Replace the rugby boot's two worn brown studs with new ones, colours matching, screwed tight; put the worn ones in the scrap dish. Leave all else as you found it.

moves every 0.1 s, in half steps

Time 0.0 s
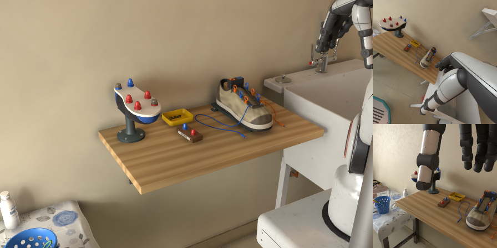C528 R602587506500600500455500589136t521485675i530648677m506649678r482650673l460647646e577518386

hold
B504502500
B515508500
B530515500
B542522500
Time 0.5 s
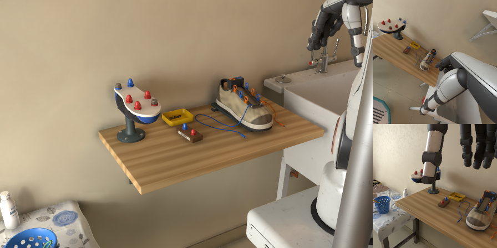C528 R595587511500600501455499589136t521484675i530648677m506649678r482650673l460647646e571518390

B547524500
B547524500
B542521501
B531516501
B516508500
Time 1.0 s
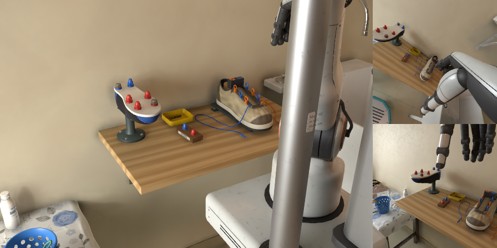C528 R574587526501600500455501589136t521484675i530648677m506649678r482650673l460647646e551518405

R506498496
hold
hold
hold
hold
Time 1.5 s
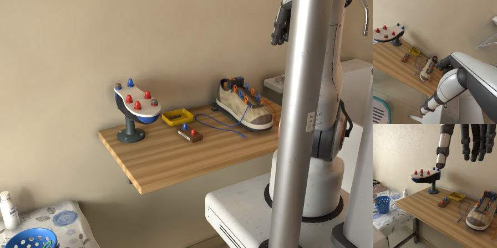C528 R575587526500600500455500589136t521484675i530648677m506649678r482650673l460647646e550518406

hold
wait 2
Ri498500500m500488500r500497501
Ri496500500m500457491r500465500l501486506
Ri493500499m501426462r501423476l505444506
Ri494500499m503433441r503420439l510414476
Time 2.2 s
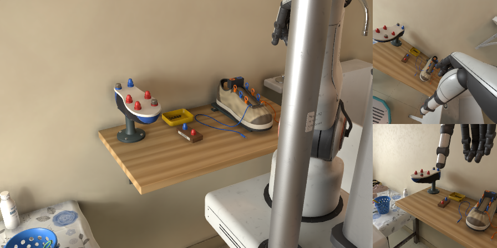C528 R575587526500600500455500589117t521485675i525648677m503598664r482605669l462623654e550518406

Rm506464443r503451432l509431438
Rm503490470r502486455l505470441
Rm500497490l500498470
Rm499499496l500503491
Rt500502501i499491502r500501494l500501494
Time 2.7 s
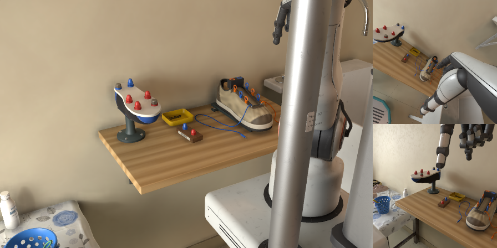C528 R575587526500600500455500589099t521484675i522648676m509562608r486556599l469555590e550518406

R489502500495502502500t500507501i500485502
R477502500489502502500t500512501i500483501
R460506501482504504500t500513501i500487500
R449508501477508505500i500488500
R438508501471512503500i500486500
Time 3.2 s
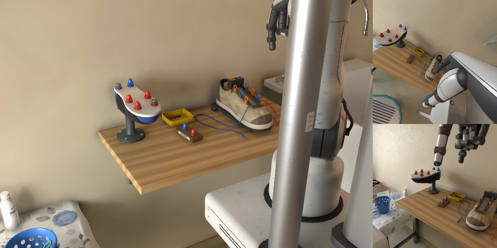C528 R567588525497599488458510590072t522500678i521625678m508562606r486557594l469555585e554517408

R430508501470514500500t500503498i500487500
R428508500471516498500t500509499i500488500
R428508500472520494500t500511500i500488500
R427506504474522491500t500512500i500488500
R424504505477524488500t500512500i500496500
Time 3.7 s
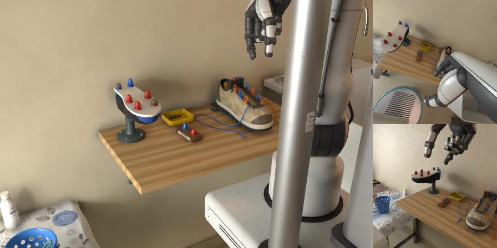C528 R548590524497592462475536590050t522512677i522604678m508562606r486557594l469555585e563515417

R424504505484526484500t500512500i500496500
R424502505490526481500t500511500
R421502506494528481500t500511500
R421502508498528482500t500502500i500497500
R421500508504528482500t501516497i502481496m500500497r500500497l501500497
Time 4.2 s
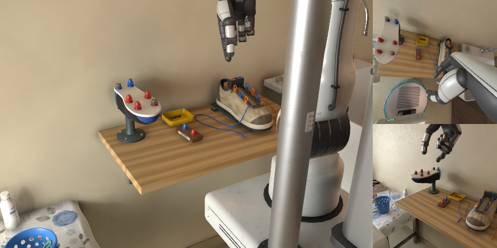C528 R527590525502589454506546588032t522528677i522601678m508562606r486557594l469555585e564513429

R419498507510528482500t499503500i499499500m501500500r501500500l501500500
R417496507514528484500t499500500i499503500m500500501r500500501
R417496507517526487500t499497502i498509502
R418492505520524490500t500500501
R416490502524524492500
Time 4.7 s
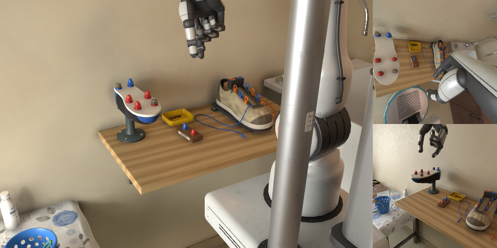C528 R505589528505594466534530589027t521532677i522599678m509562606r486557594l470555585e558514438

R417488500527522495500
R418488497526520499500
R418484492527520501500
R420484491528518504500
R436486490524514504500
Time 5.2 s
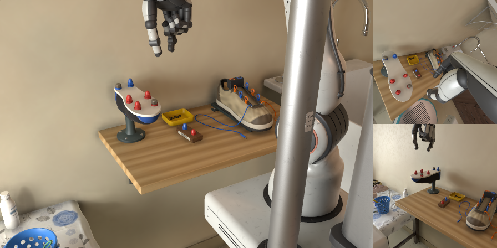C528 R482586529503600491552506585027t521532677i521600678m509562606r486557594l470555585e550515442

R456488493518508504500
R476494496509504503500
R490494499503502503500
hold
R503498499499500502500
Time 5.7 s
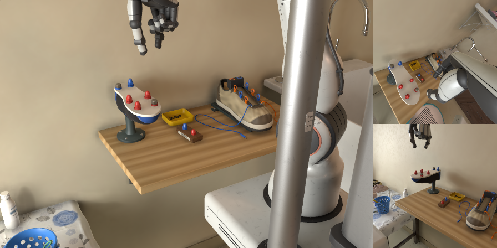C528 R474584528501600500556500583027t521532677i521600678m509562606r486557594l470555585e547515442

hold
hold
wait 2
R504498499
R506498500
hold
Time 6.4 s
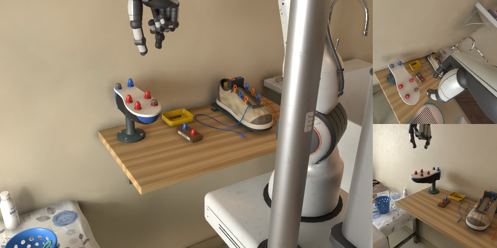C528 R475584528500600500556500583027t521532677i521600678m509562606r486557594l470555585e547515442

hold
R503498499
hold
R503500499
R503510499e500512500
R503526499e500528500
R503540499e500540500
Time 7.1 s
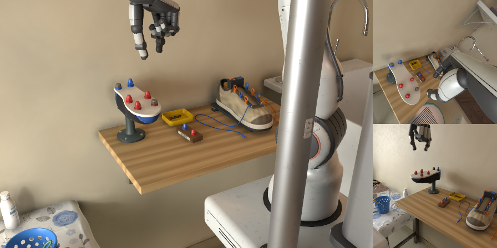C528 R475588528500600500556500583027t521532677i521600678m509562606r486557594l470555585e547518442

R502548501e500542500
R503550499e500542500
R503546499e500542500
R503538499e500542500
R504536499e500542500
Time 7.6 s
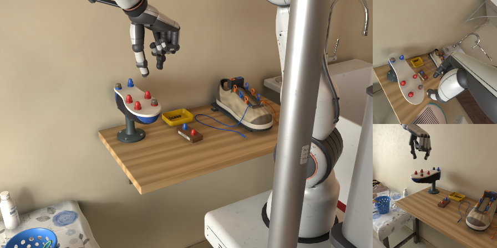C528 R475601528500600500556500583027t521532677i521600678m509562606r486557594l470555585e547529442

R504540499e500542500
R503540499e500542500
R502540501e500542500
R502538501e500542500
R503534499e500542500
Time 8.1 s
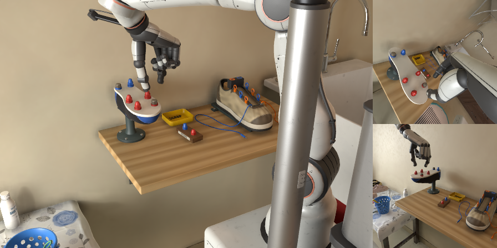C528 R475612528500600500556500583027t521532677i521600678m509562606r486557594l470555585e547541442

R503524499e501536498
Re500520500
hold
hold
hold
hold
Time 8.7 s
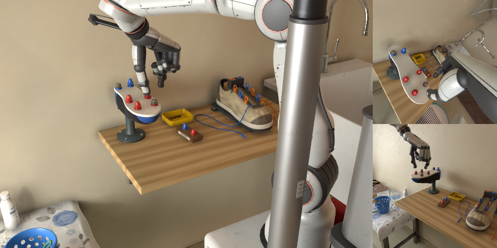C528 R475614528500600500556500583027t521532677i521600678m509562606r486557594l470555585e547546442

R499508504
R497518508
R497530509
R499536508
R501530504
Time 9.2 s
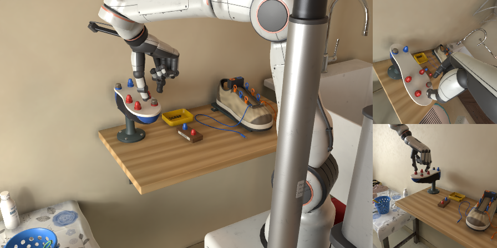C528 R474620530500600500556500583027t521532677i521600678m509562606r486557594l470555585e545546444

R502516501
R503506499
hold
hold
hold
hold
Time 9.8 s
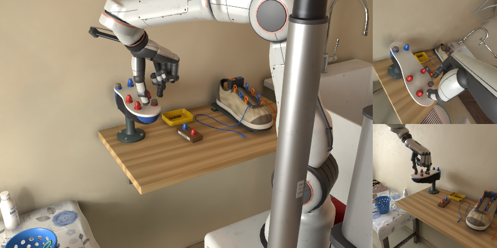C528 R474623530500600500556500583027t521532677i521600678m509562606r486557594l470555585e545546444

R503502499
R503506499
R503506499
R502506501
R502506501
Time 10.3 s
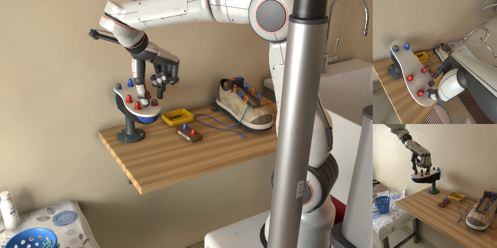C528 R474625530500600500556500583027t521532677i521600678m509562606r486557594l470555585e545546444

R503506499
R503504499
R503504499
R503506499
hold
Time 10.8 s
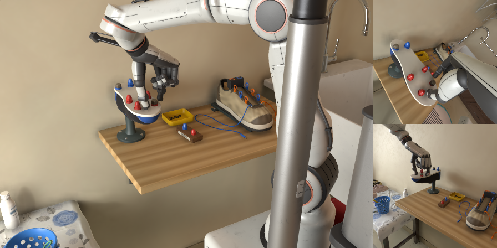C528 R474626530500600500556500583027t521533677i521600678m509562606r486557594l470555585e545546444

R503498499
hold
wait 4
R506498500508500496500t500503500i500498500
R506496500513500494500t500507500i500494500
R505498498510500495500
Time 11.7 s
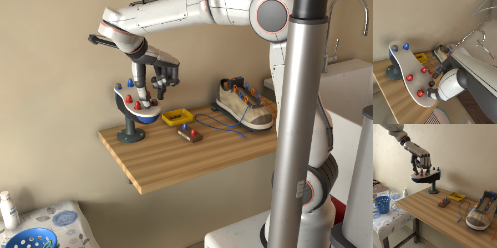C528 R474626530503600505556494583021t521537677i522596678m509561606r486557594l470555585e545546443

Rt500506500i500494500
R504502499501504498500t500506500i500494500
R504504501500508500500t500506500i500494500
R502504501500508500500t500506499i500493499
R502504501500508500500t500506499i500493499
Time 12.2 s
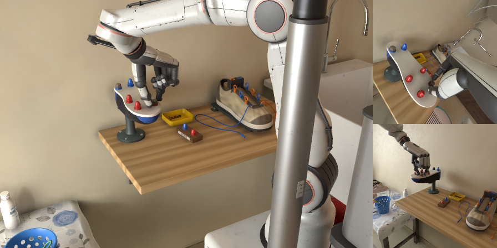C528 R474626530503600506560493580008t521545677i522587678m509561606r486557594l470555585e544546444

Rt500506500i500494500
hold
Rt501504500i500501500
Rt501507498i501492498m500500499r500500499l500500499
Rt502521492i504478492m500500496r500500496l500500497
Rt504534486i507465485m500499495l501500496
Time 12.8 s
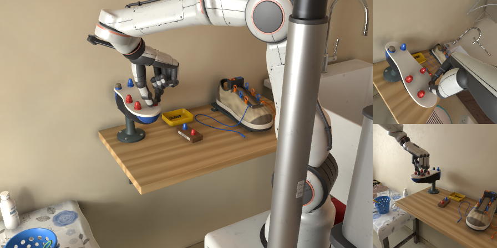C528 R474626530503600506561493579001t521550676i523582678m509562603r486557592l470556583e543547444

Rt504538484i507462482m500500495r500500496l501501496
Rm500500495r500500496l501501496
Rt505538484m500500496r500500496l501501496
R504502499500498500500m500500496r500501496l501501497
R504502499500486500500m500500496r500501496l500501497
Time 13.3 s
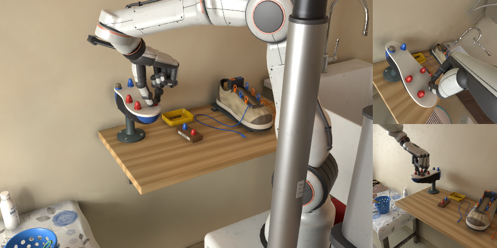C528 R475626530503600506559493580000t521550676i523581678m509562596r486557585l470557577e543547444

R502502501500474500500m500500496r500501496l500501497
R502502501500468500500m500500496r500501496l500501497
R502502501500466500500m500500496l500501497
R502502501500464500500m500501496r499502498
R502502501502464501500
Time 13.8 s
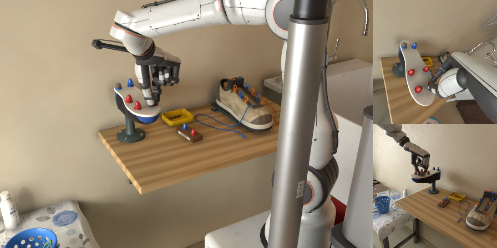C528 R475626530502600507533493594001t526550676i523581678m509563590r486559580l469559573e551545439

R502502501501466503500t499537484m500502498r499502499
R499502502499466502500
R499502502499464502500
R499500502501464503500
R499500502501466503500
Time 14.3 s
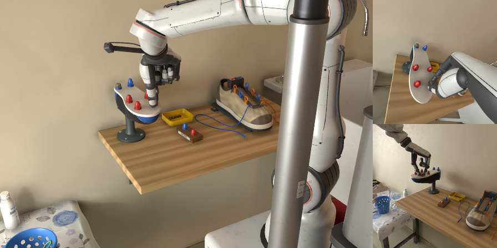C528 R475626530500600507502493600001t525550676i523581678m509565589r485560580l469559572e560544434

R499500502502468501500
R500500500502480501500
hold
hold
R501500503497500501500t502528489i505471487r500501499
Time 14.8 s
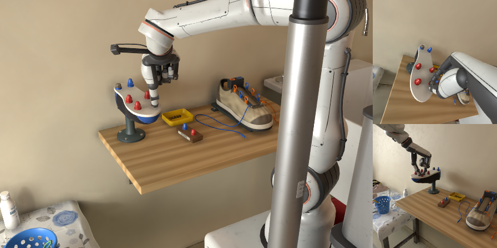C528 R474626530499600507491492599001t521550676i523581678m509565589r485560580l469559572e563544431

R501500503494498500500t500510497i501490497
R501498503492500499500t501500500i501501500r500499500
R501498503494500500500t501499500i501502500r500499500
R501498503494500500500t500499500i500502500
R502496501t500499500i500502500
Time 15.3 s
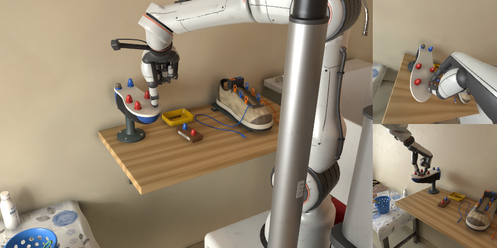C528 R474626530499600502490498599006t521547677i523584678m509565589r486560580l469559572e562544433

R502494501506508500500t500496500i499505500m500499502r500500502l500499502
R502492501520516498500t501489500i499511500m500496506r500499502
R502492501526520499500t501484499i499514500m500499505r500498508l501498507
R500492500528520499500t501490500i499511500m500499510r500499506l501499505
R500492500528520499500t500496500r500499504
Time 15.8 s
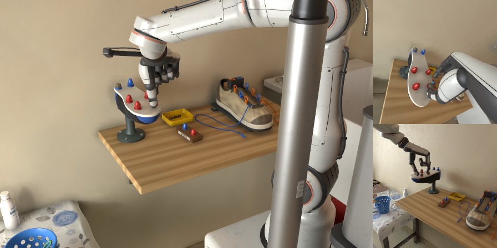C528 R475624532501598520505480598027t522532676i522600678m509562598r486558587l469557579e562544432

R500494500526518499500m500500504r500500503l501498504
R501498504515512499500t500501500m500500503l501498504
R505500510m500500503r500500503l501499504
R518500515r500500503
R529498519m500501503r500500503l500501502
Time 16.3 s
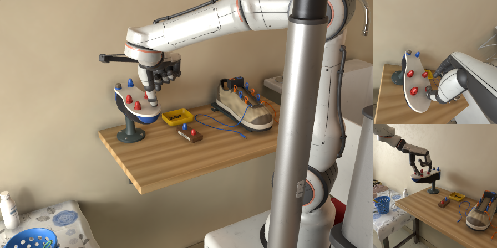C528 R476623534503596529512471595031t522529677i522601678m509561603r486558592l470555584e561544433

R525498530
R514498539t500506500l500500501
R493500538t502508500
R477500530t504508500
R465500509
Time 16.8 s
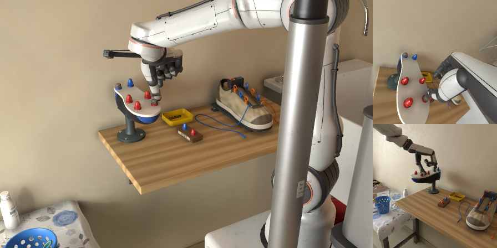C528 R476623543503596528512471595024t520536677i522601678m509562605r486558593l469555585e558544435

R465500490t505501500
R476498471t502498500
R492498461502500501500t500497500
R513498464t498496500
R529500472t497494500
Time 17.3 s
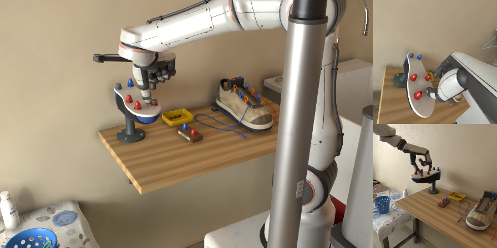C528 R472623535503595530512470595024t526536676i522601678m509562605r486558593l469555585e557544435

R537500490t495494500
R539500510t493496500
R530500530t494500500
R515500541t496504500
R494500540t499506500
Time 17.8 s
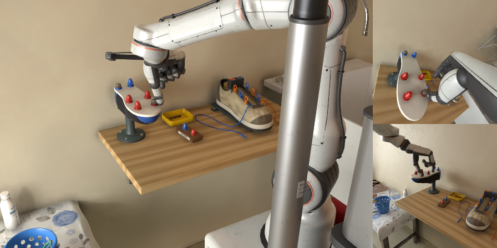C528 R479623540503596529512471595032t516528677i522601678m509562605r486558593l469555585e561544433

R479498531t502507500
R469498510t505505500
R465500490t508502500
R474500472t507499500
R491500461t505496501
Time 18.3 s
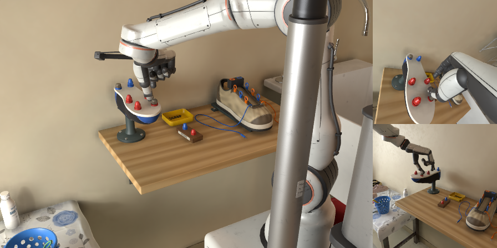C528 R471623539503596529512470595021t523539676i522601678m509562605r486558593l470555585e555544437

R511500462t502493501
R527498471t499492501
R537500490t496493501
R538500507t494495500
R528500512t494499500
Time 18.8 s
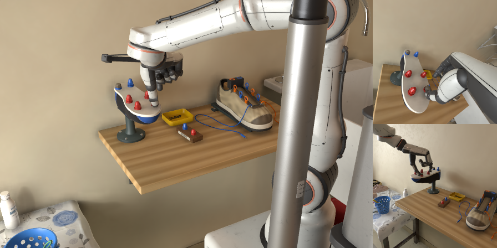C528 R478623535503596529512470595033t523527677i522601678m509562605r486558593l469555585e561544433

Rt495503499
Rt497505500
Rt499505500
Rt501505500
Rt502505499
hold
R499498502t503504499
Rt503504500
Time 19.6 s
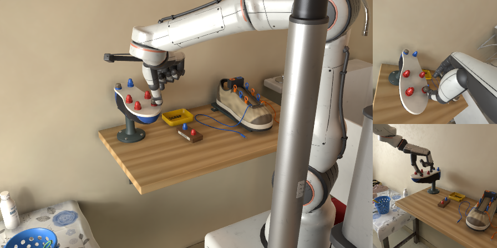C528 R478623535503596529512470595028t519532676i522601678m509562605r486558593l470555585e562544432

hold
Rt504504500
Rt505505500
R502500511t505505499
R505500529t506505499
R497498539
R481498536t506504500
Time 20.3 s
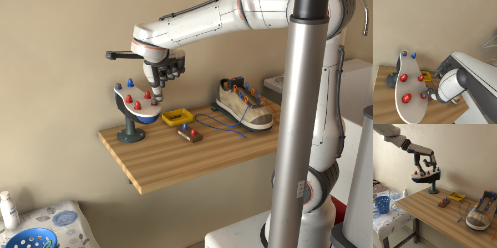C528 R478623541503596529512471595023t522537676i522601678m509562605r486558593l469555585e560544434

R470500519t506501500
R465500498t503499501
R471498479t498497501
R487498466t496496501
R503498463t496497500
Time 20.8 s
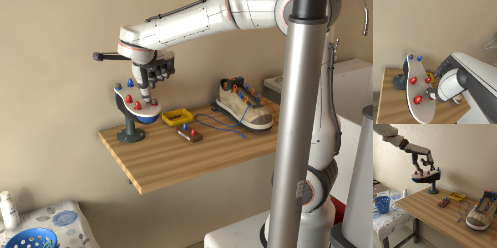C528 R471623538503595530512470595025t524535677i522601678m509562605r486558593l470555585e555544436

R520498467
R532498482t497498500
R540498501t495498500
R535500521t495501499
R525500538t495505499
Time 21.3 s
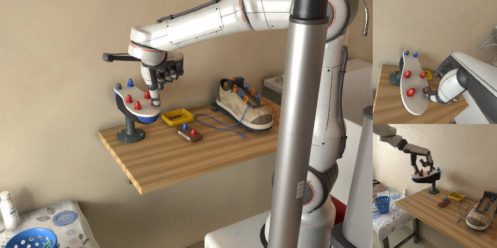C528 R478623536503596529512471595034t519527677i522601678m509562605r486558593l470555585e561544433

R504498542t498507499
R485498537t502508499
R471498522t504506500
R463498502t506503500
R471500481t505501500
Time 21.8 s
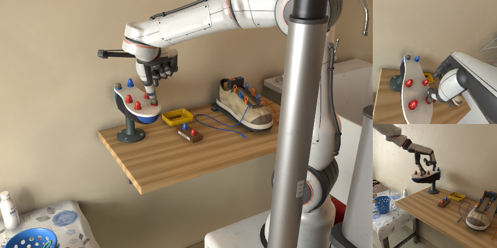C528 R472623542503596529512471595023t520537676i522601678m509562605r486558593l470555585e556544437

R485500465t504499500
R503498461t502497501
R521498465t500494501
R532498482t497493501
R540500501t495493501
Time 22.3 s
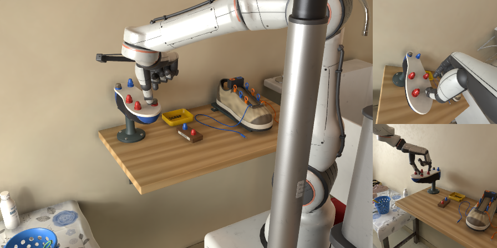C528 R474622534503595530512470595028t527532677i522601678m509562605r486558593l470555585e559544434

R537500522t493496501
R527502537t493501500
R506500544t495507499
R484498539t500509499
R471498522t504509499
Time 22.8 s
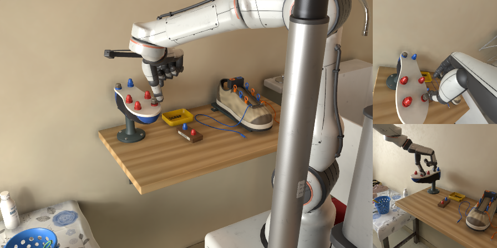C528 R477622542503596529512471595028t514533676i522601678m509562605r486558593l470555585e558544435

R464498500t507505500
R469500481t507501500
R482500466t505498501
R503500463t503497501
R520498467t501495501
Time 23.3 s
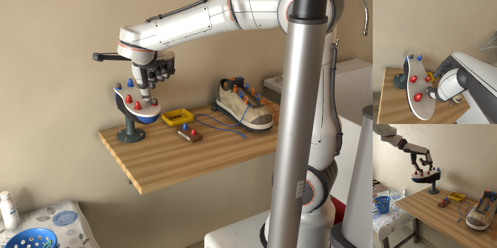C528 R471622537503595530512470595021t525539676i522601678m509562605r486558593l470555585e556544436

R534498480t498493501
R540500499t495493501
R537500511t492496500
Rt492501500
Rt495504499
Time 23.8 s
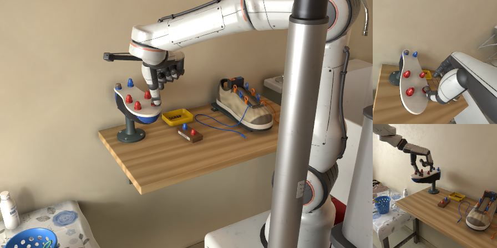C528 R478622535503596529512471595032t520528677i522601678m509562605r486558593l470555585e562544432

Rt498505499
Rt499506499
R504500512t501505500
R506500530t502505500
R499500538t504504500
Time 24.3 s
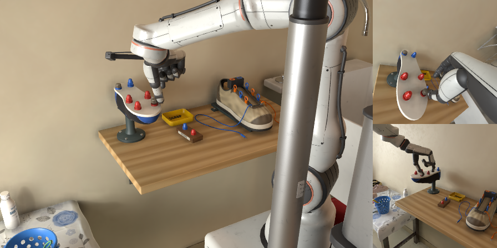C528 R479623539503596529512471595027t517533677i522601678m509562605r486558593l469555585e561544433

R482498534t504504500
R471498517t505502500
R465500498t504500500
R472498477t501498500
R485498465t499497500
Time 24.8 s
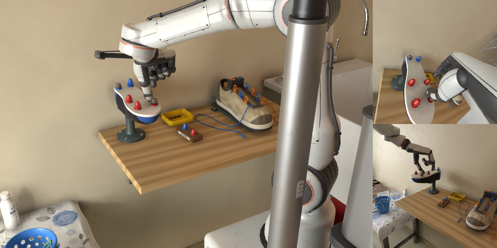C528 R471622540503596529512470595024t523536676i522601678m509562605r486558593l470555585e555544437

R503498463
R520500467
R534500480t497497500
R540500499
R535500521t494500500
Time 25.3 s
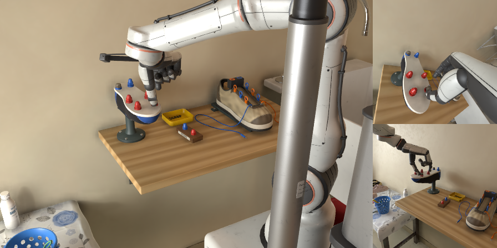C528 R477622535503595530513470595033t522528677i522601678m509562605r486558593l470555585e561544433

R523500538
R504498542t498506500
R485498537t502506500
R472498520t504504500
R464500500t505501500
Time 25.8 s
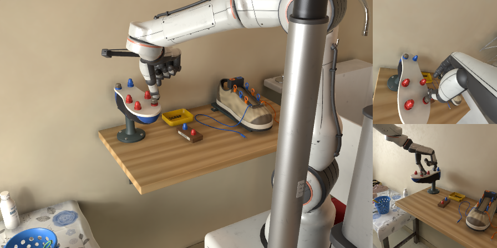C528 R475622543503596529512471595024t519536676i522601678m509562605r486558593l470555585e557544436

R469500479t504499500
R485500465t503498500
R503498461t501497500
R520498467t500497500
R534498480t498497500
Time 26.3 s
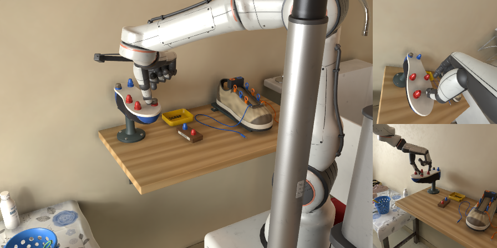C528 R473622534503595530512470595028t525532677i522601678m509562605r486558593l470555585e558544435

R546498497
R540498506t496501500
R523500506t498503500
R506500502
Rt500501500
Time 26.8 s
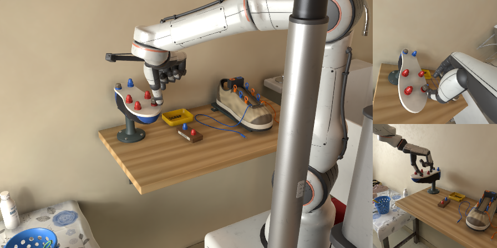C528 R479623535503596529512470595028t521533677i522601678m509562605r486558593l470555585e563544432

hold
R499500497494500500500t500505500i499495500
R493504495484500503500
R489508494475500504500t501505500i500495500
R487508493473500503500t501500500i500494500
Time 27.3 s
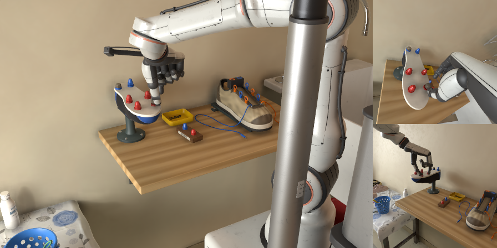C528 R477624533502599517513483598020t521538677i521596678m509562605r486558593l470555585e561544433

R486506493475500504500i500494500
R486508493475500504500t500498500i500494500
R489506494480500503500i501494500
Ri501494500
R501498498497500501500i501494500
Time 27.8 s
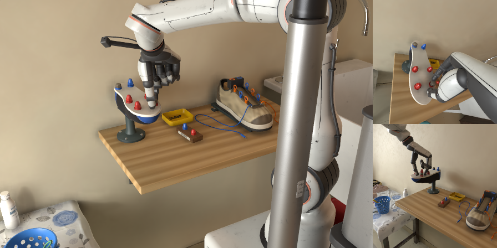C528 R474626531500600500513500599017t521536677i522586679m509562605r486558593l470555585e557544436

Ri500494500
Ri500494500
Ri501494500
Rt500506499i501495498m500500499l501500499
Rt501512498i502489496m500500496r500500497l501501497
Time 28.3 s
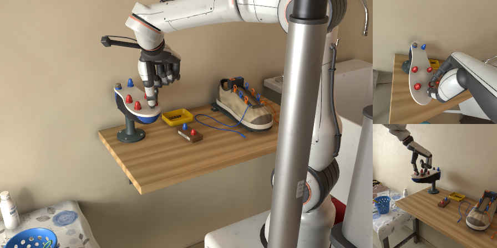C528 R474626531499600501513500599011t521539676i523581679m509562605r486558593l470555584e557544436

R503500499500492500500t501518496i502483493m500499495r500500496l501501496
R503498499500476500500t501515496i503482493m500500495r500500496l501501496
R501498496499466502500t501514496i503481493m500500495r500500496l501501496
R501496496499462502500m500500496r500500496l501501497
R501496496499462502500m500500496r500501496l500500497
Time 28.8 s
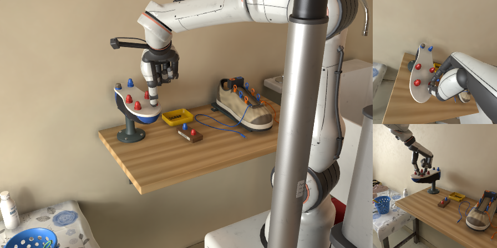C528 R474626531500600500487500599003t524546675i523579678m509562597r486558586l470557578e561544434

R501496498501462503500t498512497m500500496r500501496l500500497
R501496498501462503500m500500496r499501496l500501497
R501496496499460502500m500500496r499501496l500501497
R501496498499462502500m500501496l500501497
R501496498499462502500t495511497r500502498l500501498
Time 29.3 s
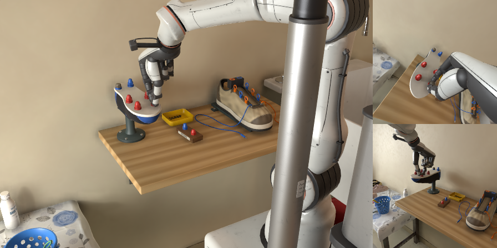C528 R474626531500600500454500589004t527546675i523579678m509563591r486559581l469558573e564544431

R501496498501470503500
R501494496501484503500
R503492497t492512496i503480493m500500499r499501499
R503490497
hold
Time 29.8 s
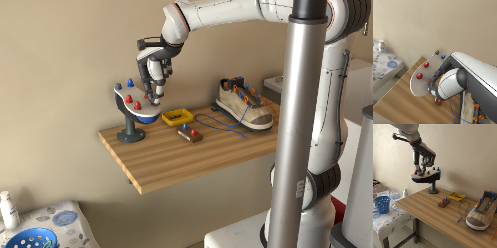C528 R474625531499600500445499583004t521545675i523578678m510564589r485561580l469559573e564544430

hold
Rt502511497i503486494
Rt504506499i502492497r500501499
Rt504505499i501495498
hold
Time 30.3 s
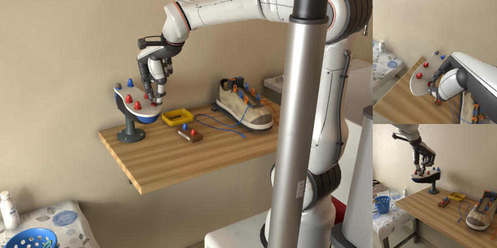C528 R474625531499600500445499583006t519543676i524577678m510564589r485561579l469559572e565544430

hold
R501498498
hold
hold
hold
R503486497
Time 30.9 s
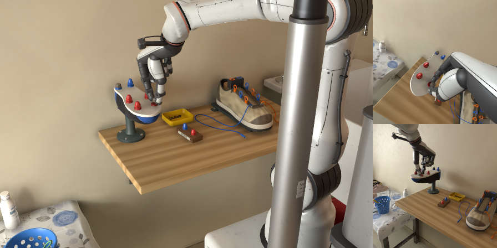C528 R474624530499600500445500583006t520543676i523577678m510564589r486561579l469559572e565544430

R506476500
R515480524500506500500
R522498552498514499500t503507499
R522524576498522499500
R520544588500526500500
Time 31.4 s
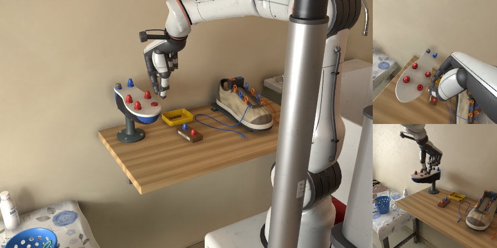C528 R478625542500600499455501589006t521543676i523577678m510564589r486561579l469559572e561544434

R521556592502528501500t502509497i501492497
R521558590502530501500t501511497i501490497
R519556590503530499500t502513497i502488496
R519558590503530499500t502514496i502486495
R519558590504530499500t502516496i503484494
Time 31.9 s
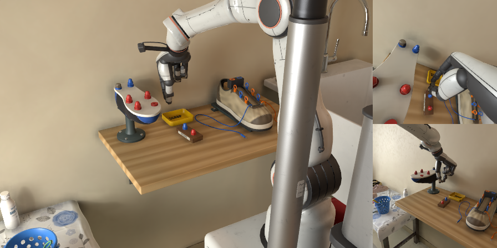C528 R483641567499600498481502598005t521544676i523577678m510564589r486561579l469559572e550547452

R519558590504530499500
R518558587504528499500t502517496i503482494
R515562584504528499500
R511556565504520499500
R506546544504510499500
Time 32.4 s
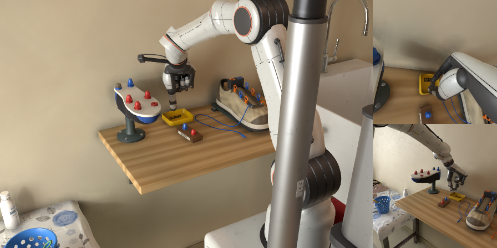C528 R487656588500600499503501600004t521544676i523577678m510564589r486561579l469559572e540556471

R502532524504504501500
R499520510
R499508502t503518495
Rt503512497i502488496
Rt502507498i501493497
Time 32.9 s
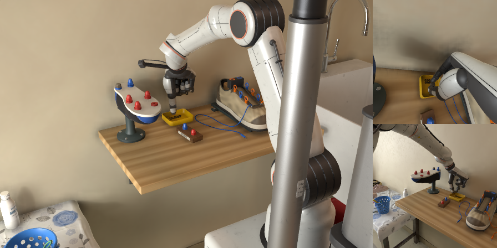C528 R486660591499600500504500600005t522544676i523577679m510564589r486561579l469559572e539558474

hold
hold
hold
R500508500
R499522502
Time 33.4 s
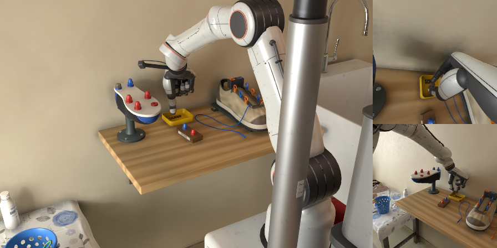C528 R486662591499600500504500600005t522544676i523577678m510564589r486561579l469559572e539558475

R499536502
R502538501
R503528499
R503512499
R501504498
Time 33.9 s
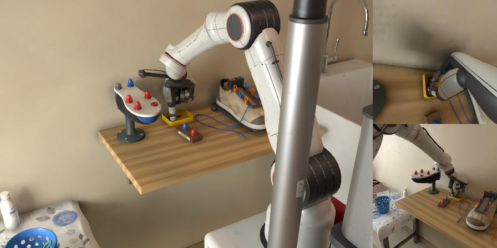C528 R486669591499600500504500600005t522544676i523577678m510564589r486561579l469559572e537560477

hold
Rt502509498i501492498
Rt502511497i502490497
Rt501509498i501492498
Rt500503499i500497499
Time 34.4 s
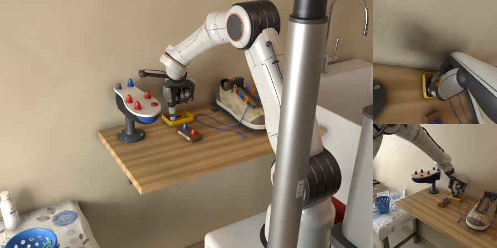C528 R486669591499600501504500600005t522544676i523577678m510564589r486561579l469559572e537560477

R503500499500498500500t500499500i500501500
Rt500499500i500502500
R503500499500502500500t500499500i500503500
R501494498t500498500i499504500
R501488498t500495500i498509500m500499502r500499502l500499502
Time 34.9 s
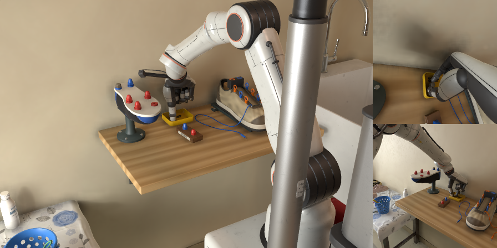C528 R486668591499600501504500600010t521540676i523580678m510564589r486561579l469559572e537560477

R500478500t500489500i498518500m500500503
R500470500t500488500i499518500m499499510r500497508l501497507
R503462497t500493500m499499506r500498505l501499504
R505454493t500499500m500497507r500496506l502497505
R506436489498506499500t500503500m500498506r500497505l501498504
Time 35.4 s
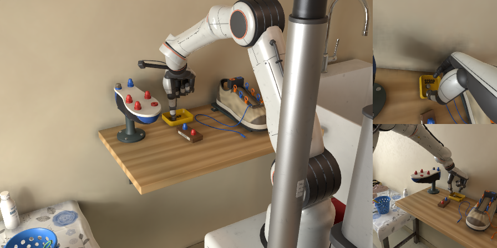C528 R486659591499600501505500600029t521529676i522600678m509560600r486556588l470555580e539558474

R507418486498512499500t500504500
R503404480500516500500r500500503l501500502
R494400475500518500500m500501502r500501502l501501502
R475402468499520497500r500501502
R458412462499522497500m500501502r500501502l500501502
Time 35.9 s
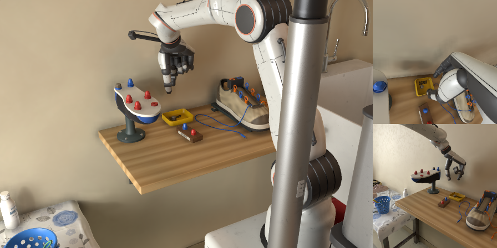C528 R484634584499600501521499598026t521533676i522600678m509561604r486556593l470555584e540554466

R441426458499522497500m500501502
R427438455498522499500
R417454452498520499500
R414460450498520499500
R410464449498522499500
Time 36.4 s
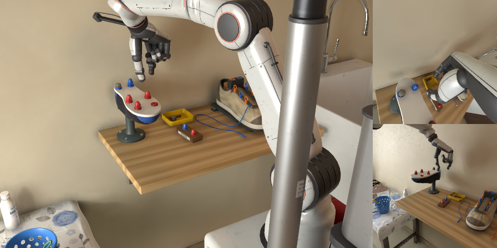C528 R463620572499600501541499591027t521533676i522600678m509561606r486557594l470556585e530557466

R408472453498520499500
R412492461499518497500
R420510470498514499500
R444530485498508499500
R473538499
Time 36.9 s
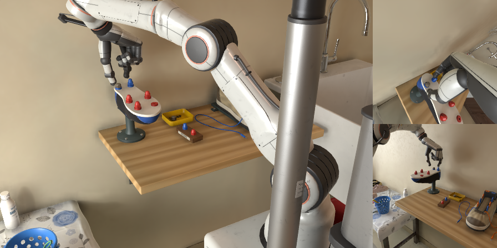C528 R444621564500600501552499585027t521533676i522600678m509561606r486557594l470556585e513569470

R492534506
R498522506
hold
R502504501
hold
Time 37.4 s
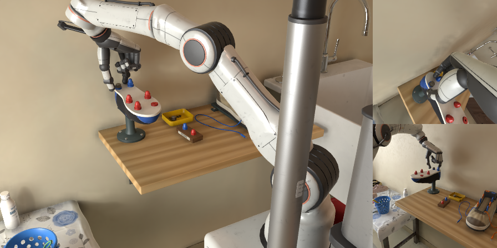C528 R442626565500600501552500585027t521533676i522600678m509561606r486557594l470556585e512571471

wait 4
R503496499
hold
hold
hold
R503498497t500504500i500495500
R504500495
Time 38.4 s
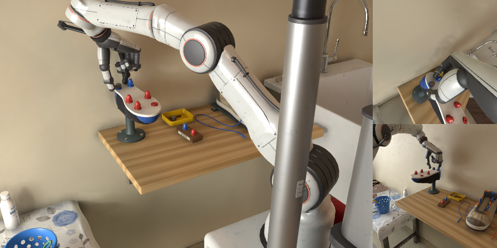C528 R443626565500600501552500585025t521534676i522599678m509561606r486557594l470556585e512571471

Rt500504500i500495500
Rt500503500i500495500
R504498499500506500500t500503500i500495500
R504500499500512500500t500503500i500495500
R503502499499514502500t500503500i500495500
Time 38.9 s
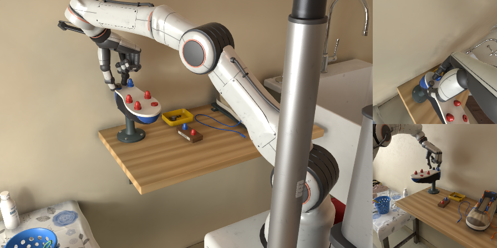C528 R443626565500600501556499583016t522539676i522591678m509561606r486557594l470556585e511572472

R501502498499512502500t500504500i500494500
R503504499500508500500i500494500
Rt499504500i500494500
Rt500504500i501493499
R501504496t500504500i501493499
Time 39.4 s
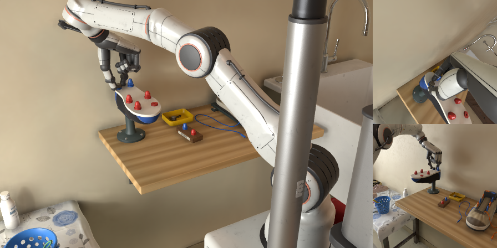C528 R443626565499600502561499579007t521545676i522584679m509562606r486557594l470556585e509574473

Rt500504500i501493499
Rt500501500i500499500
Rt501514496i502485495m500500497r500501498l500500498
Rt503528490i505472488m500499495r500500496l501500496
Rt504537484i507463481r500500496l501501496
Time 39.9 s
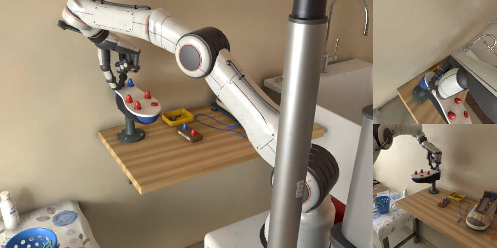C528 R443626565500600501561499579001t521548676i523580678m509561602r486557591l470556582e509574473

R503502499498498499500t504536485m500500495r500500496l501501496
R503502499498486499500t504537485i507463482m500500495r500500496l501501496
R503502499497474501500m500500495r500501496
R503502499499468502500m500500496r500501496l500501497
R501502498499466502500m500500496r500501496l500501497
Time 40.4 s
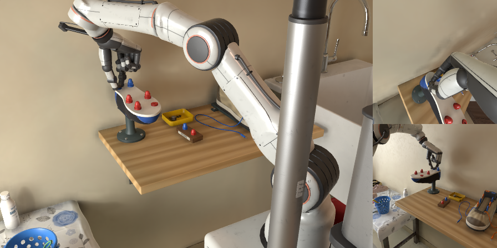C528 R443626565500600501545499589001t524548676i523580678m509561595r486558585l470558576e513569470

R501502498499466502500m500500496r499501496l500501497
R501502498499466502500m500501496r499501497l500501497
R501502498501464503500
R499502497501464503500t497537485m500502498r500502498l500501498
R498502499499466502500
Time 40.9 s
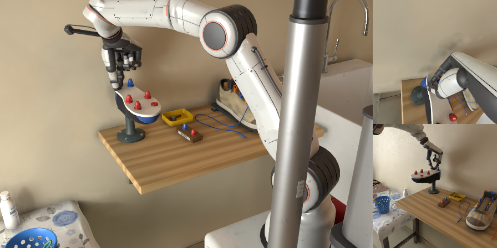C528 R443626565500600501515499599001t527549676i523580678m509563590r486559580l469559572e522561466

R498502499499466502500
R499502497499466502500i507462481m500500499r499502499
R501502498499468502500
R501502498499478502500
hold
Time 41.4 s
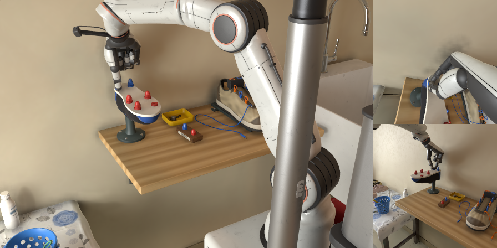C528 R443626565500600501490499600001t521549676i524580678m509564589r485561579l469560572e528557464

hold
R503500497t502528490i504471487
R503500497499498502500t501510497i501490496
R503498497t501499500i499500500
R503498499498502499500t501499500i498501500
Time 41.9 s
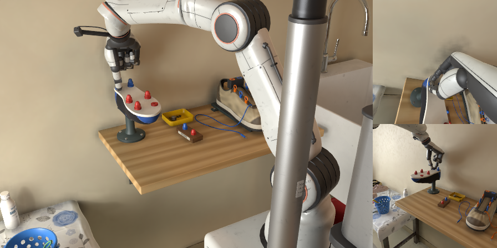C528 R442626565499600501489499599004t520548676i524582679m509564589r485561579l469560572e528557463

R503496499t501498500i499501500
R503496499500502500500t501498500i500502500
R503494499506512500500t501495500i499506500m500499503r500499502l500499502
R503492499513524498500t500490500i498513499m500500503
R501494498516530497500t500487500i498516499m500499509r500497508l501497507
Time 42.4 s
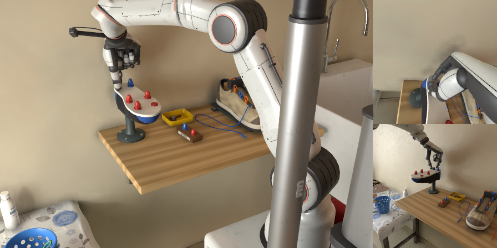C528 R443625565500600506502494600017t521539676i522592678m510563592r485560582l468558574e527557463

R503494499517530495500t500491500i498511500m500499506r500498505l501498504
R503494499517530495500r501496506l501498507
R502494501517530495500m499498506r501497505l501499506
R502494501517532495500l501499506
R500494500517530495500r500500503
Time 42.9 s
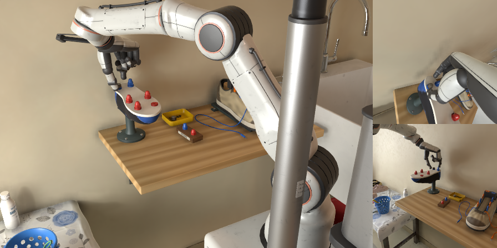C528 R443624566507598520530479593027t521532676i521601678m509560602r486555591l470555584e520561463

R500494500517530495500i500499500m500501503r500501502
R502494501515528495500
R505496504510518497500r499501502
R508498507m500501501r499501501
R523498508501502498500m500501501
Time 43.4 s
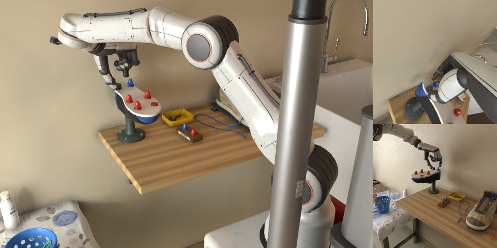C528 R444623568512596527544471585029t521531676i521601678m509561605r486557593l470555585e513566464

R535498508t500501500
R536498519t500504500
R529498533500500500500t500506500
R509498541t501507500
R489498537t504507500
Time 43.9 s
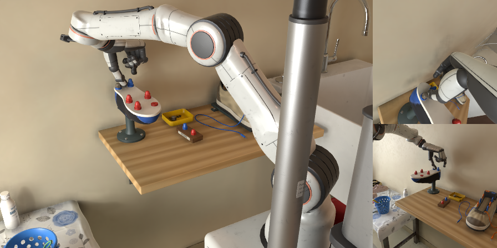C528 R449623575513596526544471585025t518534677i521601678m509561605r486557593l470555585e515566466

R473500518t505504500
R466500501t504501500
R469498480t502499500
R482498466t501497500
R499496461t499496500
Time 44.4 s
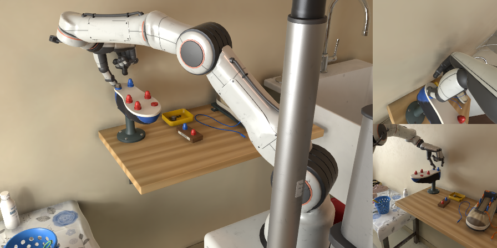C528 R442623572513595527544470585021t526539676i521601678m509561605r486557593l470555585e510571468

R516496465t497493501
R533498478t494492501
R542500496t491493501
R540500518t491499500
R530498534t494503499
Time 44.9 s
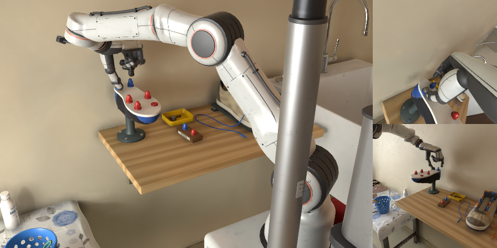C528 R449623570513596527544471585033t518527677i521600678m509561605r486557593l470555585e515564464

R511500542t498505499
R491500537t502506499
R474498520t505505500
R466498501t508503500
R469500479t507499501
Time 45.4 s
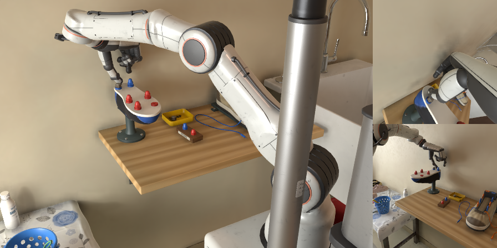C528 R444623576513596526544471585021t520538675i521600678m509561605r486557593l470555585e511570469

R478500465t505496501
R498498459t502493501
R515498463t498491501
R533498478t495492501
R541500493t493495501
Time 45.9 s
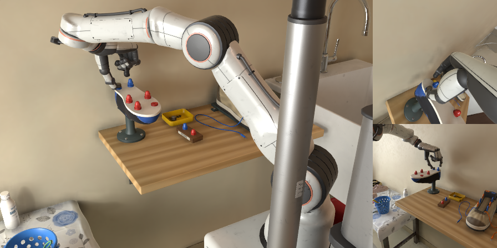C528 R445623568513595527544470585031t525528677i521600678m509561605r486557593l470555585e513566464

R532498501t493499500
Rt495503500
Rt497504500
Rt499504500
R505498504t501504499
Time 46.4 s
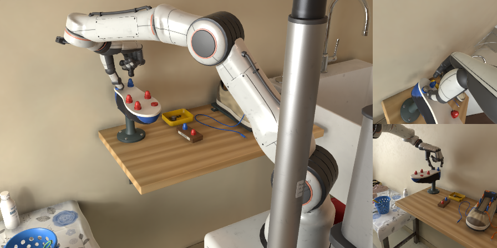C528 R448623568513596526544470585029t518531677i521600678m509561605r486557593l470555585e516564464

R511498517t502504499
R517498531
R506496536t503503500
R489496532t504503500
R473498518t505501500
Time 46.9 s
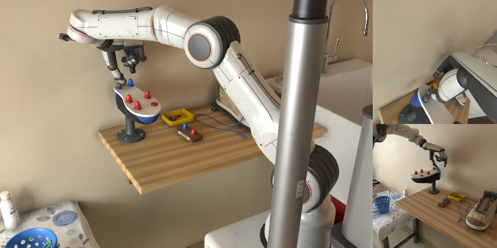C528 R448623576513596526544471585024t520536676i521600678m509561605r486557593l470555585e514567468

R466500499
R469498479t502498500
R482498466t501496501
R499498461
R517498464t497494501
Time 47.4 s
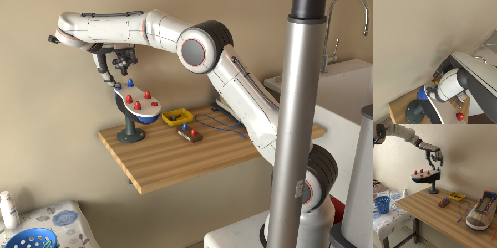C528 R442623570513595527544470585024t527536676i521600678m509561605r486557593l470555585e510569467

R533498478t495494501
R542498496t493496500
R538498520t493500500
R530498534t496504499
R511498540t499506499
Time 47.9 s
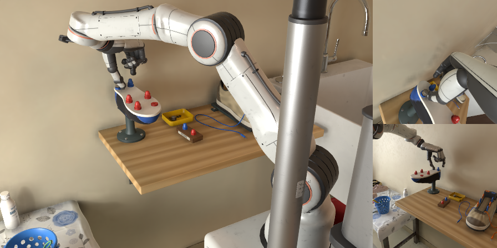C528 R450623572513596526544471585032t516527677i521600678m509561605r486557593l470555585e516565465

R492498535t502508499
R474498520t505506500
R466498501t507503500
R469498481t506499501
R480498466
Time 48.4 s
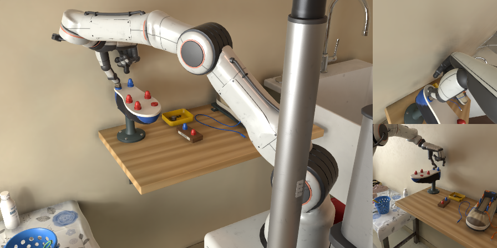C528 R443622574513596526544470585019t523540676i521600678m509561605r486557593l470555585e510571469

R498498459t502493501
R516498461t499492501
R533500478t495491501
R541500493t492494501
R531500502t492498500
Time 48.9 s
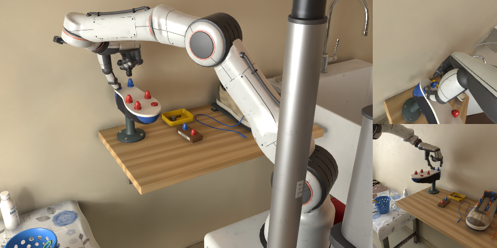C528 R447622568513596527544470585033t522527677i521600678m509561605r486557593l470555585e515565464

Rt495503499
Rt498504499
Rt499504500
R506498502t501504500
R512498515t501504500
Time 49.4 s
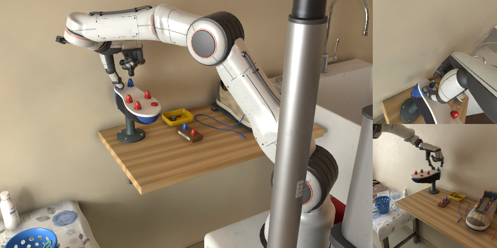C528 R448622569513596526544470585028t518531677i521600678m509561605r486557593l470555585e516564464

R517498531t502504500
R506498538t503504500
R489498532
R473498516t505501500
R466498499
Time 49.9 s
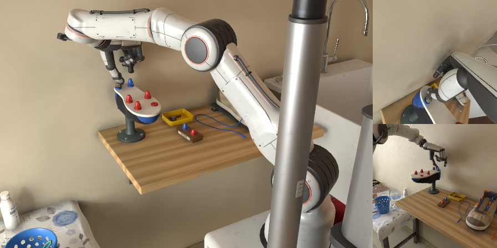C528 R446622576513596526544471585023t521537676i521600678m509561605r486557593l470555585e512569469

R469498479t503497500
R480500466t501496500
R499498461t500494500
R517498464t497493501
R533496480
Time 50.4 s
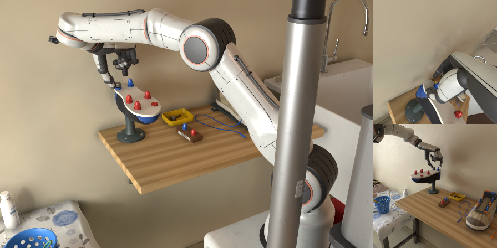C528 R443622568513595527544470585028t526531677i521600678m509561605r486557593l470555585e512568465

R542498496t494497500
R538498518t494501500
R530498534t495504499
R509498539t499507499
R491498537t502508499
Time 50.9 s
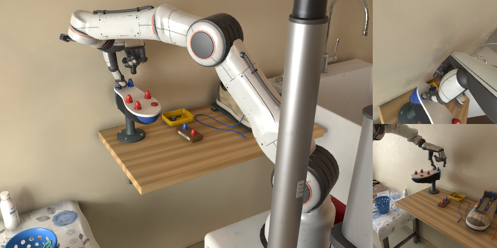C528 R449622574513596526544471585028t514531676i521600678m509561605r486557593l470555585e515566466

R474498520t505506500
R466500501t507502501
R469498479t506499501
R480498466t504496501
R499498460t501493501
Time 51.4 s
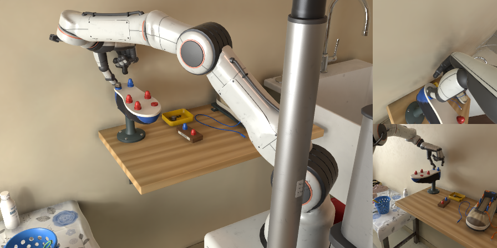C528 R442622572513596526544470585022t525537676i521600678m509561605r486557593l470555585e510571468

R518498462t499493501
R536498475t496495501
R545498486t495498500
R533498497
R513498498t498502499
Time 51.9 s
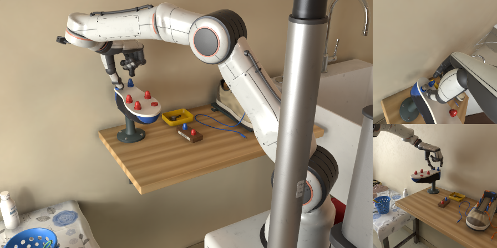C528 R449622567513596527544470585029t521531677i521600678m509561605r486557593l470555585e517563463

R503498499t500502500
Rt500502500
R503498499497500501500t500503500i500496500
R496500499490500505500t500505500i500494500
R490504499481500510500t500505500i500494500
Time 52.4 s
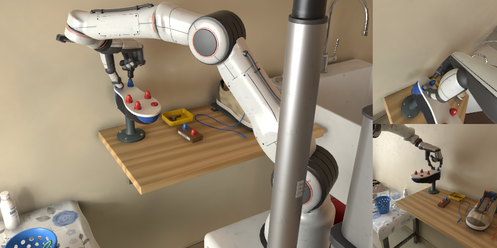C528 R448623567511597522544476586022t521536677i521596678m509561605r486557593l470555585e516563463

R485506499478500514500t500505500i500493500
R486508497476500513500t500505500i500493500
R486508497476500513500t500501500i500497499
R488508498479500512500t501508498i501491497m500500498r500501498l501501498
R492502497487500508500t501515496i502485496m500499495r500500496l501501496
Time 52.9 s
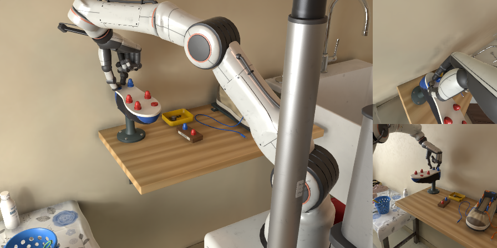C528 R443626565500600501546499589008t522544676i523586677m509562604r486557592l470556584e514568469

Rt500501500i500501501m500500501r500500501l500500501
Rt500494502l500499502
Rt500501500i500499499m500501501r500501501l500500501
Rt501513497i502487496m500500496r500500496l501500496
Rt501519495i502482495r500500496l501501496
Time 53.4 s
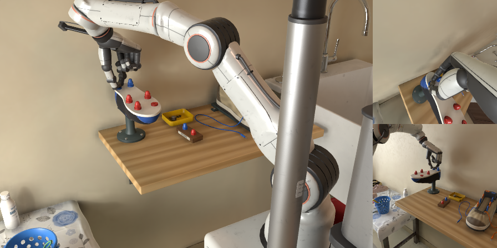C528 R442626565500600501546500589002t522548675i523582676m509562602r486557591l470556582e514569470

Rt500498501i499505502m500500502r500500502l500500502
R503498499500498500500t500504499i500499499m500500501r500501501l500500501
R503500499500484500500t501511497i502491497m500501497r500501497l500501497
R504498499500470500500t501515495i502487495m500500495l501501496
R504496499499464502500t501515496i502487496m500500495r500500496l501501496
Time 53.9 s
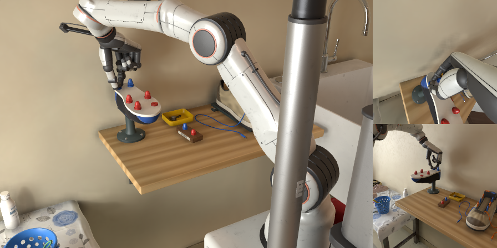C528 R442626565500600500532500595001t523549675i523582676m509562599r486558588l470557579e517565468

R504496501501462503500m500500496r500501496l501501497
R504496501501462503500m500500496r500501496l501501497
R502496501501462503500m500500496r500501496l500501497
R502496501501462503500t496514495m500500496r499501496l500501497
R502496501501462503500m500500496l500501497
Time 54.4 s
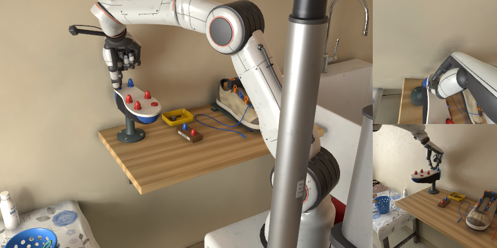C528 R443626565500600500497500600002t526550676i523583677m510562593r486559582l469559574e526558464

R502496501501460503500i502486495m500501496r499501497
R502496501501464503500
R506494500499478502500t494514495m499501498r500502499l500500499
R508492501499492502500
hold
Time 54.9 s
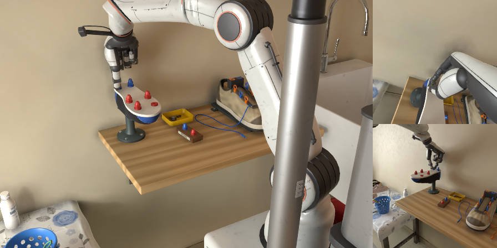C528 R442626565499600500476500597002t526550675i523583677m509564589r486561580l469559572e530556463

R508488501
hold
Rt500512497
Ri501494498r500501499
Rt500491504i498510504m500498517r500496514l501496512
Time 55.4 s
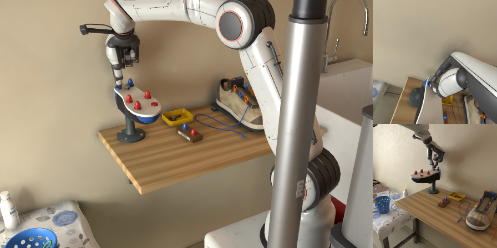C528 R443624565499600500476500597000t522558674i524576675m509563589r486561580l469559573e531555463

Rt500495503i499507504
Rt500498503i499504503r500498511
Rt500501501i500500501
R503498499t500491500i499507500
R503500499500498500500t500484500i499513500
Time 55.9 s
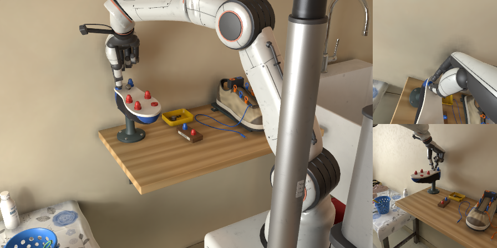C528 R443625565499600500476500597003t521549677i522586678m509562606r486557594l469555584e531556463

Rt500481500i499517500
R503500499500500500500
R503500499500502500500
R501502498
R501500498503508499500
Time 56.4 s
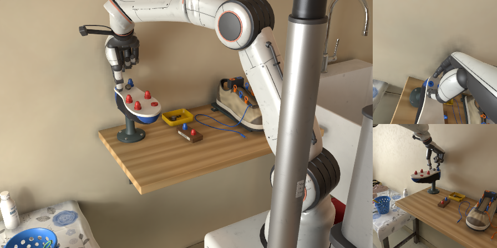C528 R442625565500600500477500597026t521533677i522600678m509562606r486557594l469555584e530556463

R503496499510520497500
R503494499514530496500
R503494499514532496500
R503494499513532498500
R502494501513532498500
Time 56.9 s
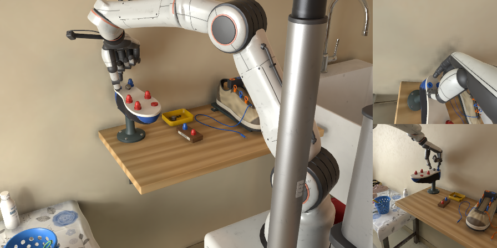C528 R443624566502599511504489599026t521533677i522600678m509562606r486557594l469555584e527557461

R503494499514532496500
R503494499514530496500
R502494501514532496500
R502496501514532496500
R502496501514532496500
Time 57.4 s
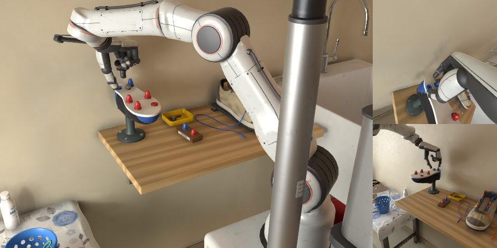C528 R443623566509597522532476592026t521533677i522600678m509562606r486557594l469555584e518562463

R503496499512530496500
R504496501510524497500
R506498506
R518498509
R534498506
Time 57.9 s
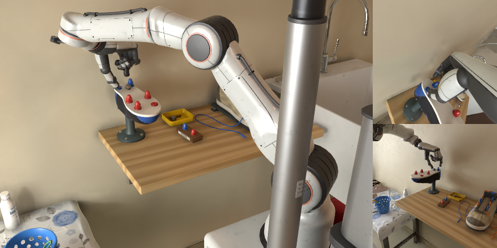C528 R445622568513596526544471585026t521533677i522600678m509562606r486557594l469555584e513566465

R536498513
R529498525
R513498534
R496498535
R481498525
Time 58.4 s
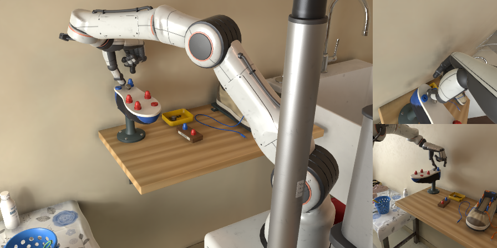C528 R448622575513596526544471585027t521533677i522600678m509562606r486557594l469555584e514567467

R469500508
R469498487
R476498471
R492496463
R509498463t500498500
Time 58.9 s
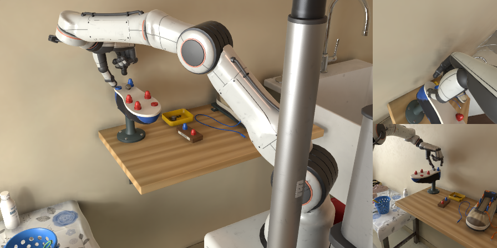C528 R442622570513596526544471585026t521534677i522600678m509562606r486557594l469555584e510570467

R526498475
R537498490t500499500
R532498501
R516498502
hold
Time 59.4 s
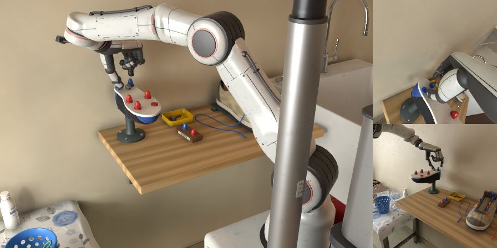C528 R448622568513596526544471585027t521532677i522600678m509562606r486557594l469555584e516564464

hold
R503498499498500499500t500501500i499498500
R497500497490500505500t500506500i499494500
R491504495481500510500i500494500
R489506494476500513500t500505500i500493500
R487506493476500513500t500504500i500493500
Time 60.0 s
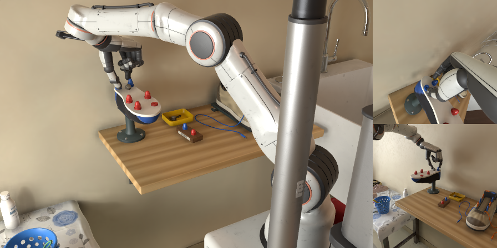C528 R446624567508599515545483588018t521538677i522594679m509561605r486557594l469555584e515566466

R487506493476500513500t500504500i500493500
R490508492479500512500t500505500i501493500
R495502496487500508500t500505500i501493500
R501500498t500505500i501493500
Rt500505500i501493500
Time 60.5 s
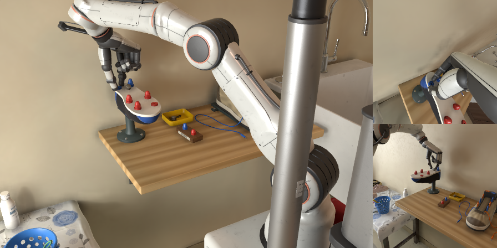C528 R443626565500600500546500589006t521545677i523583679m509561606r486557594l469555584e514569470

Rt500505500i500497499
Rt500505500
Rt500505500i500499499
Rt500503499i501494499
R503498499500498500500t500505498i501491498m500500497r500500498l501501498
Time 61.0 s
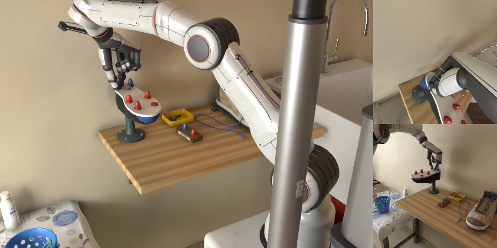C528 R443626565500600500546500589000t522551677i523581679m509562606r486557594l469555584e514569470

R503498499500484500500t500506498i501490498m500500496r500500496l501501497
R503500499500470500500t500506498m500500495r500500496l501501496
R503500499499464502500t500505499i501494498m500500496r500500496l500501497
R503500499499462502500t500505499i501494498m500500496r500501496l500501497
R501500498501462503500t500505498i501493497m500500496l500501497
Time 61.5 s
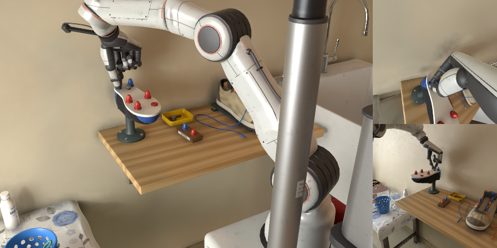C528 R443625565501600500522500598000t522556675i524574677m509562599r486558588l470557579e520562467

R501500498501476503500t501506498i502492497m500501496r500501497
Rt501507498i502491497m500501497r500501497l500500498
Rt501507497i502490496m500501497
R503498499500500500500t501508497i502489496r499501498l500501498
Rt501509497i502488495m500500498r499501498
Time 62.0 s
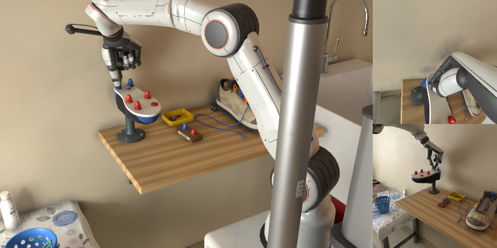C528 R443625565500600500511500599000t522557675i524574677m509563593r486559583l469558576e523560465

Rt501509497m500500498r500501498l501501498
Rt501510496i502488495m500500498r500501498
Rt501511495i502487494m500501498r500501498l500500498
Rt499494502i498508502m500499506r500499505l501498504
Rt499489502i497513501m500498514r500497513l501497511
R501498498500498500500t499484502i497518501
R503498499t500483501i498520500r500499506
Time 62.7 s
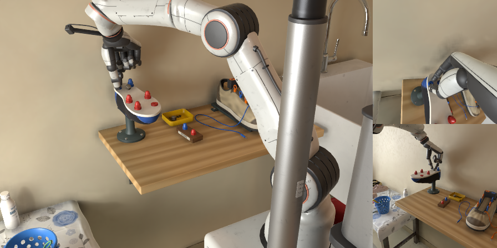C528 R442625565500600500511500599005t521547676i522586678m509561604r486557593l470556583e523560465

R504496499499500502500t500486500i499515500
R504496499499502502500
hold
R503496499507508498500
R503494499514516496500
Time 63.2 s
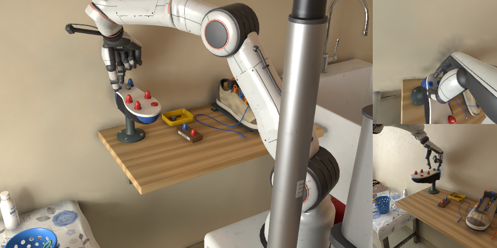C528 R443625565500600502514498599026t521533676i521600678m509562605r486557594l470556585e523560465

R501492498517522493500
R502492501519524494500
R500492500519524494500
R503492499520524492500
R503492499520524492500
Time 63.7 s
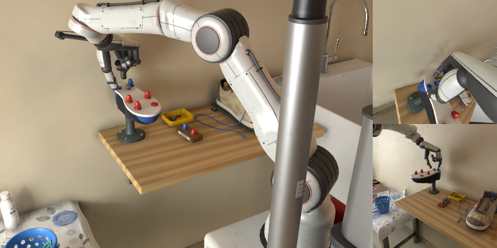C528 R443623566507598518534481592027t521533676i521600678m509562605r486557594l470556585e517563464

R502494501520524492500
R503496503513516494500
R506498508505508498500
R518498509
R532498505
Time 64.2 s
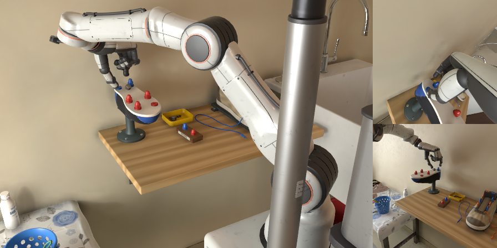C528 R444622568513596526544471585027t521533676i521600678m509562605r486557594l470556585e513566465

R536496513
R531498528
R513500536
R494500534
R477498522
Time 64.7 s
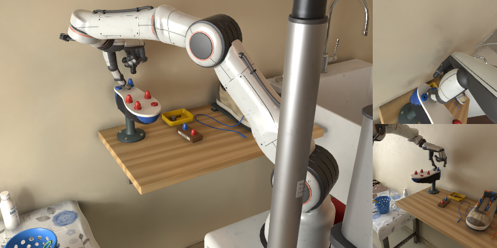C528 R449622575513596526544471585027t521533676i521600678m509562605r486557594l470556585e514567467

R468496506
R469498485
R476498471
R494496464
R511498463
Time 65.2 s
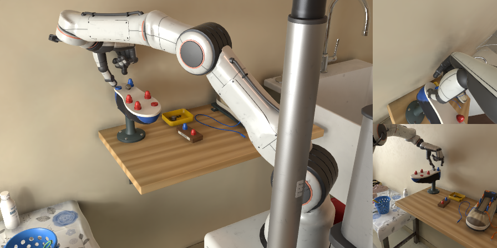C528 R442622571513596526544471585026t521534676i521600678m509562605r486557594l470556585e510570467

R528498476
R537498490
R530498500
R515498501
R504498499
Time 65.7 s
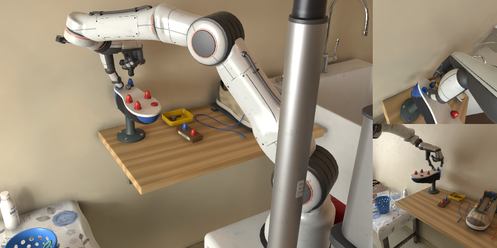C528 R448622568513596526544471585026t521533676i521600678m509562605r486557594l470556585e516564464

hold
Rt500501500i500499500
R499500497492500504500t500505500i500495500
R491504495484500509500
R489506494479500512500t500504500i500495500
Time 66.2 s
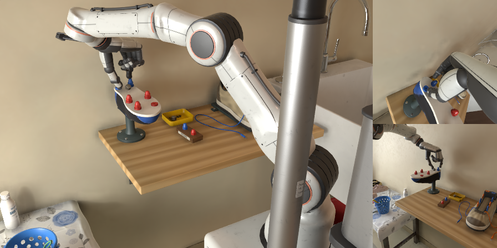C528 R446624567509598518545479587020t521538676i522596678m509561605r486557594l470556585e515565465

R489506494476500513500t500503500i500495500
R489506494476500513500t500503500i500495500
R489506494476500513500t500503500i500495500
R491504495484500509500t500503500i500495500
R499500497t500503500i500495500
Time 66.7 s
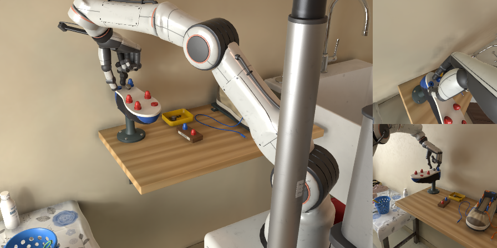C528 R443626565500600500546500589012t521542676i522589678m509561605r486557594l470556585e514569470

Rt500504500i500494500
Rt500504500i500494500
Rt500504500i501494500
Rt500504500i501494500
Rt500504500i501494500
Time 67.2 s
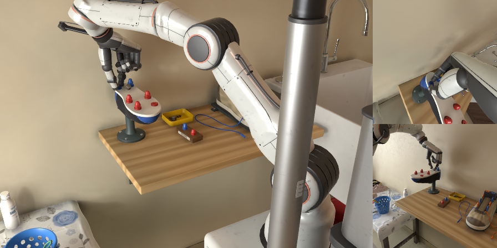C528 R443626565500600500546500589002t522548676i523581679m509561605r486557594l470556585e514569470

Rt500504500i500499499
R503498499499488502500t500504500
R503498499499472502500t500504500
R503498499500464500500t500504500
R503498499500462500500t500505500i500501500
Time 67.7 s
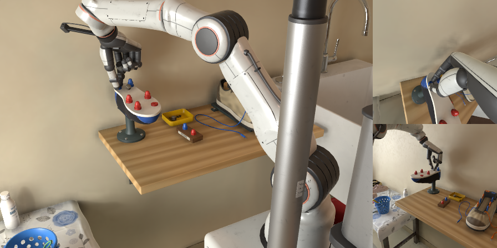C528 R443626565500600500530500595000t522553677i523580678m509562605r486557594l470556585e518564468

R502498501499462502500
R504498501501462503500t499505500
R504498499501462503500t499501499
R504500499501462503500t500508497i501493498m500500498r500500498l500500498
R504500501501462503500t501514495i502486496m500499495r500500496l500500496
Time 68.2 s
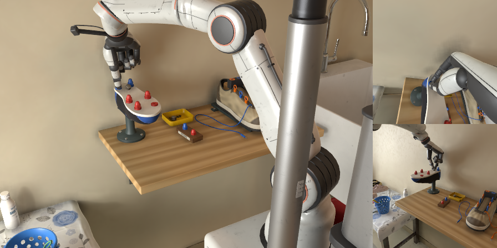C528 R442626565500600500492500600000t522559675i523578677m509562604r486557593l470556583e527558464

R504498501501464503500t502516494i503483494r500500496l501501496
R504496501499474502500m500500495r500500496l501501496
R504494501499488502500i502487495m500500495r500500496l501501497
Rt499500500i499502500m500501505r500500504l500499504
R503490499t500507498i501495498m500501504r500501503l500499503
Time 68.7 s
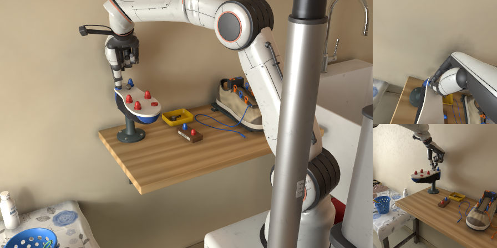C528 R442625565500600499476501597000t522559676i523577677m509561601r486557590l470556581e530556463

Rt501514495i502488496m500501499r499502498l500500499
Rt501515495i502485495m500500495r500500496
Rt501514495m500500496r500500496l501501497
Rt502515494m500500496r500501496l501501497
Rt500500501i500500501m500500508r500500507l500499506
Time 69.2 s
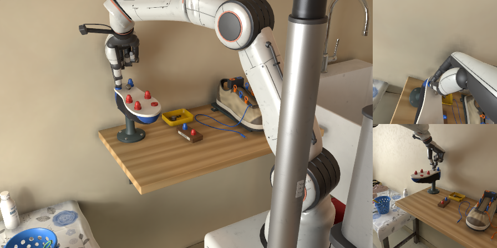C528 R442624565500600500476500597000t522560675i523576677m509562596r486558585l470557577e530556463

Rt499492501i499505501
Rt500487501i499510501
R503500499500498500500t500483500i498514500
Rt500482500i498516500
R503500499t500485500i499514500
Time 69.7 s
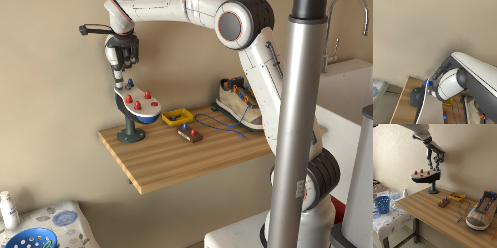C528 R442625565500600500475500597018t521539676i521593678m509562606r486557594l470556585e530556463

R503500499502502501500
R503502499502504501500
R503498499504512499500t500499500
R503496499510524497500
R503494499514530496500
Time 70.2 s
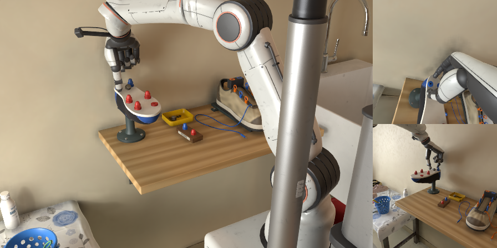C528 R443625565501600505488496599027t521533676i521600678m509562606r486557594l470556585e529556462

R502494501516532497500
R502494501513532498500
R503494499513532498500
R503492499514532496500
R501494498514532496500
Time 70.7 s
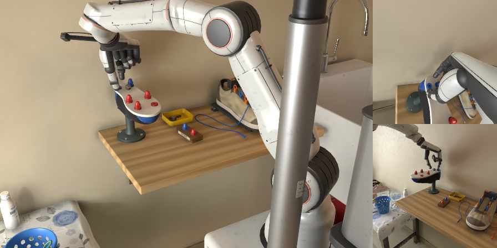C528 R443623566505599517517483597027t521533676i521600678m509562606r486557594l470556585e523558461

R502496501514532496500
R502496501514532496500
R502494501514532496500
R500496500512530496500
R505498504508520496500
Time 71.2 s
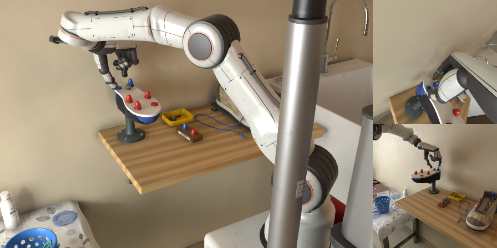C528 R443622567512596526543471586027t521533676i521600678m509562606r486557594l470556585e514566464

R508500507
R523496508
R534496506500500500500
R535496515
R526498528
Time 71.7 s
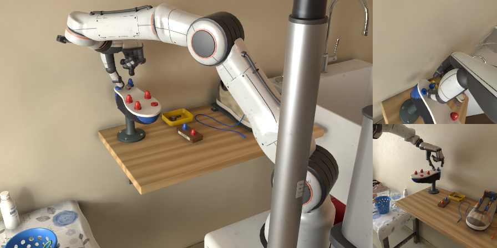C528 R449622570513596526544471585027t521532677i521600678m509562606r486557594l470556585e516564464

R508500537
R490500535
R476498519
R468498501
R471498481
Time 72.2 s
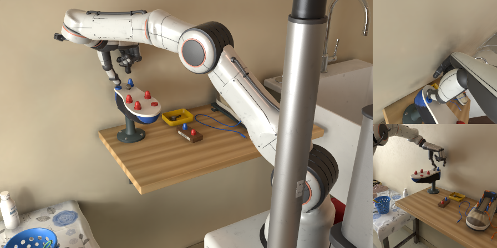C528 R444623575514596526544471585027t521533677i521600678m509562606r486557594l470556585e511571469

R481498470
R498496463
R513498462
R531498479t500498501
R536498494t500499500
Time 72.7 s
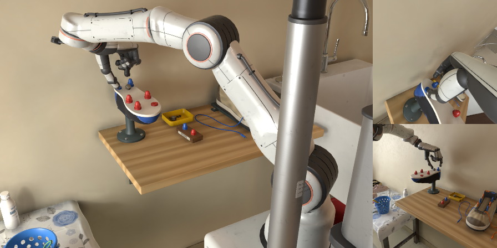C528 R446622568513595527544470585027t521533677i521600678m509562606r486557594l470556585e513566464

R527498501
R513498500
hold
hold
R497500497490500505500t500505500i500494500
R489504494481500510500
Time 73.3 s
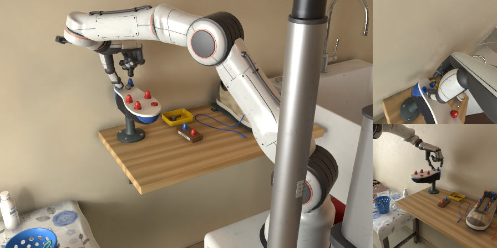C528 R447623568512596524544473586025t521534676i521598678m509562606r486557594l470556585e515565464

R487506493476500513500i500494500
R487508493476500513500t500504500i500494500
R489506494476500513500i500494500
R489506494479500512500t500504500i500494500
R495502496487500508500t500504500i501494500
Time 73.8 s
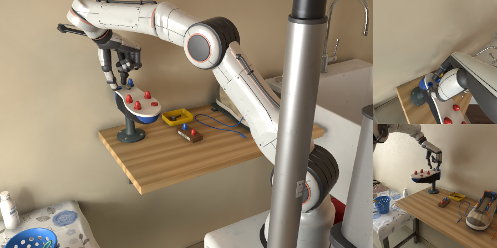C528 R443625565502600503546497589014t521540677i522588678m509562606r486557594l470556585e514568469

Rt500504500i501494500
Rt500504500i501494500
Rt500504500i501494500
Rt500504500i501494500
Rt500504500i500499499
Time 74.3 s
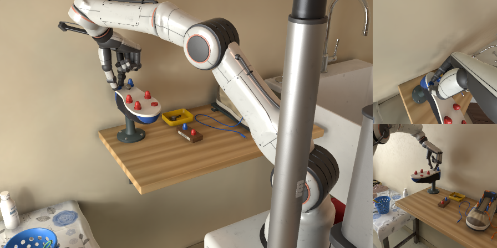C528 R443626565500600500546500589003t522547677i523581679m509562606r486557594l470556585e514569470

Rt500504500
R503500497500498500500t500505500
R503498499500484500500t500501500i500498500
R503498499500470500500t500504498i501492498m500500498r500500498l500500498
R504498499499464502500m500500496r500500496l501500497
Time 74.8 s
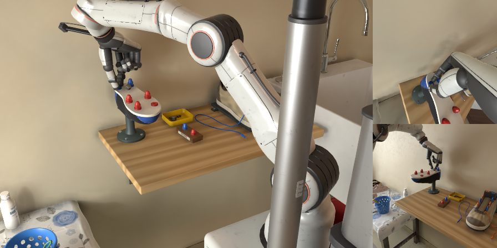C528 R443626565501600500535500594000t522551676i523580678m509562605r486557593l470556584e517566468

R503498499499462502500t500506499i501492498m500500495r500500496l501501496
R503500499501460503500t500504499m500500496r500501496
R501500498501462503500t500504499i501495499m500500496r500501497l500501497
R501500498499464502500t500504499i501495498m500500496r499501497l500501497
R501500498499476502500t500504499i501494498r499501497
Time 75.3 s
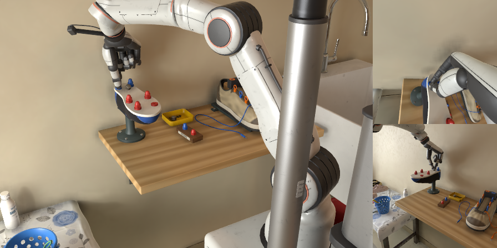C528 R443625565501600500501500600000t522556675i524575677m509562598r486558587l470557579e525559465

Rt500505498i501493497m500500497r500501497l500500498
Rt500506498i501492497m500500497l500500498
R503498499500500500500t501506498i502491497r500501498
Rt501507498i502490496m500501498r499501498l501501498
Rt501508498i502489496m500501498r499501498
Rt501509497i502489495m500501498r500501498l500501498
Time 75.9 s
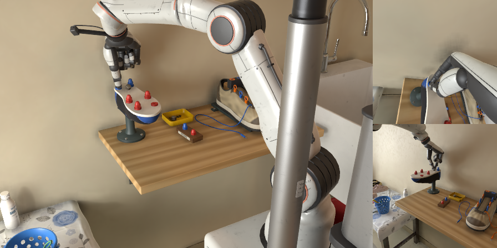C528 R443625565501600500497500600000t522557675i524574677m509563593r486560583l469558575e526558464

Rt501509496i502488495m500500498r500501498
Rt501510496m500500498r500501498
Rt501506498i501492497m500499500r500499500l501500501
R501498498500498500500t500492501i499508500m499501505r500500504l500500504
Rt500479502i498522501m499500508r500499507l500499506
R503496499499500502500t499477502i497525501m500499506r500499505l501497509
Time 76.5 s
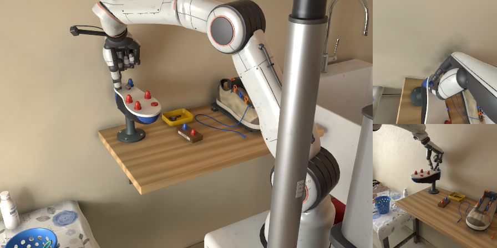C528 R442626565501600500496500600011t522544676i523588677m509563598r486560587l469558579e526558464

R503496499499502502500t499484501i498517501m500500504r500499503l501497505
R504496499m500500503r500500503l501498504
R503496499506510500500m500500503r500500503l501500502
R504492499514524496500m500500503r500500503
R503492499518532496500m500500503r500499502
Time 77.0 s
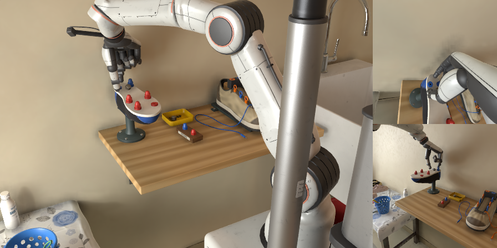C528 R443625565501600506508494599027t521533676i521600678m509563603r486559591l470556585e525558463

R501492498521534495500r500499502
R503492499519534494500m500499502
R500494500519534494500r500499502
R501494503519534494500r500499501
R502494501519534494500
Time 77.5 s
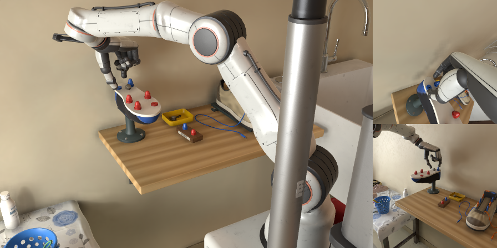C528 R443623567509597522538476589027t521533676i521600678m509562605r486557594l470556585e517563463

R504494501515524495500
R506498506
R518500509
R532498505
R536496513
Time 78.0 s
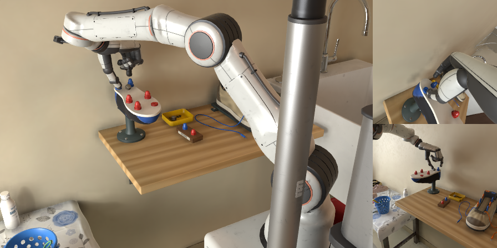C528 R447622568513596526544471585027t521533676i521600678m509562605r486557594l470556585e514565464

R529496527
R513500536
R494500536
R479498522
R468498506
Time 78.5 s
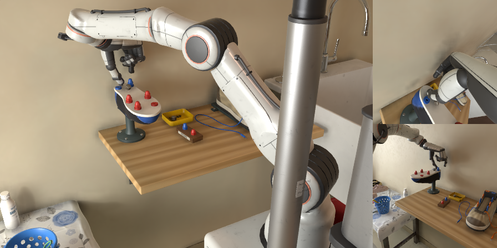C528 R446622576513596525544471585027t521533676i521600678m509562605r486557594l470556585e513569469

R467498484
R476498471
R494496462
R511498462
R528498476
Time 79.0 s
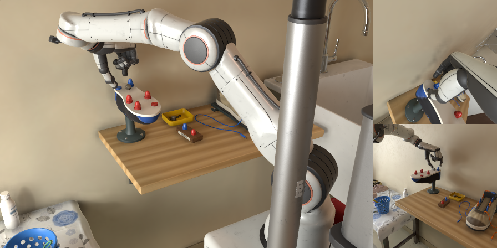C528 R443622568513596526544471585026t521533676i521600678m509562605r486557594l470556585e511568466

R537498492
R532496501
hold
hold
hold
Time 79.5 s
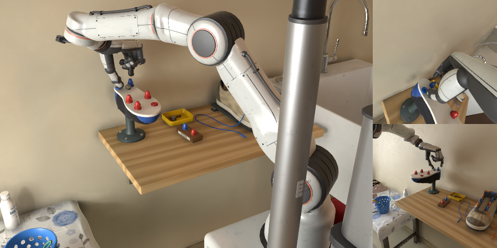C528 R448622568513596526544471585026t521533676i521600678m509562605r486557594l470556585e516564464

R503486499
R506470496
R514452490497496501500
R526446481493492502500
R542452472488482504500
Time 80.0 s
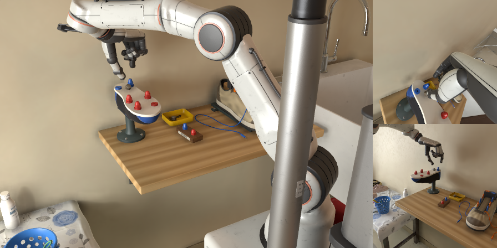C528 R451613565511597523540474588026t521533676i521600678m509562605r486557594l470556585e519561462

R556464462483472505500
R564478457481468506500
R566488457481468506500
R563492459481470506500
R561492460481472506500
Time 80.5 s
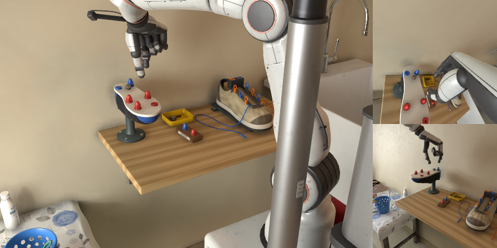C528 R467609554502600509513491599026t521533676i521600678m509562605r486557594l470556585e543548449

R552492465483476505500
R540494476486482504500
R524498485491490501500
R513498492496496501500
R506498496498498499500
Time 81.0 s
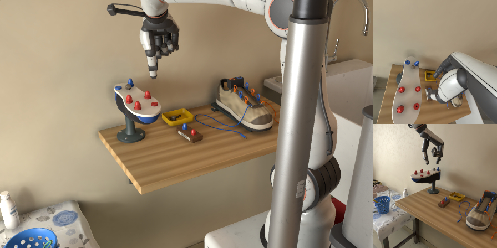C528 R474609548500600500501500600026t521533676i521600678m509562605r486557594l470556585e552545443

hold
hold
hold
R503498499
R500500500501504503500t500504500i500496500
R497502503501510503500
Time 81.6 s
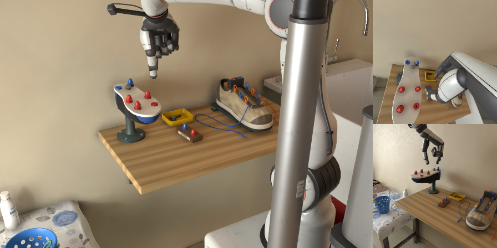C528 R474609548499600500502500600025t521534676i521599678m509562605r486557594l470556585e552545443

R492504506501518503500t500504500i500496500
R485506507503526503500t500503500i500496500
R482508509504530506500t500499500i500499500
R480508510504534506500t500504499i500496499r500500499l500500499
R479510512504536506500t500501500i500498500r499500500l500499500
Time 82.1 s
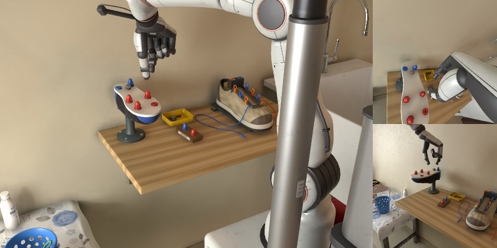C528 R469611551495600503526498597019t521538676i522594678m509562605r486557594l470556585e546546447

R477510511504536506500t500502500i500497500l500500499
R480510510504536506500t501508498i501491498m500500497r500501497l500501497
R480510510504536508500t500500501i499500500m500500501r501500500l501500500
R478510509504534508500t500502500i500498500m500500501
R479510512502536505500t501507498i501493498m500500497r500500498l501500498
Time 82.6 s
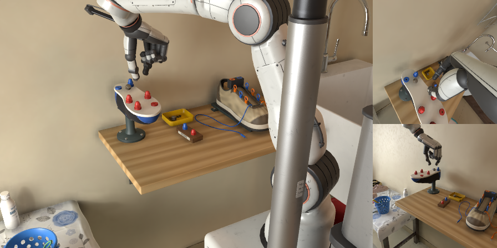C528 R463614554490599510557498582013t522542676i522591677m509561605r486557593l470555584e535551454

R479510512502536505500t500498500i500502500m499500501r499500501l500500501
R477512511504534506500t499496501i499505501
R480510510504534506500t499494502r500500502l500500502
R482510509502532505500
R480510510502526505500
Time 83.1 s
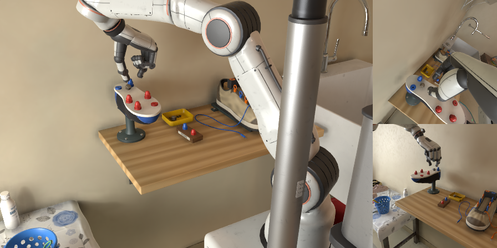C528 R456617558489598516581499559015t521540677i522592678m508562606r486557594l470555585e522559462

R479512512501516503500
R479512512501508503500
R486510510
R492506504i500501500
R497502501
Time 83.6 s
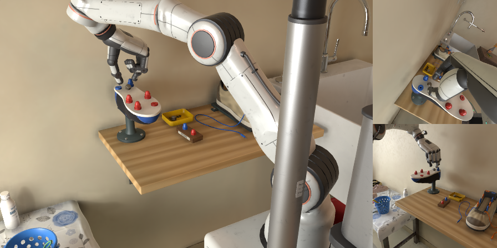C528 R451620560489598518585500552015t521540677i522592678m508562606r486557594l470555585e516565467

R500500500m499500500
hold
Ri500501500
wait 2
R504504501i500501501m499500499
R505510504
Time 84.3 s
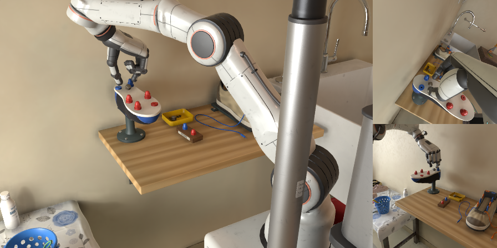C528 R451621561489598518585500552016t521540677i523593678m507562606r486557594l470555585e516565467

R504516506i501500500m499500500
R503520503m499500500
R504516501i501500500
R503508499i501501500m499500500
R503500499i501501500
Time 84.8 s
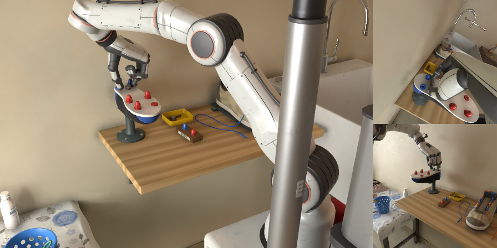C528 R451625562489598518585500552015t521540677i525592678m506562606r486557594l470555585e516566467

Ri501501500m499500500
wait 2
R503500499m499500500
R503502499i500501500
R503504499
R504506499i500501500
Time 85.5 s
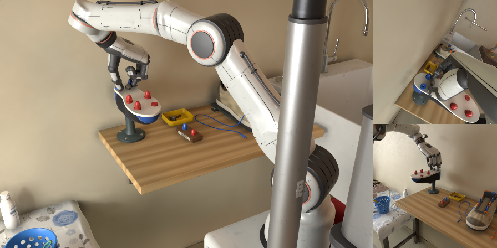C528 R451626562489598518585500552016t521540677i527593678m505562606r486557594l470555585e516566467

R504506499i501500500m499500500
R503498499
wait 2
Rm499500500
Ri499501500
Ri498501500
R501496503m499500500
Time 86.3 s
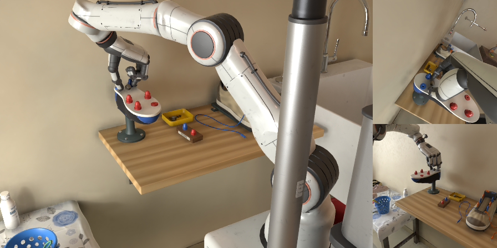C528 R451626562489598518585500552016t522540677i527593678m504562606r486557594l470555585e516566467

R501496504t499500500i500501500
R500496506i502500500m498500500
R499496508i501500500
R497496508m498500500
Ri499501500m498500500
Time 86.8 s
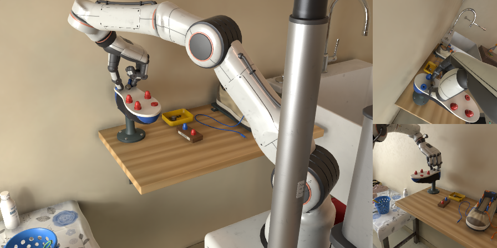C528 R451626562489598518586500551016t521540677i528592678m503562606r486557594l470555585e515567468

Ri498501500
hold
Rt501500500i497500500
R501496503i496500500
R506496496i496500500
R508496494497500503500i495500500
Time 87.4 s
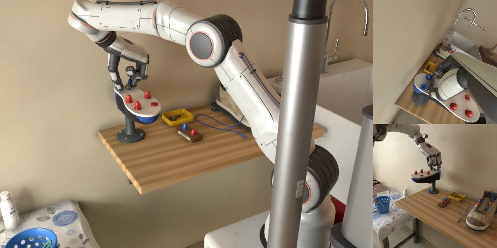C528 R451626562489598518586500552015t522540677i527592678m502561605r486557594l470555585e515566468

R508496496491504507500
R509498499487508512500i501500500
R510500501486510514500i503500500
R508500501490506511500
R504500499i500501500
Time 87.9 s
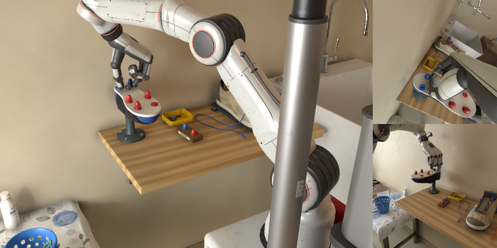C528 R452625562480598509588513546015t522540677i530591678m502562605r486557594l470555585e517567470

Ri498502500
R501502498500500500500i497502500
Ri496502500
R503500497t500505500i499501500
R504500495
Rt499505500i500501500
R501498496t500504500
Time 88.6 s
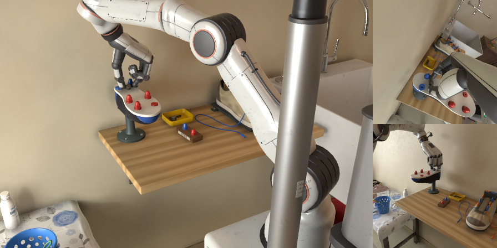C528 R452626561480598509588513546010t522545677i530592678m502562605r486557594l470555585e517566470

Rt500504500r499500500
Rt500504500i499505500
Rt500504500i500506500
Rt500504500i500507500
Rt500504500i499507501
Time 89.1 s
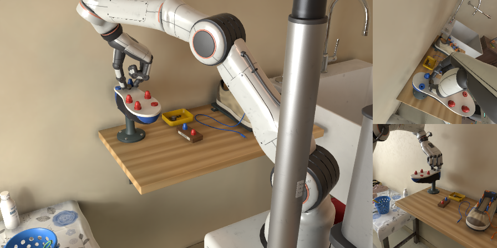C528 R452625561480598509588513546007t522551677i530597678m501562605r485557594l469556585e517566470

Rt500504500i499507501
Rt500504500i499507501
Rt499504500i499506500
Rt499504500i499505500
R504494499t500500499i500503500
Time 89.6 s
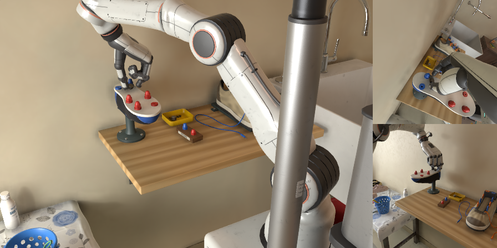C528 R452626561481598509588513546005t521557677i530606678m501562605r485557594l469556585e517566470

R503490499t501502498i500498499m500500499r500500498l501500499
R503488499t500501500i499502500m499500500r500500499l501500500
R503484497t500500501i499499500m500500501r500499500
R505480498t500500501m500500501r500500501
R503476497t500502500i499499500
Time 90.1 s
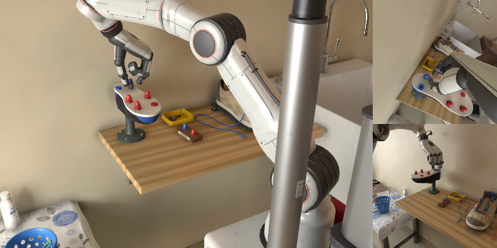C528 R452622561480598509588513546005t521558677i529607678m501561605r485557594l470556585e517566470

R504476495t500502500i499499500
R504482495t500501500
hold
hold
hold
hold
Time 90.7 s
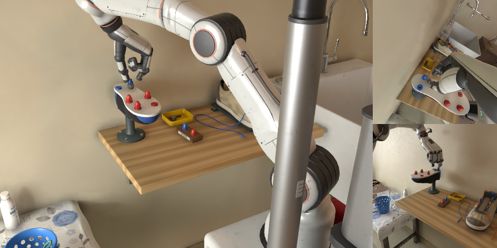C528 R452619560480598509588513546003t522560677i529608678m501561605r485557594l470556585e517566470

Ri503502500m499500500r500500499
Rt499493501i502506501
Rt499472504i501517502
Rt500453504i497528501
Rt502446500i497527499r499500500
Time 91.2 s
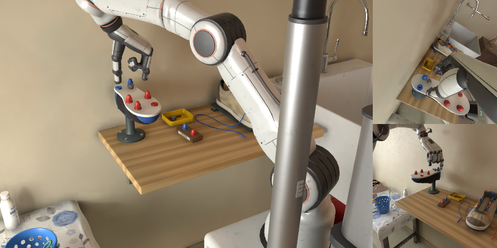C528 R452619560480598509588513546054t521522681i529633680m501561605r485557594l470556585e517566470

Rt502461497i500520497
Rt500471494i497510497
Rr499500500
Ri496502499
Rt500503501i497498500m501501500r500500499
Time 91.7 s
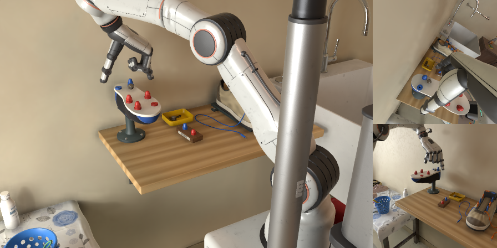C528 R452619560480598509588513546098t521485675i526647677m501561605r484557594l469556585e517566470

R504498501t500511502i498493501r501500500
R503498503501498498500t500516501i498488501
R503500503503496497500i498491500
R502502501504496495500t499508499i498492498
R504500501504496495500t500510500i499492499
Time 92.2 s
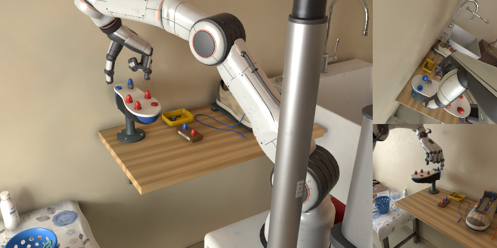C528 R452620561483598511587510548072t521503677i524631678m502562605r485557594l470556585e517566469

R503502503501496496500t500513500i499489500
R505502504501496496500t500512500i499487500
R504502501504496495500t500510500i499488500
R502502501504494495500t500508496i499488495
R502502501504494495500t500509489i499488489
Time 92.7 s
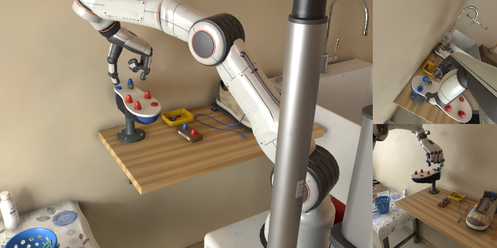C528 R453621562487598512585505552044t521522674i523612675m502562604r485557594l470556585e516566469

R504504501504496495500t501510483i500488483
R504504501504496495500t501505489i502488484
R502504501501496496500t501503491i502489490
R502502501501496498500t502507493i501491496r501500500
R504504499t501506495i500497499m501500501
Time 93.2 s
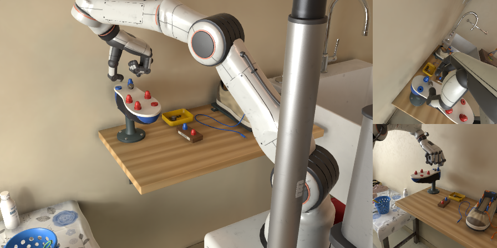C528 R453622563490599514583501555025t524534656i525599657m501561604r485557594l470556585e516566468

R504504499t500505499i499498499
R503504499t499498502i500496498m501501500r500500499l501500499
R503504499501500498500t500498499i500495499m500501501r499500500l501500500
R503504499t501500499r499500500
R503504499t501503499r501500500
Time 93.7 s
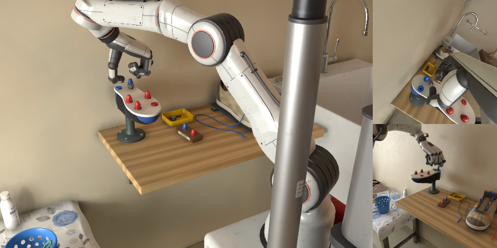C528 R453624563491599514583500556023t524535655i525598657m502561604r485557594l470555585e516566468

R504504499t500502499i499498499r501500500
R504504499t500504499i500496498m500501500r500500498l500500499
R502502501t500503500i500496500m500501502r499500500l501500500
R502502501t500501500i500498499m500501502r500501500l501500500
R503502499t500502499i500495498m500501499r500501498l500500498
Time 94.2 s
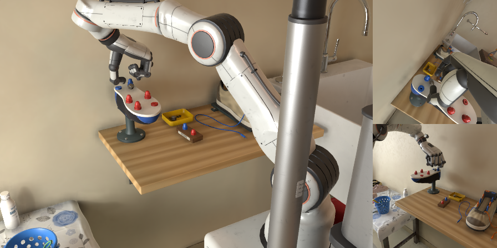C528 R453625563491599514583500555019t524538654i525598657m502561604r486557593l470556584e516566468

R503502499t500501500i499496499m500501502r501500500l500500501
R503500499t500499500i499497499m500501502l500500501
Rt500502500i500495499m501501499r500500498l501501498
R503500499t501505498i501492497m501500496r500500496
Rt500499501i500499500m500500499r500500499l501500499
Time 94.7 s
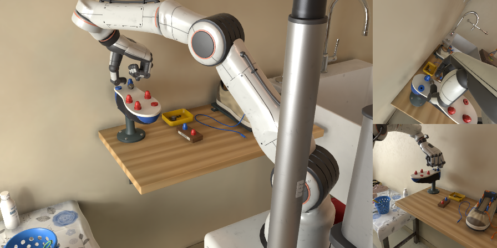C528 R453626563491599514583500555013t524542653i525593655m503560600r486557590l470556582e516566468

Rt500498501i499500500m500501505r500500503l500499503
Rt500500501i500498500m500502504r500500502l500499501
Rt500499500i499499500m500502504r500500502l500500502
Rt500502499i500496499m500501501r500501500l501500500
Rt500499500i500497500m499501502r500500501l501500501
hold
Rm499501502
R504502499501500498500
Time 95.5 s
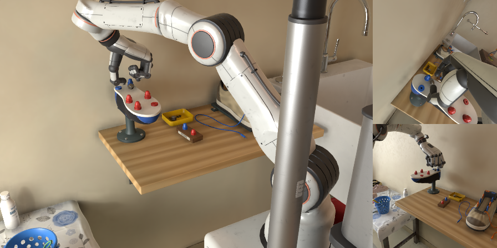C528 R453626563491599514583500556017t524540654i525596657m502560603r486557594l470555585e516566468

R504506501501500496500
R502516501502500494500
R499524502503500492500
R502520501
R503510499r499500500
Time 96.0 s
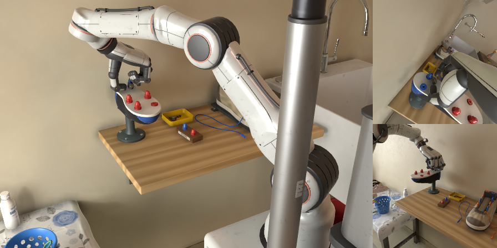C528 R453631563496599516583495555017t524540654i525596657m502560603r486557594l470555585e514568469

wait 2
Ri499498499m502502502
R501500498t500504500i499494499
Ri500494499
hold
Ri500493499
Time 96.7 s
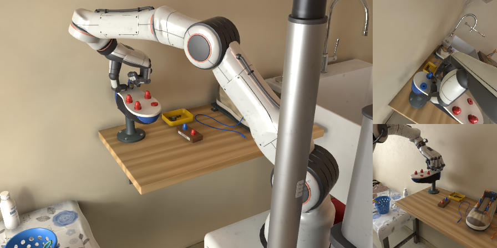C528 R453632563496599516583495555013t524543654i525595658m503560603r485557594l470555585e514568469

Rt500501500i500493499
Rt500496500
Ri501493498m500502503
Ri501493498
hold
Ri500493499
hold
R503496499i500493499m500502503
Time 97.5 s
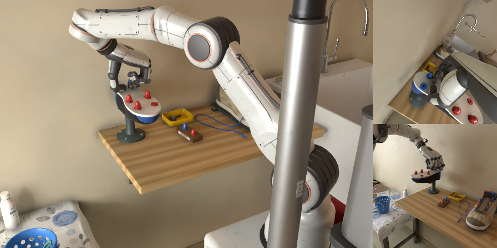C528 R453631563496599516583495555016t524539654i526593658m503560603r485557594l470555585e514568469

R503494499i500492498
R503490499
R503486499i501492498
R503482497m499502503
R505480498
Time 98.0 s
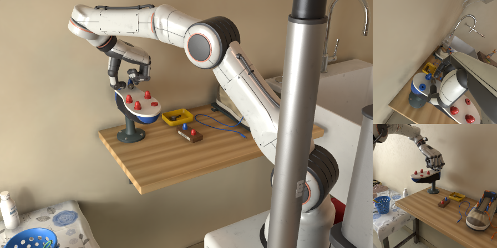C528 R453628563496599516583495555014t524539654i527590658m502559603r485557594l470555585e514568469

R505478498i500493498
R505480498i500493498
R503486499
Ri500493498
hold
hold
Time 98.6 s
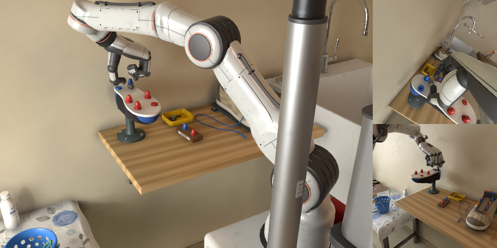C528 R453625563496599516583495555013t524539654i527589658m502559603r485557594l470555585e514567468

hold
R503502499i500505498m499501501r501500500
R502508501499500497500
R503516503498498495500i500504499
R503522503498498495500m499501501
R504516501r499500500
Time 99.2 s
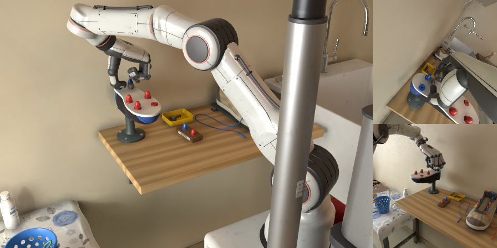C528 R453629563499599514582493556016t524539654i528594657m501560603r486557594l470555585e513569469

R502510501m500501501
R503506499500500500500i499500500
hold
hold
hold
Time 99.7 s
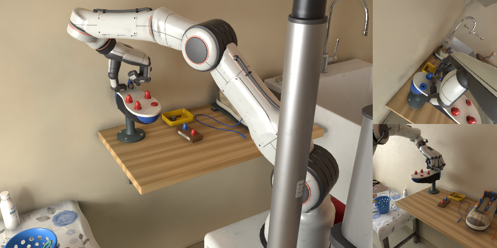C528 R453631563499599514582493556017t524539654i527595657m501560604r485557594l470555585e513569470

R503498499500498500500t500505500i498495499m502502502r499500500
hold
hold
R502498501500502500500i500494499
Rt500501500
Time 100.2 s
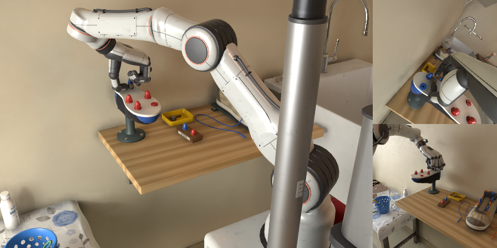C528 R453631563499599514582493556012t524544654i525595658m503560603r484557594l470555585e512569470

R503498499
Rt500502500i500493499
hold
Rt500502500
Ri501492498
Rt500501500
Rt500502500m500502502
Ri500493498
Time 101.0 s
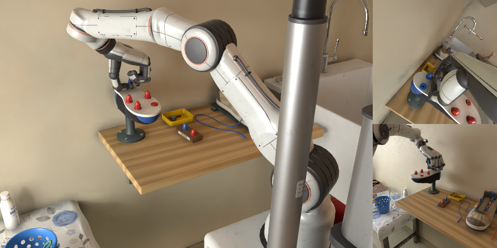C528 R453631563499599514582493556007t525547655i526592658m503560603r484557594l470555585e512570470

Rt500502500
Rt500502500i500493499m500502503
hold
Rt500502500i501493498
Rt500502500i501492498m500502503
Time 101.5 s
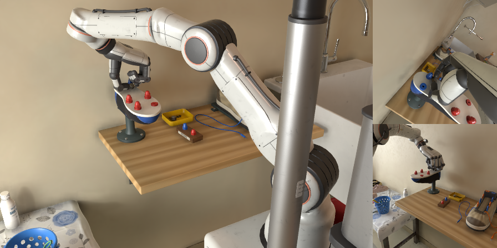C528 R453631563499599514582493556003t525550655i527590658m502560603r484557594l470555585e512570470

Rt500502500
Rt500502500i500493499
Rt500502500i500493499m501502502
Rt500499499i499496497m502502502r501500499
Rt500502498i499493496m503502499r501500497l501500497
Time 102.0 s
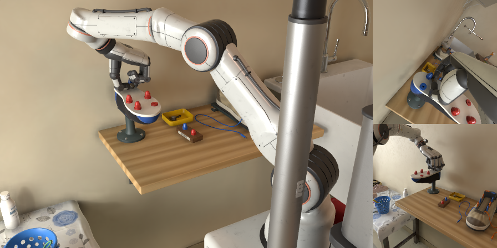C528 R453631563499599514582493556001t524551655i527587658m503560603r485557594l470555585e512570470

Rt501506496i500490494m503501497r501500496l501500496
Rt501507496m503500495r500500496
Rt501507497m502500495r500500496l501501496
Rm502500496r500501496
Ri500493497m501500496r500501496l501501497
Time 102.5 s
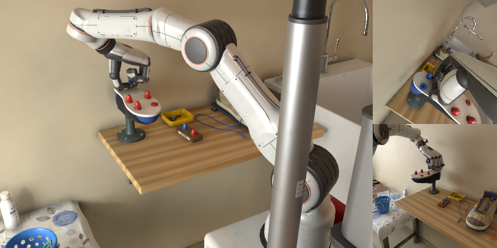C528 R453631563499599514582493556000t524551654i527584656m508560595r486557587l470557579e512570470

Rt501508497m501501496r500501496l500501497
Rm500501497
Rm501501497r500501496l500501497
R503494499m501502498r500501496l500501497
R503492499
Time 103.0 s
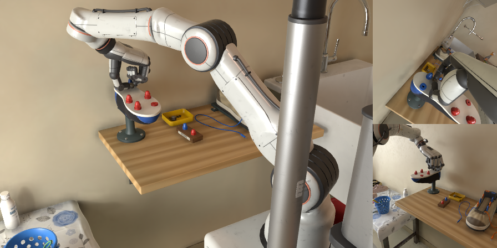C528 R453630563499599514582493556001t524552654i526584656m509562590r486558581l469558574e512570470

R503488499m500502498r500502498l500501498
R505484498
R505480498
R503480497t501508496i501493498r499502499
R503482499
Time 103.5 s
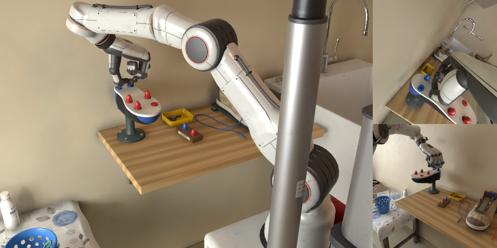C528 R454627563499599514582493556001t524552654i525585656m509564589r486561579l469559572e513569469

R503486499
hold
hold
R505498498
R511490500
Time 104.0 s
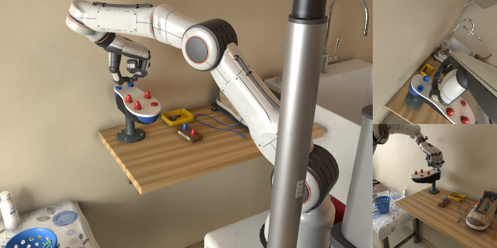C528 R454625562499599514582493556001t523552654i525585656m509564589r485561579l469559572e513569469

R522484504
R543494515497494501500
R562512528493486502500
R577526540493482502500
R584534544493478502500
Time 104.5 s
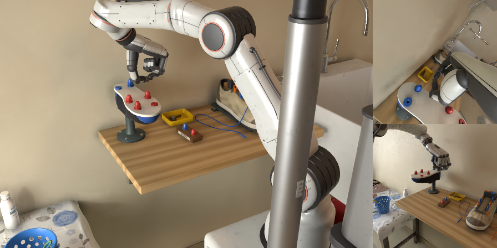C528 R468628569498600509576496565001t523552654i525585656m509564589r485561579l469559572e522562468

R585538547491476501500
R585540549491478501500
R583544548491478501500
R576552548493476502500
R568564547493476502500
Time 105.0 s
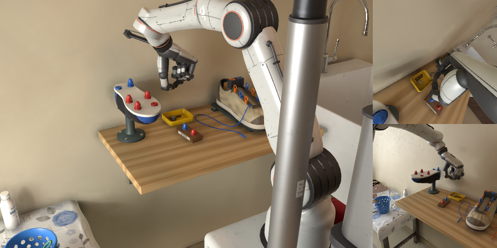C528 R489641582496600499559503580001t523552654i525585656m509564589r485561579l469559572e534558470

R552576544493478502500
R533584539493478502500
R518584534494480500500
R507572524497486501500
R499554515
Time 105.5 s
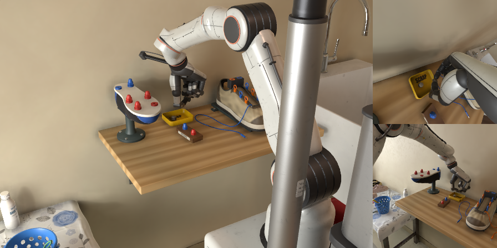C528 R495662591496600491545509589001t523552654i525585656m509564589r485561579l468559572e536562479

R497532508
R499516504
hold
R500500500500500500500
hold
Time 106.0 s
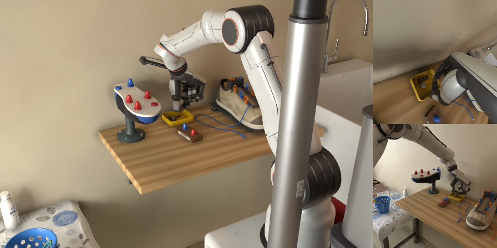C528 R494666592496600492545509589001t523552654i525585656m509564589r485561579l468559572e535564481

hold
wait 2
R501506498
R501516498
R501524498
R502528501
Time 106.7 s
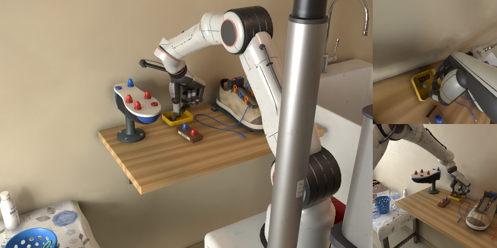C528 R494669592496600492545509589001t523552654i525585656m509564589r485561579l468559572e534565482

R502520501
R503510499
hold
R501508496
hold
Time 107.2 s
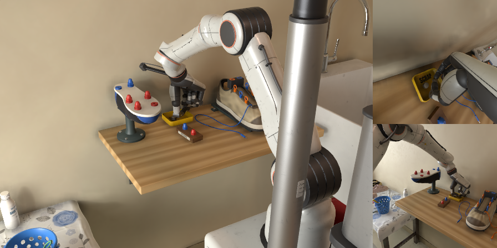C528 R494671593496600493545508589001t523551654i525584656m509564589r485561579l468559572e534565483

Rt500509495i501494498
Rt500507497i501496499
R501502496t500502499i500499500
R501496496t501499500i500501500
Rt501498500
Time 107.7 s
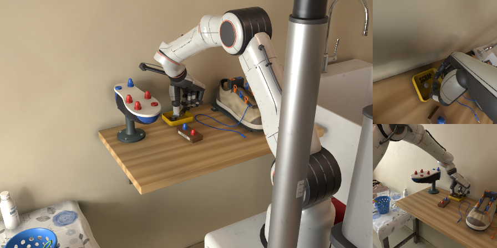C528 R494671592496600493545508589003t522551654i525585657m509564589r485561579l468559572e534565482

R503496499t501498500i500502499
Rt501498500i500502500
R503494499t500493501i499506500m500499503r500499502l500499502
R501490498t500491500i499507500m500499508
R501486498i499505500m500497510r500497508l501497507
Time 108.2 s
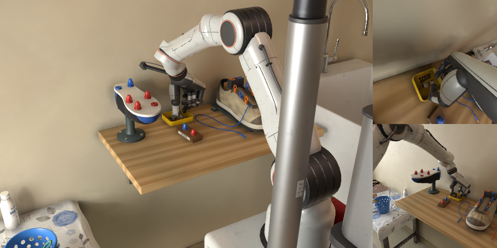C528 R494670592496600492545509589013t523543655i524591656m509563592r486560581l468558574e534565482

R501478498t501497500m500499510r500498505l501499504
R501474496m500500508r501496506l501498507
R503472486m500501505r500497505l501499506
R505478474r500498504
R508482458507498505500m500500502r500500503
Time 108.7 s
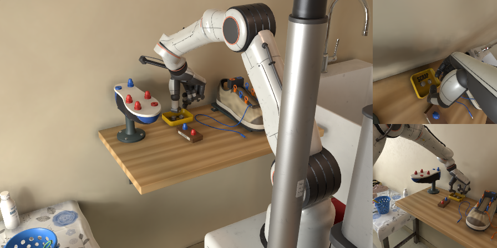C528 R494664589496600492545509589016t524540655i524594656m509562604r486555591l469555583e536562479

R510486446515498512500r500501502l501500501
R512488436521496518500
R514492437524496521500r500501502
R514494437524496521500
R511496438521496520500r500501501
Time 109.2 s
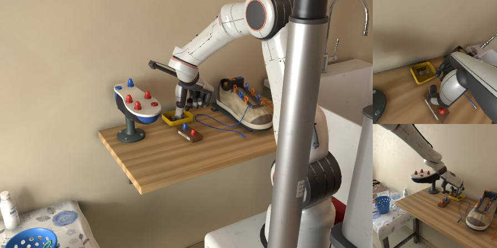C528 R496661575480597511541498591016t524540655i524594656m509561605r486556593l470555584e546550459

R508500441512498513500
R505504451504500506500
R502506471
R501506490
R503504499
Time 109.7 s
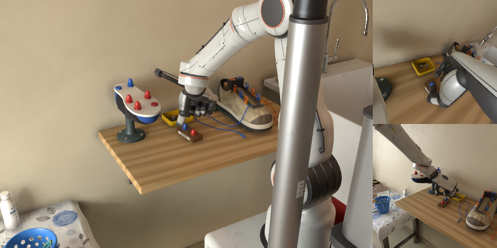C528 R497662565474595517541494591016t524540655i524594656m509561605r486557594l470555584e551546451

hold
hold
hold
R501508503
R500520506
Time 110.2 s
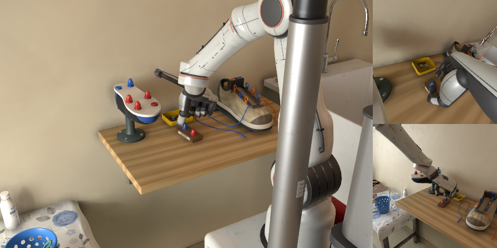C528 R497663565474595517541495591016t524540655i524594656m509561605r486557594l470555584e550547451

R501532504
R501534503
R503524499
R503510499
hold
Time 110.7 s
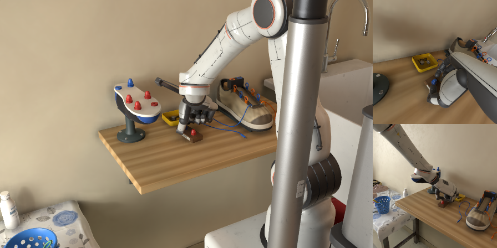C528 R497670566474595517541495591016t524540655i524594656m509561605r486557594l470555584e548548456

hold
hold
R501500498t500505500i500495500
R500500500500498500500
Ri500495500
Rt500502500i500495500
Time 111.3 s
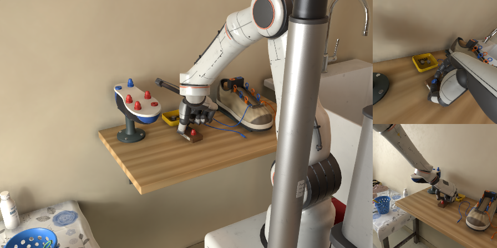C528 R497671566474595516540495592009t524545655i525589657m509561605r486557594l470555584e548548456

R501500498502502501500i501495500
Rt500502500i501495500
Rt500503500i501495500
Rt500504500i500495500
Rt500504500i500495500
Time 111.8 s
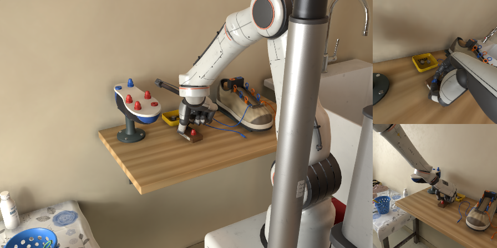C528 R497671566474595517541494591002t524548655i526582657m509561605r486557594l470555584e547548456

Rt500500499i500498499
R503498499t501504498i501495497m500500497r500501497l500501498
Rt501508496i501492495m500499495r500500496l501500496
Rt501509496i501491495r500500496l501501496
Rt501510496i502490496m500500495r500500496l501501496
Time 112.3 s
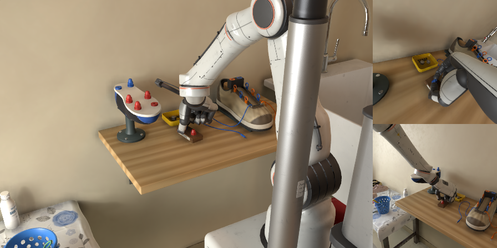C528 R497671566474595517541494591001t524548654i526581656m509561601r486557589l470556580e548548456

Rm500500495r500500496l501501496
Rm500500496r500501496
Rm500500496r499501496l500501497
Rt502511495m500500496r499501496l500501497
Rm500500496r499501496l500501497
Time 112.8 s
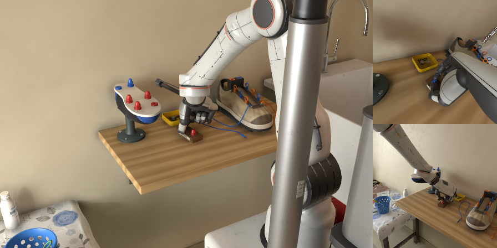C528 R497671566474595517541494591001t524548655i526580657m509561593r486558583l470558575e548548456

Rm500501497r500501497l500501497
hold
Rm500502498r500502498l500501499
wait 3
R501498498
hold
hold
R500500500
R500498500
R501496498
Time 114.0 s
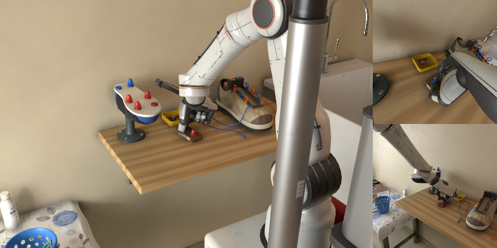C528 R497671566474595517541494591002t524548655i526580657m509563590r486560580l469560572e547548456

R501492498
R503490499
R502486501
R502482501
R501482498
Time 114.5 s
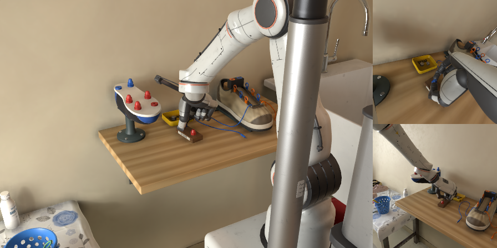C528 R497667566474595517541494591002t524548655i526580657m509563590r486560580l469560572e548548454

R501486498
hold
hold
hold
R503482497
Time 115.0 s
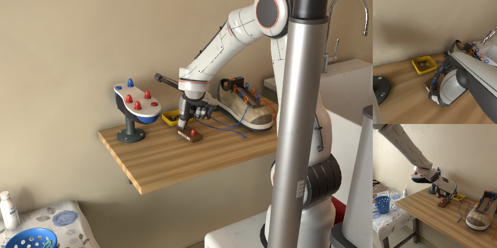C528 R497666566474595517541494591002t524548655i526580657m509563590r486560580l469560572e549547453

R505462493
R506440489499494502500
R507426487500490500500
R500410487500486500500
R488402485498484499500
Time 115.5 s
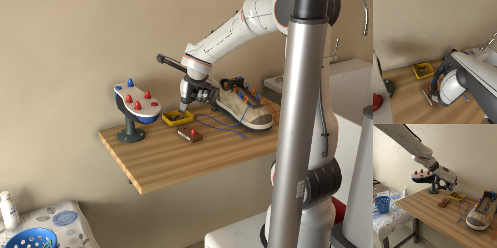C528 R497647563473595516534494594002t524548655i526580657m509563590r486560580l469560572e556545443

R465404490498482499500
R443418493498482499500
R422438498499482502500
R408452502499482502500
R401464505500482500500
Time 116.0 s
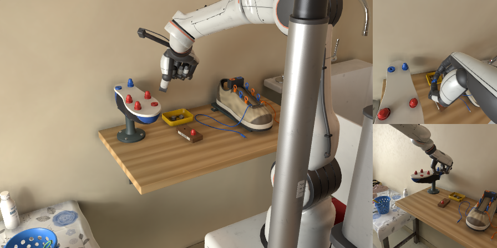C528 R478629562471595510518495598002t524548655i526580657m509563590r486560580l469560572e556544441

R400468507500482500500
R401474505499484502500
R402474506501484504500
R406480507501484503500
R414488510501484503500
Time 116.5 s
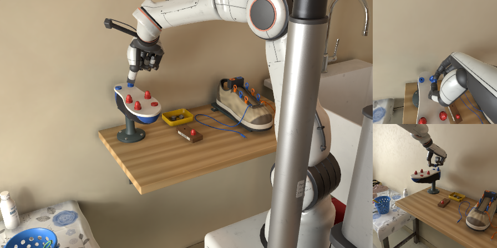C528 R451623563471595506503495600002t524548655i526580657m509563590r486560580l469560572e545548451

R433502510
R456512510
R478516507
R492514506
R501508503
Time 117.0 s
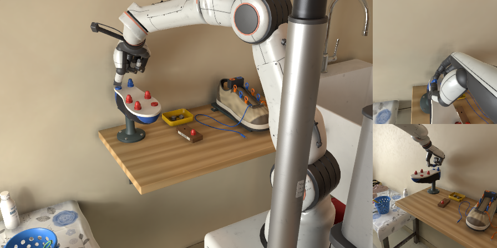C528 R442626565470595505500495600002t524548655i526580657m509563590r486560580l469560572e538551457

R504504501
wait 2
R503498499
hold
R503500499
R503504499
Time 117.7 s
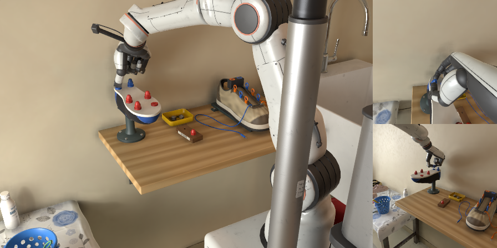C528 R442627566469595505500495600002t524548655i526580657m509563590r486560580l469560572e538551457

R503506499
R503504499
R503502499
R503502499
R503504499
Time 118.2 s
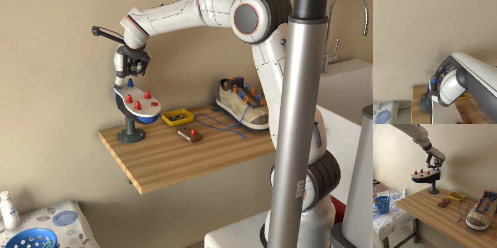C528 R442629566469595505500495600002t524548655i526580657m509563590r486560580l469560572e538551457

R503504499
R503498499
hold
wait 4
R503498499500512500500
R503498497500526500500
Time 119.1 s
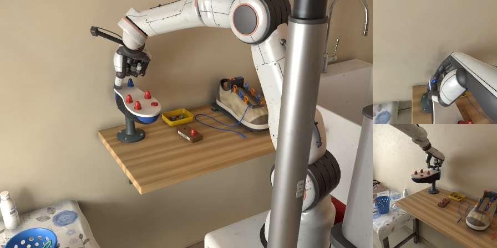C528 R442629565470595507507495600002t524548655i526580657m509563590r486560580l469560572e537551457

R503498497500532500500t503512495m500501499r499501499
R503498497500534500500
R501498496501532498500
R501498498501532498500
R501498498500532500500
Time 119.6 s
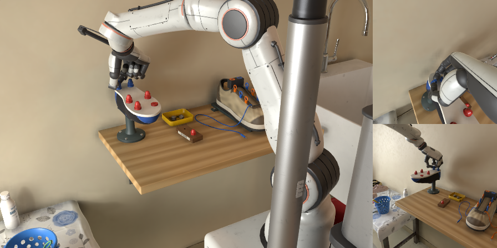C528 R442629565473595516537495593003t524548655i526580657m509564589r485561579l469560572e532553458

R501498498500530500500
R503498499498518499500
R503496499
R503494499
R503492499500500500500
hold
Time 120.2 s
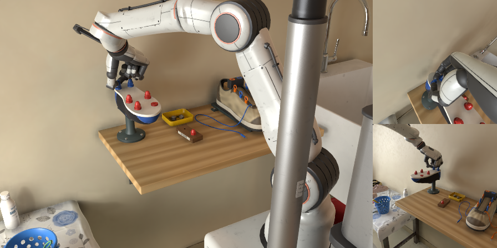C528 R442629565475595518547495588003t524548655i526580657m509564589r485561579l469560572e528555459

hold
R503498499
hold
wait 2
R503496499500498500500t502507497i501494497
R502494501t500501500i500499500
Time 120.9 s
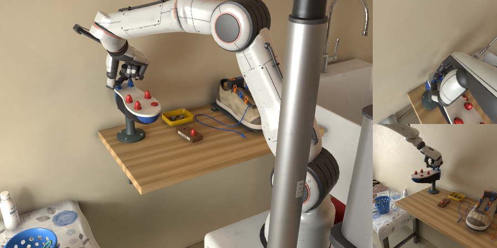C528 R442629565475595518546495589003t524548655i526580658m509564589r485561579l469560572e528555459

R502494501500498500500t500499500i500501500
R503494499t500498500i500502500
R503494499t500497500i500503500
R504488499t500497500i500503500
R505476498t500494499i499509499m500498507r501500504l500497504
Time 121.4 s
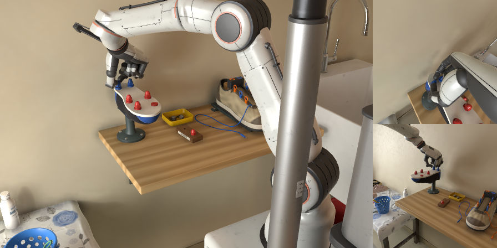C528 R442627566475595518545495589007t524545655i526583658m509564589r485561579l469560572e528555459

R511464498500498500500t500492499i498511499m500497510r501498505l500498504
R534460495501492498500t500496499m500498511r501497510l500498507
R560466492501484496500t500499500i499503500m500500509r500499506l501499504
R585482488501474496500r499500505
R596502485500466494500m500501503r499500503l501500502
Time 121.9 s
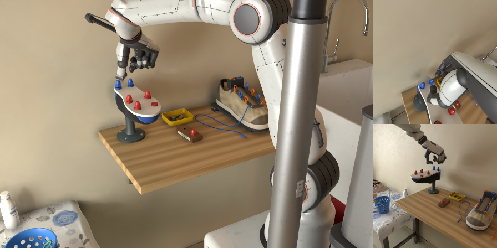C528 R454620564475596516534493594017t524539654i524594657m509562604r486558589l469556580e539549453

R601516485500464494500m500500502l501500502
R601520485500464494500r500500503l500500502
R599518484500464494500r500499502l500500502
R598518486501464492500r500499502l500500502
R591520488500468494500
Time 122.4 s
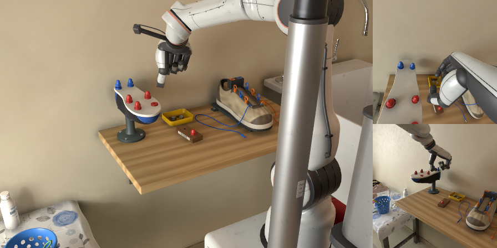C528 R480625560478597508500491600017t524539655i524594657m509561605r486557593l469556583e557544439

R581522488500472494500l501499501
R572528489500472494500l501499501
R563538490500472494500
R558544493500474494500
R545554493500474494500
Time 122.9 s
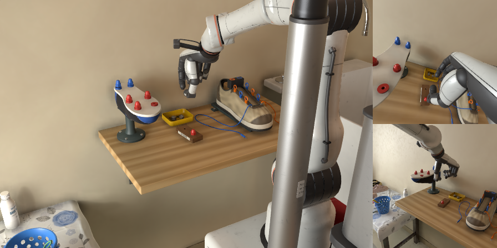C528 R499635557482598503473492596017t524539655i524594657m509561605r486557594l470555584e562544434

R534566493500472494500
R525576496500470494500
R515584499500468494500
R506582500500472494500
R503572499499482496500
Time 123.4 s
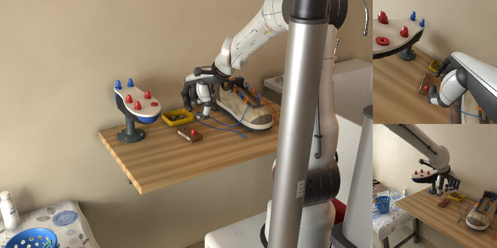C528 R505655556488599499448494585017t524539655i524594657m509561605r486557594l470555584e559545445

R501552496
R501530496
R501510498502500501500
R500500500
hold
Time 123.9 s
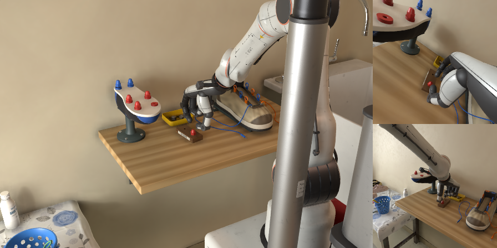C528 R505663556488599499445495583017t524539655i524594657m509561605r486557594l470555584e558545449

hold
R498508499
R496518501
R496528501
R498530499
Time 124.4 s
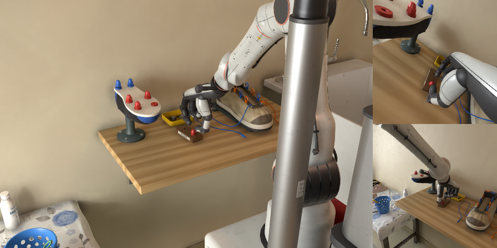C528 R504667556488599499445495583017t524539655i524594657m509561605r486557594l470555584e557546452

R501522498
R501510498
hold
hold
hold
R501498498t500505500i501495500
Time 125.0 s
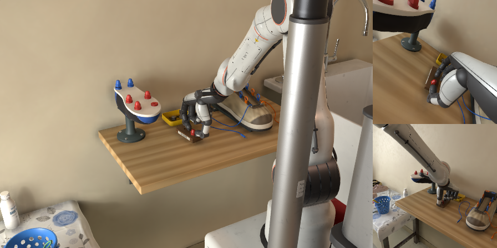C528 R504670556488599499445494583017t524539655i524594657m509561605r486557594l470555584e557546454

R501500496500498500500
Ri500495500
R501500496500502500500t500502500i500495500
Ri500495500
Rt500502500i501494500
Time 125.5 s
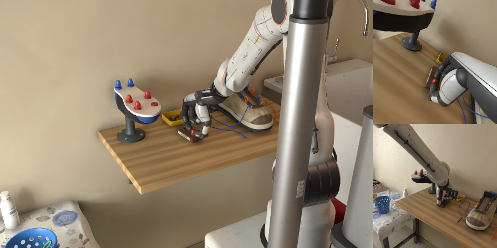C528 R504671555488599499445495583007t524545655i525586657m509561605r486557594l470555584e557546453

Rt500503500i501494500
Rt500504500i501494500
Rt500504500i500499499
Rt500499500i500499499
Rt501503498i501495497m500500499r500500498l500500499
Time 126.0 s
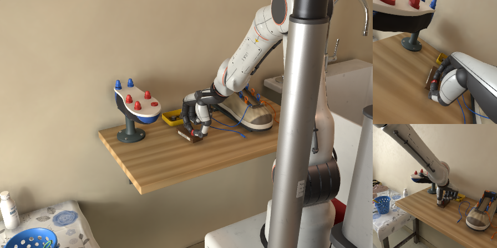C528 R504670556488599499445494583002t524548655i526581657m509562605r486557594l470555584e557546453

Rm500500496r500501496l500501497
R503496499m500500496r500500496l501501497
R503494499t500504498i500495498m500500496r500501496l501501497
R500490500t500505498m500500496r500501496l501501497
R500488500t500506498i501494498m500500496r500501496l500501497
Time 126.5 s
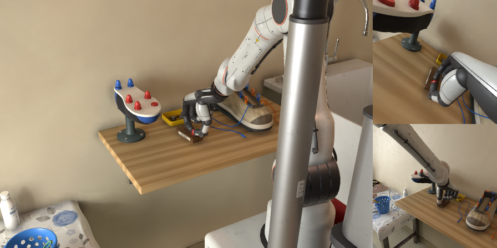C528 R504670556488599499445495583002t524547655i526580657m509562600r486558588l470557580e557546453

R501484498t500507497i501493497m500500496r500501496l500501497
R501482498t501508497m500501496l500500497
R500484500t501509496i501492496m500501497r500501497l500500498
R500490500t501510496i502491496m500501497l500500498
Rm500501497r499501497l500501498
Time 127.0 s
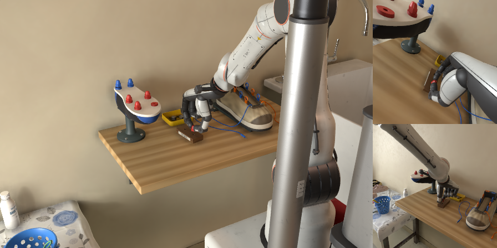C528 R504666556488599499445494583002t524547655i526580657m509563594r486559584l469558576e557546451

Rt501511496i502490495r499501498
Rt502511495m500500498r500502498l501501498
hold
R503496499i502489494m500500498r500501498
R503482499
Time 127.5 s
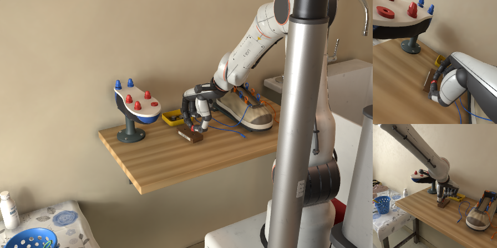C528 R504666556488599499445495583002t524548655i526580658m510563590r486561580l469559573e557546451

R501466498
R495446496500506500500
R490430492500514500500
R484422486500518500500
R476426479500518500500
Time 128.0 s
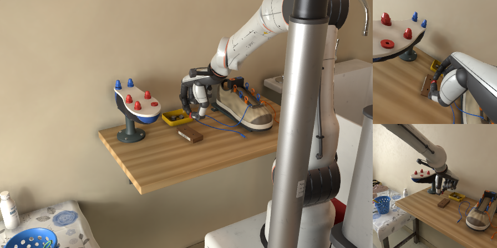C528 R502651554488599500452494588003t524548655i526580658m510563590r486561580l469559573e560544440

R468432472500520500500
R459440465498520499500
R454444461498518499500
R448448456498520499500
R443452452500522500500
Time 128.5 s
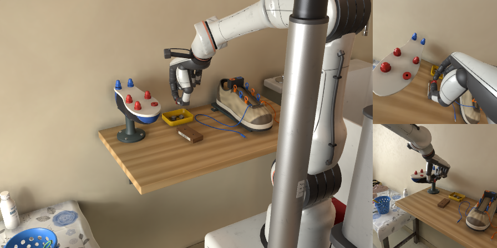C528 R491635544488599502470494595003t524548655i526580658m510563590r486561580l469559573e564544429

R441456450500522500500
R443460450498520499500
R451468459498512499500
R460480469
R474494478
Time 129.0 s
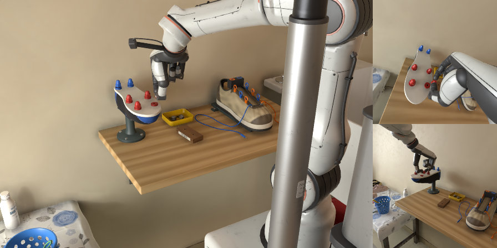C528 R477626534489599505484493598003t524548655i526579658m510563590r486561580l469559573e567544428

R486504486
R496506494
R501504498
hold
hold
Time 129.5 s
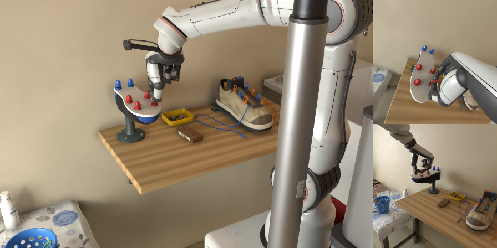C528 R474626531489599504483494598003t524548655i526580658m510563590r486561580l469559573e566544429

hold
R502500501
R503504499
R501508496
R501506498
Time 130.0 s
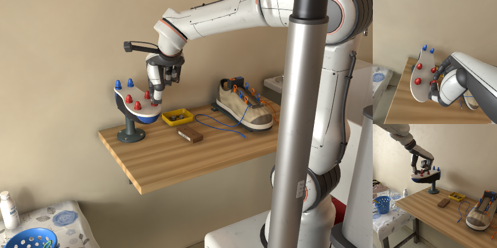C528 R474628531489599504483495598003t524548655i526580658m510563590r486561580l469559573e566544429

R502504501
R502504501
R503504499
R501504498
R502498501
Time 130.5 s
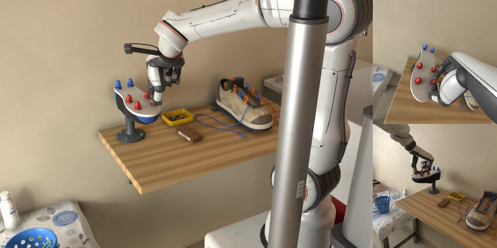C528 R474629531488599504483494598003t524548655i526580657m510563590r486561580l469559573e566544429

hold
hold
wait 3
R501500498500514500500
R501500496500528500500
R503500497500532500500
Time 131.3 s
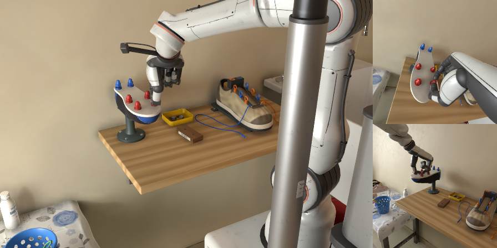C528 R475629531489599505493494600002t524548655i526580658m510563590r486561580l469559573e565544430

R503500499501532498500
R503500497501534498500
R503500497500534500500
R503500497498532499500
R501500496499528497500
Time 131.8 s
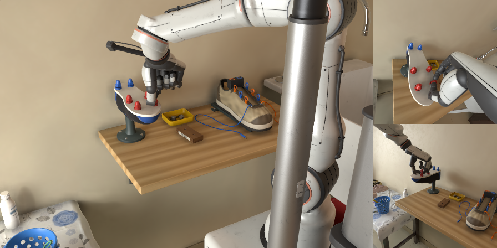C528 R475629531490599508524494597002t525548655i526580658m510563590r486561580l469559573e560544434

R503498499499518497500
R503496499
hold
R503494499500500500500
hold
hold
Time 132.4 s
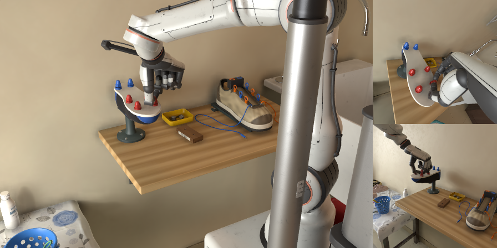C528 R475629531492599509532494595002t525548655i526580658m510563590r486561580l469559573e557544436

R503498499
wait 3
R503496499500498500500t501507497i501494497
R503494499500496500500t500501500i500499500
Rt500499500i500501500
R503494499t500498500i500502500
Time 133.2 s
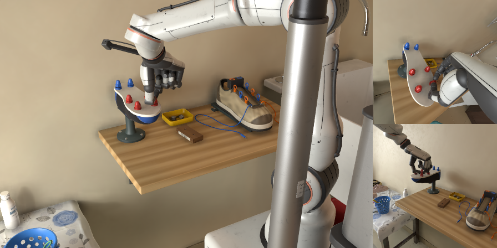C528 R475628531492599509530494595003t525547655i526580658m510563590r486561580l469559573e558544435

R503494499t500497500i500503500
R503490499t500496500i499506500m500499503r500499502l500499502
R500482500t499492500i498511499m500499508
R500474500t499487501i498514499m500498510r500497508l500497507
R502464501t498488502i498513499m499499510r500498506l501498505
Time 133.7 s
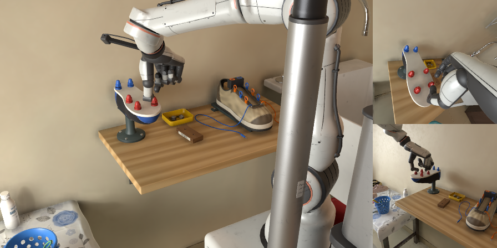C528 R475624531492599509530494595022t524535656i524595657m509561599r486558586l469556578e558544435

R503460499t499494499m499500507
R503466499t500500499m500501505r500500503l501500502
R502480501l500500502
R502490501m500500501r500500503l500500502
Rr500500503l500500502
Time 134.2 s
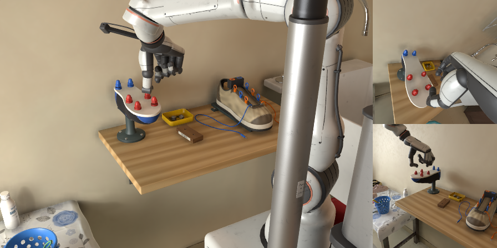C528 R475617531492599509530494595027t523533655i523600657m509562605r486558591l469556581e559544434

Rr500500503l501500502
Rr500500503l501500502
Rl501500502
Rt500497505i499505507
Rt500484516i497520518
Rt502466520i498537519
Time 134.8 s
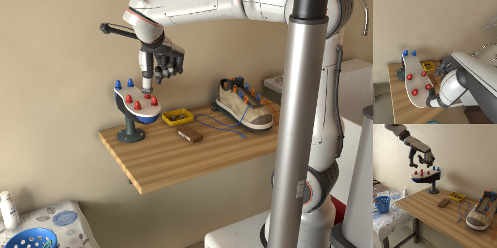C528 R475618531492599509530494595037t523527663i522609667m509562605r486558594l470556584e559544434

Rt500460513i500535510
Rt498469503i501524501
Rt497485499
hold
hold
Rt500502501i500494502
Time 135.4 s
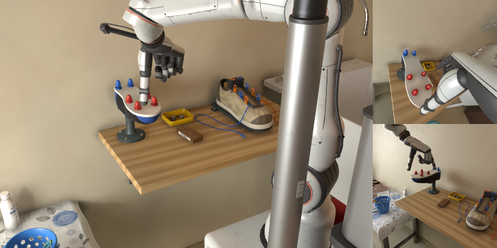C528 R475618531492599509530494595099t522485675i521648676m509562605r486558594l470556584e559544434

R502498501503500499500t500507501i500487502
R504498501t500512501i500484501
R504500499503500499500t500513501i500489500
R506500500503500497500i500491500
R506500502506500496500i500488500
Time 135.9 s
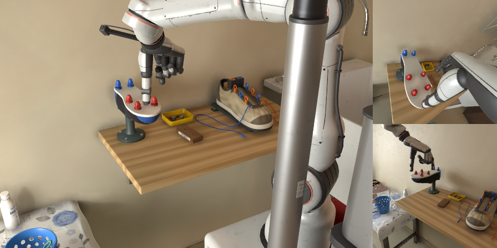C528 R476618531494599511530492595074t522500678i521629678m509562605r486558594l470556584e560544434

R506500502506502496500t500503498i500489500
R506500500506502496500t500509500i500490500
R506500500506502494500t500511500i500489500
R508502503506500494500t500512500i500489500
R508504501509500493500t500510500i500488500
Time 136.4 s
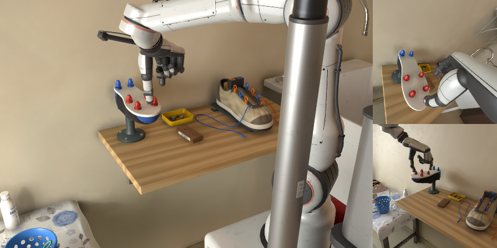C528 R477618532499599517530484594053t522512677i521610678m509562605r486558594l470556584e559544434

R510504501509502493500t500510500i500494500
R508502501509502493500t500510500i500494500
R508502503509500493500t500511500i500496500
R508504503506500494500t500511500
R506504502504502495500t500501499i500496499r500499499
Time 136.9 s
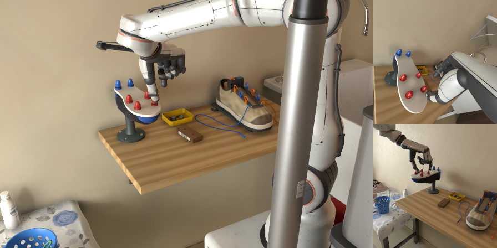C528 R479619533505597525530475592032t522528677i522601678m509562605r486558594l470556584e558544435

R506504500504502495500t500505499i500491498m500500498r500500497l500500498
R506504500506500496500t500503500i499500500m500500501r500499500l500499500
R506506500t500506500i500497500m500501500r499500500l501500500
R504506501503500499500t500500501i500504501m500500502r500500501l500500501
R504506501t499500500i500502500m500500501l500500501
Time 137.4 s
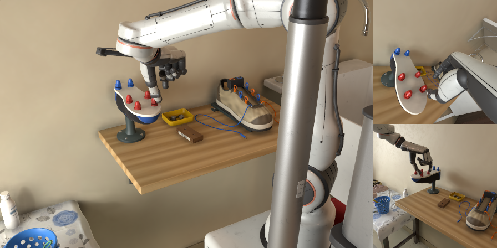C528 R480620533508596528530471591025t522533677i522597678m509562605r486557593l470556584e557544435

R502506501
R504504499
R504502499
R502500501
hold
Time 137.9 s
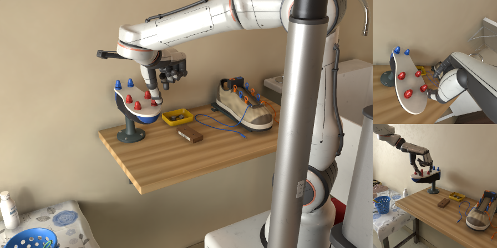C528 R481622533509596528530471591027t521533676i522600678m509562606r486557593l470555585e557544435

R502500501
R503500499
hold
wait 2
R481500500
R463500502
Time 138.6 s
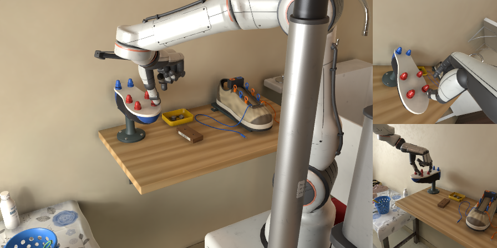C528 R478622533508596528530471591027t519533676i522600678m509562606r486557593l470555585e556544436

R462500512
R474500527t503501500
R492500540t504502500
R512500544t504505500
R532500537
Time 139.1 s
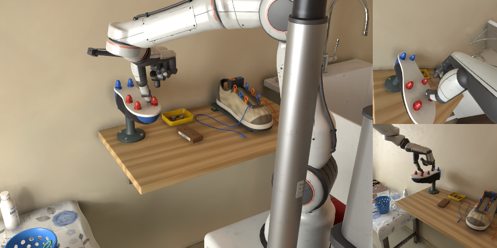C528 R474622541509596528530471591028t525532677i522600678m509562606r486557593l470555585e549545440

R542498519t499505500
R541498493t497502500
R531498473
R512500460t497498500
R492500457t498497500
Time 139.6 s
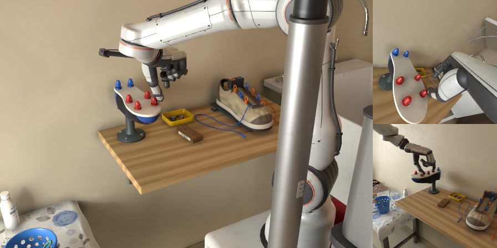C528 R481622537508596528530470591021t520539676i522600678m509562606r486557593l470555585e556544436

R475500468t499495500
R465500484t501493501
R466502507t503493501
R474502527t505496501
R492502542t506499500
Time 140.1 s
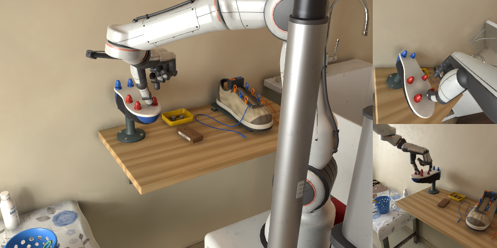C528 R473622536509596528529471591032t520527677i522600678m509562606r486557593l470555585e551545439

R512500544t505503500
R528498535t502506500
R540498518t498507499
R540498495t496505499
R533500473t494502499
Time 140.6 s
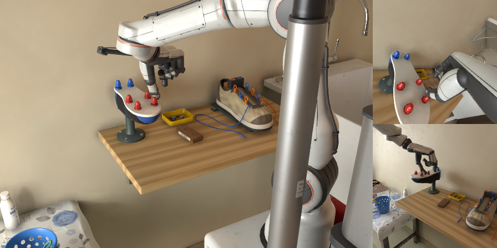C528 R479622542508596528530471591023t526536676i522600678m509562606r486557593l470555585e553544438

R512500460t494498500
R494500458t496496501
R477500469t498496501
R465502484t501494501
R464502506t503494501
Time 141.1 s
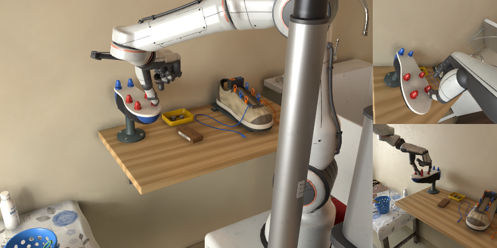C528 R476622533508596528529470591027t516533676i522600678m509562606r486557593l470555585e554544437

R474502527t505496501
R492500542t505500501
R512500544t504503500
R530498536t502506500
R541498521t498507499
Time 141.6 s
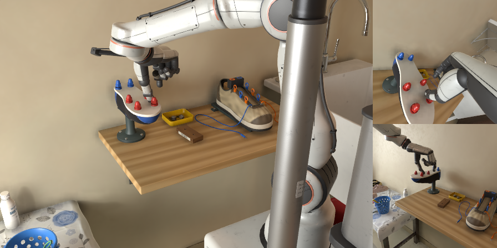C528 R476623542509596528530471591029t527530677i522600678m509562606r486557593l470555585e550545440

R540498495t496506499
R533500473t494503499
R512500460t495499500
R492500457t496497500
R477500469t498496500
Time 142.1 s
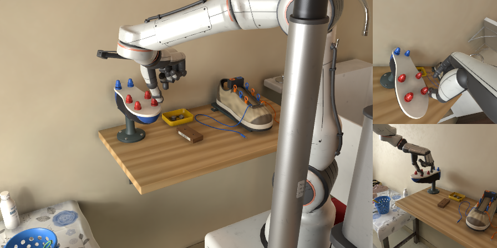C528 R479622535508595529530470591022t518538676i522600678m509562606r486557593l470555585e556544436

R467500484t501494501
R466500507t503494501
R472500526
R490502541t506499501
R511500546t505503500
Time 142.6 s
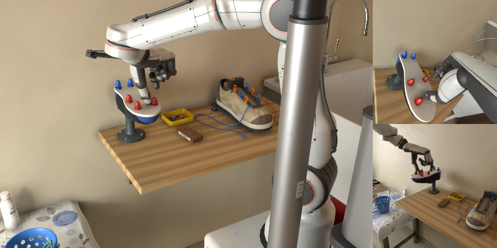C528 R473623539509596528529471591033t523526677i522600678m509562606r486557593l470555585e549545439

R530500536t502506500
R539498520t498508499
R540498495t496506499
R532498475t494502499
R514500460t495498500
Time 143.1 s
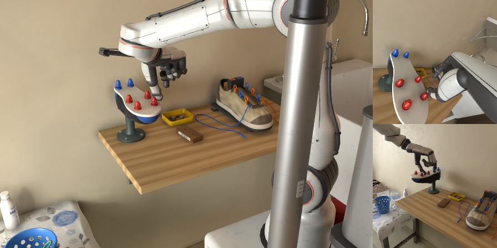C528 R481623539508596528530471591022t522537676i522600678m509562606r486557593l470555585e554544437

R496500458t496496501
R493500472t498495501
Rt500495501
hold
Rt502498500
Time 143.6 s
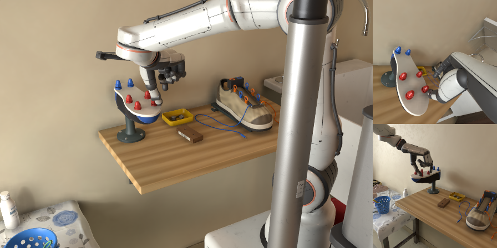C528 R480623534509596528530471591027t519533677i522600678m509562606r486557593l470555585e556544436

hold
Rt503499500
R492498497
R477498494t503500500
R468500501
R469500517t503501500
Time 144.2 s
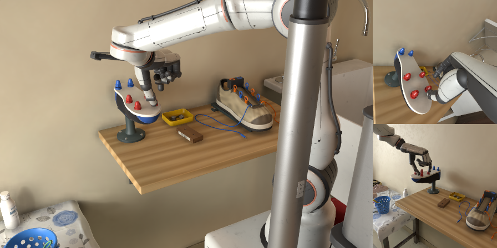C528 R475623534509596528529471591029t520530677i522600678m509562606r486557593l470555585e553544437

R484500533t503503500
R502500543
R522500540t501506500
R537498528t499506499
R540498506t497504499
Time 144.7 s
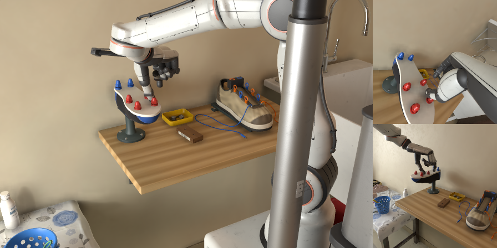C528 R476623542509596527530471591025t525534677i522600678m509562606r486557593l470555585e550545440

R536498483t497501499
R521498465t497499500
R503498456t497497501
R484500461t499496501
R469502474t500494501
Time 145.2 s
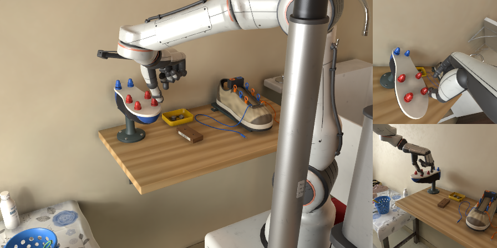C528 R479622535508595529530470591021t519538676i522600678m509562606r486557593l470555585e556544436

R463502496t502493501
R467502516t504494501
R482502534t506498501
R501500545
R521500541t503505500
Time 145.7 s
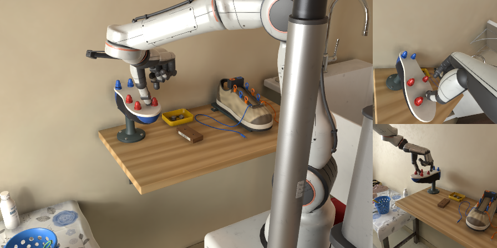C528 R473623539509596528529471591033t523526678i522600678m509562606r486557593l470555585e549545440

R536498530t500507499
R542498506t497507499
R536498483t495504499
R521500465t495500500
R503500456t496497500
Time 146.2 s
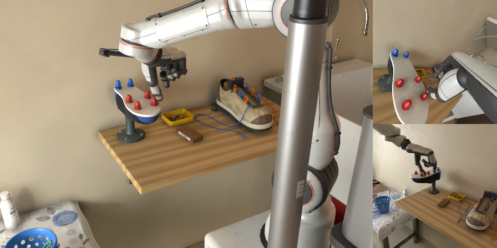C528 R481623539508596528530471591022t522538676i522600678m509562606r486557593l470555585e555544437

R494500464t498496500
R494500481t500495501
Rt501494501
hold
Rt502498500
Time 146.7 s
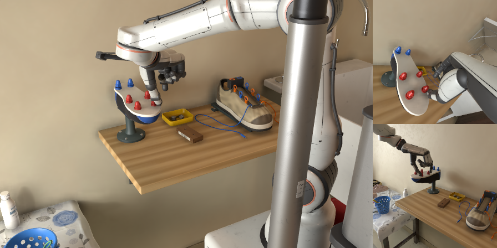C528 R480623534509596528530471591028t519532677i522600678m509562606r486557593l470555585e556544436

hold
R500500500
R484500497t502500500
R470500494t502501500
R468500508
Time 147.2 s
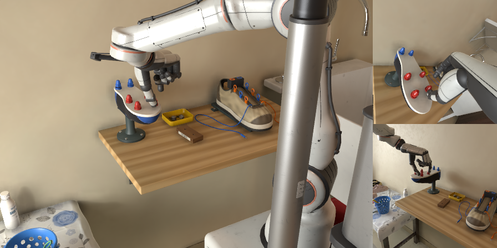C528 R475623533509596528529471591029t520530677i522600678m509562606r486557593l470555585e554544437

R476498526t503502500
R492500540t502504500
R513500543
R530498534t499506500
R541498517t497505500
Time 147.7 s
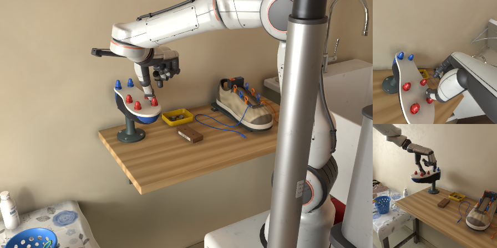C528 R475623542509596527530471591026t524533677i522600678m509562606r486557593l470555585e550545440

R537498492t497502500
R529498472
R512498460t498497500
R494500458t499496500
R477500469t500495500
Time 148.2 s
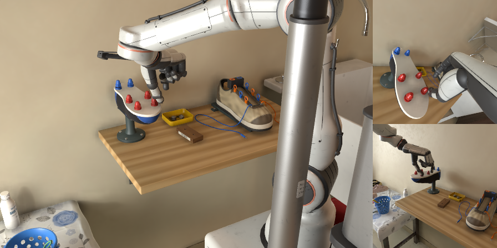C528 R480623535508595529530470591021t518539676i522600678m509562606r486557593l470555585e556544436

R465500484t502493501
R464502506t504493501
R472502526
R492502540t504500500
R512500544t504504500
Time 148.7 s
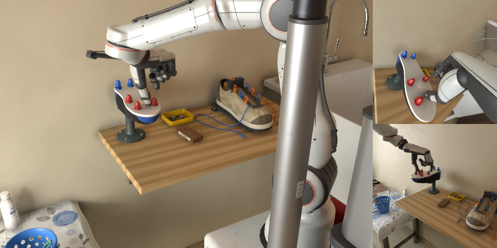C528 R473623539509596528529471591033t524526677i522600678m509562606r486557593l470555585e549545439

R530500536t501506499
R539500520t498508499
R540498495t495505499
R533498471t494501500
R518500454t494498500
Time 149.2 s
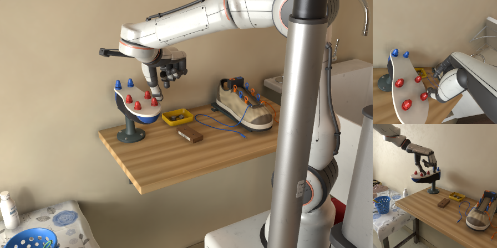C528 R481623539508596528530471591023t522536676i522600678m509562606r486557593l470555585e554544437

R502500448498500499500t496496501
R491502465489502502500t499497501
R484504484479504505500
R482506496476506508500t502500500
R484506498475506510500
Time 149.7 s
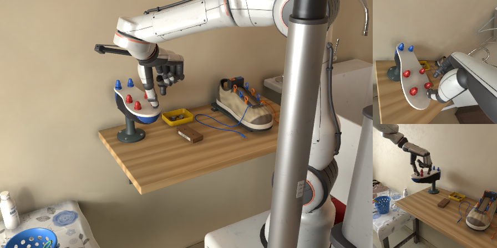C528 R477625531505599514534485593026t521533677i522600678m509562606r486557593l470555585e555544437

R484504497475506510500t501500500
R486504497476504508500
R491502497485502505500
hold
R503498499499500502500
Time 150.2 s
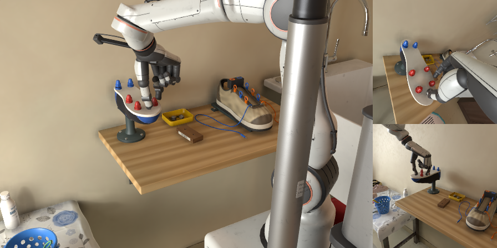C528 R474626530500600500537500593027t521533677i522600678m509562606r486557593l470555585e551545440

hold
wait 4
R504500501
hold
hold
hold
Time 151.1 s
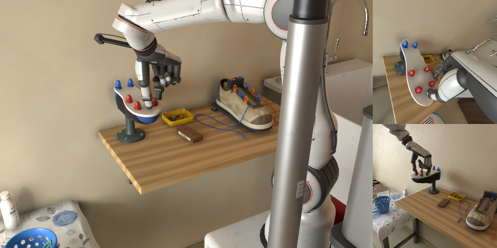C528 R474626530499600500537500593027t521533677i522600678m509562606r486557593l470555585e551545440

R503498499500502500500t500506500i499496500
R503500499500504500500
R502500501500504500500t500505500i500495500
Rt500505500i500495500
R503498499500496500500t500505500i500495500
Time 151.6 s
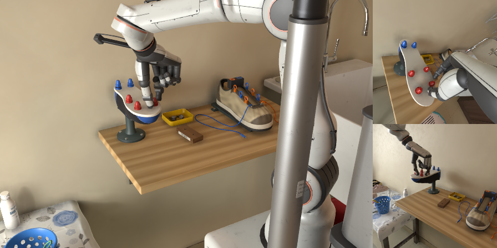C528 R474626531500600500538500592016t521541677i521594678m509561605r486557593l470555585e551545440

R503500499500490500500t500505500i500501500
R503502499500488500500t500504500i500502500
R503502499500488500500t500505500
Rt500505500
R502502501t500505500
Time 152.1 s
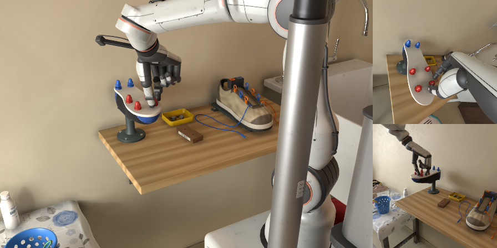C528 R474626530500600500530500595009t521547677i522595678m509562606r486557593l470555585e553544439

Rt500505500
Rt500507498i500494499m500500499
Rt502521492i503480494m500500496r500501497l501501497
Rt504534486i505468488m500499495r500500496l501501496
Rt504537484i505470488m500500495r500500496
Rm500500495r499500496l501501496
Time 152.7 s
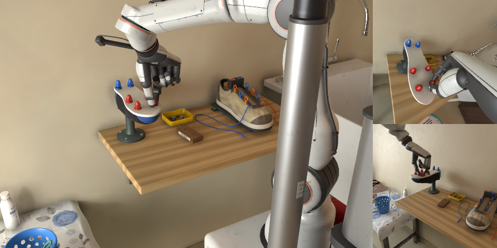C528 R474626530500600500530500595000t522552676i523584675m509561601r486557590l470556581e553544439

Rt504536484m500500495r499500496
R505500504502502501500m500500496r500501496l501501497
R505500504502514501500m500500496r500501496l500501497
R503500503500526500500m500500496r500501496l500501497
R503500503500534500500m500500496r500501496l500501497
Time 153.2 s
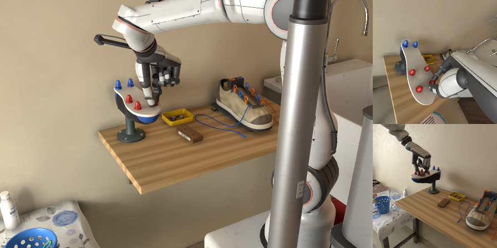C528 R474626530499600500537500593000t521552676i523584676m509562594r486558584l470558576e550545440

R505500504501534498500t506536484m500501496l500501497
R506500502501534498500r499502498
R506500502500536500500m500502498r499502498
R508500503498536499500
R508500503499536497500
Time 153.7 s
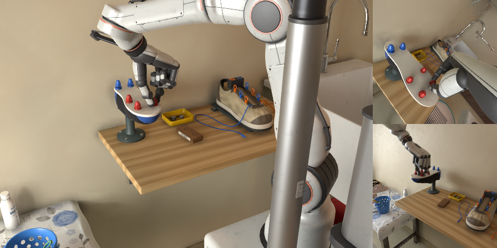C528 R474626530499600500566500575000t517553675i523583676m510564589r486560580l469559573e542547446

R506500500499536497500t510536484r500501499
R506500500501536498500
R508500501500534500500t512536484
R507500498500536500500
R507500498498534499500
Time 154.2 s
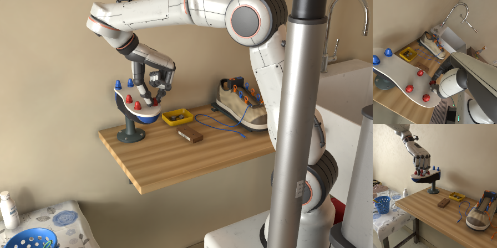C528 R474626530499600501586500551000t516553675i524583676m510564589r486561579l469559573e534551451

R507500498499530497500t514536484i504474489
R507500498498528499500
R507500498500526500500
R507500498500524500500
R507500498498522499500t516537484
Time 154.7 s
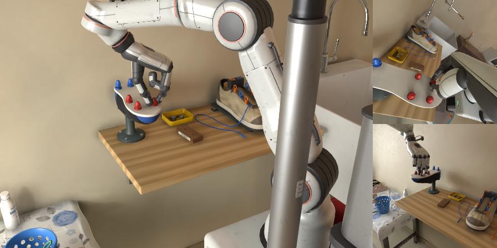C528 R474627530499600501596500529000t515553675i524583676m510564589r486561579l469559573e529554456

R507500498498516499500
R506500496500510500500
R506500496500508500500t519537484i503475489
R506500496498508499500
R503498499500500500500
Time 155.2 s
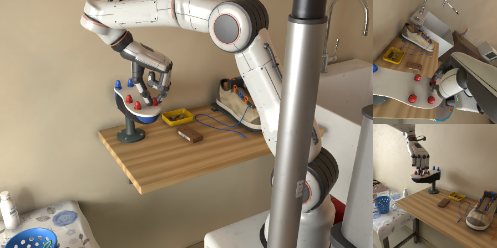C528 R474627531500600501598500521000t514552675i524583675m510564589r486561579l469559573e527555458

hold
Rt521537483i504475489
hold
hold
R505498498500500500500t518531488i503480492
R505496498500498500500t507512497i501492498
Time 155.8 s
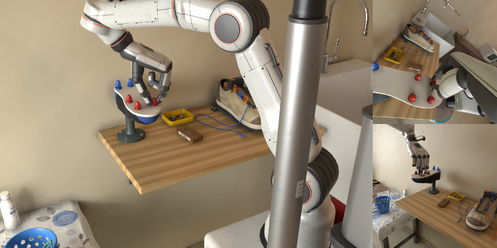C528 R474626531500600501597500525000t515552675i523583676m510564589r486561579l469559573e527555457

R503496497500498500500t500499500i500501500
R503496499t500499500
R503496499499498502500t501499500i500502500
R503494499499496502500t501498500i500501500
R502486501t501494500i499505500m500499502r500499501l500499501
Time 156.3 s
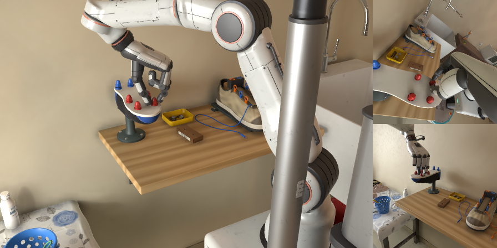C528 R474626530499600501596501528005t514549676i523587676m510564589r486561580l469559573e528554457

R498478506t504483500i498516501m500498507r500500505l501497504
R488472521t505485501i498516502m500499505r500498505l501497508
R479472537501498498500t505490501i499510502m499498510r500496506l500499506
R475480542504486495500i500501501m499500509r500498507l500500503
R475488536507474492500i500498500m499500508r500499506l501500502
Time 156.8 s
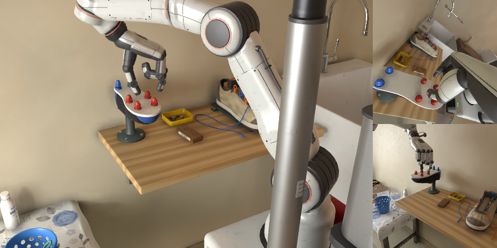C528 R469620538502600502594498534028t520533677i521602678m509561602r486557589l469556580e523558461

R476490532509468493500t501500500i500497500r500501505l501500502
R476492532509468493500m500500502r500500503l501500502
R478492533509468493500m500500502r500500502l500500503
R476494532510466491500
R477494530510466491500
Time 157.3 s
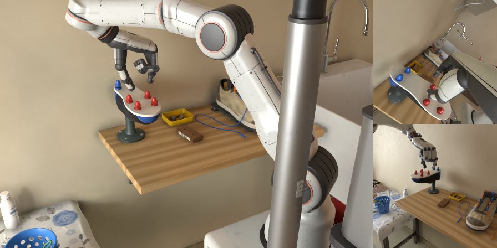C528 R462618547509599510579486560027t521533677i522601678m509561605r486557593l469556584e520560461

R477494530509468493500l501499501
R478494533509466493500
R478496533509466493500
R479496531511466493500
R477496530511468493500
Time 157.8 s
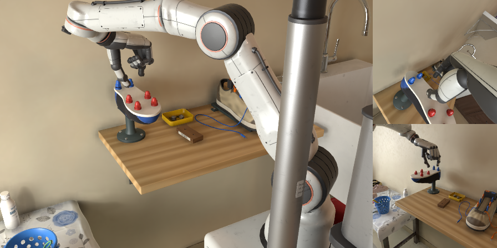C528 R456617557513597521556476579027t521533677i522601678m509561605r486557594l470555585e520559459

R475500534508472494500
R473506539506478496500
R476512538
R480516531504496501500
R489518519
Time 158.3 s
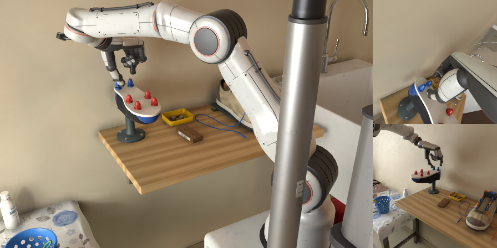C528 R449620566514596525545471584027t521533677i522601678m509561605r486557594l470555585e517563463

R497514508
R502508501
hold
R503500499
hold
hold
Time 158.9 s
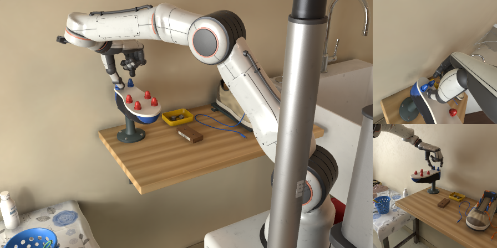C528 R449622567513596526545471584027t521533677i522601678m509561605r486557594l470555585e516563463

R482498502
R464498506
R464500517
R479498531t503501500
R502498543t504503500
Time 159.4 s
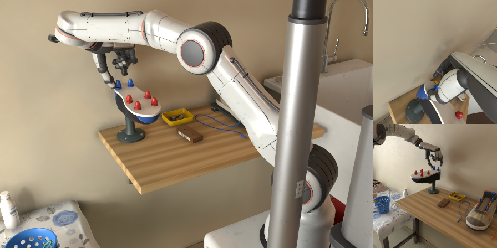C528 R442622571513596526545471584031t521528677i522601678m509561605r486557594l470555585e510570467

R522498546t503506500
R537498532
R544498513500498500500t498507499
R536498487t497503499
R525498466t496500499
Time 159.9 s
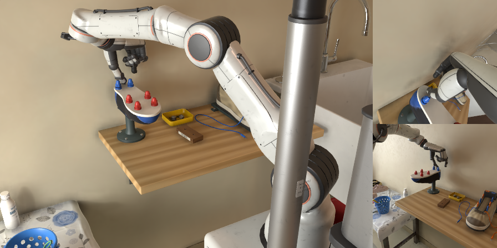C528 R450622575513596525545472585022t523538676i522601678m509561605r486557594l470555585e514567468

R503498455t497497500
R486498455t498495501
R472500471t499495501
R463500489t501494501
R467502510t504494501
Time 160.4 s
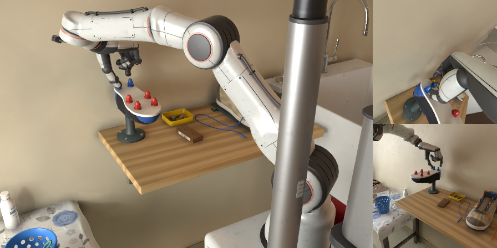C528 R444622568513596526544471585028t516532676i522601678m509561605r486557594l470555585e513566465

R477502528t507496501
R500500542t507500500
R522498546t505504500
R537496532t502506500
R542498513t498507499
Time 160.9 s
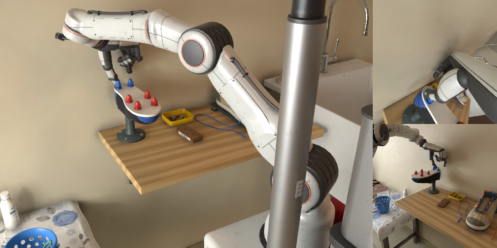C528 R446623577513596525545471585028t528531677i522601678m509561605r486557594l470555585e511571470

R538496488t496505499
R527500467t493502499
R503500455t493498500
R484500454t495496501
R472500471t497496501
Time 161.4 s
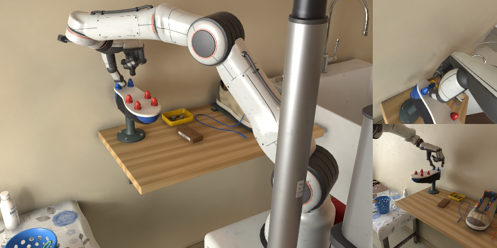C528 R448622569513596526545471585023t518537676i522601678m509561605r486557594l470555585e516564464

R464500487t500494501
R469500510t503495501
R479500529t507497501
R500500542
R520500545t506505500
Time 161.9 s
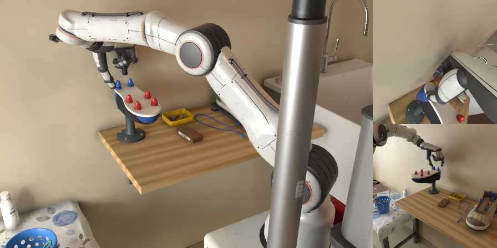C528 R442623574513596525545472585034t523526678i522601678m509561605r486557594l470555585e509571468

R537498532t503507499
R544498513t499509499
R540496489t496505499
R527498467t493502499
R503500455t494499500
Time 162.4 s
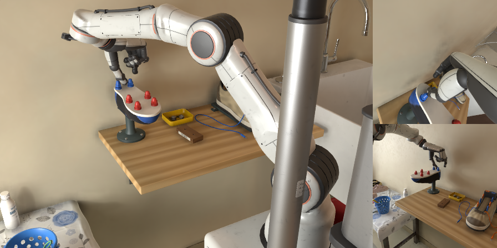C528 R450622573513596526545471585022t522537676i522601678m509561605r486557594l470555585e515566467

R484500454t497497500
R472500471t499497500
R463500489t501494501
R468500512t504494501
R479500529t507496501
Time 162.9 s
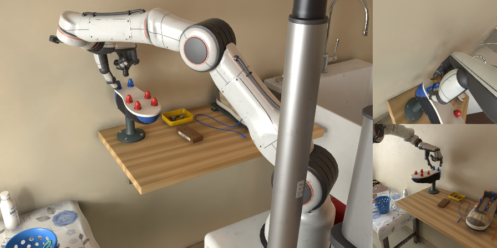C528 R443623569513596525544471585031t517529677i522601678m509561605r486557594l470555585e511568466

R500500542t507500501
R520500545t505504500
R537498534t502507500
R544498513t498508499
R538496488t496505499
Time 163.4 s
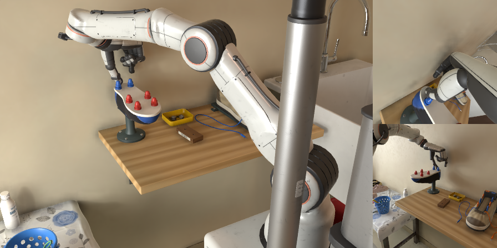C528 R448623577513596525545471585024t527535677i522601678m509561605r486557594l470555585e512569469

R527498467t494502500
R505500455t495498500
R488500456t497496501
R488500473t498496500
R496500488t500494501
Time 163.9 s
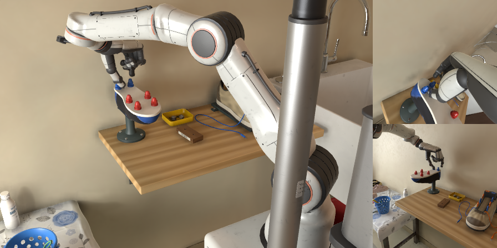C528 R448623568513596526545471585024t519536676i522601678m509561605r486557594l470555585e516564464

Rt501494501
Rt502495501
R500498500t503497500
R485498499
R471498498t503500500
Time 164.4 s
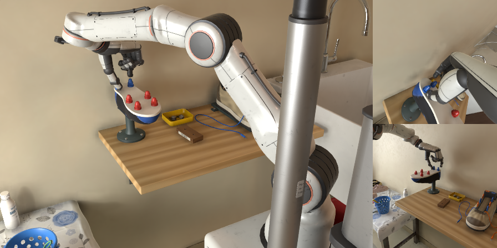C528 R446623568513596525545471585030t520529677i522601678m509561605r486557594l470555585e514565464

R471498511t503502500
R482498528t503503500
R502498541t502504500
R521498543t501505499
R537496532t499507499
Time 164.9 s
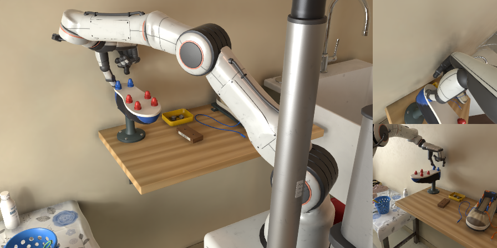C528 R444623576513596525545472585029t526531677i522601678m509561605r486557594l470555585e510572469

R543498515
R538496488t495503500
R525498466t495500500
R503498455t496498500
R486500455t498497500
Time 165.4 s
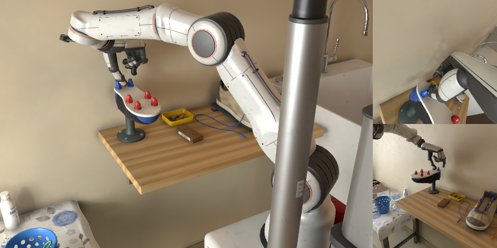C528 R449623571513596526545471585022t519538676i522601678m509561605r486557594l470555585e516565465

R472500471t500496501
R464500487t501494501
R469500510t504494501
R479500529t507496501
R500500542t508500501
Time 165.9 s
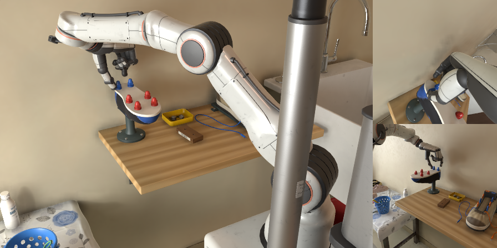C528 R442623571513596525544471585033t520527677i522601678m509561605r486557594l470555585e510570467

R520498545t506504500
R539498533t503507499
R545500516t499508499
R538498488t496505499
R527498467t493502500
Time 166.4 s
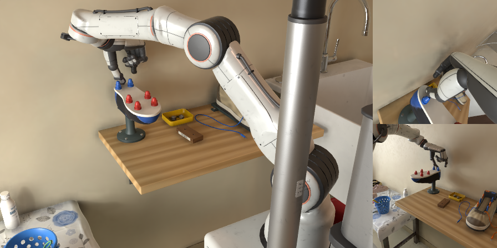C528 R450623575513596525545472585022t525538676i522601678m509561605r486557594l470555585e514568468

R505500455t493498500
R488500456t496496501
R488500473t498496500
R496498488t501494501
Rt502494501
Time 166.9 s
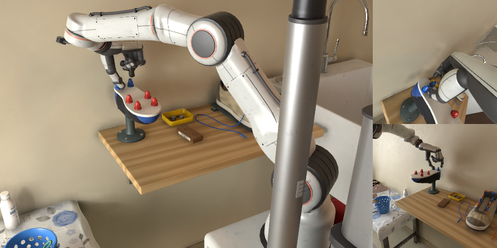C528 R448623568513596526545471585026t518534676i522601678m509561605r486557594l470555585e515564464

R503498499
R500498500t503497500
R485498499
R471498498t503500500
R471498511
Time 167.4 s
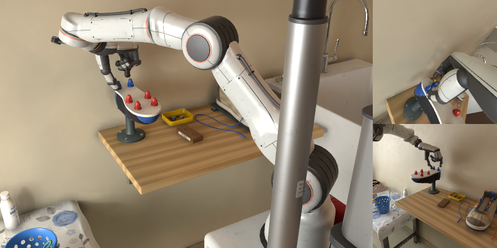C528 R444623568513596525545471585031t520529677i522601678m509561605r486557594l470555585e513567465

R482498528t503503500
R502498541t502504500
R521498543t501505500
R537498532t500506500
R544498513t497506499
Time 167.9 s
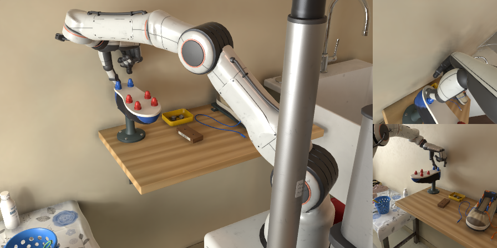C528 R446623577513596525545472585026t527534677i522601678m509561605r486557594l470555585e511571470

R538496488t496503499
R526498467t494500499
R503498455t496498500
R486498455t497496500
R472500471t499496501
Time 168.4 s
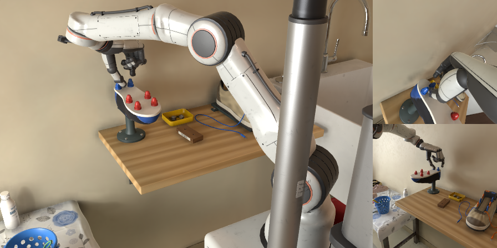C528 R448623569513596526545471585022t518538675i522601678m509561605r486557594l470555585e516564464

R463500489t502494501
R469502510t504495501
R479500529t507497501
R500500542t506501501
R522498546t505504500
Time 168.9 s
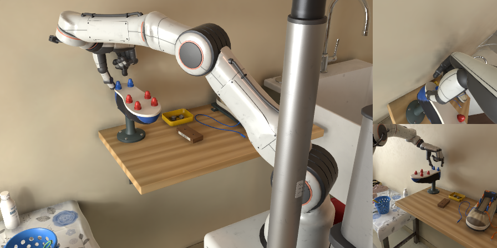C528 R442623573513596525545472585036t524524678i522601678m509561605r486557594l470555585e509571468

R539496535t501507499
R546496519t497514498
R546498497t494521498
R539500480t491527498
R521500465t482531497
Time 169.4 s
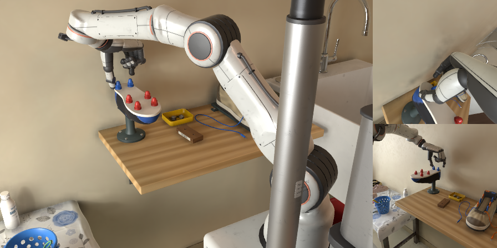C528 R448623572511596525546473584040t544519677i522601678m509561605r486557594l470555585e515566467

R503498461t475531496
R486498467t471528495
R478496479499494496500t476523495
R486498493495482496500t479521494
R496498501490468499500t492513496
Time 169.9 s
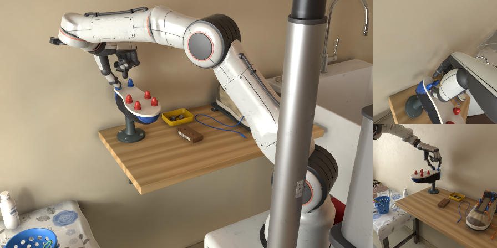C528 R443623566511596524539473588013t512547673i522601678m509561605r486557594l470555585e514565464

R504500501487462500500t497506498
R504500501489462500500t501499500
R504500499489462502500t502494502
R503500499489462502500t504491503
R504498501489462502500t506490503
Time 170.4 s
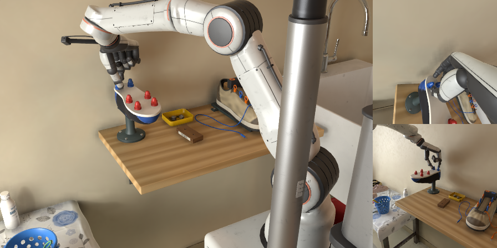C528 R443625566505599516505484599016t513543674i522601678m509561605r486557594l470555585e524558461

R504498501489462502500t508489503
R504498501489462502500t507492502
R504498499489462502500t504495501
R504500501489464502500
R504498501488464504500
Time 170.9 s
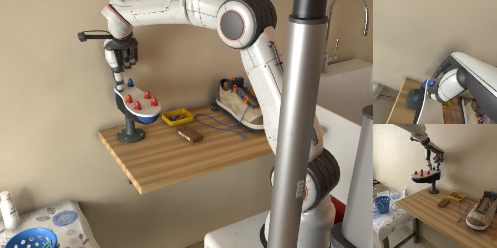C528 R442626565502600506471495596026t521534677i522601678m509561605r486557594l470555585e531555461

R502500501488462504500
R503498503489464502500
R503498503493478502500
hold
hold
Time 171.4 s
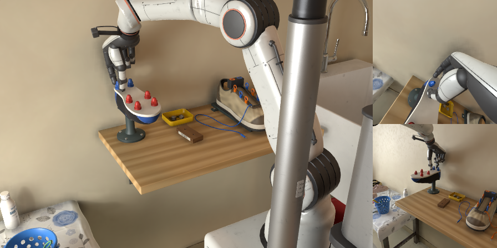C528 R442626565500600500452500588026t521534677i522601678m509561605r486557594l470555585e533555464

hold
hold
R503498499500484500500
R503498499500468500500
R503498499499462502500
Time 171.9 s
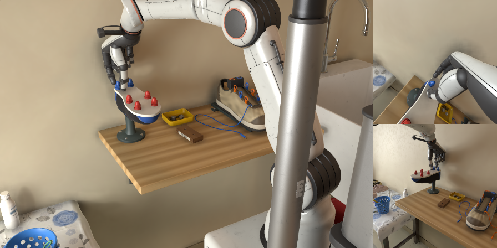C528 R442626565501600500439500580026t521534677i522601678m509561605r486557594l470555585e534555464

R502498501499464502500
R502496501499464502500
R503496499499462502500
R503498499499462502500
R502498501499466502500
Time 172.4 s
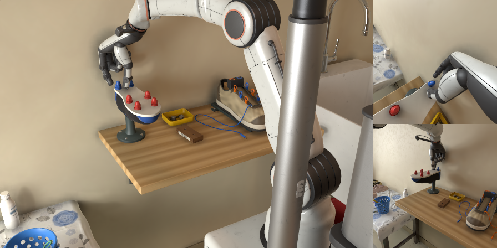C528 R442626565501600500416500554026t521534677i522601678m509561605r486557594l470555585e535556469

R503498499497478501500
hold
hold
hold
R502500501500502500500t501505500i500493499
R503500499500504500500
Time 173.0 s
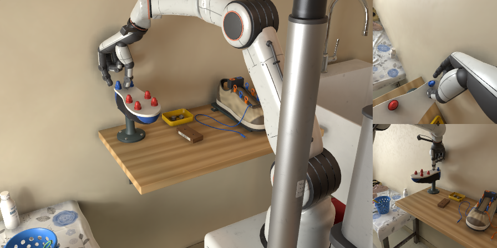C528 R442626565500600499413501549024t521534677i522599678m509561605r486557594l470555585e534558471

Rt500505500
Rt500504500i500496500
R503500499t500504500
Rt500504500i500497500
R503502499t500504500i500496500
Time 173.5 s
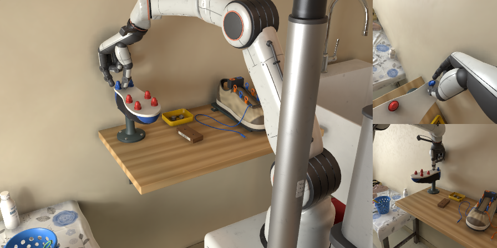C528 R442626565500600499414501550013t522542677i522592678m509561605r486557594l470555585e535557471

Rt500504500
Rt500504500i500496500
Rt500504500i500496500
Rt500505500i500496500
Rt500505500i500495500
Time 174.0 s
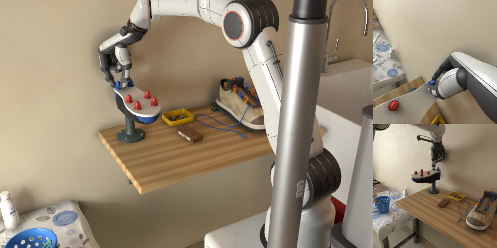C528 R442626565501600499414501550006t522547677i522586678m509561606r486557594l470555585e535557471

R502502501t499505500i500495500
Rt499500499i500495500
Rt500508497i501494498m500500499l500500499
Rt502524492i504481492m500500496r500501497l500501497
Rt504538486i506469486m500499495r500500496l501500496
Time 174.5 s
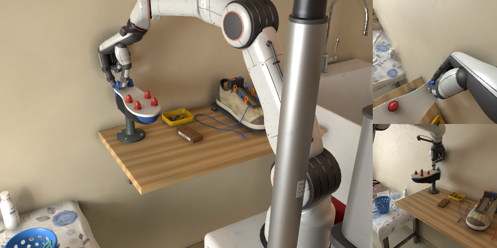C528 R442626565500600499414501550002t522548677i523581678m509562604r486557593l470556584e534558471

R503500499502504501500t504541483i506465484m500500495r500500496l501501496
R503500499502516501500m500500495r500500496l501501496
R503502499500530500500m500500496r500500496l501501496
R503502499500536500500i506466483m500500496r500501496
R503502499501536498500t507540483m500500496r499501496l500501497
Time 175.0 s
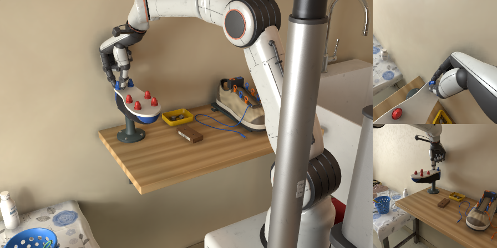C528 R442626565500600499424501565000t519550676i524581678m509562597r486557586l470557577e535556467

R502500501503534499500m500500496r499501496l500501497
R504500501503534499500t510539483m500500496r499501496l500501497
R504500499503532499500i505467484m500501496l500501497
R503500499501530498500
R503500499501528498500t510539483m500502498r500502498l500501499
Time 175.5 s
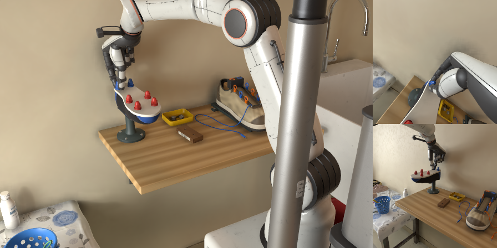C528 R442626565499600499447500585000t518550676i523580677m509563590r486558581l469559573e534555464

R504502499501528498500
R504502499501526498500
R504502499501524498500
R503502499501524498500
R503502499501524498500
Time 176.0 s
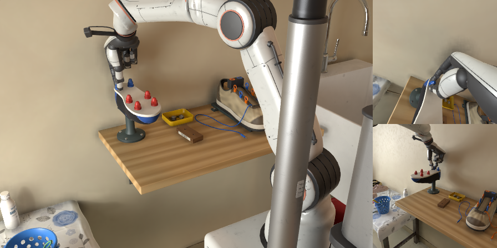C528 R442626565499600500469500595001t519550676i523581677m509564589r486560580l469559572e531555463

R504502499501522498500t511540483r500501499
R504502499501524498500
R503502499501526498500
R503502499500528500500
R503502499500528500500
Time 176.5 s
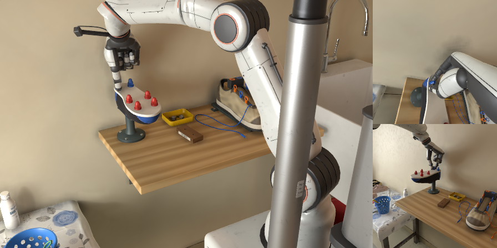C528 R442626565499600500492500600001t521550677i523581677m509564589r486561579l469559572e528557464

R501502498499528497500
R501502498499528497500
R501502498501528498500
R503502499501528498500
R501502498501528498500
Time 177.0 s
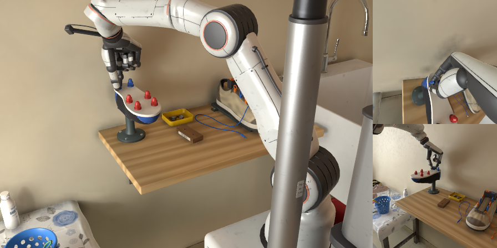C528 R442626565499600500518500598002t521550677i523581677m509564589r486561579l469559572e522561466

R501502498498526499500
R503502499498524499500
R503502499499522497500
R501502498501522498500
R501502498500520500500
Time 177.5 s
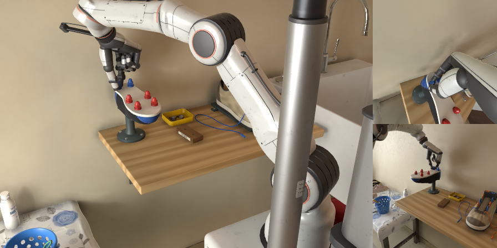C528 R442626565499600500539500592001t521550677i523581677m509564589r486561579l469559572e516566469

R501502498498518499500
hold
R501502498498504499500
hold
hold
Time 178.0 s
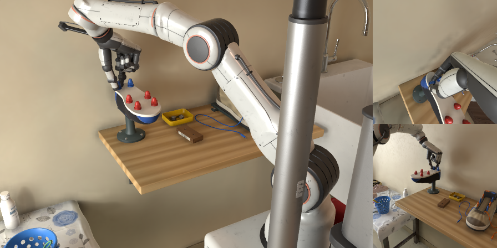C528 R442626565499600500547500588001t521550677i523581677m509564590r486561579l469559572e513569470

R503498499500500500500
hold
hold
hold
R503498499
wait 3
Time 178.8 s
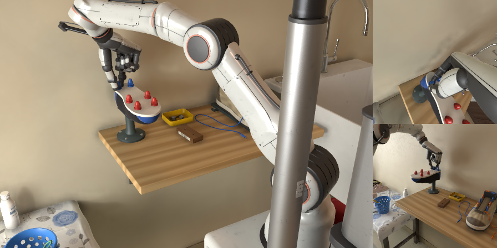C528 R442626565500600500547500588001t522550677i523581677m509564590r486561579l469559572e514569470

R503500499500498500500t506529489i504476490
R501500498500496500500t502509498i501493498
R501500498500496500500t500499500i500501500
R502500501498496499500t500499500i500501500
R503500499498494499500t500498500i500501500
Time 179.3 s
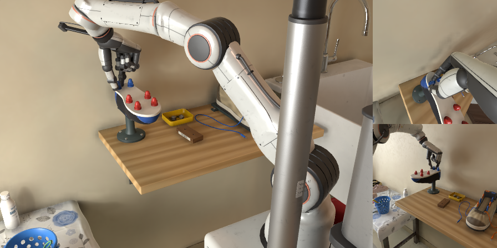C528 R442626565500600500544500590005t521547677i523583678m509564590r486561579l469559572e514568470

R503498499500492500500t500498500i500502500m499500500l499500500
R503498499499482502500t501494500i500507500m499500503r500499502l500499502
R503498499499470502500t500490500i499515500m499498506r500498506l501497504
R503498499501464503500t500488500i499521500m500498510r500498505l502497508
R503498499501464503500i499519500m500500506r500498509l501499505
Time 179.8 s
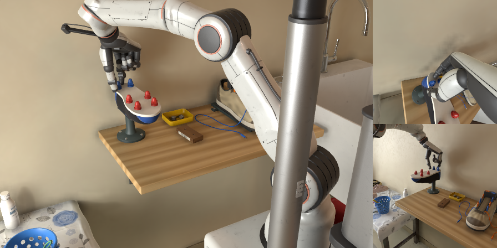C528 R442626565500600500521500598025t521535677i522600677m508562598r486558585l469556578e519563467

R504498501499464502500i498513500m501502505l501500503
R504498501499466502500m501500503r499501505l500500502
R502496501501464503500m500499506r500500503l500500502
R503496499501464503500i500499500r500500503l500500502
R504496499501464503500i500496501l501500502
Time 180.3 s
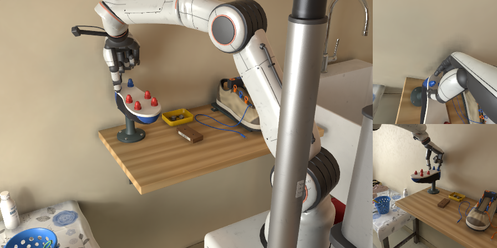C528 R442626565500600500488500599032t521533677i520609677m509562605r486558593l469556582e527558464

R504496499499464502500i501492501m500500501l501500502
R504498501499464502500i501492501
R502498501499464502500i501493500l500499501
R503498499499464502500i500495499l500499501
R504498499499464502500i500496499
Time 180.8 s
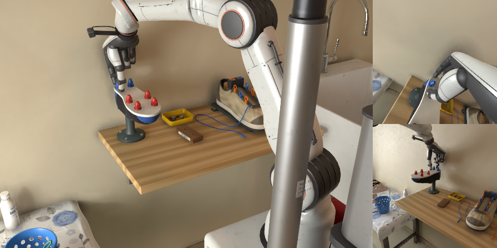C528 R442626565501600499455501589027t521533677i522600678m509562605r486558594l469555584e532555464

R504496499499464502500
R504496501499468502500i499500500
R502496501501480503500i500501500
hold
hold
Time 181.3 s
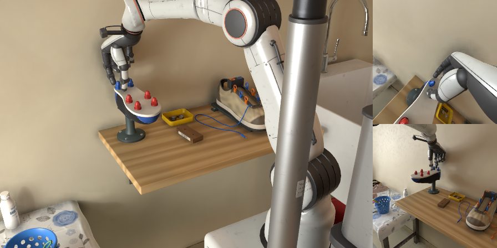C528 R442626565501600500439500579027t521533677i522600678m509562605r486558594l469555584e534555465

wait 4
R503496499
hold
hold
hold
R501498498500502500500t500504500i500498500
R501500498500504500500t500506500i500496500
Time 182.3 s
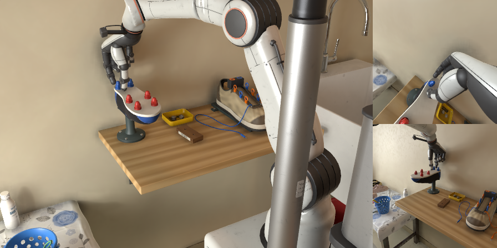C528 R442626565500600500439500579026t521534677i522600678m509562605r486558594l469555584e534555465

Rt500506500
Rt500505500i500496500
Rt500505500i499496500
R503500499t499505500i499496500
Rt500505500i500495500
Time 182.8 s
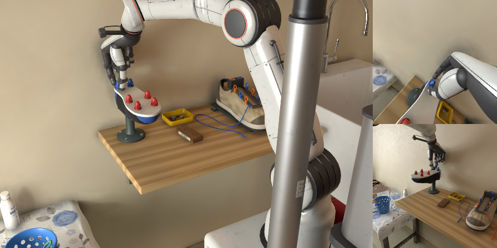C528 R442626565500600500440500580014t521543677i521594678m509562605r486558594l469555584e534555465

R503500499t500505500i500495500
Rt500505500i500495500
R503502499t500505500i500495500
Rt500501500i501494500
Rt500500499i501494500
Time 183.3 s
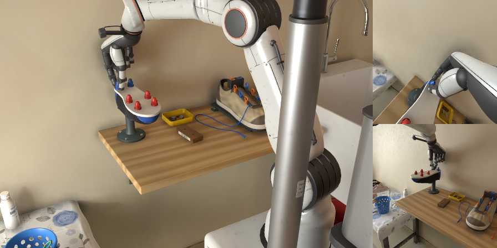C528 R442626565500600500440500580006t521547678i522587679m509562605r486558594l469555584e534555465

Ri501494500
Ri500493499
Ri501492500
Ri501494500
Rt501515496i502487495m500500498r500500498l501500499
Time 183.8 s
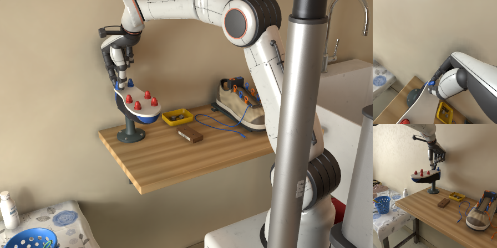C528 R442626565500600500440500580005t521545677i523581680m509562606r486558594l469555584e534555465

R503504497498504499500t503529490i505474487m500499495r500500496l501501496
R503504497498516499500t504540483i507463480r500500496
R503502497498530499500t504538484m500500495r500500496l501501496
R503502497498536499500t506538484i505464482m500500495r500500496l501501497
R505502498501538498500r500500496l501501497
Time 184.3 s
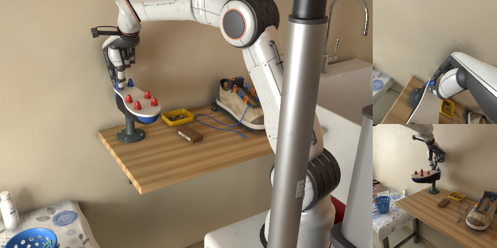C528 R442626565499600499456500590000t517549676i524579678m509562598r486558588l470557579e533555464

R505502498501538498500t510537485m500500496r500501496l500501497
R505502498499538497500m500500496r500501496l500501497
R505500498499538497500
R505500498501536498500t511537485m500500496r499501496l500501497
R505502498501536498500
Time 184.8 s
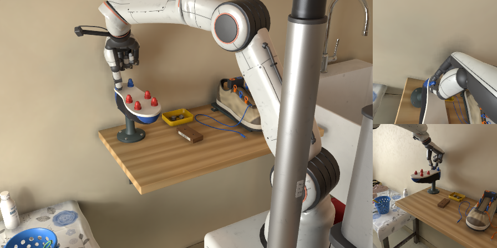C528 R442626565499600500489500599000t517549676i523579678m509562593r486559582l470558574e528557464

R505502498499538497500m500501497r499502498l500501498
R506502496499538497500
R506502496499536497500t513538485m500502498r500502499
R506502496499532497500
R506502496499528497500
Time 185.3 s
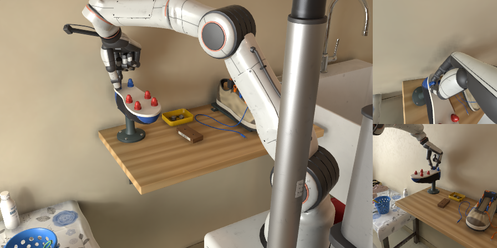C528 R442626565499600501521500598001t516549676i523579678m509564589r486561580l469559572e521562466

R506502496499520497500
R504502495496512499500t515538484i507465483
R504502495496510499500
R506502496498510499500
R506502496498510499500
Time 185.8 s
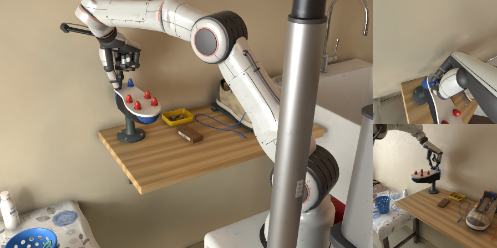C528 R442626565499600501533500594002t516549676i523579678m509564589r486561580l469559572e518565468

R506502496498510499500
R503498499500498500500t517538484
hold
hold
Rt518539484i507466484
hold
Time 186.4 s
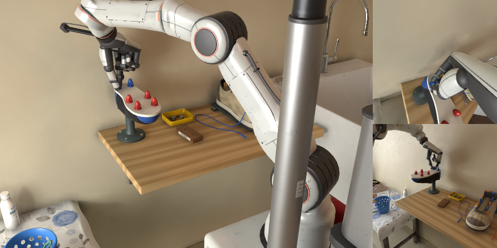C528 R442626565499600501533500595002t516549676i523579678m509564589r486561580l469559572e518565468

R503498497500504500500
R504498499500508500500
R504498499500514500500t520539484
R503498497500516500500
R503498497500514500500
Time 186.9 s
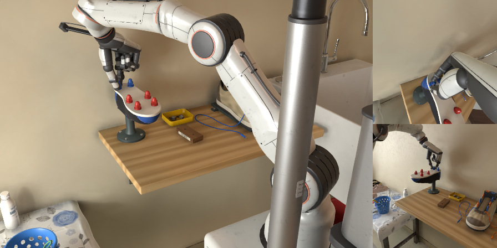C528 R442626565499600501540500592002t515549676i523579678m509564589r486561580l469559572e516566469

R503498499500498500500
Rt522539483
hold
hold
hold
R503496499500500500500t518530489i505474489
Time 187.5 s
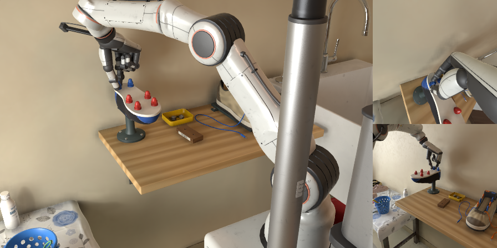C528 R442626565499600501538500593002t516549676i523579678m509564589r486561580l469559572e516566469

R503496499500498500500t506510497i501491497
R502496501500498500500t499499500i499501500
R499494502500496500500t498498500
Rt500498500i499502500
R503492499499496502500t501498500i499502500
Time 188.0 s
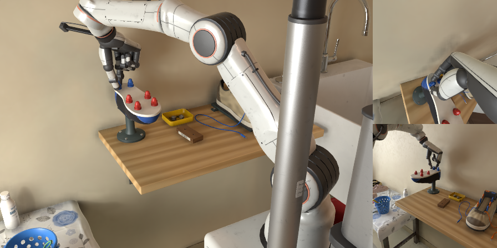C528 R442625565499600501535500594006t515545676i524582678m509564589r486561580l469559572e517565468

R503484499t502496500i498507500m500499502r500499502l500499502
R504470499t504491500i497513499m500500503r500498506
R508452496t504487501i498516500m500500507r500498505l501497507
R516436491t504485501i499517500m500498512r500498509l501499504
R535430474500498500500t502489500i500512500l501498507
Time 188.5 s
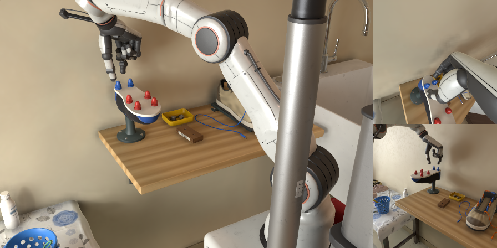C528 R444614564498600501534500594032t520530677i521603678m509562600r486558589l469557578e518564468

R557434459500496500500t501494500i500507500m500501505r500499506l501499506
R571444449501494498500m500500504l501498504
R577454444499492497500r500500502l500500502
R578460442499490497500l500500501
R579462443499490497500
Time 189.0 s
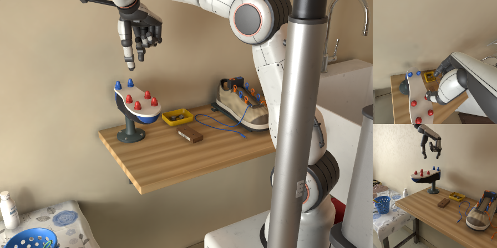C528 R463601550499600501526499596037t521526677i521607678m509562605r486557593l470555584e537550453

R569466450498492499500
R552474461496494499500
R536482475497496497500
R522490485
R509496493
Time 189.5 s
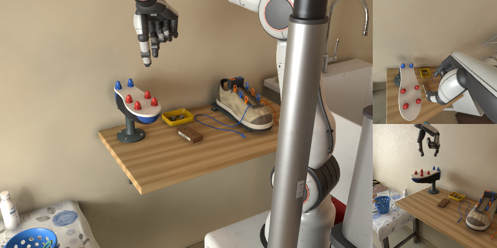C528 R473596542500600500522500597037t521526677i521607678m509562605r486557593l470555584e550545443

hold
hold
hold
hold
hold
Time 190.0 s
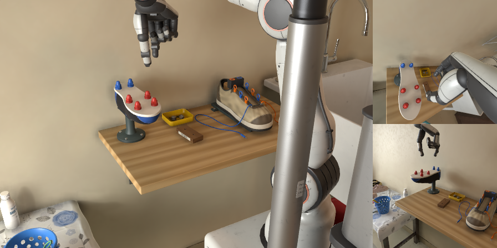C528 R473596542500600500523500597037t521526677i521607678m509562605r486557593l470555584e549545443

hold
hold
hold
hold
hold
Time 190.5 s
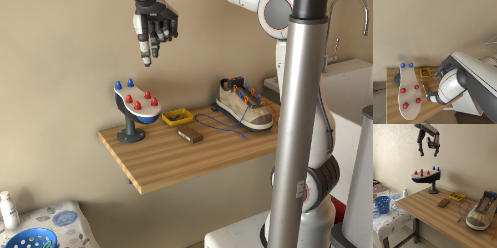C528 R473596542500600500523500597037t521526677i521607678m509562605r486557593l470555584e549545443

done
